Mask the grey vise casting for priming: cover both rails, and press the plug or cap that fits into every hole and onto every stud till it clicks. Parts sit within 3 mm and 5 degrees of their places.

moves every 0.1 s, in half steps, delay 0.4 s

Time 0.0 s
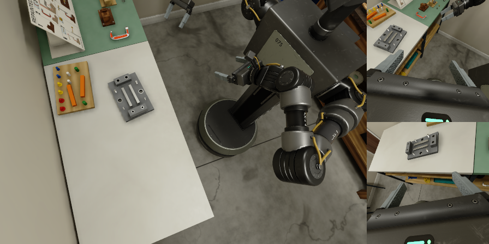C572 R501714454454562437435526572110e554611506 L556675366447561559576503565110e588634264

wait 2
R499504498
R496512498e502516511
R492518498499498498500e505528518
R488526496496498498500e502538522
R483532492496496498500e499548524
R479538485496496498500e497558525
R472542478496496498500e493568526
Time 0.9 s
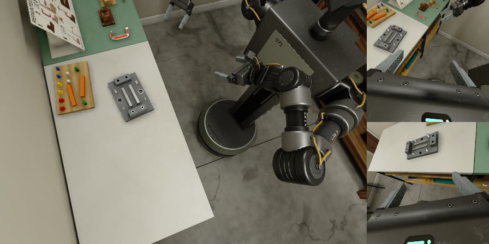C572 R500716454455562436435526572110e555615508 L556675366447561559576503565110e587634264

R466546469498494497500e486576523
R461544461498492497500e480582517
R454542451498490497500e469584508
R447538439498490497500e462588500
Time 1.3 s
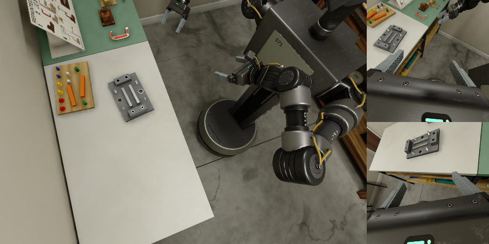C572 R496724451458561433434530569110e554627513 L556675366447561559576503565110e588634264

R441530431498488497500e453588490
R438522426501488497500e444578479
R435516425504486500500e436564467
R436512430510486501500e434554460
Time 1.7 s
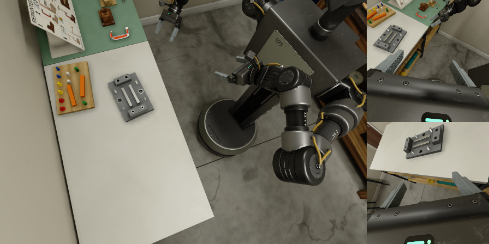C572 R486733441464560429430533563110e548645515 L556675366447561559576503565110e588634264

R441510441516488499500
R446508456521490499500
R452510476526490500500e445514455 Le500500500
R458510494532492501500e446496456
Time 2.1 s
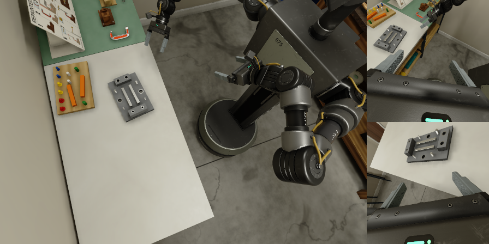C572 R473737426472563427424532557110e535659509 L556675366447561559576503565110e588634264

R457504506536492501500
R460498516536492501500
R469496522533494500500
R472490527532496501500e471478469
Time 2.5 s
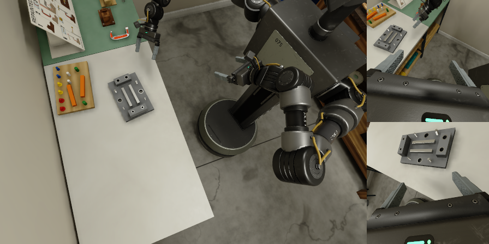C572 R463740420477574437420523556110e524663500 L556675366447561559576503565110e587634264

R478484528527496502500e475474473
R480480525523496502500
R487484520519498500500
R491488515514500500500
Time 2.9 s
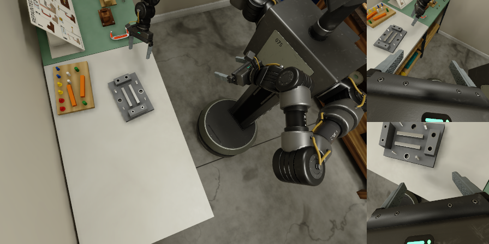C572 R455739424480587456417509556110e516660492 L556675366447561559576503565110e588634264

R494492509509500499500
hold
hold
hold
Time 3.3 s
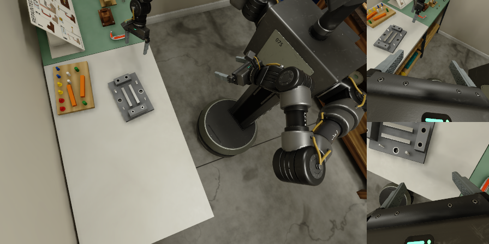C572 R452735428480592468416501555110e513657488 L556675366447561559576503565110e587634264

B500500501
B500500505
B500500511
B500500517
R501498497 B500500523
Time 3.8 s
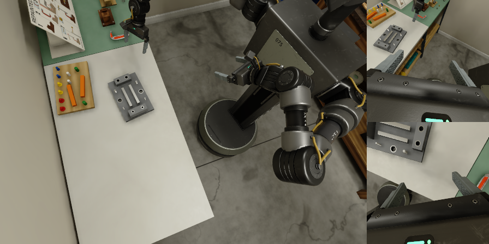C572 R452735429480593469416500555110e512657488 L556675366447561559576503565110e588634264

R500498496 B500500530
B500500536
L502500496 B500500541
R502500499500498500500 B500500546
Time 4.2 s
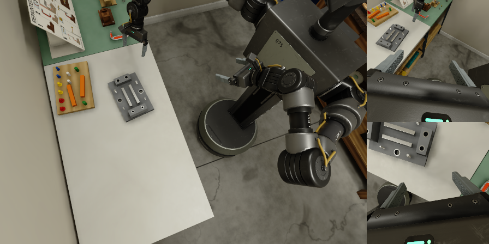C572 R450735420482593468414500551110e508657482 L557675362444561557573503568110e593634262

B500500551
R501498497 B500500556
R501498497 B500500561
B500500565
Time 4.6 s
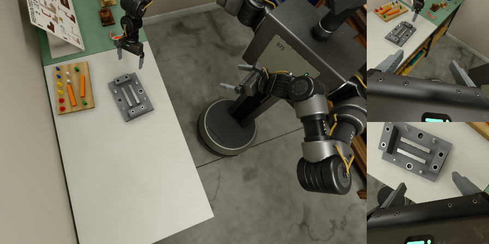C572 R447735396486593466408500539110e497657464 L560675352438561549564503577110e609634257

R502500499 B500500570
B500500572
B500500575
R502498499 B500500579
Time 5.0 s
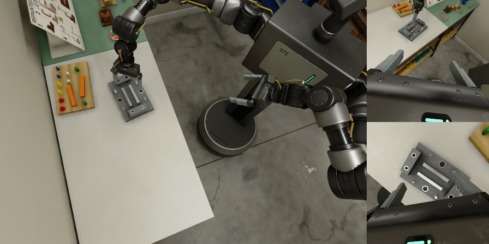C572 R448735361493593464402501521110e484656437 L568675338430561537549503587110e633634254

B500500580
B500500582
B500500584
B500500584
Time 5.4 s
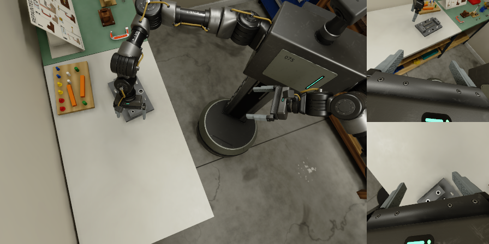C572 R459735318501593463400501499110e477657400 L580675323423561520528503596110e663634256

B500500585
B500500584
B500500585
B500500582
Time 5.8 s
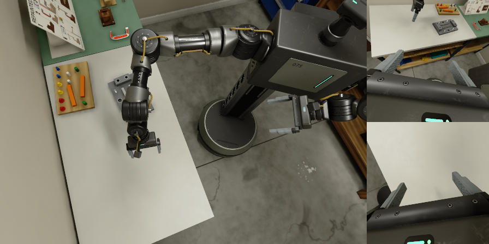C572 R482735275510593465404501473110e478656359 L598675311421561500503503600110e695634267

B500500582
B500500580
B500500578
B500500575
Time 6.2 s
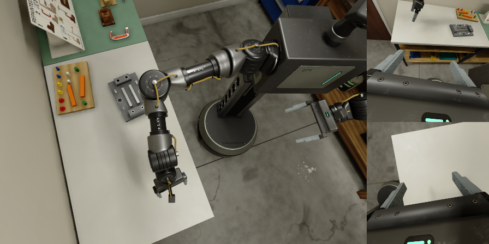C572 R515735239519593468413501450110e490656320 L618675303423561480477503597110e724634285

B500500571
B500500566
B500500562
R497500502 B500500559
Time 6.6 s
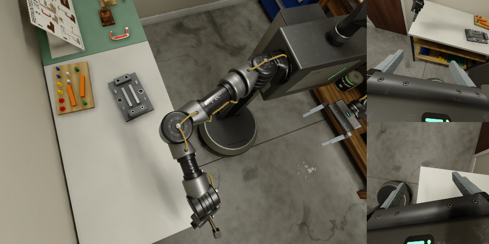C572 R553735214526593474428500431110e510656286 L639675301430561463455503589110e745634308

B500500555
B500500549
B500500543
B500500538
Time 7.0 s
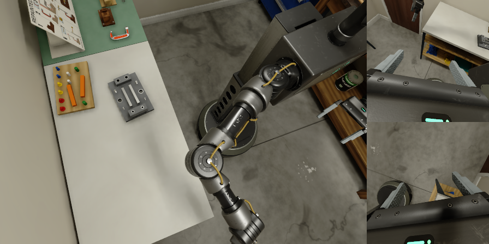C572 R588735201530593479442500418110e532656264 L655675302438561450439503579110e758634330

B500500532
B500500526
R498500501 B500500520
L497500499 B500500514
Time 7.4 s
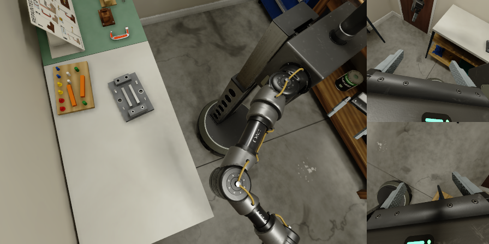C572 R614735196533593483454500411110e549657250 L666675305446561442428503570110e765634347

R496500500 B500500507
B499500502
B493500500
B485500500
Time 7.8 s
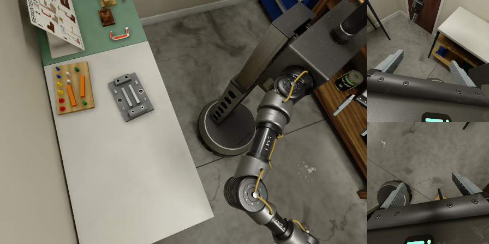C572 R626735195534593486460500408110e558657245 L671675307450561438424503565110e767634355

B476500499
B468500499
B461500499
R498496504 B454500499
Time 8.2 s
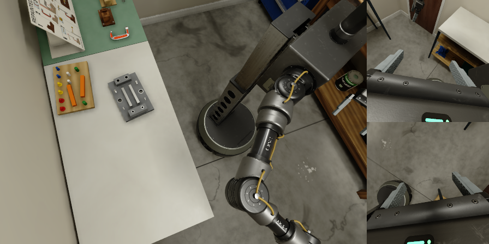C572 R625736196534593486460501408110e556657247 L670675309450561438424503565110e765634358

B447500499
B442500499
B438500499
B434500499
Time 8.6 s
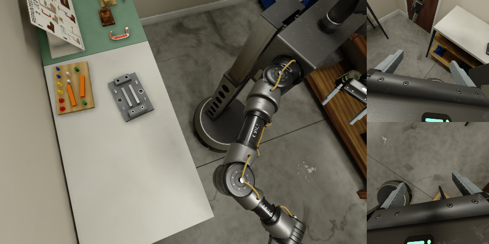C572 R613735209534593486460500408110e545657259 L658675322450561438424503565110e753634370

L498498504 B432500500
B430500500
B430500499
B431500499
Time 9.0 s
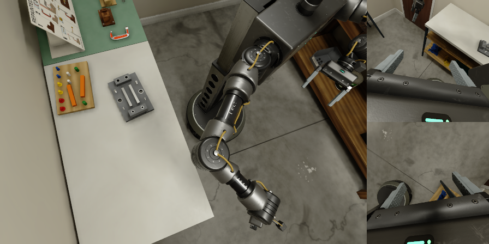C572 R594735229534593486460500408110e526657280 L640675342450561438424503565110e735634389

B432500499
B434500499
B439500499
B443500499
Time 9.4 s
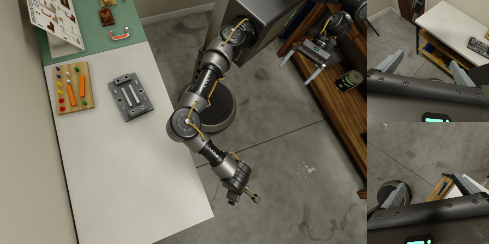C572 R573735252534593485460500408110e506657302 L619674364450561439424503565110e715634412

B449500499
B456500499
B463500500
B471500500
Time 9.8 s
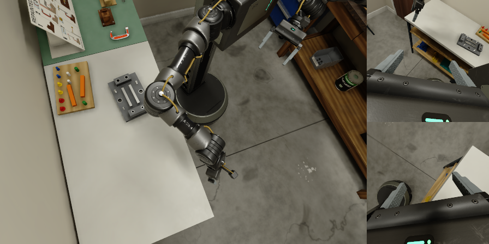C572 R554735272534593485460500409110e487657323 L600674385450561439424503565110e696634432

B479500500
B487500500
B495500499
B500500494
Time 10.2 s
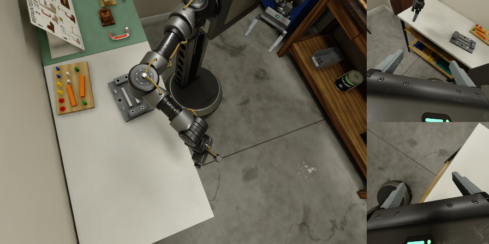C572 R543735285534593485459500409110e476657335 L589674397450561439424503565110e685634444

B501500486
B500500475
R494498502 B500500465
R492498503499502498500 B500500456
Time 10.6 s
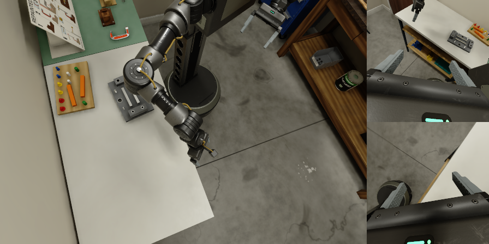C572 R540735287534593485459500409110e473657338 L587674399449561439425503566110e683634445

B500500449
L499500498 B500500441
R500500500 B500500435
R498500501 B500500430
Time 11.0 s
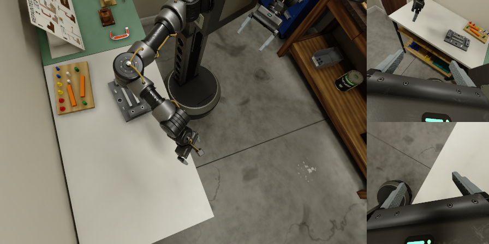C572 R521735290532593482450500414110e459657347 L579674397443561444432503573110e679634433

B500500425
R497500502 B500500421
B500500421
B500500420
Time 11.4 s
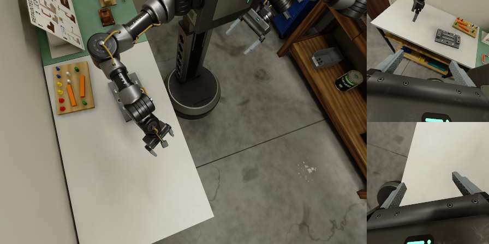C572 R485735300528593476434500425110e435657369 L563675393434561456447503585110e668634410

R501498502 L501500502 B500500422
B500500423
B500500426
B500500431
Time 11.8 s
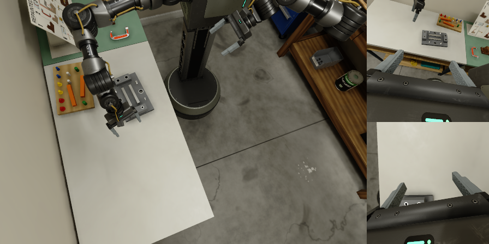C572 R443735322521593469418500443110e412657401 L542675394425561474469503595110e648634385

B500500435
R503498498 B500500442
B500500450
B500500458
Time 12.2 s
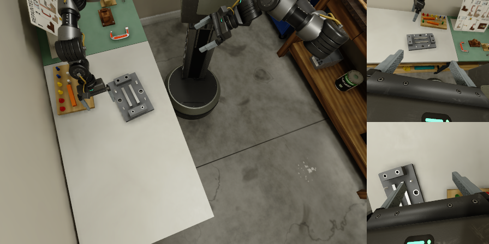C572 R411735351514593465407500463110e399657435 L523675399421561491491503600110e625634366

R502500499 B500500468
R503500498 B500500477
L503500498 B500500487
R504498495
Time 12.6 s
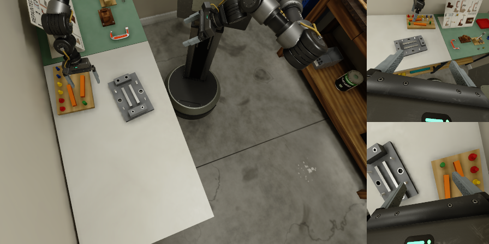C572 R393735375508593464402500478110e394657460 L511675405421561504507503600110e606634357

hold
R502500499
hold
hold
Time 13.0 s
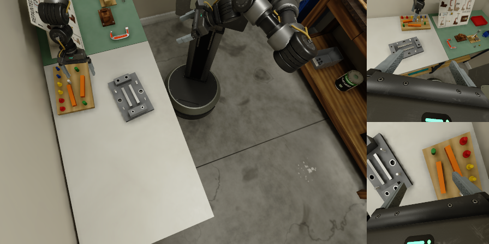C572 R389735382507593463401500483110e393657467 L508675407421561507512503599110e601634354

hold
hold
hold
R496500500500500500460
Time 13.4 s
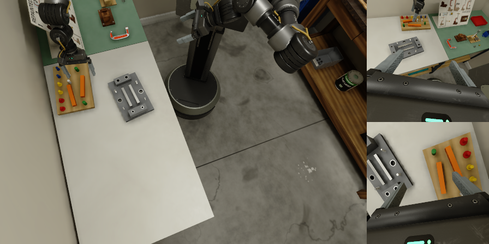C572 R389735382507593463401500483110e393657467 L508675407421561507511503599110e601634354

R487504501500500500460
R478520502500502500460
R473538503500502500460
R471556502500502500460
R469566501498502501460
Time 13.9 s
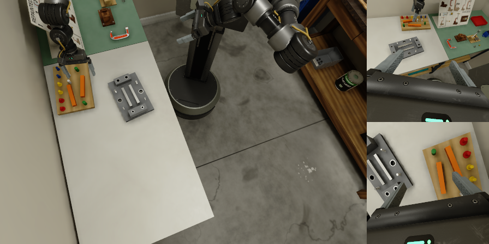C572 R388735382507593463401500483110e393657466 L508675407421561507511503599110e601634354

R473564503498502501471
R479554504
R487542501
R493530500
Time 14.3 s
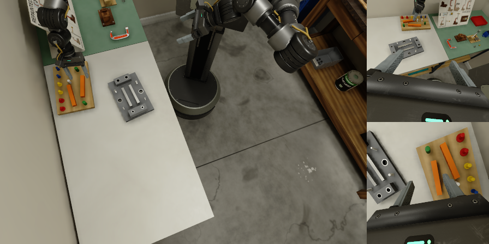C572 R383744382507593463401501484054e394661464 L508675407421561507511503599110e601634354

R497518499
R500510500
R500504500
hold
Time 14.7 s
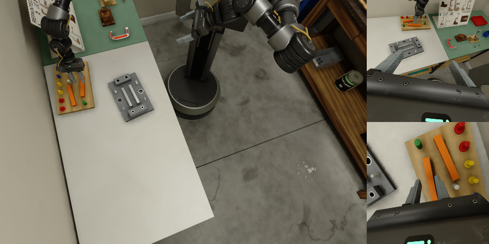C572 R379755382506593463401500485032e394664461 L508675407421561507511503599110e601634354

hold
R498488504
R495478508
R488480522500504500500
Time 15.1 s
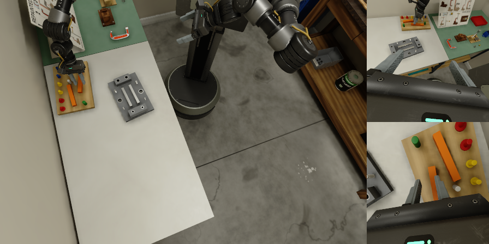C572 R378757382506593463401500485032e394665461 L508675407421561507511503599110e601634354

R481490534500506500500
R482506531
R489518519500502500500
R495518508
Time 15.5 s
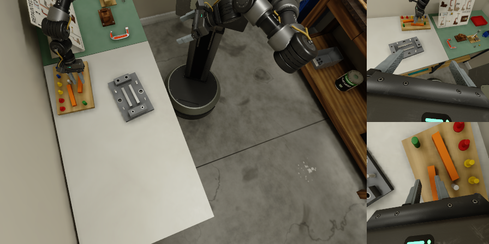C572 R378754384506593463401500485032e394664464 L508675407421561507511503599110e601634354

R498512501
hold
hold
hold
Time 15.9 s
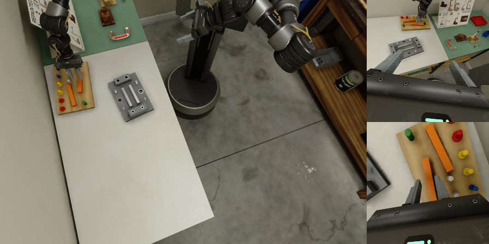C572 R374756389505593462401500488032e394664467 L508675407421561507511503599110e601634354

hold
R502512499
R502526499
R501534502
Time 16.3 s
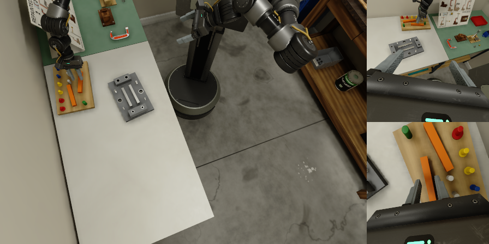C572 R374757389505593463401500488032e394665466 L508675407421561507511503599110e601634354

R501534502
R500528500
R500518500
R500508500501500502500
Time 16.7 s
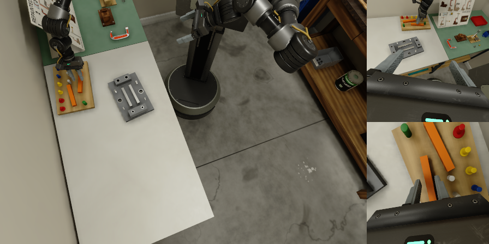C572 R374761389505593463401500488032e394667465 L508675407421561507511503599110e601634354

hold
hold
R501500502500500500468
hold
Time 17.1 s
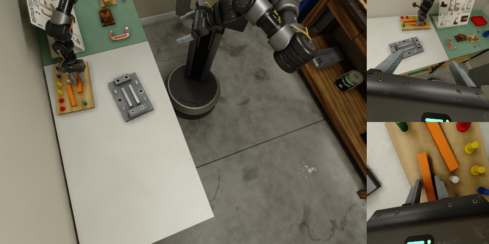C572 R374766389505593463401500488032e394669464 L508675407421561507511503599110e601634354

R500500500
hold
hold
hold
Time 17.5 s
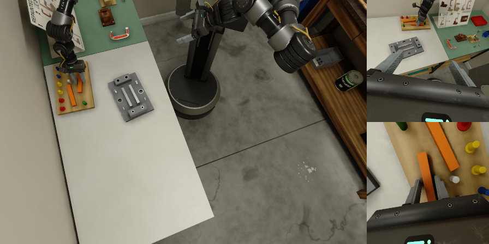C572 R374766389504593463401500488020e394669464 L508675407421561507511503599110e601634354

R500484500
R504468500
R520456494500498500500
R540454488501494502500
R565458479500488504500e498476504
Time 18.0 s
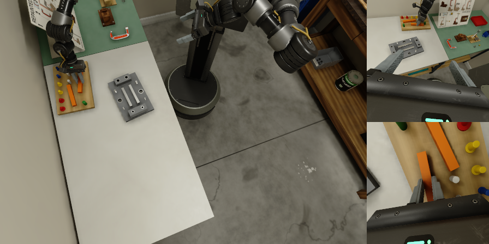C572 R374766389504593463401500488019e394668464 L508675407421561507511503599110e601634354

R585466474500486504500
R595474470500484504500
R599482469500484504500
R601486468500484504500
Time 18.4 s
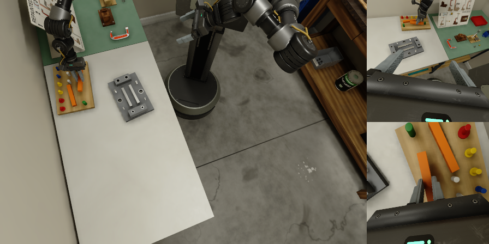C572 R380757387504593463401498485019e394664466 L508675407421561507511503599110e601634354

R602490470500484504500
R601494468500484504500
R601500468500484504500e513498439
R601504468500484504500
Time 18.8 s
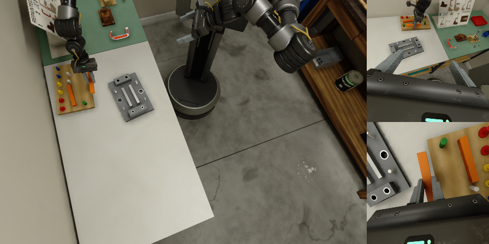C572 R400752381505593464404495474019e394663462 L508675407421561507511503599110e601634354

R598508471500484504500
R585514474500486504500
R571520478499488503500
R548522486499492503500
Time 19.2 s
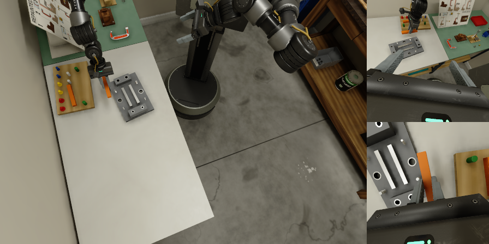C572 R421751375505593465408491463019e397663450 L508675407421561507511503599110e601634354

R531522492498494501500
R517518496
R506512498
R502506499
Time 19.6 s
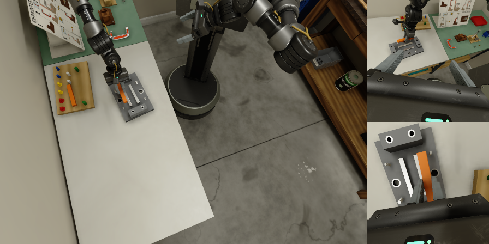C572 R438755370506594465412489454019e401665439 L508675407421561507511503599110e601634354

hold
hold
hold
R501512502501500502500
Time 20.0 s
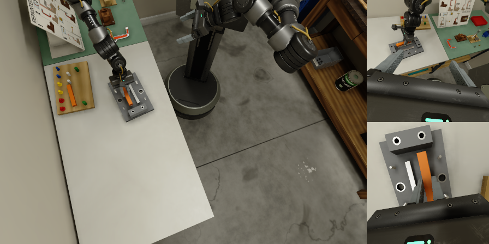C572 R441758369506593465413488453019e402667437 L508675407421561507511503599110e601634354

R501522502
R500522500
R500514500
R500508500
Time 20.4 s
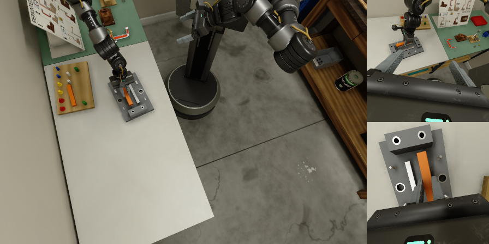C572 R441759369506593465413488453019e402668437 L508675407421561507511503599110e601634354

R500506500
R497504502
R493504504
R492506503503500493500
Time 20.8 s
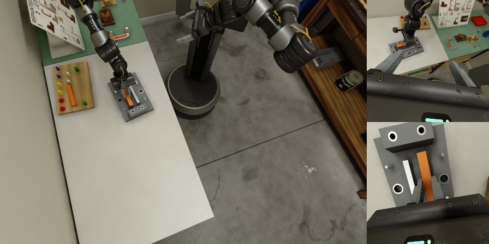C572 R441763369506594465413488453019e402670436 L508675407421561507511503599110e601634354

R496508500504500488500
R497508499503500486500
R500508500503500486500
R502510499
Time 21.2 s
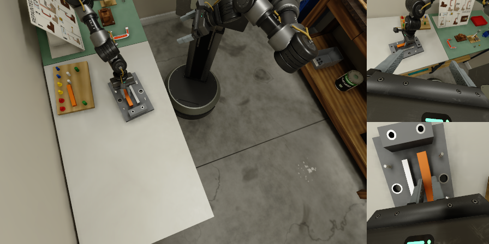C572 R440764369508593465413489452019e402670438 L508675407421561507511503599110e601634354

R502512499501500494500
R503510501
R502508499
hold
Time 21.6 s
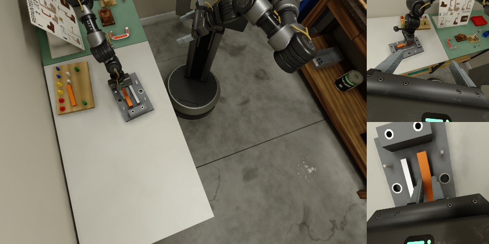C572 R440765369516593467412498452019e402672439 L508675407421561507511503599110e601634354

hold
hold
R501506502502500499513
hold
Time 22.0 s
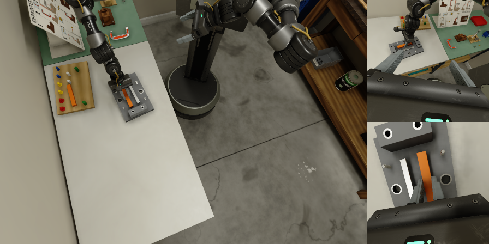C572 R440767369517593467412500452019e402672439 L508675407421561507511503599110e601634354

hold
hold
R500496500
R500484500e500484496
R497470499e495476503
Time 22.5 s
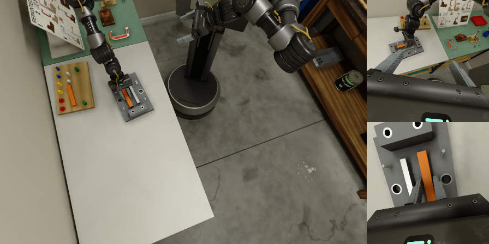C572 R441767369518593468412500452032e402673439 L508675407421561507511503599110e601634354

R490454499
R477444501
R451440501500502500500
R426444500
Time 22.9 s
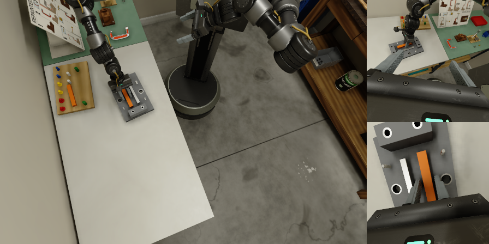C572 R440765369518593468412500452032e401670439 L508675407421561507511503599110e601634354

R409458499500504500500
R404470498
R402480499500504500500
R402486499498504501500
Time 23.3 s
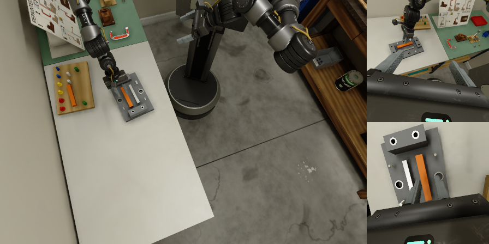C572 R433754369517593467412500453032e398664445 L508675407421561507511503599110e601634354

R400492500498504501500
R397496499500504500500
R399502498500504500500
R397508499498504501500e506496477
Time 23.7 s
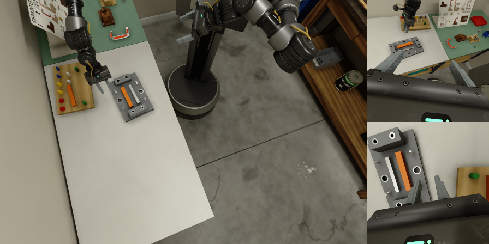C572 R413748369517593467411500455032e397662450 L508675407421561507511503599110e601634354

R398514501498504501500e511504469
R404518498498504501500
R416526499
R431526497500502500500
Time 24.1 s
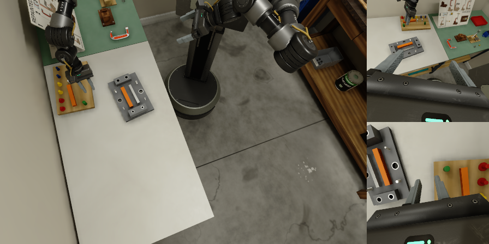C572 R391748368516593466409501458032e397661447 L508675407421561507511503599110e601634354

R454526499501502502500
R471524500
R484520501
R494514502
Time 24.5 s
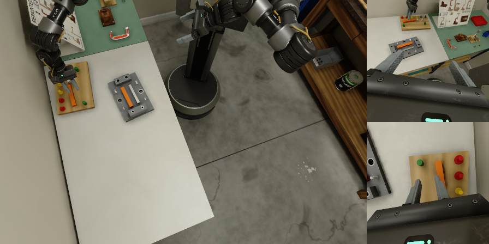C572 R372752368516592465409501459032e402666436 L508675407421561507511503599110e601634354

hold
hold
hold
R500514500
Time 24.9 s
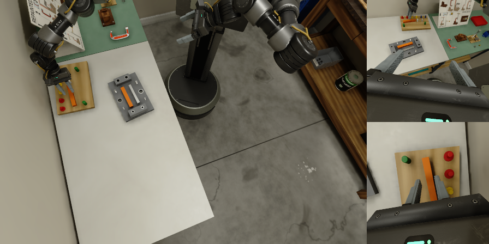C572 R366757368515592465408500460032e406671430 L508675407421561507511503599110e601634354

R500528500
R500536500
R497534499
R500530500
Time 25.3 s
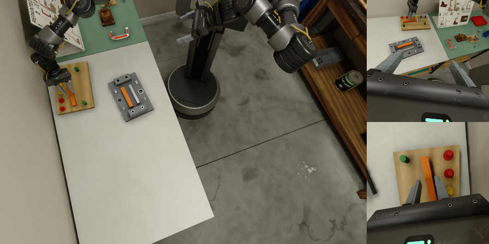C572 R366757368515592465408500460032e406672430 L508675407421561507511503599110e601634354

R500520500
R502510499
hold
hold
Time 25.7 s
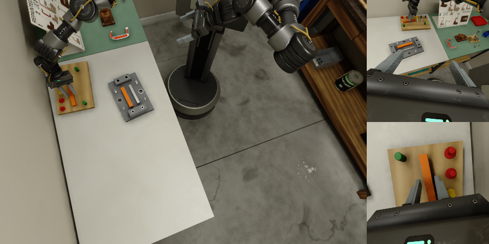C572 R366765368515592465408500460032e409678427 L508675407421561507511503599110e601634354

R498498501500500500468
hold
hold
hold
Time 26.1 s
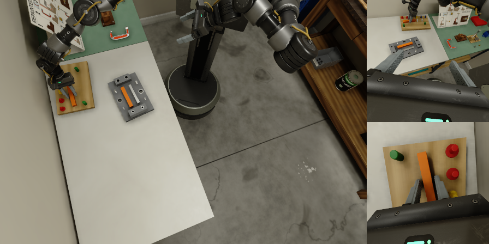C572 R366767368515592465408500460032e410680427 L508675407421561507511503599110e601634354

hold
hold
R502484499
R504466500
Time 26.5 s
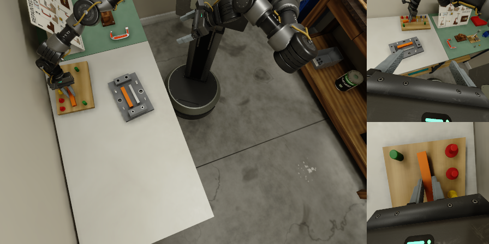C572 R366766368515592465408500460019e410680426 L508675407421561507511503599110e601634354

R518452503
R539446506
R568448506498498501500
R593454507499496503500e460470590
R607464507499496506500e470482579
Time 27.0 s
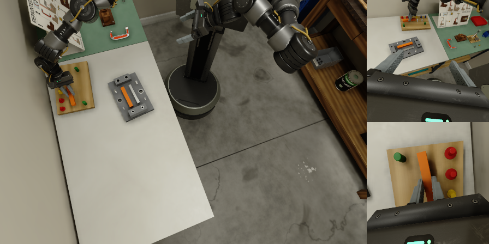C572 R367761368515592465408500460019e406673431 L508675407421561507511503599110e601634354

R613474506499496506500
R615484505499496503500
R616492506501496502500
R615500509499496503500
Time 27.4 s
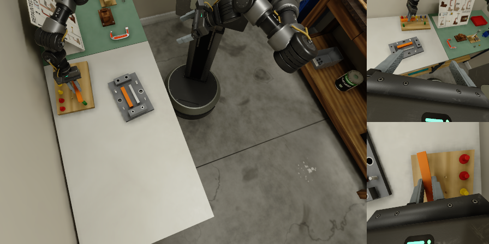C572 R385751370512593465409496459019e397665449 L508675407421561507511503599110e601635354

R614502507499496503500
R611504507499496503500
R614508507500496504500
R611516507500496504500
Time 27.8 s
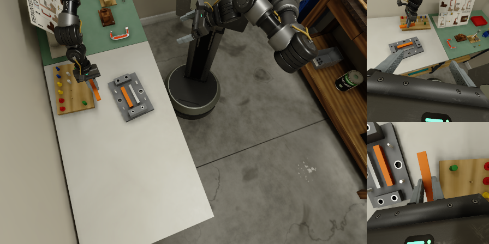C572 R409749371510593464410493457019e396665454 L508675407421561507511503599110e601634354

R610520505500496504500e517514449
R594524506e520510447
R577526505499498503500e518516455
R555528505e516520466
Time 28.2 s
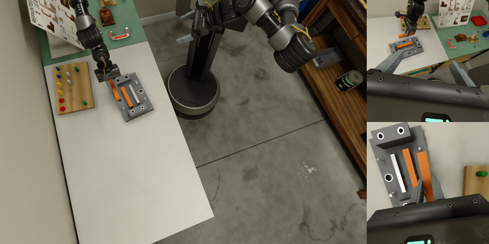C572 R432751373508593464412490454019e398667448 L508675407421561507511503599110e601634354

R534526504
R516520502
R507514500
hold
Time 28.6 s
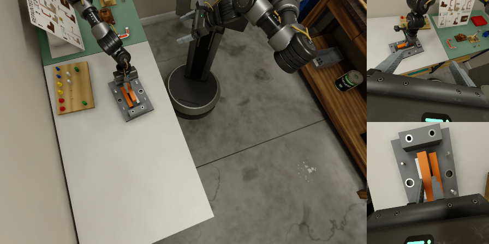C572 R449756374507593464412488453019e402670438 L508675407421561507511503599110e601634354

R500502500
hold
hold
hold
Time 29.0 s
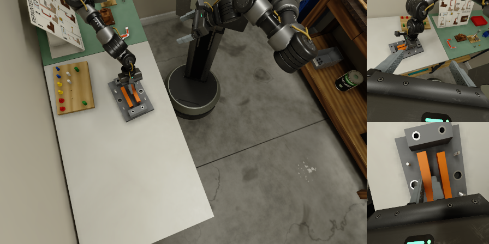C572 R451760374507593464412488453019e403672437 L508675407421561507511503599110e601634354

R498506501
R498512501501498502500
R501514502
R503512501500500500500
R500508500
R500504500
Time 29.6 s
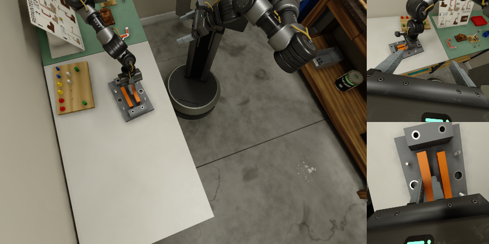C572 R451761374507593464413488453019e403673437 L508675407421561507511503599110e601634354

R497502502
R492502503
R494504502501500494500
R497506499502500489500
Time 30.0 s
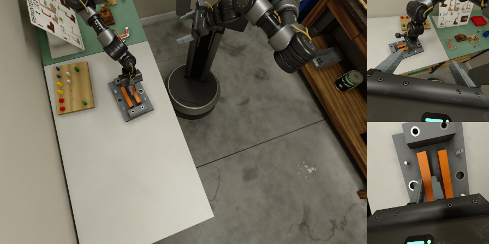C572 R451763374507593464413488453019e403674437 L508675407421561507511503599110e601634354

R500508500503500486500
R500510500503500486500
R502510499502500489500
R502510499500500493500
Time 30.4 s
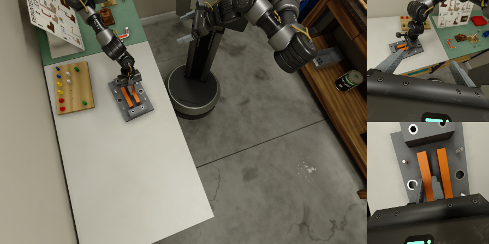C572 R450764374510593465412492452019e402675439 L508675407421561507511503599110e601634354

R502510499
R501510502
hold
hold
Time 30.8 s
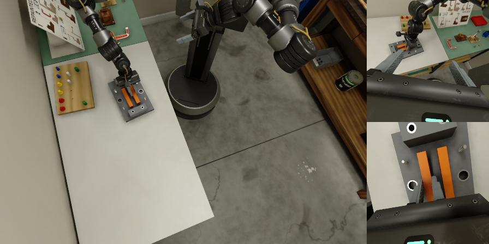C572 R450766374518593467412500452019e402676441 L508675407421561507511503599110e601634354

hold
R500502500500500500513
hold
hold
hold
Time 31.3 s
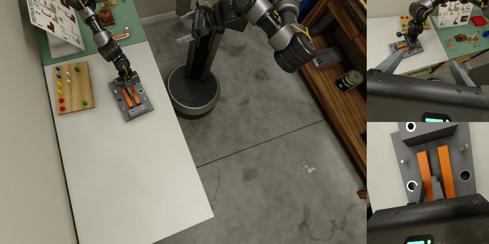C572 R450767374518592466412500452019e402677441 L508675407421561507511503599110e601634354

R500498500
R500484500
R497466499
R485448495500506500500
R467438490500512500500
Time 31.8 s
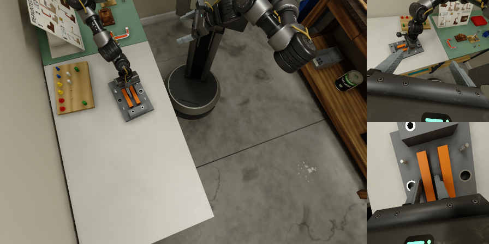C572 R450767374518592466412500452032e402677441 L508675407421561507511503599110e601634354

R439438482498522501500
R413444475497532499495
R396456472496538500500
R392470472496538500500e491478523
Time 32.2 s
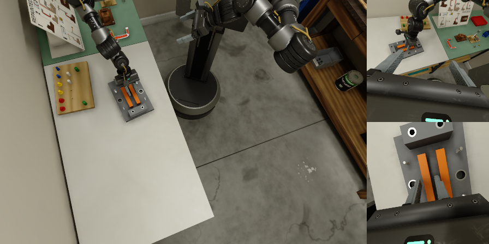C572 R448759373517592466411500455032e400672443 L508675407421561507511503599110e601634354

R390478469496540500500
R391486468496540500500
R390492469497540502500
R391494470497540502500
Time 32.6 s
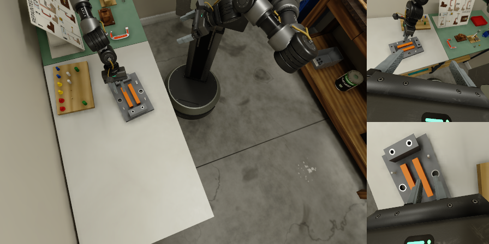C572 R429749368508592461403499477027e397666449 L508675407421561507511503599110e601634354

R391498470497540502500
R392504472497540502500
R391508470494540502500
R392512469494540502500
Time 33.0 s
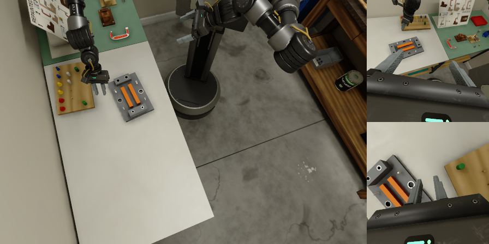C572 R406746361496590458400499506027e397665448 L508675407421561507511503599110e601634354

R390518469497540502500
R393522471497538502500
R407528474497534502500
R424532478497528502500
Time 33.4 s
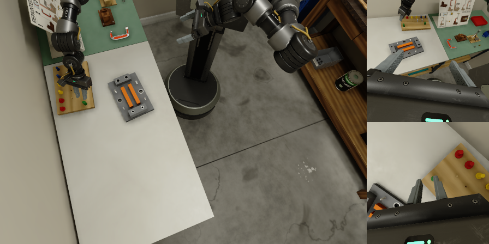C572 R383747355484589458406499534027e400667442 L508675407421561507511503599110e601634354

R450532485498520504500
R467528490498514504500
R484522494
R493514497
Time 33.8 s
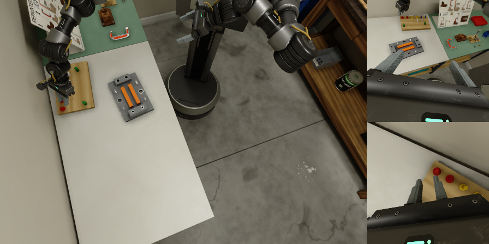C572 R362752350473588461418500557027e408673427 L508675407421561507511503599110e601634354

hold
hold
hold
R500514500
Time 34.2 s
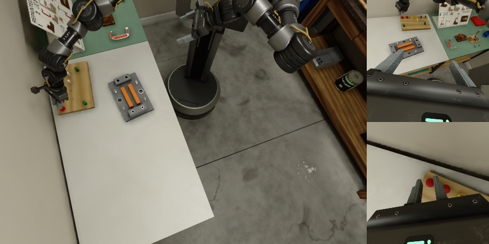C572 R355757348469587463423500564027e414677420 L508675407421561507511503599110e601634354

R498526501
R500532500e530528473
R498530501e535530470
R500526500e531528478
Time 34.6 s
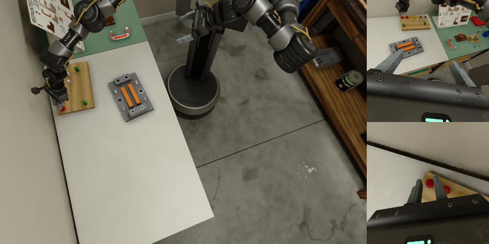C572 R355758348469587462423500564027e415678419 L508675407421561507511503599110e601634354

R501516497e520520487
R502508499
hold
hold
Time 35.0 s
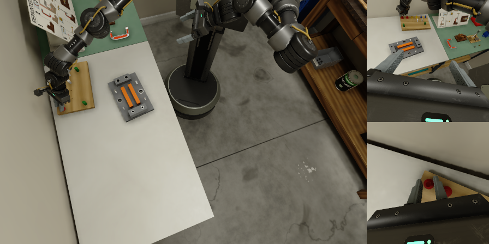C572 R355764348469587463423500564027e422684414 L508675407421561507511503599110e601634354

R500500500500500500473
hold
hold
hold
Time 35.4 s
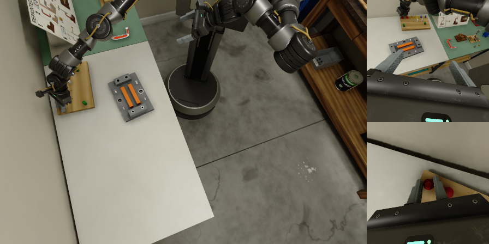C572 R355766348469587463423500564027e423685413 L508675407421561507511503599110e601634354

hold
hold
hold
hold
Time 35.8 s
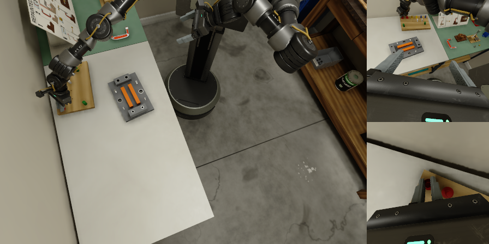C572 R355766348469587463423500564012e423685413 L508675407421561507511503599110e601634354

R501484502
R502470503502502499500
R513458506502500499500
R528454506500496500500e431462570
R543452508e437474576
R568458513499494498500e448486578
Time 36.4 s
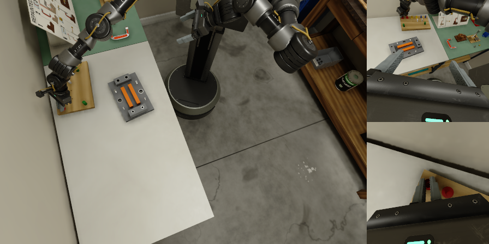C572 R355764348469587463423500564011e419682415 L508675407421561507511503599110e601634354

R592466517500492500500
R607474522500490500500
R614484522501490497500
R615494524501490497500
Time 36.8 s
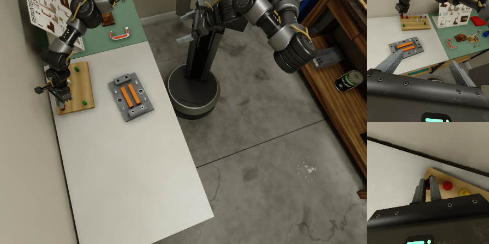C572 R362755349469587463422500563011e406676431 L508675407421561507511503599110e601634354

R615502524502490499500
R618508524502490499500
R617510522501490497500
R618518524501490497500
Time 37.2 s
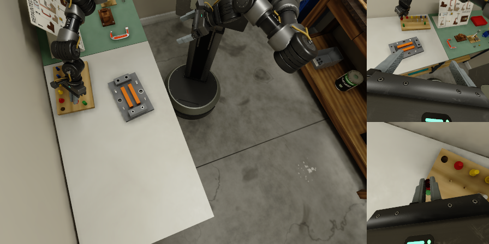C572 R384749353472587460418500557011e401675442 L508675407421561507511503599110e601634354

R612524523502490499500
R598530520502492499500
R576530515502494499500
R554530510502496499500
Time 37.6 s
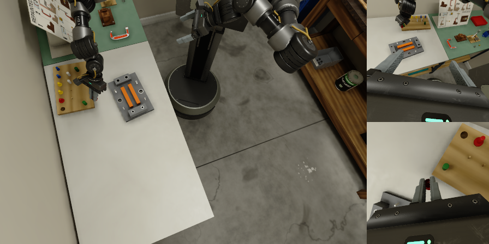C572 R408750358475587458414500551011e401677443 L508675407421561507511503599110e601634354

R534528509502496499500e509510487
R518522505
R507512500
hold
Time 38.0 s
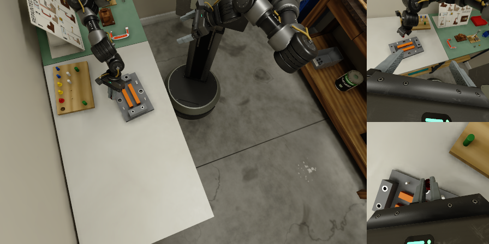C572 R426756362477587457412500547011e404682438 L508675407421561507511503599110e601634354

R500502500
hold
hold
R500500500
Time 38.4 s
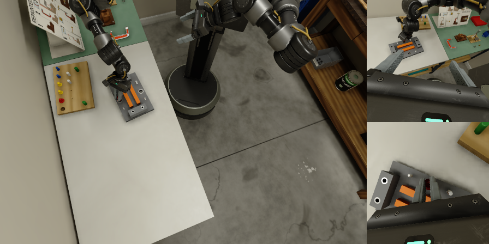C572 R430760363478588457411500545011e405683437 L508675407421561507511503599110e601634354

R500508500
R500516500
R500518500498500501500
R498518501
R499520503
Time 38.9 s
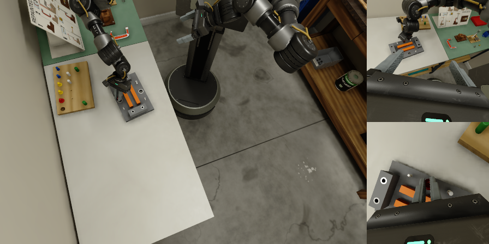C572 R430761363478588457411500545011e405683438 L508675407421561507511503599110e601634354

R501524502
R500532500
R500536500
R501540502
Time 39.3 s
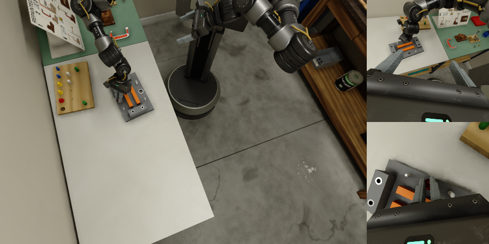C572 R430765363478587457411500546011e405685438 L508675407421561507511503599110e601634354

R500536500
R500518500
R498502501
R500498500
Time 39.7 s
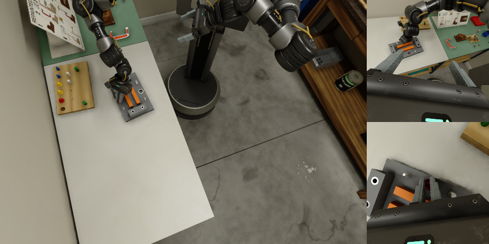C572 R430766363476586455411500546012e405687439 L509674408421560507511503599110e601634354

R500496500
hold
hold
hold
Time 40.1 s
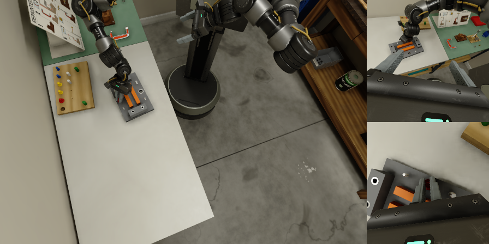C572 R429766363478587456411500546012e405686439 L508675407421561507511503599110e601634354

R500496500501500502515
hold
hold
hold
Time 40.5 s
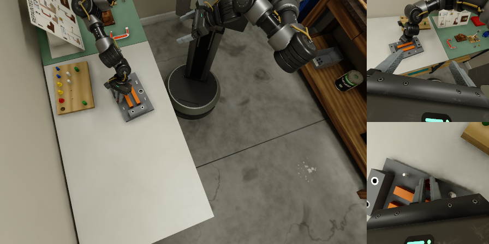C572 R429766363478587456411500546012e405686439 L508675407421561507511503599110e601634354

R501494502
R500480500
R491464501
R477452501502504499500
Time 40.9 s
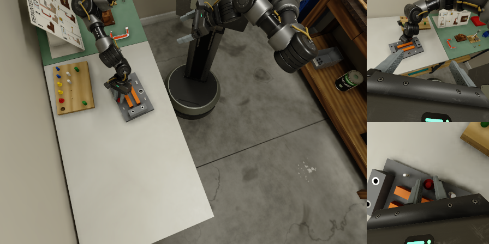C572 R429766363477587457411499546027e405686438 L508675407421561507511503599110e601634354

R451450498502508499500
R428454496502510499500
R407462496501514497500
R401472497501514497500
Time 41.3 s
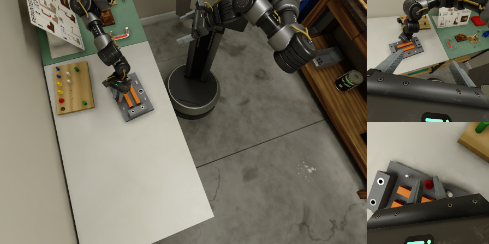C572 R427759363477587457411499547027e404682439 L508675407421561507511503599110e601634354

R398480497502514499500
R398486497502514499500
R397490495502516499500
R398494497502516499500e497484499
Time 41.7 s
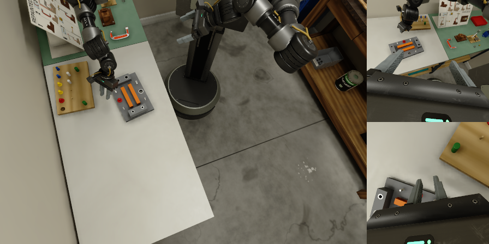C572 R410751362475588460416501554027e400677444 L508675407421561507511503599110e601634354

R398498497502514499500
R395502496503514501500
R398506497503516501500
R400512496500516500500
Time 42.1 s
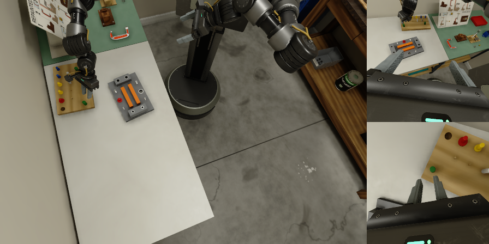C572 R388749361472589464422501563027e399674445 L508675407421561507511503599110e601634354

R405516497500514500500
R421522496501510502500
R441524497501508502500
R463526498500506500500
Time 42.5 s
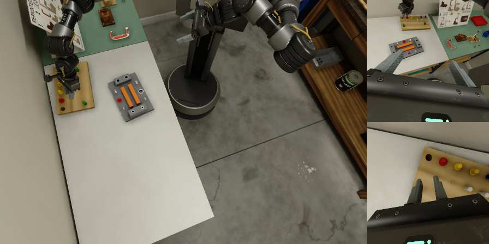C572 R366750360469590469430500571027e401673440 L508675407421561507511503599110e601634354

R480522499500504500500
R493516500501502502500
R497510499
hold
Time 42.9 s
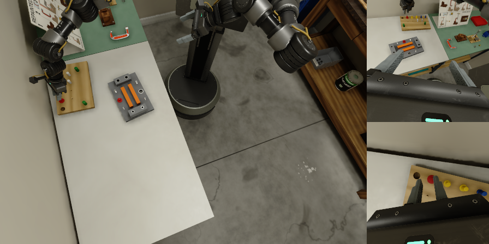C572 R352755360468590471434501575027e407676430 L508675407421561507511503599110e601634354

hold
hold
R500512500
R500524500
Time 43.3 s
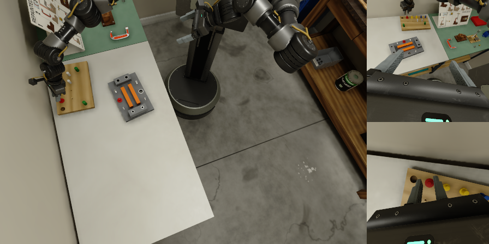C572 R351758360467590472435500576027e409677427 L508675407421561507511503599110e601634354

R502530499
R502530499
R500526500
R500516500
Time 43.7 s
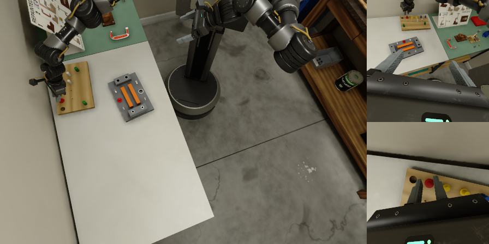C572 R351760360467590472435500576027e411679425 L508675407421561507511503599110e601634354

R501508502
hold
hold
R500498500500500500474
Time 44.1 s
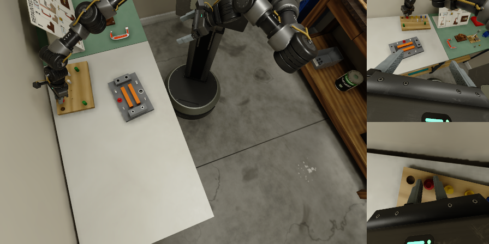C572 R351765360467590472435500576027e414682422 L508675407421561507511503599110e601634354

hold
hold
hold
hold
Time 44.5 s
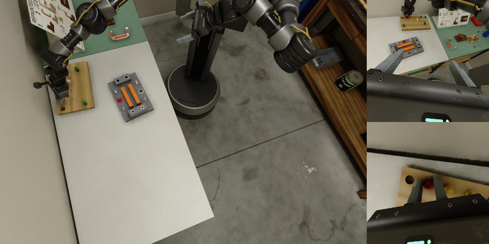C572 R351766360467590472435500576027e414682422 L508675407421561507511503599110e601634354

R500500500
hold
hold
R500484500
R504468500
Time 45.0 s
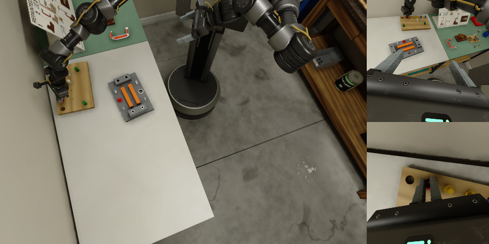C572 R351766360467590472435500576012e414682422 L508675407421561507511503599110e601634354

R522458505
R544454510500496500500
R571456514499494498500
R592464517499494498500
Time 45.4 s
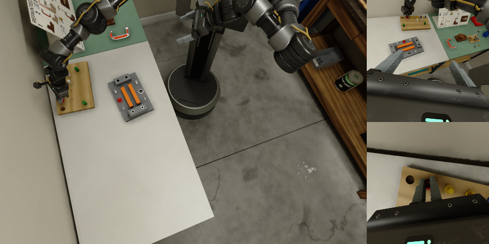C572 R351764359467590472435500576012e412680424 L508675407421561507511503599110e601634354

R606474520502492499500
R609482518502492499500
R611488517501492497500
R612490518501492497500
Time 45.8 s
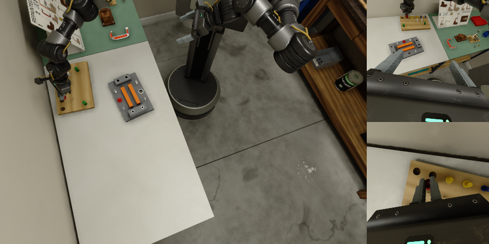C572 R362755362467590471433500574012e402676440 L508675407421561507511503599110e601634354

R610492520502492499500
R610496520502492499500e502496492
R612500518502492499500e507500481
R611500517502492499500e509500473
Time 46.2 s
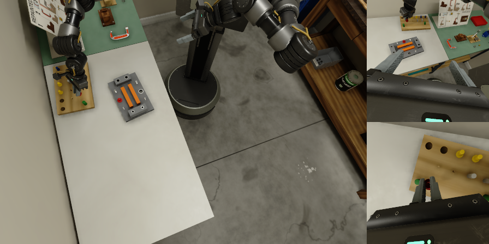C572 R385751365469590469429500570012e399675447 L508675407421561507511503599110e601634354

R612504518502492499500e515488457
R612506518502494499500e518474443
R612508518502494499500e526464429
R612510518502492499500e536464420
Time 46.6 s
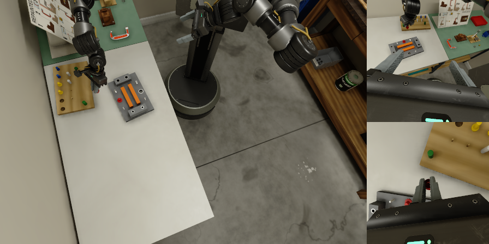C572 R408750370471590467425500566012e400675444 L508675407421561507511503599110e601634354

R609514518502492499500e546468413
R606518517502492499500e560468404
R592524517503494501500e565472406
R574524515503496501500e567478419
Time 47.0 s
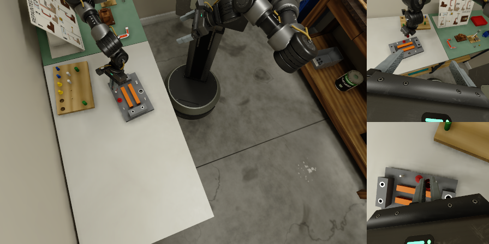C572 R431751374473590466422500562012e405669431 L508675407421561507511503599110e601634354

R551526510500496500500e554488444
R533528507e538492459
R517520504
R506512501
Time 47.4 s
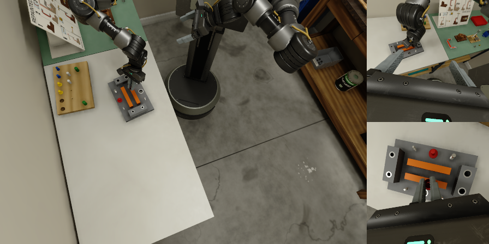C572 R451755377475590465419500558012e418663412 L508674407421561507511503599110e601634354

R501506502
hold
hold
R500508500
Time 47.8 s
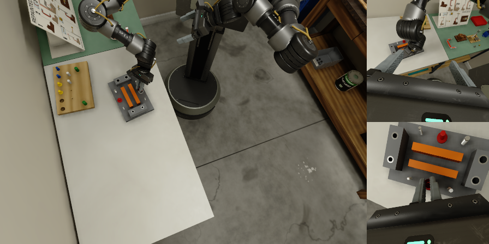C572 R457760378475590465418500557012e424663407 L508675407421561507511503599110e601634354

R500516500
R500520500
R500518500
R500520500
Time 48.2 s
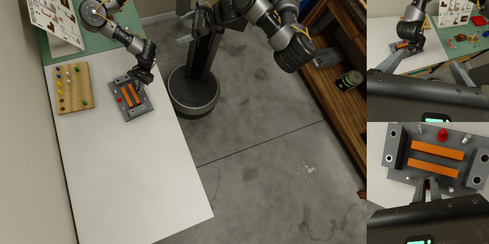C572 R457761378475590465418500557012e424664407 L508675407421561507511503599110e601634354

R500524500
R501530502
R500534500
R500538500
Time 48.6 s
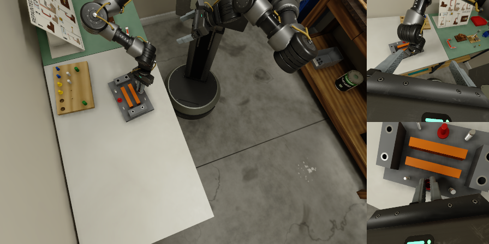C572 R457765378475590465418500557012e424667407 L508675407421561507511503599110e601634354

R500534500
R500516500
R500500500
R500496500
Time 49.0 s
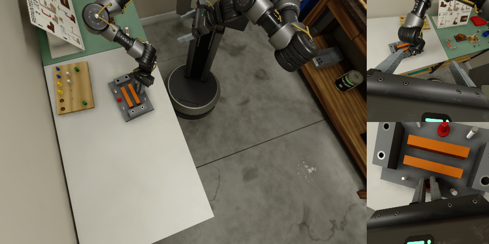C572 R457767378474589463418500557012e424670407 L509674408421561507511503599110e601634354

R500494500
hold
hold
hold
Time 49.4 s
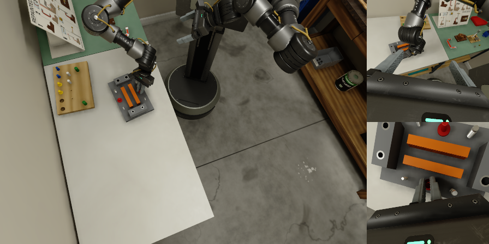C572 R457767378475590464418500557012e424669407 L508675407421561507511503599110e601634354

R500494500500500500515
hold
hold
hold
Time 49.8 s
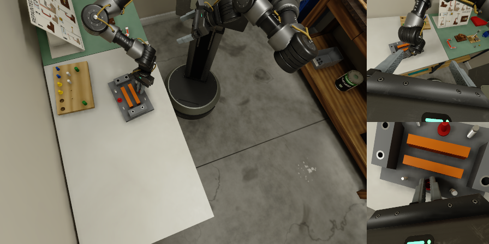C572 R457767378475590464418500557012e424669407 L508675407421561507511503599110e601634354

hold
hold
R500492500
R500476500
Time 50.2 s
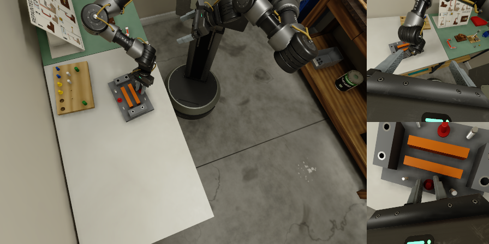C572 R457766378475590464418500557027e423669407 L508675407421561507511503599110e601634354

R488464500
R466458498500504500500e471458521
R438458497502506499500
R411462495502508499500
R395468496502508499500
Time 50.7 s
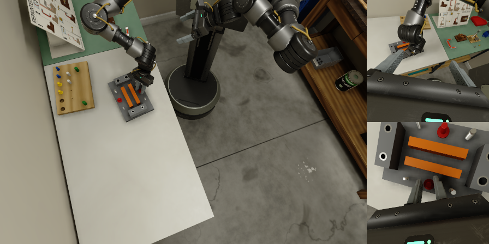C572 R457763378475590464418500557027e422665408 L508675407421561507511503599110e601634354

R392476495502508499500
R391480494500510500500
R391484494500510500500e460486571
R391486494500510500500
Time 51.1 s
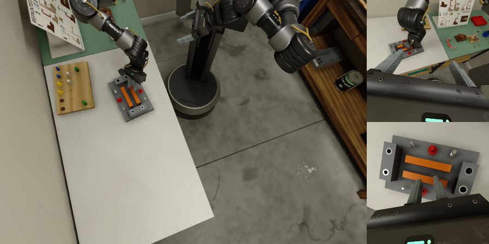C572 R443754377474590466421500561027e410658422 L508675407421561507511503599110e601634354

R391488494500508500500
R390492495502508499500
R390492495502510499500
R390496495500510500500
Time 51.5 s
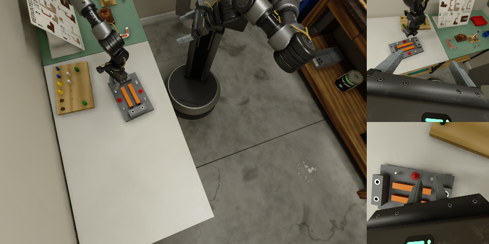C572 R419750376472591469425500566027e401655437 L508674407421561507511503599110e601634354

R390498495500510500500
R389500493500510500500e499502506
R390502495500510500500e501504494
R390506495500508500500e505506485
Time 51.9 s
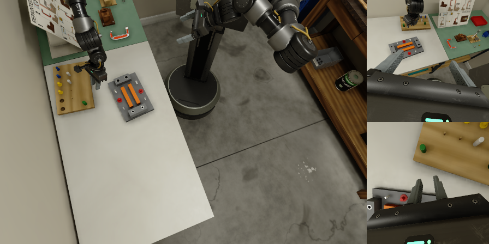C572 R396749375471591472429500571027e398656446 L508675407421561507511503599110e601634354

R391512494500510500500
R400516493500508500500
R416522495500508500500
R437524495
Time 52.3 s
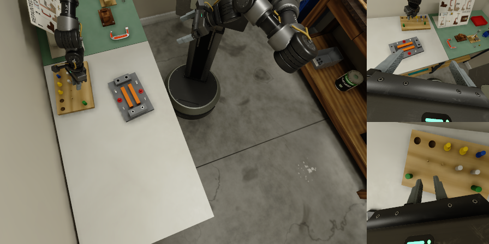C572 R373749373470592474434500576027e398657445 L508675407421561507511503599110e601634354

R460524497501504502500
R478522500
R490518499
R497510499
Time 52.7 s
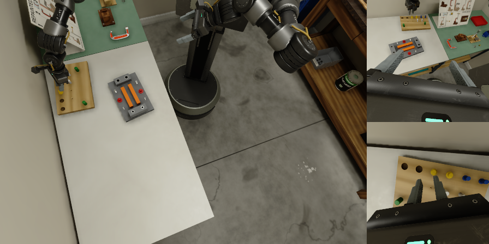C572 R353753372470592476439500579027e402663437 L508675407421561507511503599110e601634354

hold
hold
hold
R500512500
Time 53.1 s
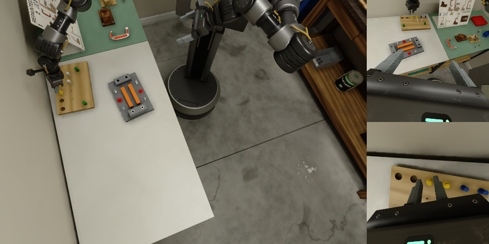C572 R348757372469592477440500580027e404667433 L508675407421561507511503599110e601634354

R500524500
R503532501
R500530500
R500524500
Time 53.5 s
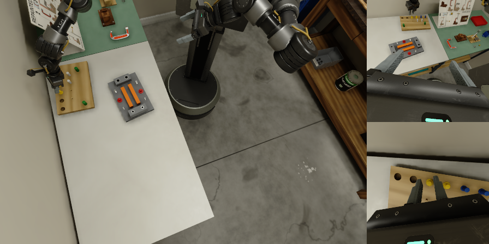C572 R348758372469592477440500580027e404667433 L508675407421561507511503599110e601634354

R500516500
R503510501
hold
hold
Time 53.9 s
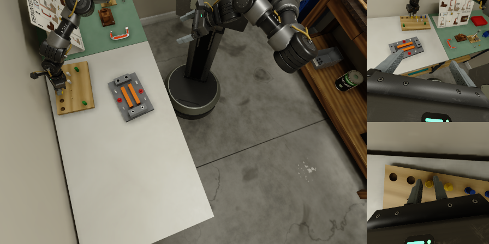C572 R348764372469592477440499580027e405672431 L508675407421561507511503599110e601634354

R500498500500500500473
hold
hold
hold
hold
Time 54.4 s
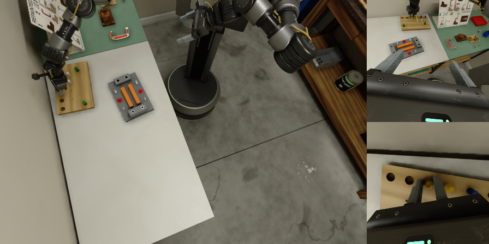C572 R348766372469592477440500580027e406673431 L508675407421561507511503599110e601634354

hold
R500484500
R503468501
R518456505500498500500
R538454511500496500500
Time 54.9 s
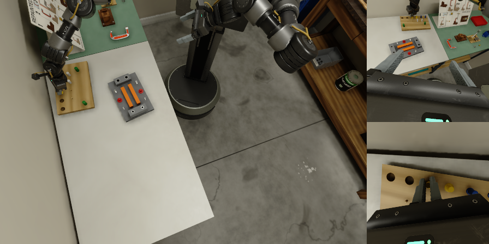C572 R348766372469592477440499580011e406673431 L508675407421561507511503599110e601634354

R565456515499494498500
R585460521499492498500
R596468524500490500500e477462557 Le502500499
R599474524502488499500
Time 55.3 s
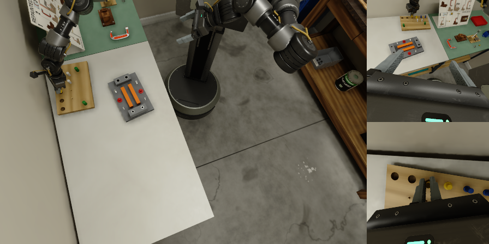C572 R350759372468592477439499579011e402665437 L508675407421561507511503599110e601634354

R601480523502488499500
R601486523501488497500
R602490525501488497500
R603492527502490499500
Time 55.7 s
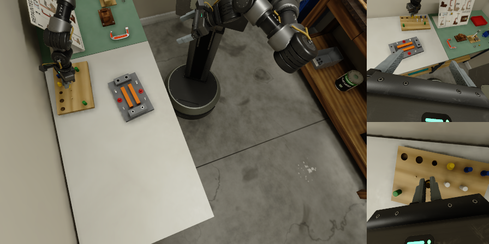C572 R368751377470592474434500575011e397657450 L508675407421561507512503599110e601634354

R603496524502490499500e502490496
R603498524502488499500
R603504524502488499500
R601508523500490500500
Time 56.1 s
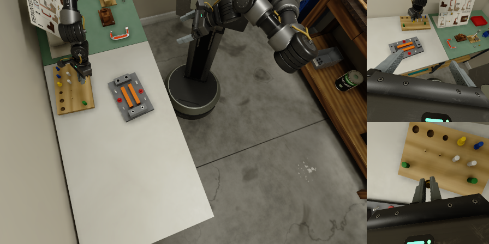C572 R389748382473592472428500569011e395656455 L508675407421561507511503599110e601634354

R585514521500490500500
R568520518502492499500
R550522511
R533524507502496499500
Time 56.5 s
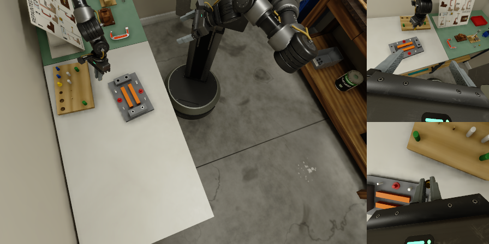C572 R411748387475592470423500563011e396655451 L508675407421561507511503599110e601634354

R517518504
R507512503
R501506502
hold
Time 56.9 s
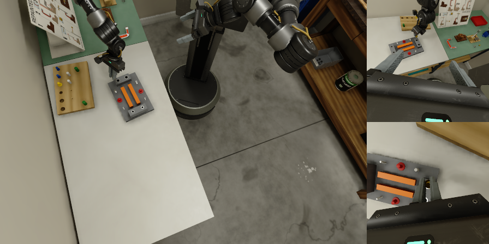C572 R424752391476592469420500560011e398658445 L508675407421561507511503599110e601634354

R500500500
hold
hold
R500508500498500501500
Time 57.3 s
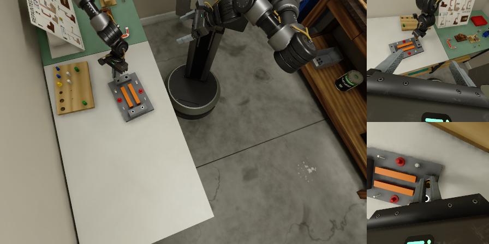C572 R425754391477592469419500559011e398659444 L508675407421561507511503599110e601634354

R501516502
R501518502
R502516499e503504493
R500520500
R500524500
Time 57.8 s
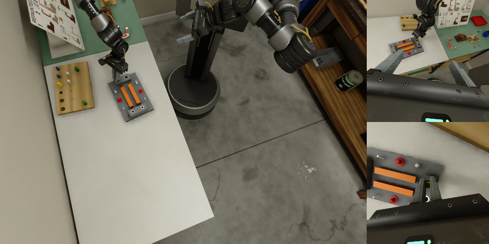C572 R425756391477592469419499559011e398660444 L508675407421561507511503599110e601634354

R500530500
R500534500
R500538500
R500532500
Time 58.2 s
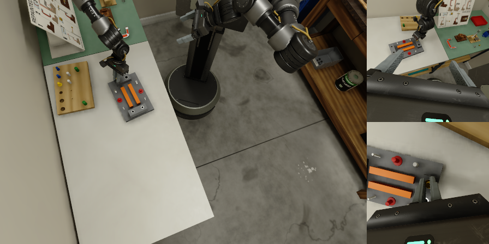C572 R425760391476592468419499559011e399662443 L508675407421561507511503599110e601634354

R500516500
R500498500
R500494500
hold
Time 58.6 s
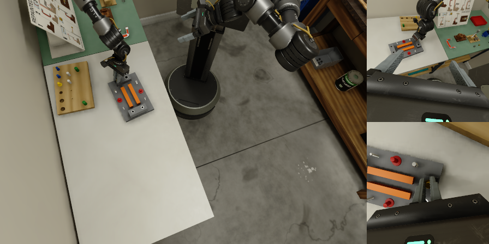C572 R425761391475591467419499559011e399663443 L509674408421560507511503599110e601634354

hold
hold
hold
R502494499500500500516
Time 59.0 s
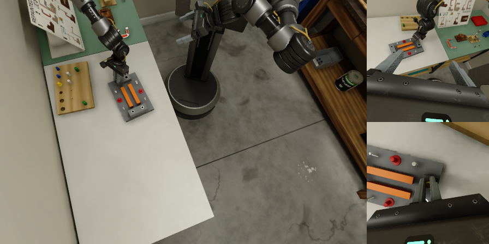C572 R425761391477592468419500559011e399662444 L508675407421561507511503599110e601634354

hold
hold
hold
R500492500
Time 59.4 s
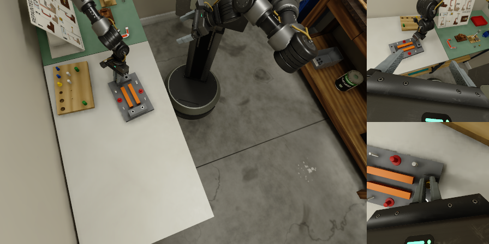C572 R425761391477592468419500559011e399662444 L508675407421561507511503599110e601634354

R498478501
R491464501500502500500
R474454500500504500500
R447452496500506500500e487468539
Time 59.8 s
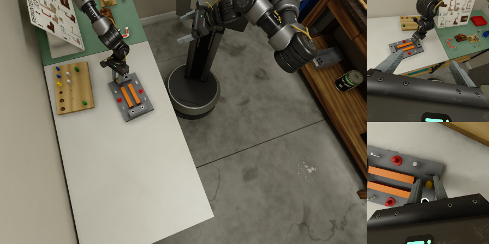C572 R425759391477592468419500559027e399662444 L508675407421561507511503599110e601634354

R420458494500510500500
R402470492500514500500
R395482492502514499500
R394488490502514499500
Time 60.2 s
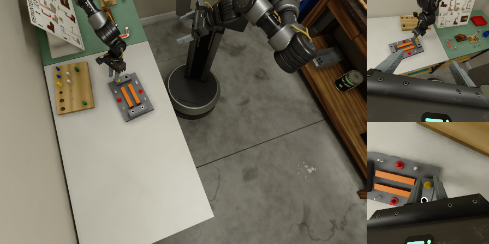C572 R420750391476592469421500561027e397656449 L508675407421561507511503599110e601634354

R395492492500514500500
R395498492500514500500
R395502492500514500500e500500500
R393506493501514502500e502498489
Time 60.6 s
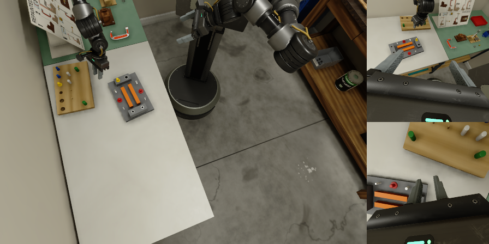C572 R398746389474592472427500568027e395655459 L508675407421561507511503599110e601634354

R394510490501514502500e505502478
R395516492500514500500e507506470
R397522492500514500500
R406524491499512503500
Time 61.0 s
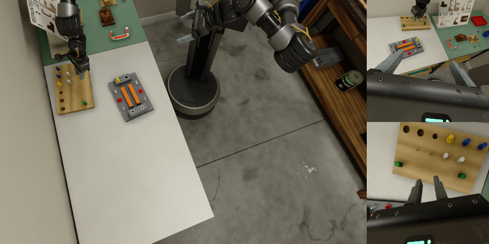C572 R376746387472593475434500575027e394655459 L508675407421561507511503599110e601634354

R420528494499510503500
R442530495500508500500
R462530496500506500500
R479524497
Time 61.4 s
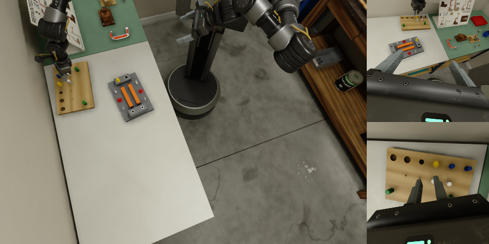C572 R355750385470593478442500581027e396658451 L508675407421561507511503599110e601634354

R491516501
R497508499
hold
hold
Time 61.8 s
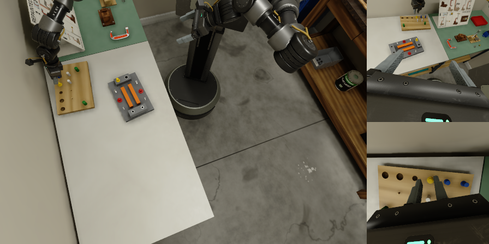C572 R345756384469593480445500584027e399663444 L508675407421561507511503599110e601634354

hold
R502512499
R503526501
R501532502
R498530501
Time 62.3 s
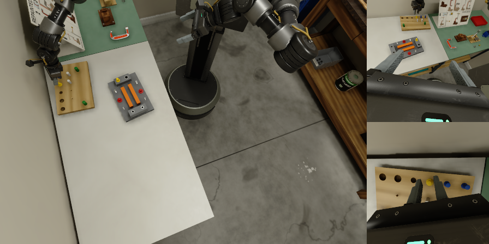C572 R345757384469593479445500584027e399664443 L508675407421561507511503599110e601634354

R500524500
R502518499
hold
R500502500
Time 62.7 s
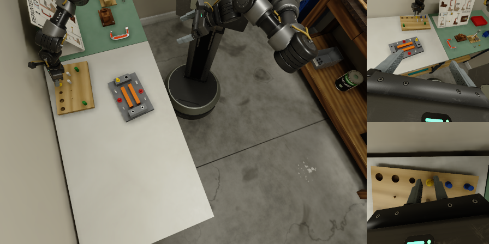C572 R345763384469593480445500584027e400668441 L508675407421561507511503599110e601634354

hold
R500500500500500500473
hold
hold
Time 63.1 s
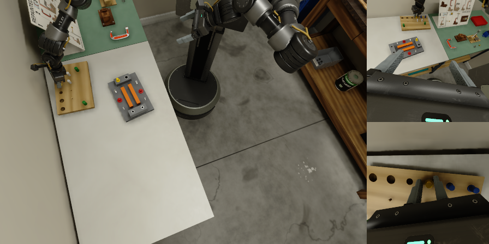C572 R345766384469593479445500584027e401670441 L508675407421561507511503599110e601634354

hold
hold
hold
hold
hold
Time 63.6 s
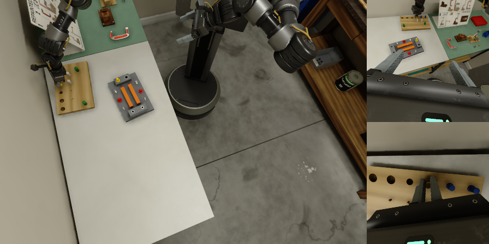C572 R345766384469593479445500584012e401670440 L508675407421561507511503599110e601634354

R501484502
R503466501
R513448501
R528438503500498500500
R555436508500492500500
R581442512500488500500
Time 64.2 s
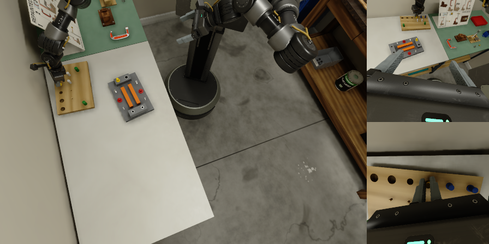C572 R345763384469593479445500584012e400668442 L508675407421561507511503599110e601634354

R597452514502486499500
R605464516502486499500e490472544
R609476513502486499500
R611484514501486497500
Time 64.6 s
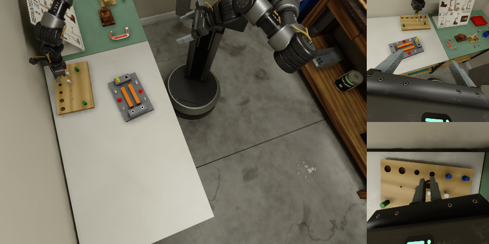C572 R355750385469592478442500581012e396659453 L508675407421561507511503599110e601634354

R610490515501486497500
R610494515502486499500
R614498515502484499500
R614504515502484499500e504492481
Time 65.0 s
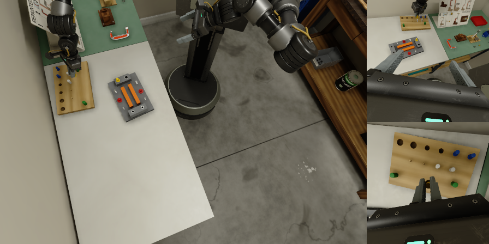C572 R378744388471592475434500575012e394654462 L508675407421561507511503599110e601634354

R611508514502486499500
R613512513502486499500
R611518514501486497500
R607522515499486498500
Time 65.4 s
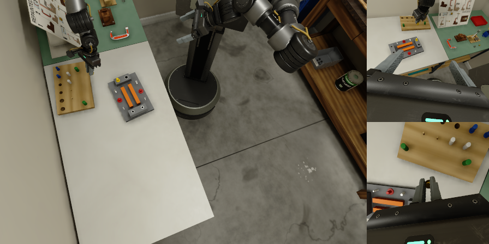C572 R401743392474593472426500567012e394654461 L508675407421561507511503599110e601634354

R591526513500488500500
R574528512502490499500e519510433
R552528507502492499500e518510450
R534526504
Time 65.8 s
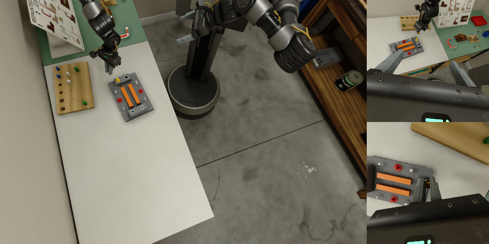C572 R424746395478593470419500559012e397654450 L508675407421561507511503599110e601634354

R517522504500498500500
R506514501
R500506500
hold
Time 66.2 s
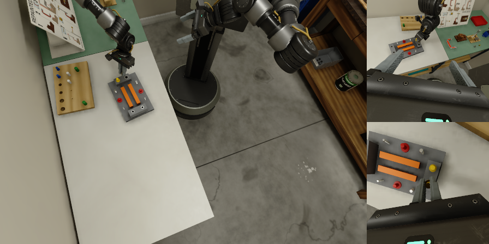C572 R436752397479593469416500555012e401657439 L508675407421561507511503599110e601634354

hold
R500508500
R500518500
R501520502
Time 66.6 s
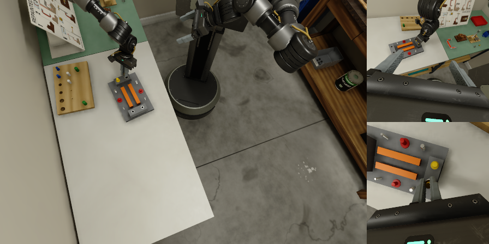C572 R436754397480593469416500554012e401658438 L508675407421561507511503599110e601634354

R500518500
R500520500
R500524500
R503530501
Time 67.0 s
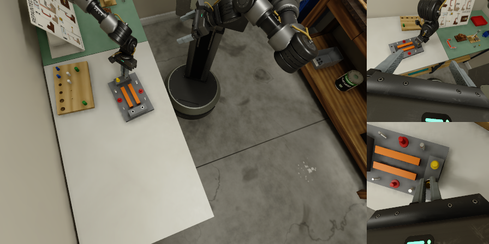C572 R436757397479593469416499554012e401661438 L508675407421561507511503599110e601634354

R501534502
R500538500
R500532500502500496500
R500516500
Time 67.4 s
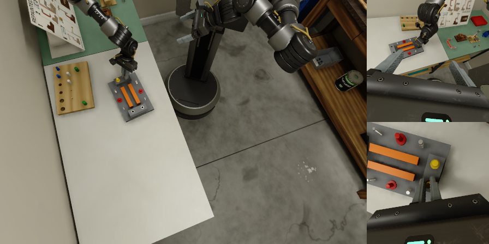C572 R436760397479592468416499555012e401663438 L508674407421561507511503599110e601634354

R500500500
R500496500
hold
hold
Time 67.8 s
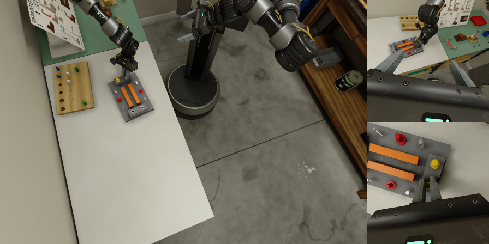C572 R436761397479592467416500554012e401664439 L509675408421561507511503599110e601635354

hold
hold
R500494500500500500515
hold
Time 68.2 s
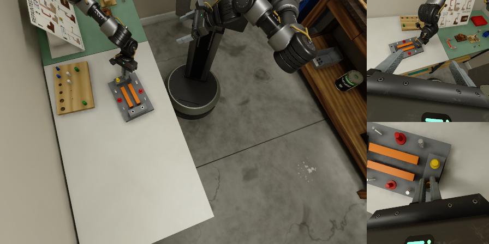C572 R436761397479593468416500554012e401664439 L508675407421561507511503599110e601634354

hold
R501500502
R500494500
R500478500
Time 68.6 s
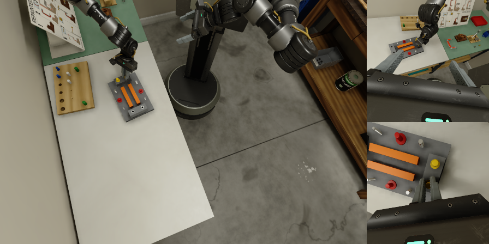C572 R436760397480593468416500554026e401663439 L508675407421561507511503599110e601634354

R490462499e497466509
R472452501500504500500e487460528
R446450501500508500500
R420458501500512500500
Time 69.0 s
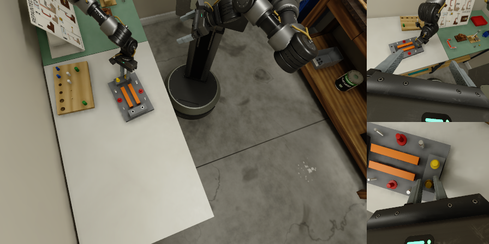C572 R436758397480593468416500554027e401662439 L508675407421561507511503599110e601634354

R400468500499516503500
R391478501499518503500
R390486499498516501500
R390490499498516501500
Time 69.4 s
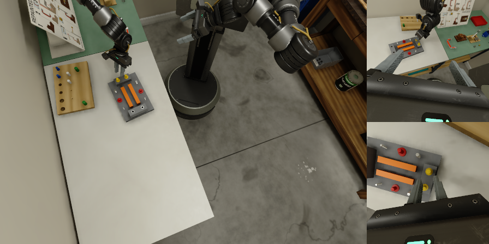C572 R426748397478593469419500558027e397655450 L508675407421561507511503599110e601634354

R391494501499516503500
R390498499499516503500
R390504499498518501500e499498517
R390506499498518501500
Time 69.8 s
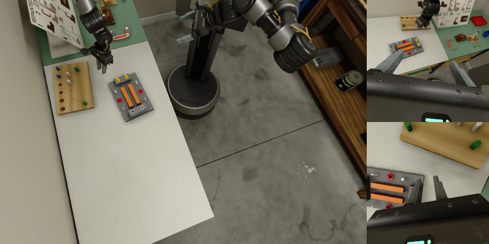C572 R403745397474592472427500568027e393656465 L508675407421561507511503599110e601634354

R390508499499516503500
R391512501498516504500
R393516500498516504500
R395522499499516503500
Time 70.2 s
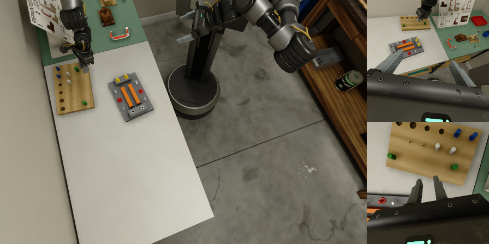C572 R379745396470592475436500577027e393656469 L508675407421561507511503599110e601634354

R404526498499516503500
R419530500498512501500
R441530500498508501500
R461528499499506503500
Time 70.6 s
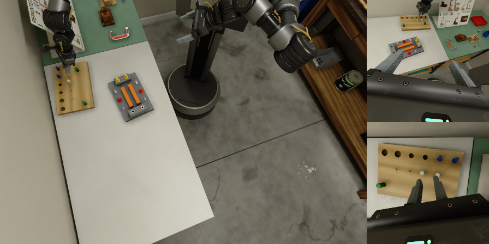C572 R356749396466591478445500583027e393658465 L508675407421561507511503599110e601634354

R480524499499504503500
R493518500
R499510498
hold
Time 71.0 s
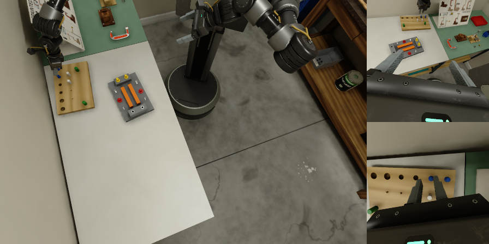C572 R343755396464591480451500587027e395662458 L508675407421561507511503599110e601634354

hold
hold
R501512502
R501524502
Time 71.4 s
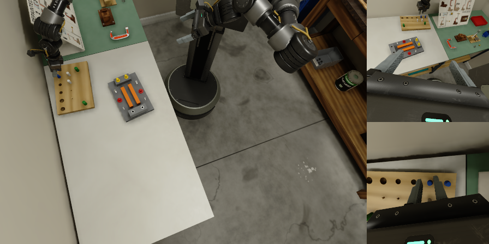C572 R341757396463591480452500588027e395663456 L508675407421561507511503599110e601634354

R500532500
R500532500
R500524500
R500516500
hold
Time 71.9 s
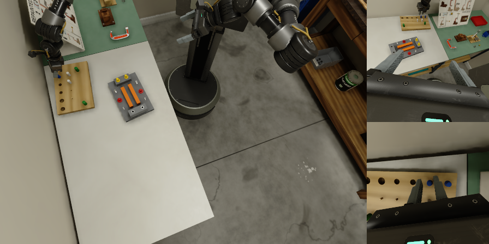C572 R341761396463591480452500588027e396666455 L508675407421561507511503599110e601634354

hold
hold
R500500500500500500474
hold
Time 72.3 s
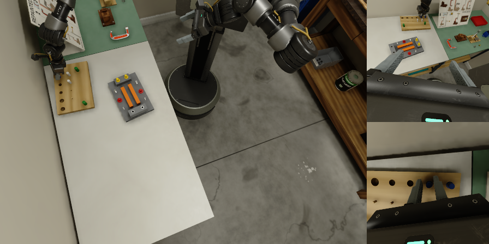C572 R341766396463591480452500587027e396668453 L508675407421561507511503599110e601634354

hold
hold
hold
hold
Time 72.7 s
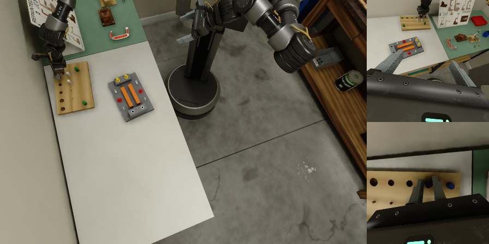C572 R341766396463591480452500588012e396668453 L508675407421561507511503599110e601634354

R502484499
R504466500
R517452494500498500500
R535446484500494500500
R560446471500488500500
R583452459502482499500
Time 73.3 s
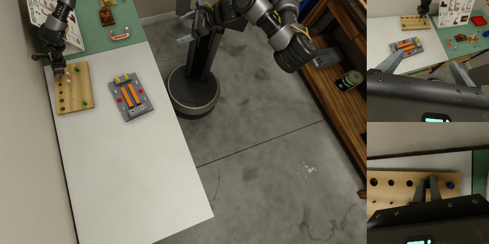C572 R341764396463591480452500587012e396666455 L508675407421561507511503599110e601634354

R595462451502480499500
R599470451502480499500
R599478451500478500500
R599480451499478498500e504484473
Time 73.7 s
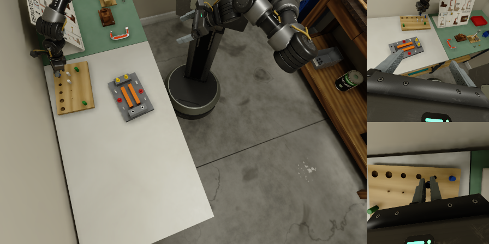C572 R351753392464591477446500584012e394660459 L508675407421561507511503599110e601634354

R600484452499480498500
R602486451500480500500
R602490451502478499500
R602490448502478499500
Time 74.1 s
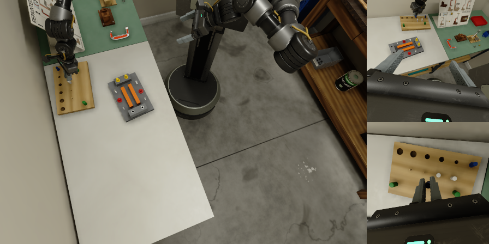C572 R371747382468591472434500575012e395657456 L508675407421561507511503599110e601634354

R602492448500478500500
R603494450500478500500e523494440
R602498451500478500500e528490432
R603500450500478500500
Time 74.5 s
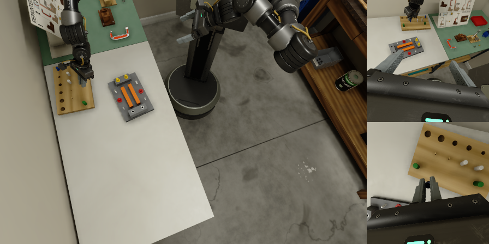C572 R393744371473591468423500564012e398656447 L508675407421561507511503599110e601634354

R603502450499478498500
R603506450501478497500
R600508452500480500500
R597514454500480500500
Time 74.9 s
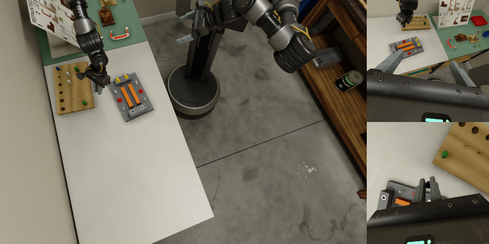C572 R414743361478591464414499551012e403654433 L508674407421561507511503599110e601634354

R587518458499482498500e543508441
R571520466500486500500
R551522476500490500500
R531524485500492500500
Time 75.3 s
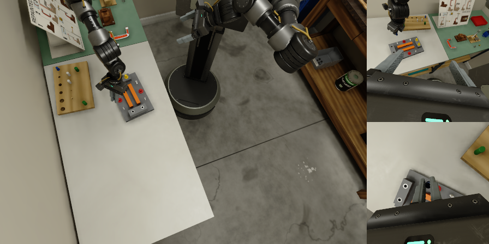C572 R436745351484591461407500537012e412656419 L508675407421561507511503599110e601634354

R515518493
R506514498
hold
hold
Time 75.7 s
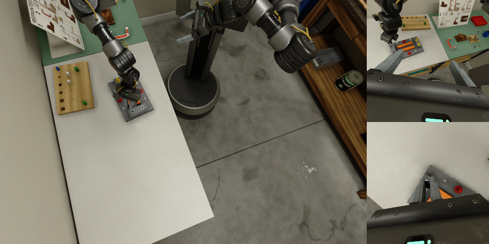C572 R449749344488591460404500528012e419659411 L508675407421561507511503599110e601634354

hold
R500508500
R499518498
R500522500
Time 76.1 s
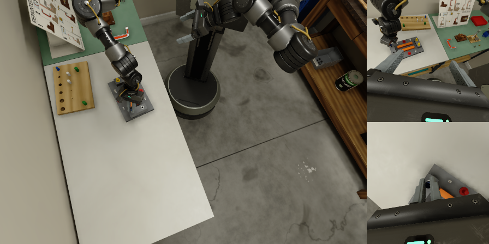C572 R451752344489591460404500527012e420660410 L508675407421561507511503599110e601634354

R500520500
R500520500
R500524500
R501530502
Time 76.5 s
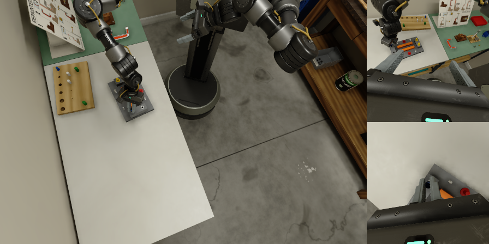C572 R451755343489591460404500527012e420662410 L508675407421561507511503599110e601634354

R501536502
R500540500
R500538500
R501520502
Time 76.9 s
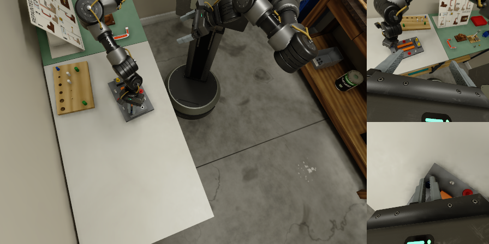C572 R451758343488591459404500527012e421664410 L508674408421561507511503599110e601634354

R501502502
R501498502
hold
R501498502500500500500
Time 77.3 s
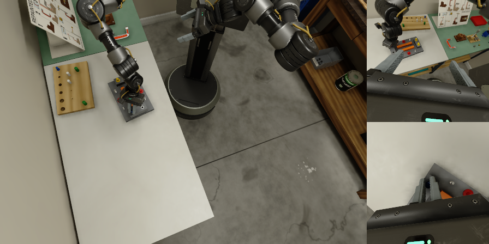C572 R451758343488590458404500527012e420665410 L509675408421561507511503599110e601634354

hold
hold
R503496501
R503494501
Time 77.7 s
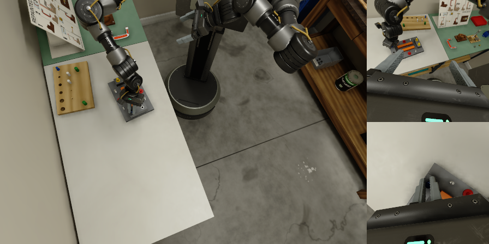C572 R451758343488590459404500527012e420665410 L508675407421561507511503599110e601634354

hold
hold
R501494502500500500515
hold
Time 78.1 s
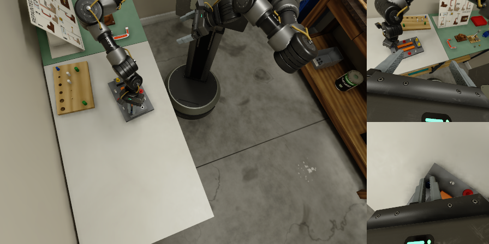C572 R451758343489591459404500527012e420664410 L508675407421561507511503599110e601634354

R501494502
hold
R500492500
R497478499
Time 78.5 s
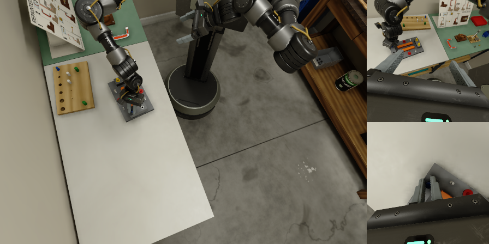C572 R451757343489591459404500527027e420664410 L508675407421561507511503599110e601634354

R484464508500504500500
R465460523500510500500e476466522
R438464537500518500500
R416472551502522499500
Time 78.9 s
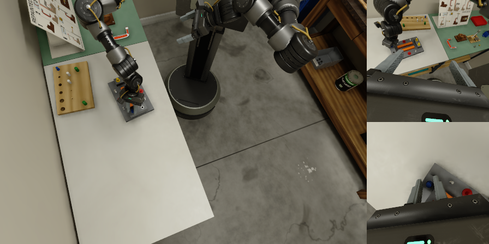C572 R450755343489591459404500527027e420663410 L508675407421561507511503599110e601634354

R402478558502526499500
R398484559500528500500
R396490560500528500500
R397492562502528499500e461490568
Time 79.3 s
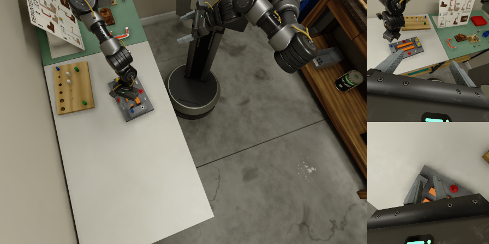C572 R439747350484591461407500538027e413657419 L508675407421561507511503599110e601634354

R399494560502530499500
R399498560501530502500
R398500559501528502500
R396500560500528500500
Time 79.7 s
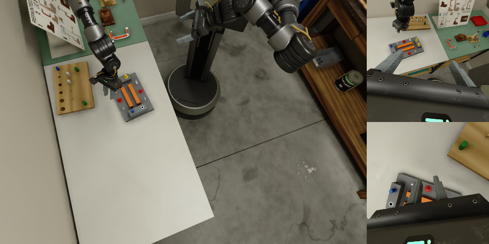C572 R417745363478591465417501556027e403655434 L508675407421561507511503599110e601634354

R399502560500528500500
R399506560500528500500
R399506560501528502500
R399508560501528502500e492500539
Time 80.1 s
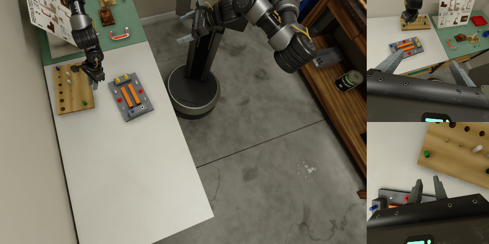C572 R395744375471591471430501572027e397656448 L508675407421561507511503599110e601634354

R399510560500528500500
R400512559500528500500
R400516559500528500500
R400520559500528500500
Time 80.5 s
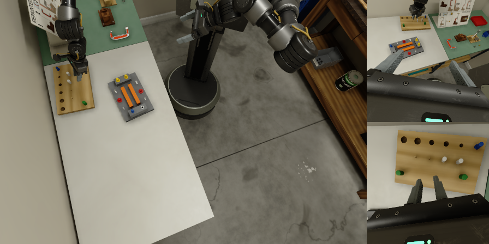C572 R374746388465591478447500585027e394657459 L508675407421561507511503599110e601634354

R409524554501526502500
R422526545501522502500
R442526535500516500500
R460526523500512500500
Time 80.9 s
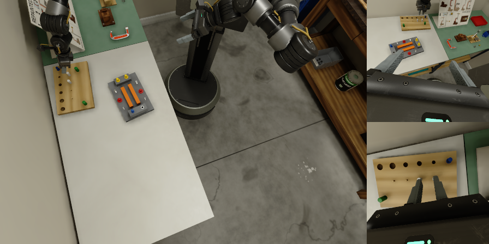C572 R352749400463592485465501594027e394659464 L508675407421561507511503599110e601634354

R478522514
R490516506
R497508502
hold
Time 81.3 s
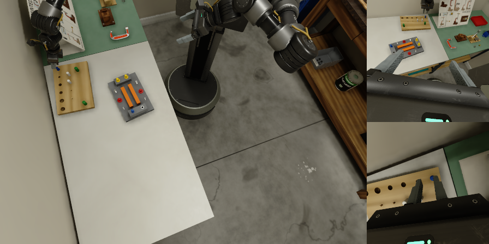C572 R339755408461592491477500597027e394663461 L508675407421561507511503599110e601634354

hold
R503500501500502500500
hold
R502506499
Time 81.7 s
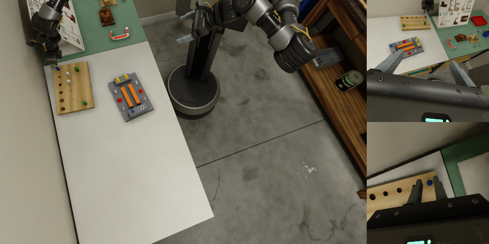C572 R338757409461592491478500598027e394664460 L508675407421561507511503599110e601634354

R500518500
R500528500
R500530500
R501526502
R501520502
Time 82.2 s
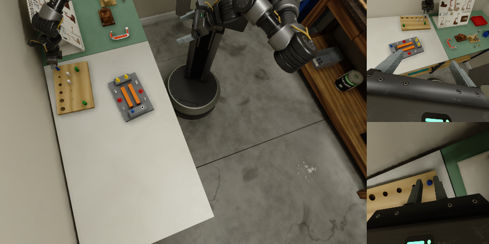C572 R338759409461592491479500598027e395665460 L508675407421561507511503599110e601634354

R502512499
R502506499
hold
hold
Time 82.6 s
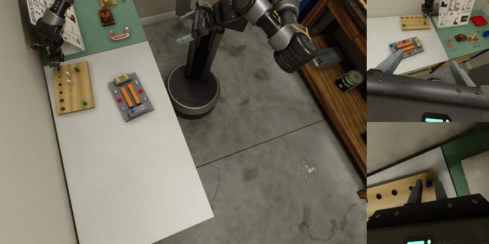C572 R338765409461592491479500598027e395668458 L508675407421561507511503599110e601634354

R500498500500500500473
hold
hold
hold
hold
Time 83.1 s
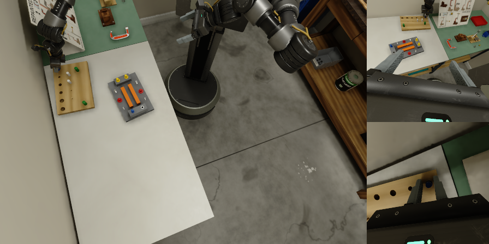C572 R338766409461592491479500598027e395668457 L508675407421561507511503599110e601634354

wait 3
R501484502e498486504
R504466500500498500500e495476510
R518452491500494500500
R539448482500490500500
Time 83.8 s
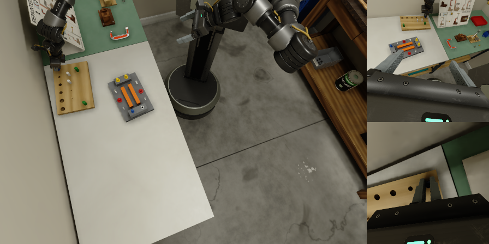C572 R338766409461592492479500598011e395668457 L508675407421561507511503599110e601634354

R566448469500484500500
R587454458500478500500
R597464452500474500500
R600472452500472500500
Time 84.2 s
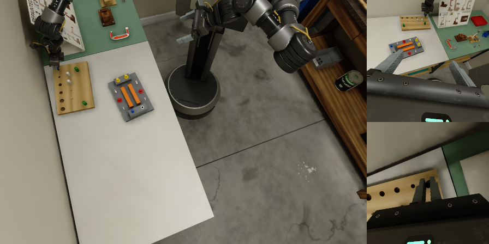C572 R340758408461592490476500597011e394663462 L508675407421561507511503599110e601634354

R603478450502472499500e502486484
R605482449502472499500e503484472
R605484449499472498500
R606488451499472498500
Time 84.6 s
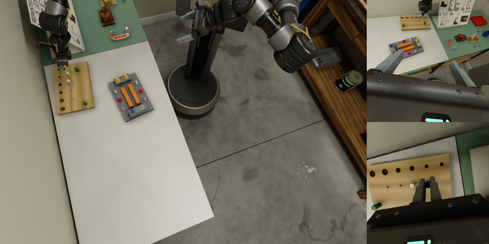C572 R358749399462591484460500592011e393659465 L508675407421561507511503599110e601634354

R608488450502472499500
R605490449502472499500
R607492448500472500500e516490440
R606494451500472500500e519488438
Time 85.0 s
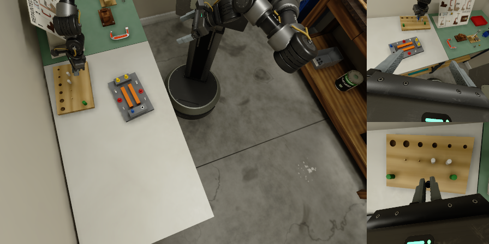C572 R380746389467591476443500582011e394657459 L508675407421561507511503599110e601634354

R607494448500472500500e524490430
R606498451502472499500e528496432
R608500450501470497500e530498428
R605502452499472498500e533500426
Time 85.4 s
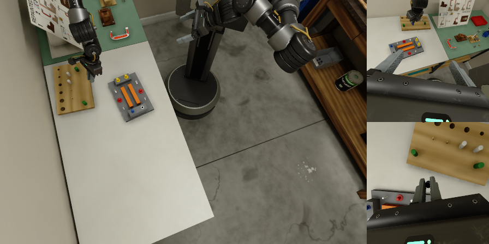C572 R403744378472591470427500568011e398655447 L508675407421561507511503599110e601634354

R605502449500472500500e541502426
R606506451500472500500e545506426
R608510450500472500500e551506424
R603514453500472500500e553506430
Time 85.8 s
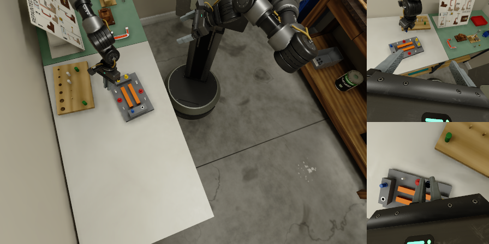C572 R425743368479592466414500552011e404654432 L508674407421561507511503599110e601634354

R592518458499476498500
R573520465499480498500
R551522476499486498500
R532522484500490500500
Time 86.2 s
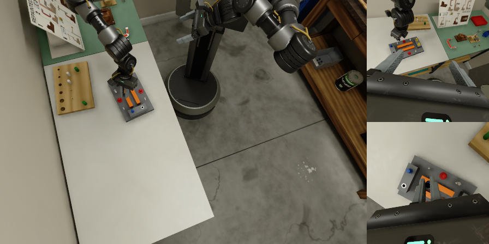C572 R448745357486592462406499533011e415655416 L508675407421561507511503599110e601634354

R517518494
R508512497
hold
R500502500
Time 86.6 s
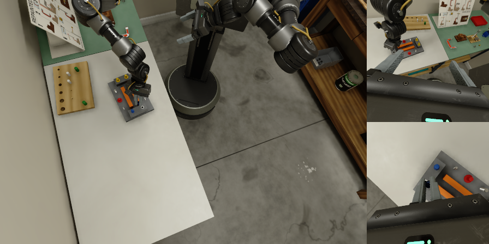C572 R462750351492592461402500521011e422659408 L508675407421561507511503599110e601634354

hold
hold
hold
R500508500
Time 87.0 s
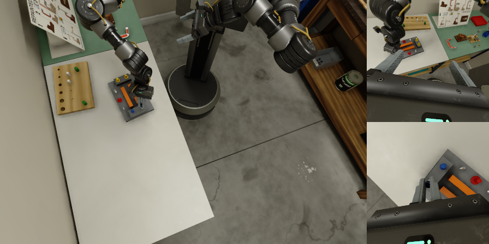C572 R463752350492592461402500519011e423660407 L508675407421561507511503599110e601634354

R499516503
R499518503
R500516500
R500520500
R500524500
R500530500
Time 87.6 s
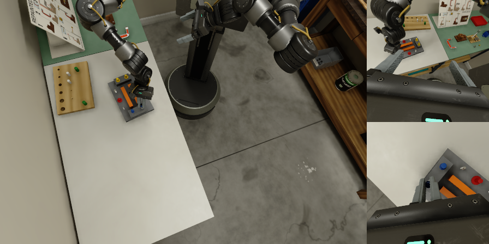C572 R463754350492592461402500519011e423662407 L508675407421561507511503599110e601634354

R500536500
R500538500
R500534500502498499500
R498516501
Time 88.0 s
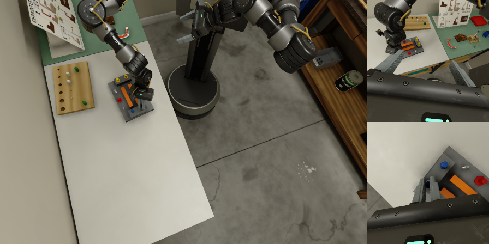C572 R463758350492592461402500519011e423665407 L508675407421561507511503599110e601634354

R498500501
R500496500
R500494500
hold
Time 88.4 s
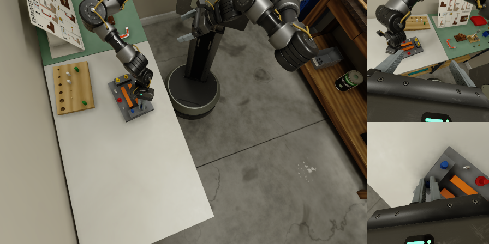C572 R463758350491591458402500519011e423665408 L509675408421561507511503599110e601634354

hold
hold
R500494500500500500515
hold
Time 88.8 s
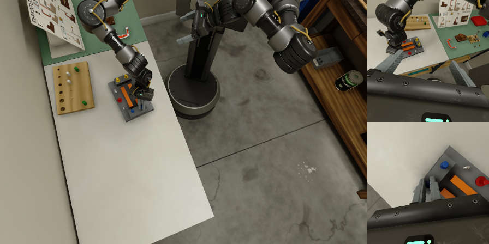C572 R463758350492591460402500519012e423665408 L508675407421561507511503599110e601634354

hold
hold
R500494500
R500480500
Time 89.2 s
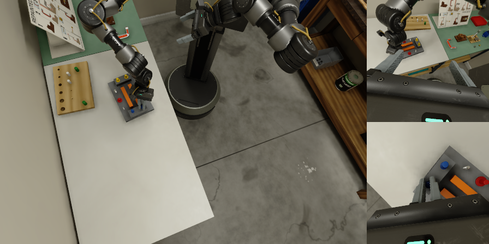C572 R463758350492591460402500519019e423665408 L508675407421561507511503599110e601634354

R491464501500502500500e492468503
R474454505500506500500
R449454506502510499500
R423462507502514499500
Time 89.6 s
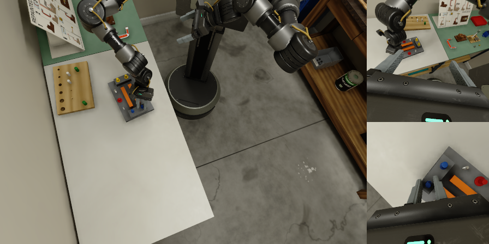C572 R463756350492591460402500519027e422663408 L508675407421561507511503599110e601634354

R403474508500518500504
R395484510500520500500
R395492510502520499500
R395496510503520501500e470494543
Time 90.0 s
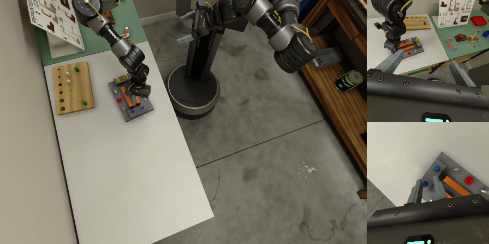C572 R456747351491591461403500524027e417657413 L508675407421561507511503599110e601634354

R399502510501520502500e476496537
R397506509500520500500e476502537
R397510509500520500500
R397514509500520500500
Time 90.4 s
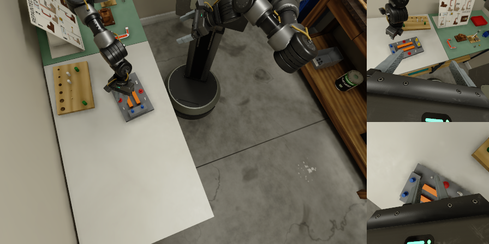C572 R434744353486592463407501538031e409655424 L508675407421561507511503599110e601634354

R398520511500520500500
R399524510500520500500
R410528508501518502500
R426530507501514502500
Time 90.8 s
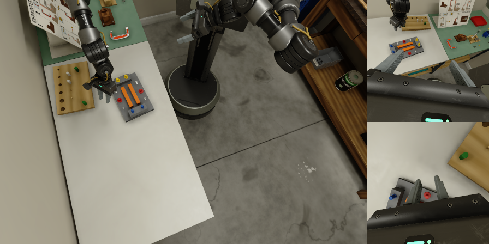C572 R412746355480592466414500550031e405657431 L508675407421561507511503599110e601634354

R444530505498510501500
R463528505498508501500
R479522504
R493514500
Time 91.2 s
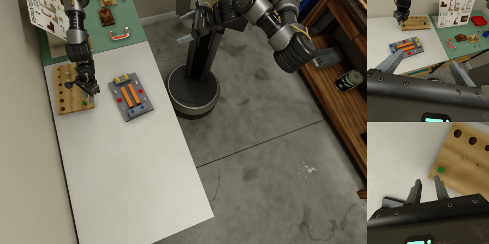C572 R392751356476592470421500562031e404661432 L508675407421561507511503599110e601634354

R499508498
hold
hold
R501500502
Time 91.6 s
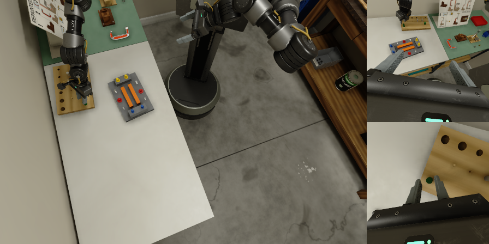C572 R385757357475592470424500565031e404664432 L508675407421561507511503599110e601634354

hold
R500502500
R500510500
R500520500
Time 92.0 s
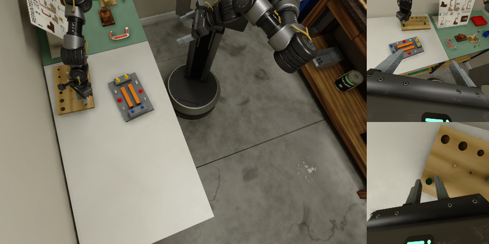C572 R385758357474592470424500565031e404664432 L508675407421561507511503599110e601634354

R500528500
R500528500
R500522500e505508492
R501514502e503504491
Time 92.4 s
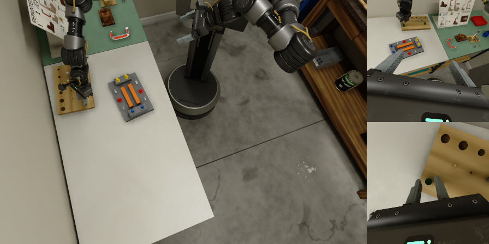C572 R384760357474592470424500565031e404666432 L508675407421561507511503599110e601634354

R502506499
hold
hold
R500500500500500500469
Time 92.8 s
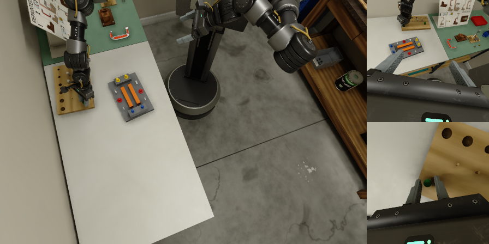C572 R384765357474592470424500565031e405668430 L508675407421561507511503599110e601634354

hold
hold
hold
hold
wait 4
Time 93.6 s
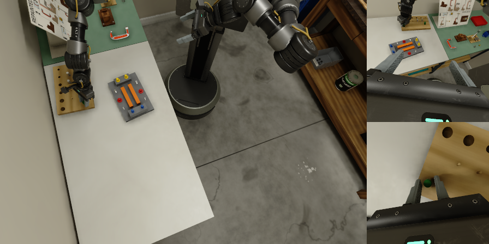C572 R384765357474592470424500565031e406668430 L508675407421561507511503599110e601634354

hold
R501486502
R504470502
R514458507
R530456517500498500500
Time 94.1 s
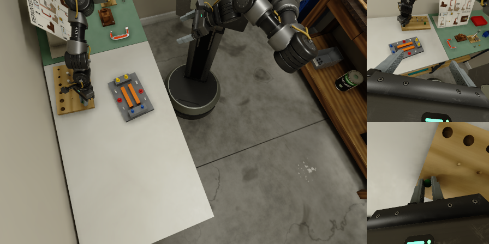C572 R384765357474592470424500565017e406668430 L508675407421561507511503599110e601634354

R553460528500494500500
R572466537500492500500
R582476542502492499500
R585484543502492499500
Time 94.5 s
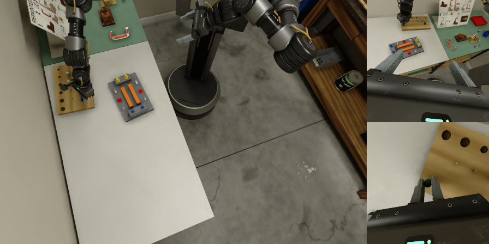C572 R388758359474592470424500565017e403663433 L508675407421561507511503599110e601634354

R585494543502492499500e493492512
R585500543500490500500e496492505
R575508540500492500500
R561514532502494499500
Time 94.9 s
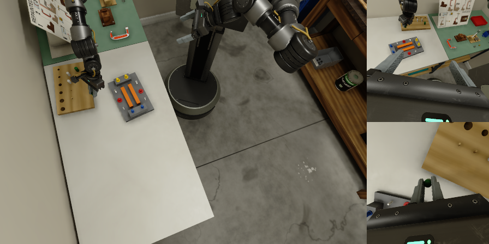C572 R404752367476592468420500560017e400660440 L508675407421561507511503599110e601634354

R544518520502496499500
R528520513
R514518507500498500500
R507512503
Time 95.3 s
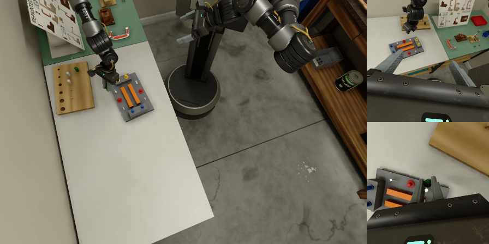C572 R419753375478592467417500556017e400660440 L508675407421561507511503599110e601634354

R503506501
hold
hold
R500508500
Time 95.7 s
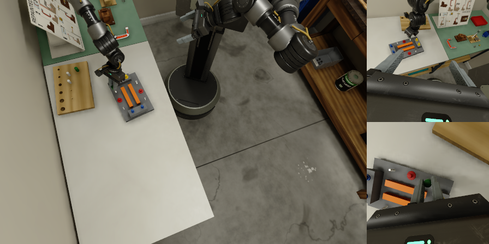C572 R423757377478592467416500555017e401662439 L508675407421561507511503599110e601634354

R501518502
R501520502
R500518500
R500520500
R501522502
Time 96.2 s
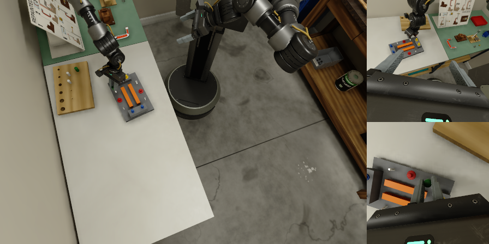C572 R423758377478592467416500555017e401663438 L508675407421561507511503599110e601634354

R501524502
R500526500
R500524500
R501522502
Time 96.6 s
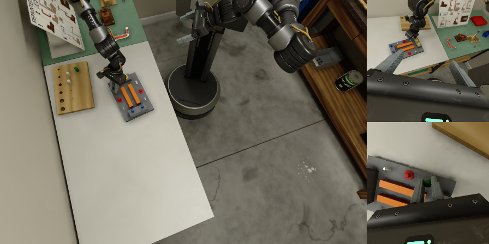C572 R423763377478592467416500555017e401666438 L508675407421561507511503599110e601634354

R501524502
R501522502
R501510502
R501498502
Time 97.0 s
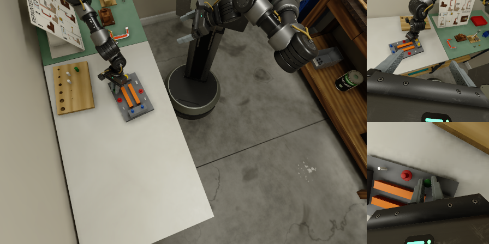C572 R423766377478591466416500555017e402668438 L509674407421561507511503599110e601634354

R501496502
hold
hold
hold
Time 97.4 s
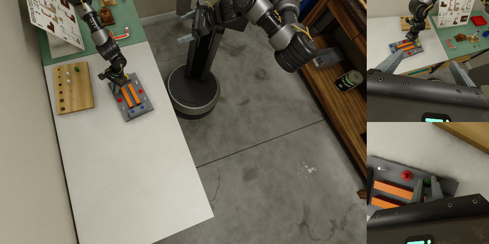C572 R423766377478592466416500555017e401667438 L508675407421561507511503599110e601634354

hold
R501496502500500500514
hold
R501496502
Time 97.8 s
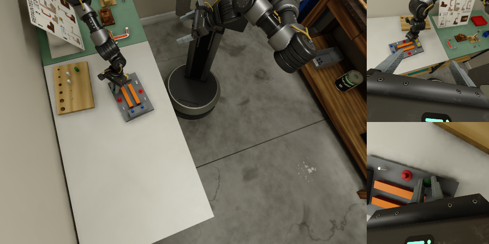C572 R423766377478592466416500555017e401667438 L508675407421561507511503599110e601634354

hold
R500492500
R500476500
R490460506502502499500
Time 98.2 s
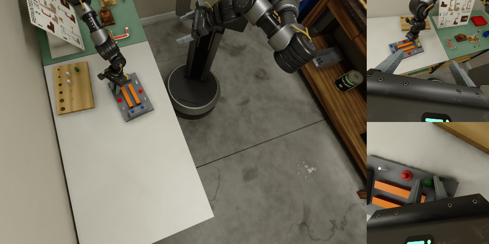C572 R423765377478592466416500555031e401667438 L508675407421561507511503599110e601634354

R472450516502508499500e489464524
R448448531502514499500
R424456544500518500500
R406468553502522499500
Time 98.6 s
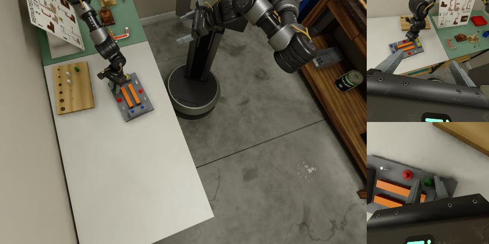C572 R423762377479592467416500555031e400665440 L508675407421561507511503599110e601634354

R399478558502524499500
R398486556502526499500
R399494558502526499500
R398500556502526499500
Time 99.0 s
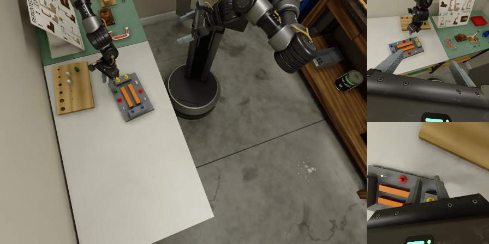C572 R410752384476592470422500563031e396659453 L508675407421561507511503599110e601634354

R399508558501524502500
R406516553501522502500
R419522545500520500500e499502524
R442524532500516500500
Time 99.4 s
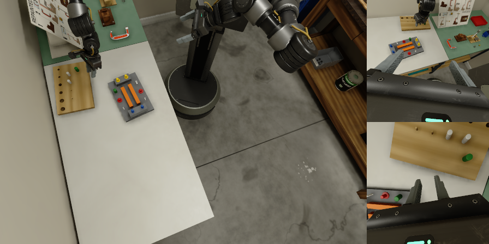C572 R389749396472593476436501577031e393659468 L508675407421561507511503599110e601634354

R460524523500510500500
R478522514500506500500
R490516506
R498510501
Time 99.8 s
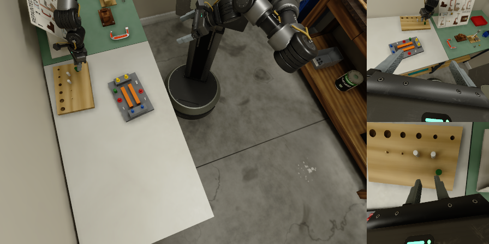C572 R370753406469593481448500586031e393660474 L508675407421561507511503599110e601634354

hold
R500500500
hold
hold
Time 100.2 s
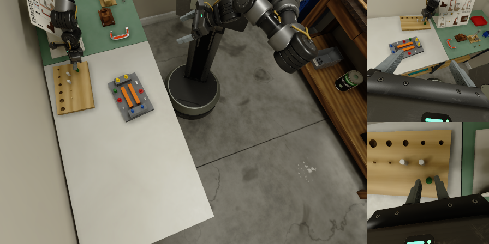C572 R366757409468593482452500588031e393661474 L508675407421561507511503599110e601634354

R500510500
R500522500
R500528500
R500528500
R500522500
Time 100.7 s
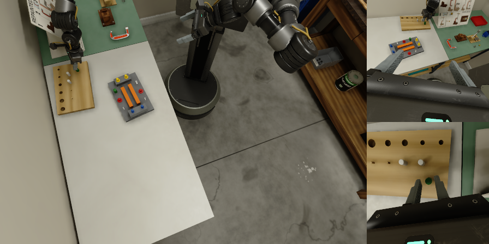C572 R366758409468593482452501587031e393661474 L508675407421561507511503599110e601634354

R501514502
R503508501
hold
hold
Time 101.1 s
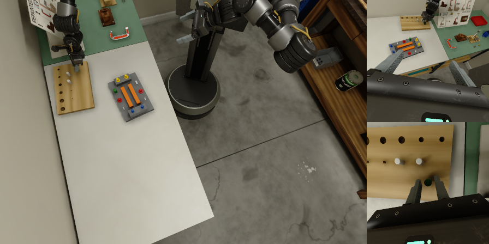C572 R366764409468593482452500588031e393663472 L508675407421561507511503599110e601634354

R500498500500500500469
hold
hold
hold
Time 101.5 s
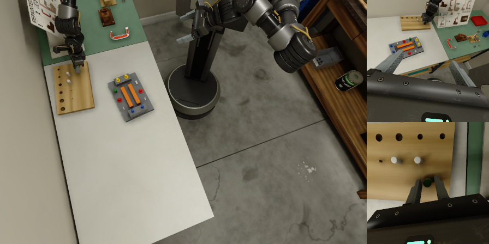C572 R366765409468593482452500587031e393664471 L508675407421561507511503599110e601634354

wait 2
R500484500
R504466500
R523454495500496500500
R544450491501490502500
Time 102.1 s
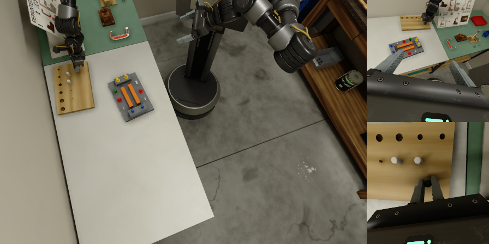C572 R366765409468593482452500587017e393664472 L508675407421561507511503599110e601634354

R572454487503484501500
R595460482502478499500
R607468478500476500500e497486488
R611474476500476500500
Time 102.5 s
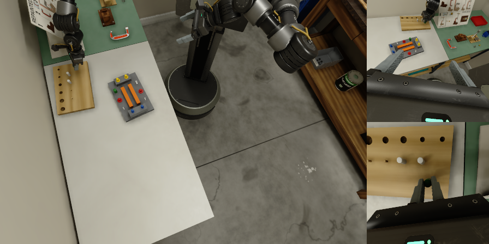C572 R369758408468593481450500586017e393661475 L508675407421561507511503599110e601634354

R612478475502476499500
R614484477502474499500
R615490476501474497500
R614494477499476498500
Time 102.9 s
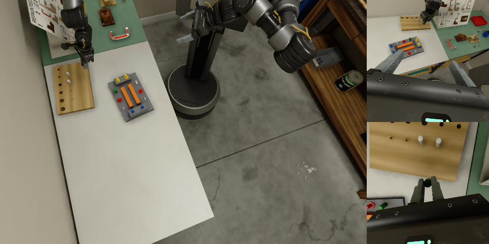C572 R389750405471593477437500578017e393659473 L508675407421561507511503599110e601634354

R615498479500476500500e516492411
R616502478502474499500e523492399
R614510477502474499500e531498392
R612518478502476499500
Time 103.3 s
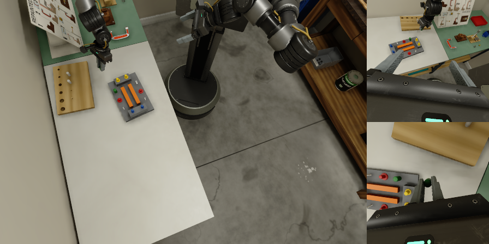C572 R412747400476593472424500565017e394658461 L508675407421561507511503599110e601634354

R595524482500480500500
R574528486500484500500
R550532492499488498500
R528532496499492498500
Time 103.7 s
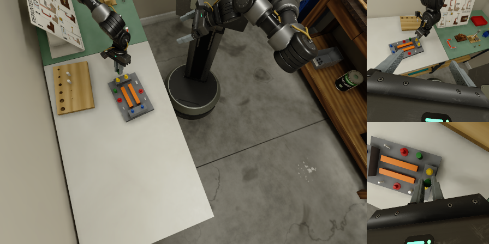C572 R436748395481593469413500550017e401658438 L508675407421561507511503599110e601634354

R513524499
R504514500
R502506499
hold
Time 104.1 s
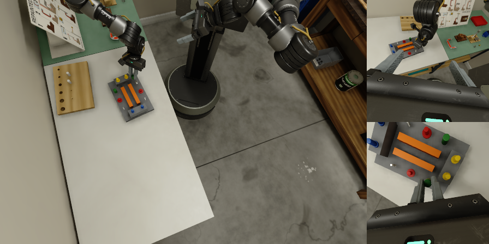C572 R450754393485593467409500540017e407663427 L508675407421561507511503599110e601634354

hold
hold
R500508500
R500516500
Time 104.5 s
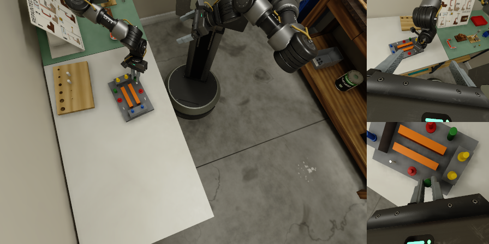C572 R452757392486593466408500539017e407665427 L508675407421561507511503599110e601634354

R500520500
R500518500
R500518500
R501522502
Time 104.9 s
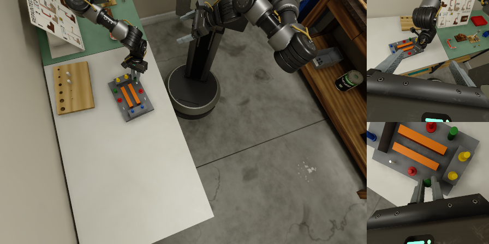C572 R452758392486593466408500539017e407666427 L508675407421561507511503599110e601634354

R500526500
R500526500
R500522500
R500520500e504508500
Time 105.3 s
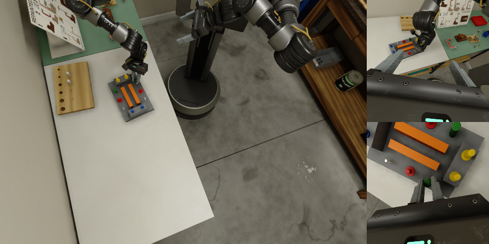C572 R452763392486593466408500540017e407670427 L508675407421561507511503599110e601634354

R500522500
R500520500
R500508500
R501496502
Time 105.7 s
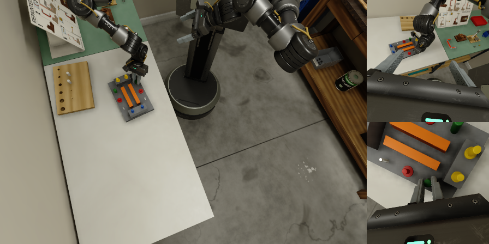C572 R451765392485593465408500540017e407672428 L508674408421561507511503599110e601634354

R501494502
R502494499500500500500
hold
hold
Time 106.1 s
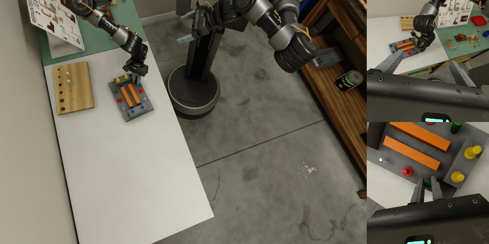C572 R451765392486593466408500539017e407671428 L508675407421561507511503599110e601634354

hold
R502494499500500500514
hold
hold
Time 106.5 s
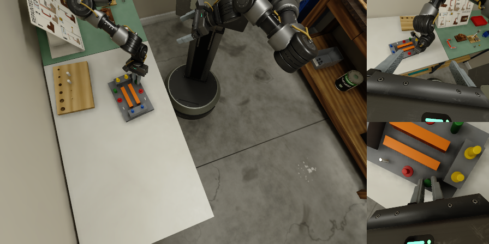C572 R451765392485593466408500540017e407671427 L508675407421561507511503599110e601634354

hold
hold
R499500503
R499492503
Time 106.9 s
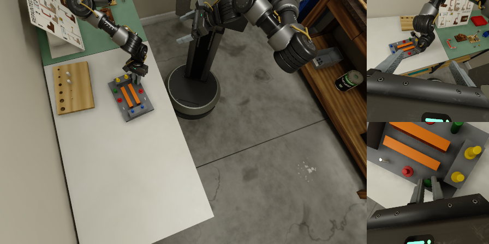C572 R452765392485593466408500540031e408671427 L508675407421561507511503599110e601634354

R499478503
R493460500500502500500
R480446499500504500500
R457442499500508500500
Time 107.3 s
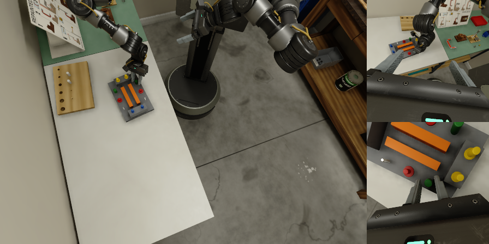C572 R451764392485593466408500539031e407670427 L508675407421561507511503599110e601634354

R428444499498512501500
R406454498499516503496
R395466496500518500500e464470585
R392476495500520500500e472482582
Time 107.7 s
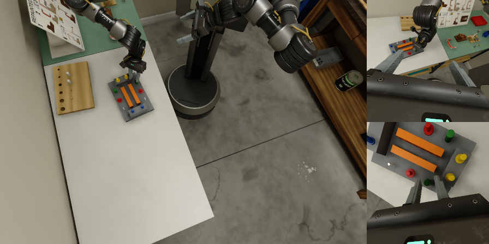C572 R447754392485593466409500542031e404662431 L508675407421561507511503599110e601634354

R391482497498520501500e477494579
R391490497499520503500e486498564
R388496496499520503500
R391500497498518501500
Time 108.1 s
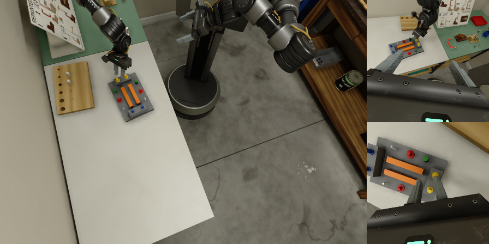C572 R426746391480593468415500553027e397657449 L508675407421561507511503599110e601634354

R391504497498518501500
R391508497498520501500
R392510495499520503500
R392516495498520504500
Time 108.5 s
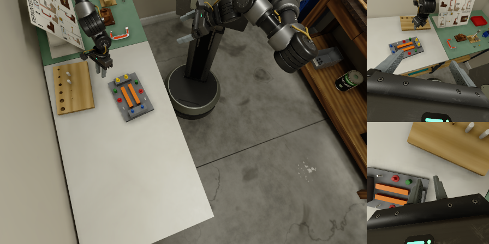C572 R403745390475592471424500565027e394657460 L508675407421561507511503599110e601634354

R394522497497520502500e500506493
R404526498498516501500e503504482
R420528497499514503500
R441530497499510503500
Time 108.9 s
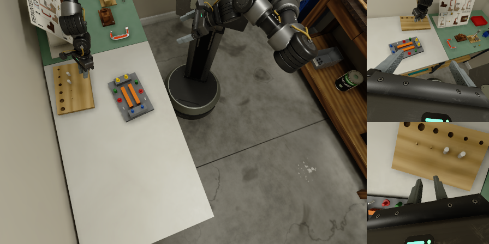C572 R380747389470592474434500575027e394659463 L508675407421561507511503599110e601634354

R462528496498508501500
R479524497
R493516500
R500508500
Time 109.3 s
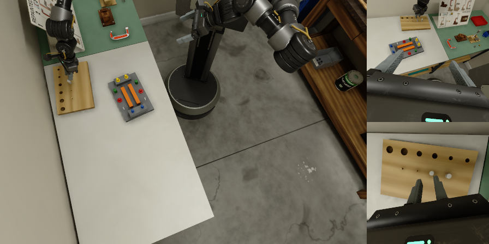C572 R362754389467592477442500581027e394661459 L508675407421561507511503599110e601634354

R500504500
hold
hold
hold
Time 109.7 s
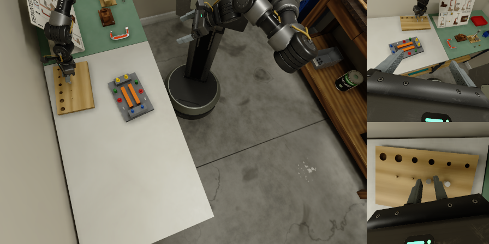C572 R359757389467591477443500582027e395663457 L508675407421561507511503599110e601634354

R500510500
R500520500
R499528498
R500528500
R500524500
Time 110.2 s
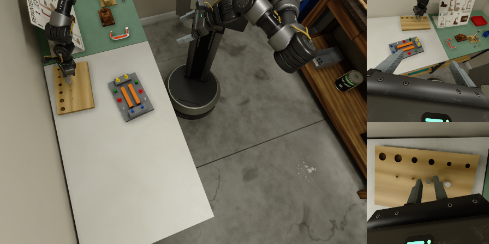C572 R359758389467591477443500582027e395663456 L508675407421561507511503599110e601634354

R500516500
hold
hold
hold
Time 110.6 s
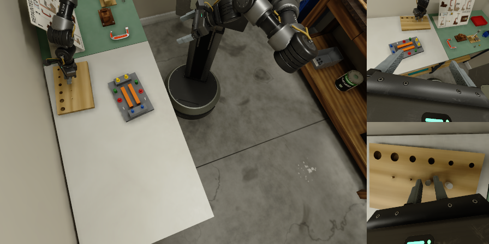C572 R359764389467591477443500582027e396666454 L508675407421561507511503599110e601634354

R501500502500500500473
hold
hold
hold
hold
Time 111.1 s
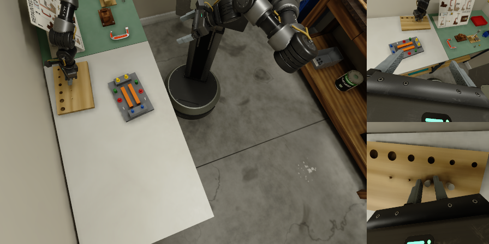C572 R359765388467591477443500582027e396666454 L508675407421561507511503599110e601634354

hold
hold
hold
R500484500
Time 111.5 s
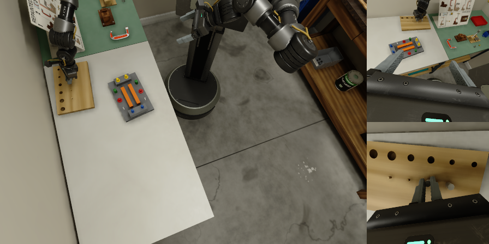C572 R359765389467591477443500582013e396666454 L508675407421561507511503599110e601634354

R503466498
R520454490500496500500
R540452481500492500500
R568456468500486500500
R587464458500482500500
R599472451503478501500e507482470 Le502500499
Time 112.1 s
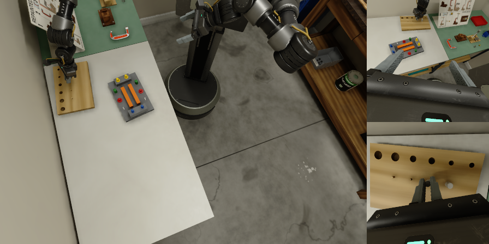C572 R360759388467591476443500582013e395664456 L508675407421561507511503599110e601634354

R602478451502478499500e507482462
R602484451500478500500
R600490452500478500500
R602492451500478500500
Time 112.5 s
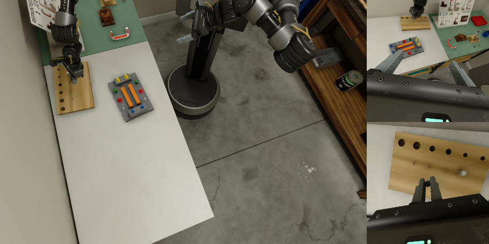C572 R377752380470591473433500574013e396660454 L508675407421561507511503599110e601634354

R602496451502478499500
R603498450502478499500
R602502451500478500500e529494434
R602506451499478498500
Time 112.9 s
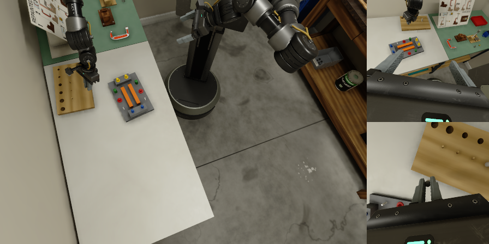C572 R398749370474591468422500562013e398659444 L508675407421561507511503599110e601634354

R600512452499478498500
R587518461500482500500
R570522469500486500500
R549524476500490500500
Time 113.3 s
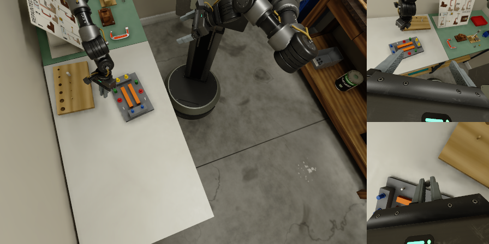C572 R420749359480591465413500549013e405658431 L508675407421561507511503599110e601634354

R531524485500492500500
R516520492
R506512498
R501506502
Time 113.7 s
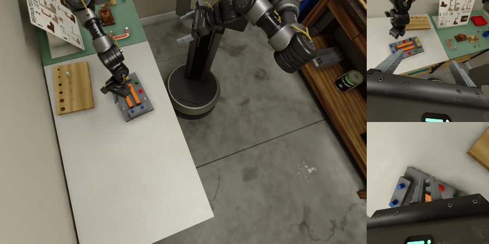C572 R435754352484592463408499539013e411662420 L508675407421561507511503599110e601634354

hold
R500500500
hold
hold
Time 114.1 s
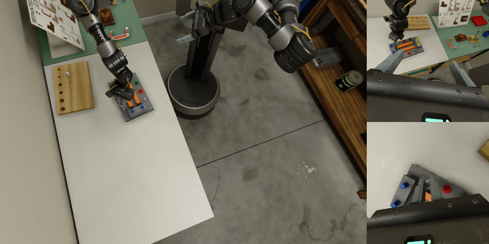C572 R437757351484591463407500538013e413664419 L508675407421561507511503599110e601634354

R500508500
R499518498
R499524498
R500522500
R501514502498500501500
hold
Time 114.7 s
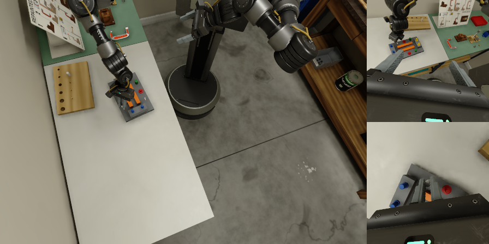C572 R437759351484591463407500538013e413665418 L508675407421561507511503599110e601634354

hold
hold
hold
R500506500
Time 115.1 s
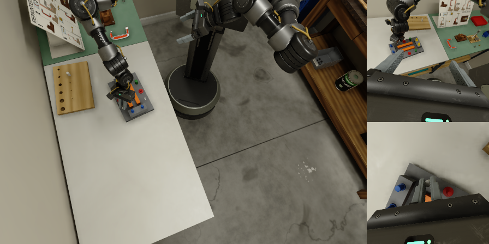C572 R437762351484591462407499538013e413667418 L508675407421561507511503599110e601634354

R500514500
R500522500
R500524500
R500522500
R501522502
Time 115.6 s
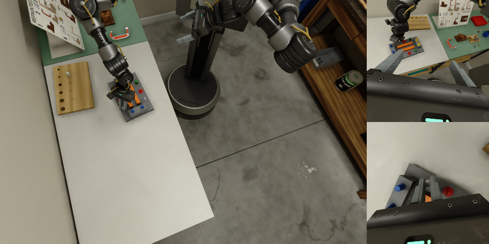C572 R437763351484591462407499538013e413668418 L508675407421561507511503599110e601634354

R500522500
hold
R500510500e501496497
R500498500e499490498
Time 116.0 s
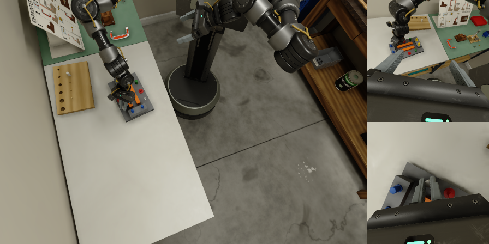C572 R437766351484591461407500538013e414670418 L508674407421561507511503599110e601634354

R500494500e499490498
hold
hold
hold
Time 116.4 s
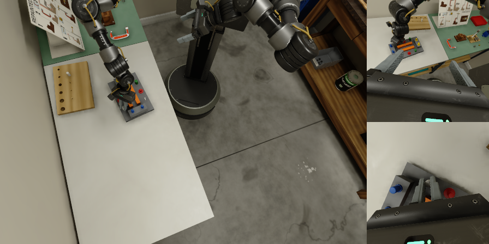C572 R437766351484591462407500538013e414669418 L508675407421561507511503599110e601634354

R500494500500500500500
hold
hold
R500494500498500501514
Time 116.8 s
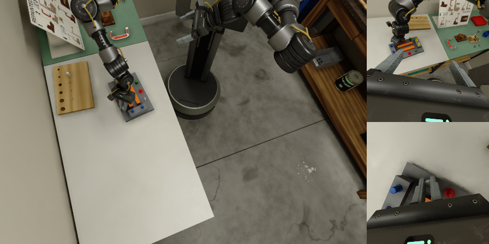C572 R437766351484591462407500538013e414669418 L508675407421561507511503599110e601634354

hold
hold
hold
hold
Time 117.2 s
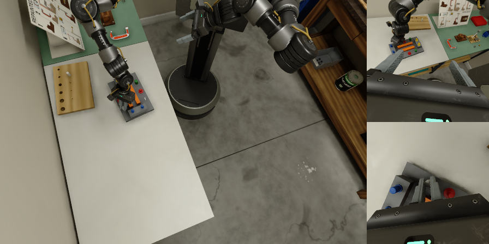C572 R437765351485591462407500537013e414669418 L508675407421561507511503599110e601634354

R501502502
R501494502
R501478502
R492460505500502500500
R476450515502506499500
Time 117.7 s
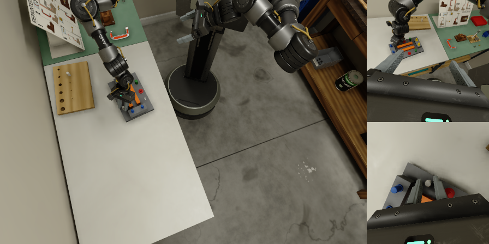C572 R437765351484591462407500538027e414668418 L508675407421561507511503599110e601634354

R455450529502510499500
R432454542502516499500
R415462552502520499500
R408472557500522500500
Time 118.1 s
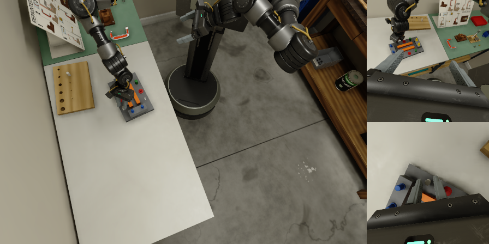C572 R435758353484591462408500539027e411664420 L508675407421561507511503599110e601634354

R408480557500522500500e463484569
R410486556502522499500e471488566
R408490557502522499500e474492567
R406494558502522499500e477494565
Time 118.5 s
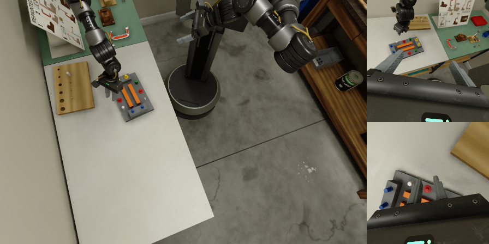C572 R418749363480591465414500551027e403659434 L508675407421561507511503599110e601634354

R405496559502522499500
R406500558500522500500
R406504558501522502500
R408506557503522501500
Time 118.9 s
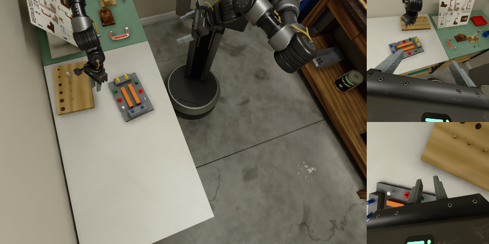C572 R399747375475592470423501564027e397657448 L508675407421561507511503599110e601634354

R408510557502522499500
R408516557500522500500
R415522552500520500500
R430524543500518500500
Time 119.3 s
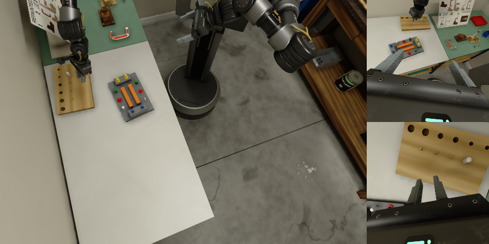C572 R379748387471592475435500576027e394658460 L508675407421561507511503599110e601634354

R450526532501514502500
R466526522501508502500
R480524513500504500500
R493516504500502500500
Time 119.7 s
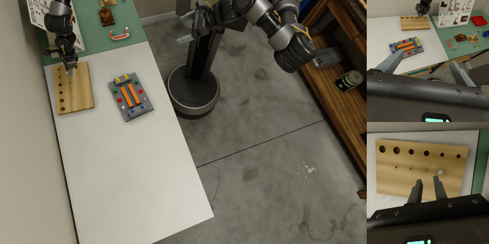C572 R361752398468593480447500585027e393661466 L508675407421561507511503599110e601634354

R499510503
hold
hold
hold
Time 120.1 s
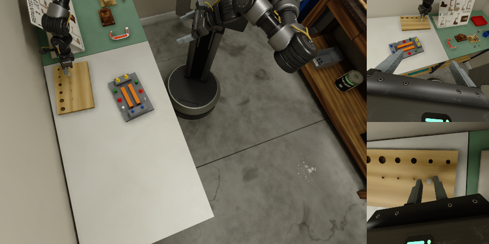C572 R356757401468593481450500587027e394663465 L508675407421561507511503599110e601634354

hold
R502510499
R502520499e501502487
R500528500
R500526500
R500522500
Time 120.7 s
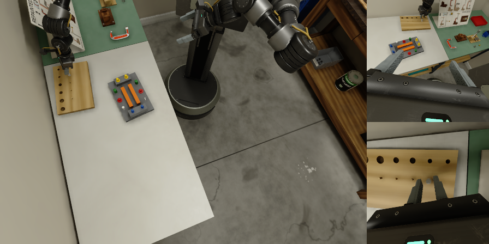C572 R356758401467593481450500587027e394663465 L508675407421561507511503599110e601634354

R500516500
R500508500
hold
hold
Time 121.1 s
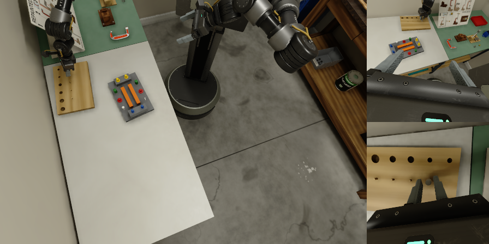C572 R356763401467593482450500587027e394665462 L508675407421561507511503599110e601634354

R501500502500500500473
hold
hold
hold
hold
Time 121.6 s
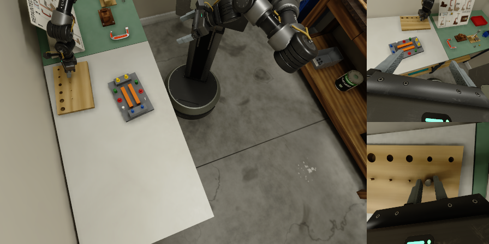C572 R356765400467593481450500587027e394665462 L508675407421561507511503599110e601634354

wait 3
R502482499
R505466497
R523454492500494500500
R546454487500490500500
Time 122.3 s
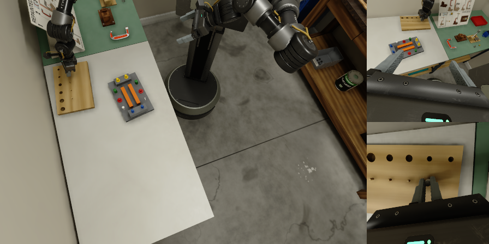C572 R356765401467593481450500587013e394665462 L508675407421561507511503599110e601634354

R573458477500484500500
R595464470500478500500
R608472464500476500500
R610478465502476499500e502486477 Le502500499
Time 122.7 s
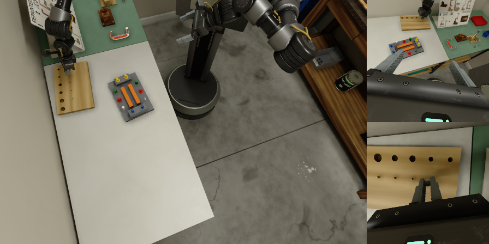C572 R359758400468593480448500585013e393662466 L508675407421561507511503599110e601634354

R610484465502476499500e503486465
R612486464502474499500e506492458
R612492466502474499500e506494451
R613492465500474500500
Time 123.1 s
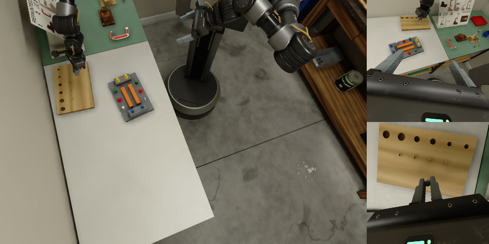C572 R379751393470592475436500577013e394659465 L508675407421561507511503599110e601634354

R612494464499476498500
R613496465501476497500
R610500465502476499500
R613502465500474500500e529496415
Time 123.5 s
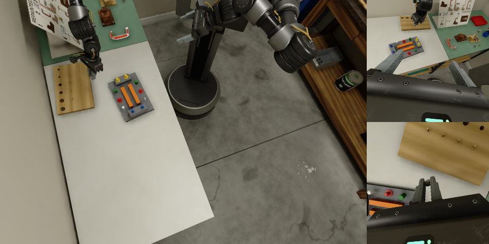C572 R402748386476593471423499563013e395658455 L508675407421561507511503599110e601634354

R613504465500474500500e536496412
R610506465500476500500e544500413
R612510466500476500500e548508412
R607514467499476498500e551510420
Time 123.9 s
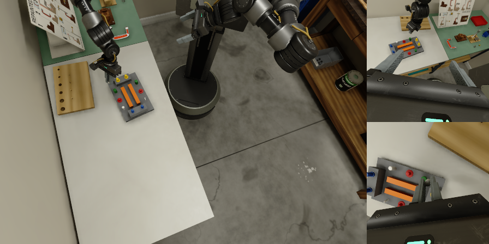C572 R426748379481593468413500549013e401658439 L508675407421561507511503599110e601634354

R596522472501478497500e548516431
R578522476500482500500e543520444
R556522483500488500500e534522461
R534526490500492500500e521522477
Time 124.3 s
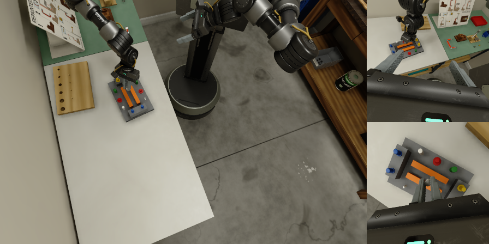C572 R449750372487593464405499532013e411659421 L508675407421561507511503599110e601634354

R517522496e510516489
R506512498
R502506499
R500502500
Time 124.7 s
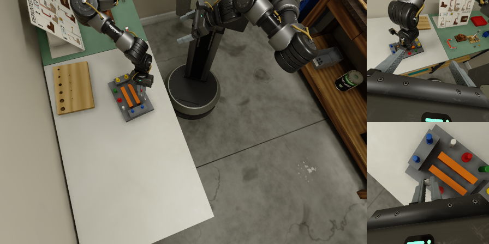C572 R464754367492593464402499521013e419663412 L508675407421561507511503599110e601634354

hold
hold
R500508500
R500516500
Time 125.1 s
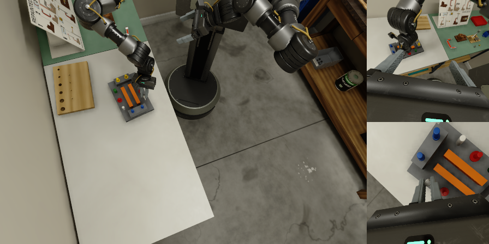C572 R465757367492593463402500520013e419664411 L508675407421561507511503599110e601634354

R501520502
R501518502
R500520500
R500522500
R500524500
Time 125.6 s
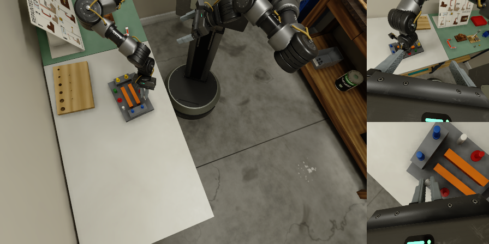C572 R465759367492593463402500520013e419666411 L508675407421561507511503599110e601634354

R500526500
R500522500
R501522502
hold
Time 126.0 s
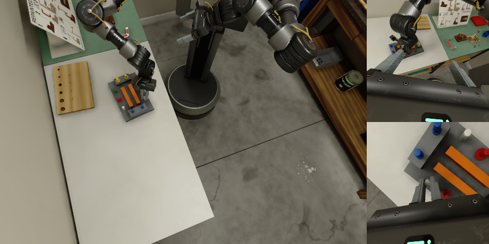C572 R465764367492593464402500520013e420670411 L508675407421561507511503599110e601634354

hold
R500510500
R500498500
R501496502
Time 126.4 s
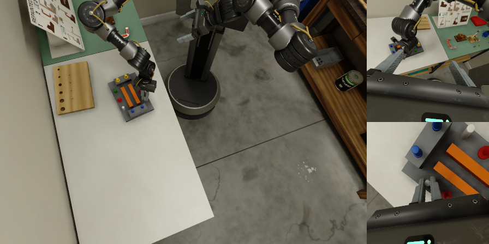C572 R465766367491592462402499521013e420671412 L509674408421561507511503599110e601634354

hold
hold
hold
hold
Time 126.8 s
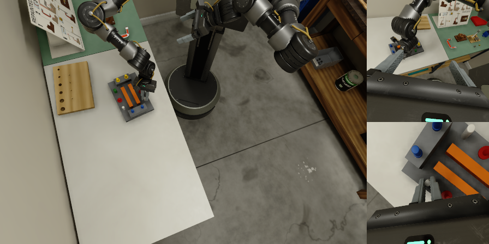C572 R465766367492593463402500520013e420671412 L508675407421561507511503599110e601634354

R501494502502500499514
hold
hold
hold
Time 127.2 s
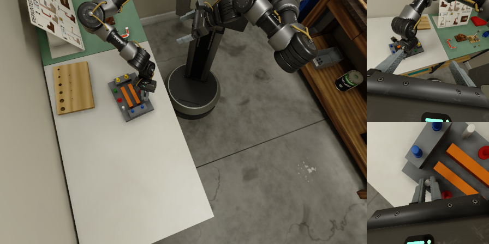C572 R465766367492593463402500520013e420671411 L508675407421561507511503599110e601634354

R500494500
R499482498
R497464499
R497446502498500501500
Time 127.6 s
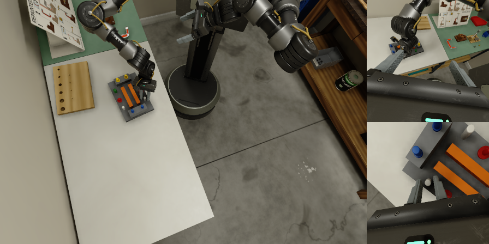C572 R466765367492593464402500520027e420670412 L508675407421561507511503599110e601634354

R490432506498502501540e492448505
R479420511496506500540e483434514
R463420519494512502540e476438525
R448426526492516503534
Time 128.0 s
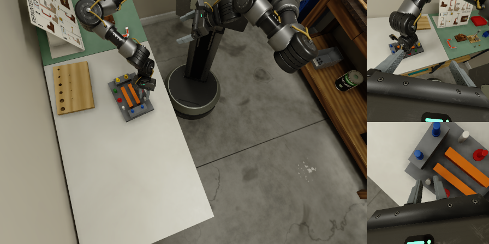C572 R465758367492593463402500520027e419665412 L508675407421561507511503599110e601634354

R440440529492518503500
R442458528492516503500
R451472524495514503500
R464482518495510503500
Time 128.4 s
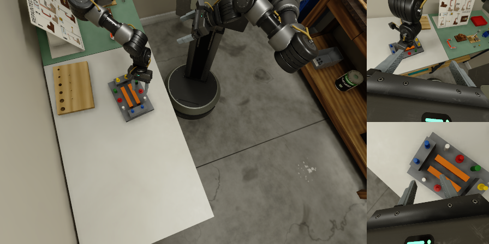C572 R458741371488591460404500528070e413653418 L508675407421561507511503599110e601634354

R478490510497506502500
hold
R498500501
hold
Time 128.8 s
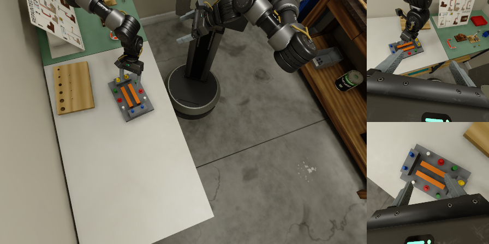C572 R447734376483589457407500537075e408649426 L508675407421561507511503599110e601634354

hold
hold
hold
hold
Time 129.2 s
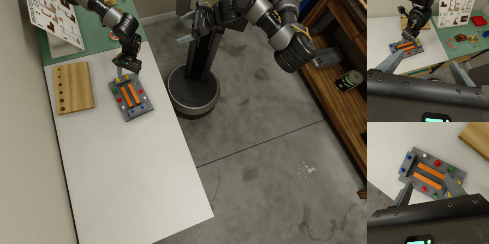C572 R446734376482588457408500538075e407649428 L508675407421561507511503599110e601634354

hold
hold
hold
hold
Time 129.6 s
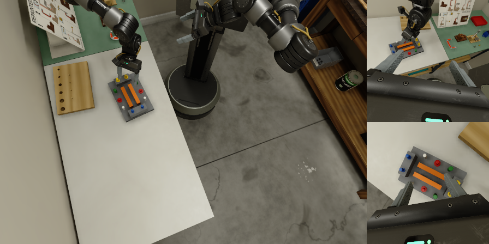C572 R446734376482588457408500538075e407649427 L508675407421561507511503599110e601634354

hold
hold
hold
hold
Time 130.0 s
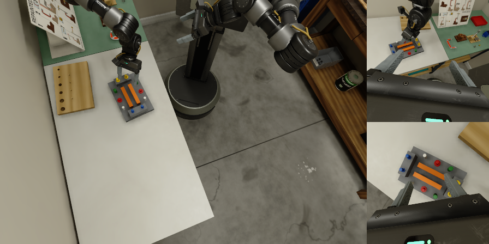C572 R446734376482588457408500538075e407649427 L508675407421561507511503599110e601634354

done
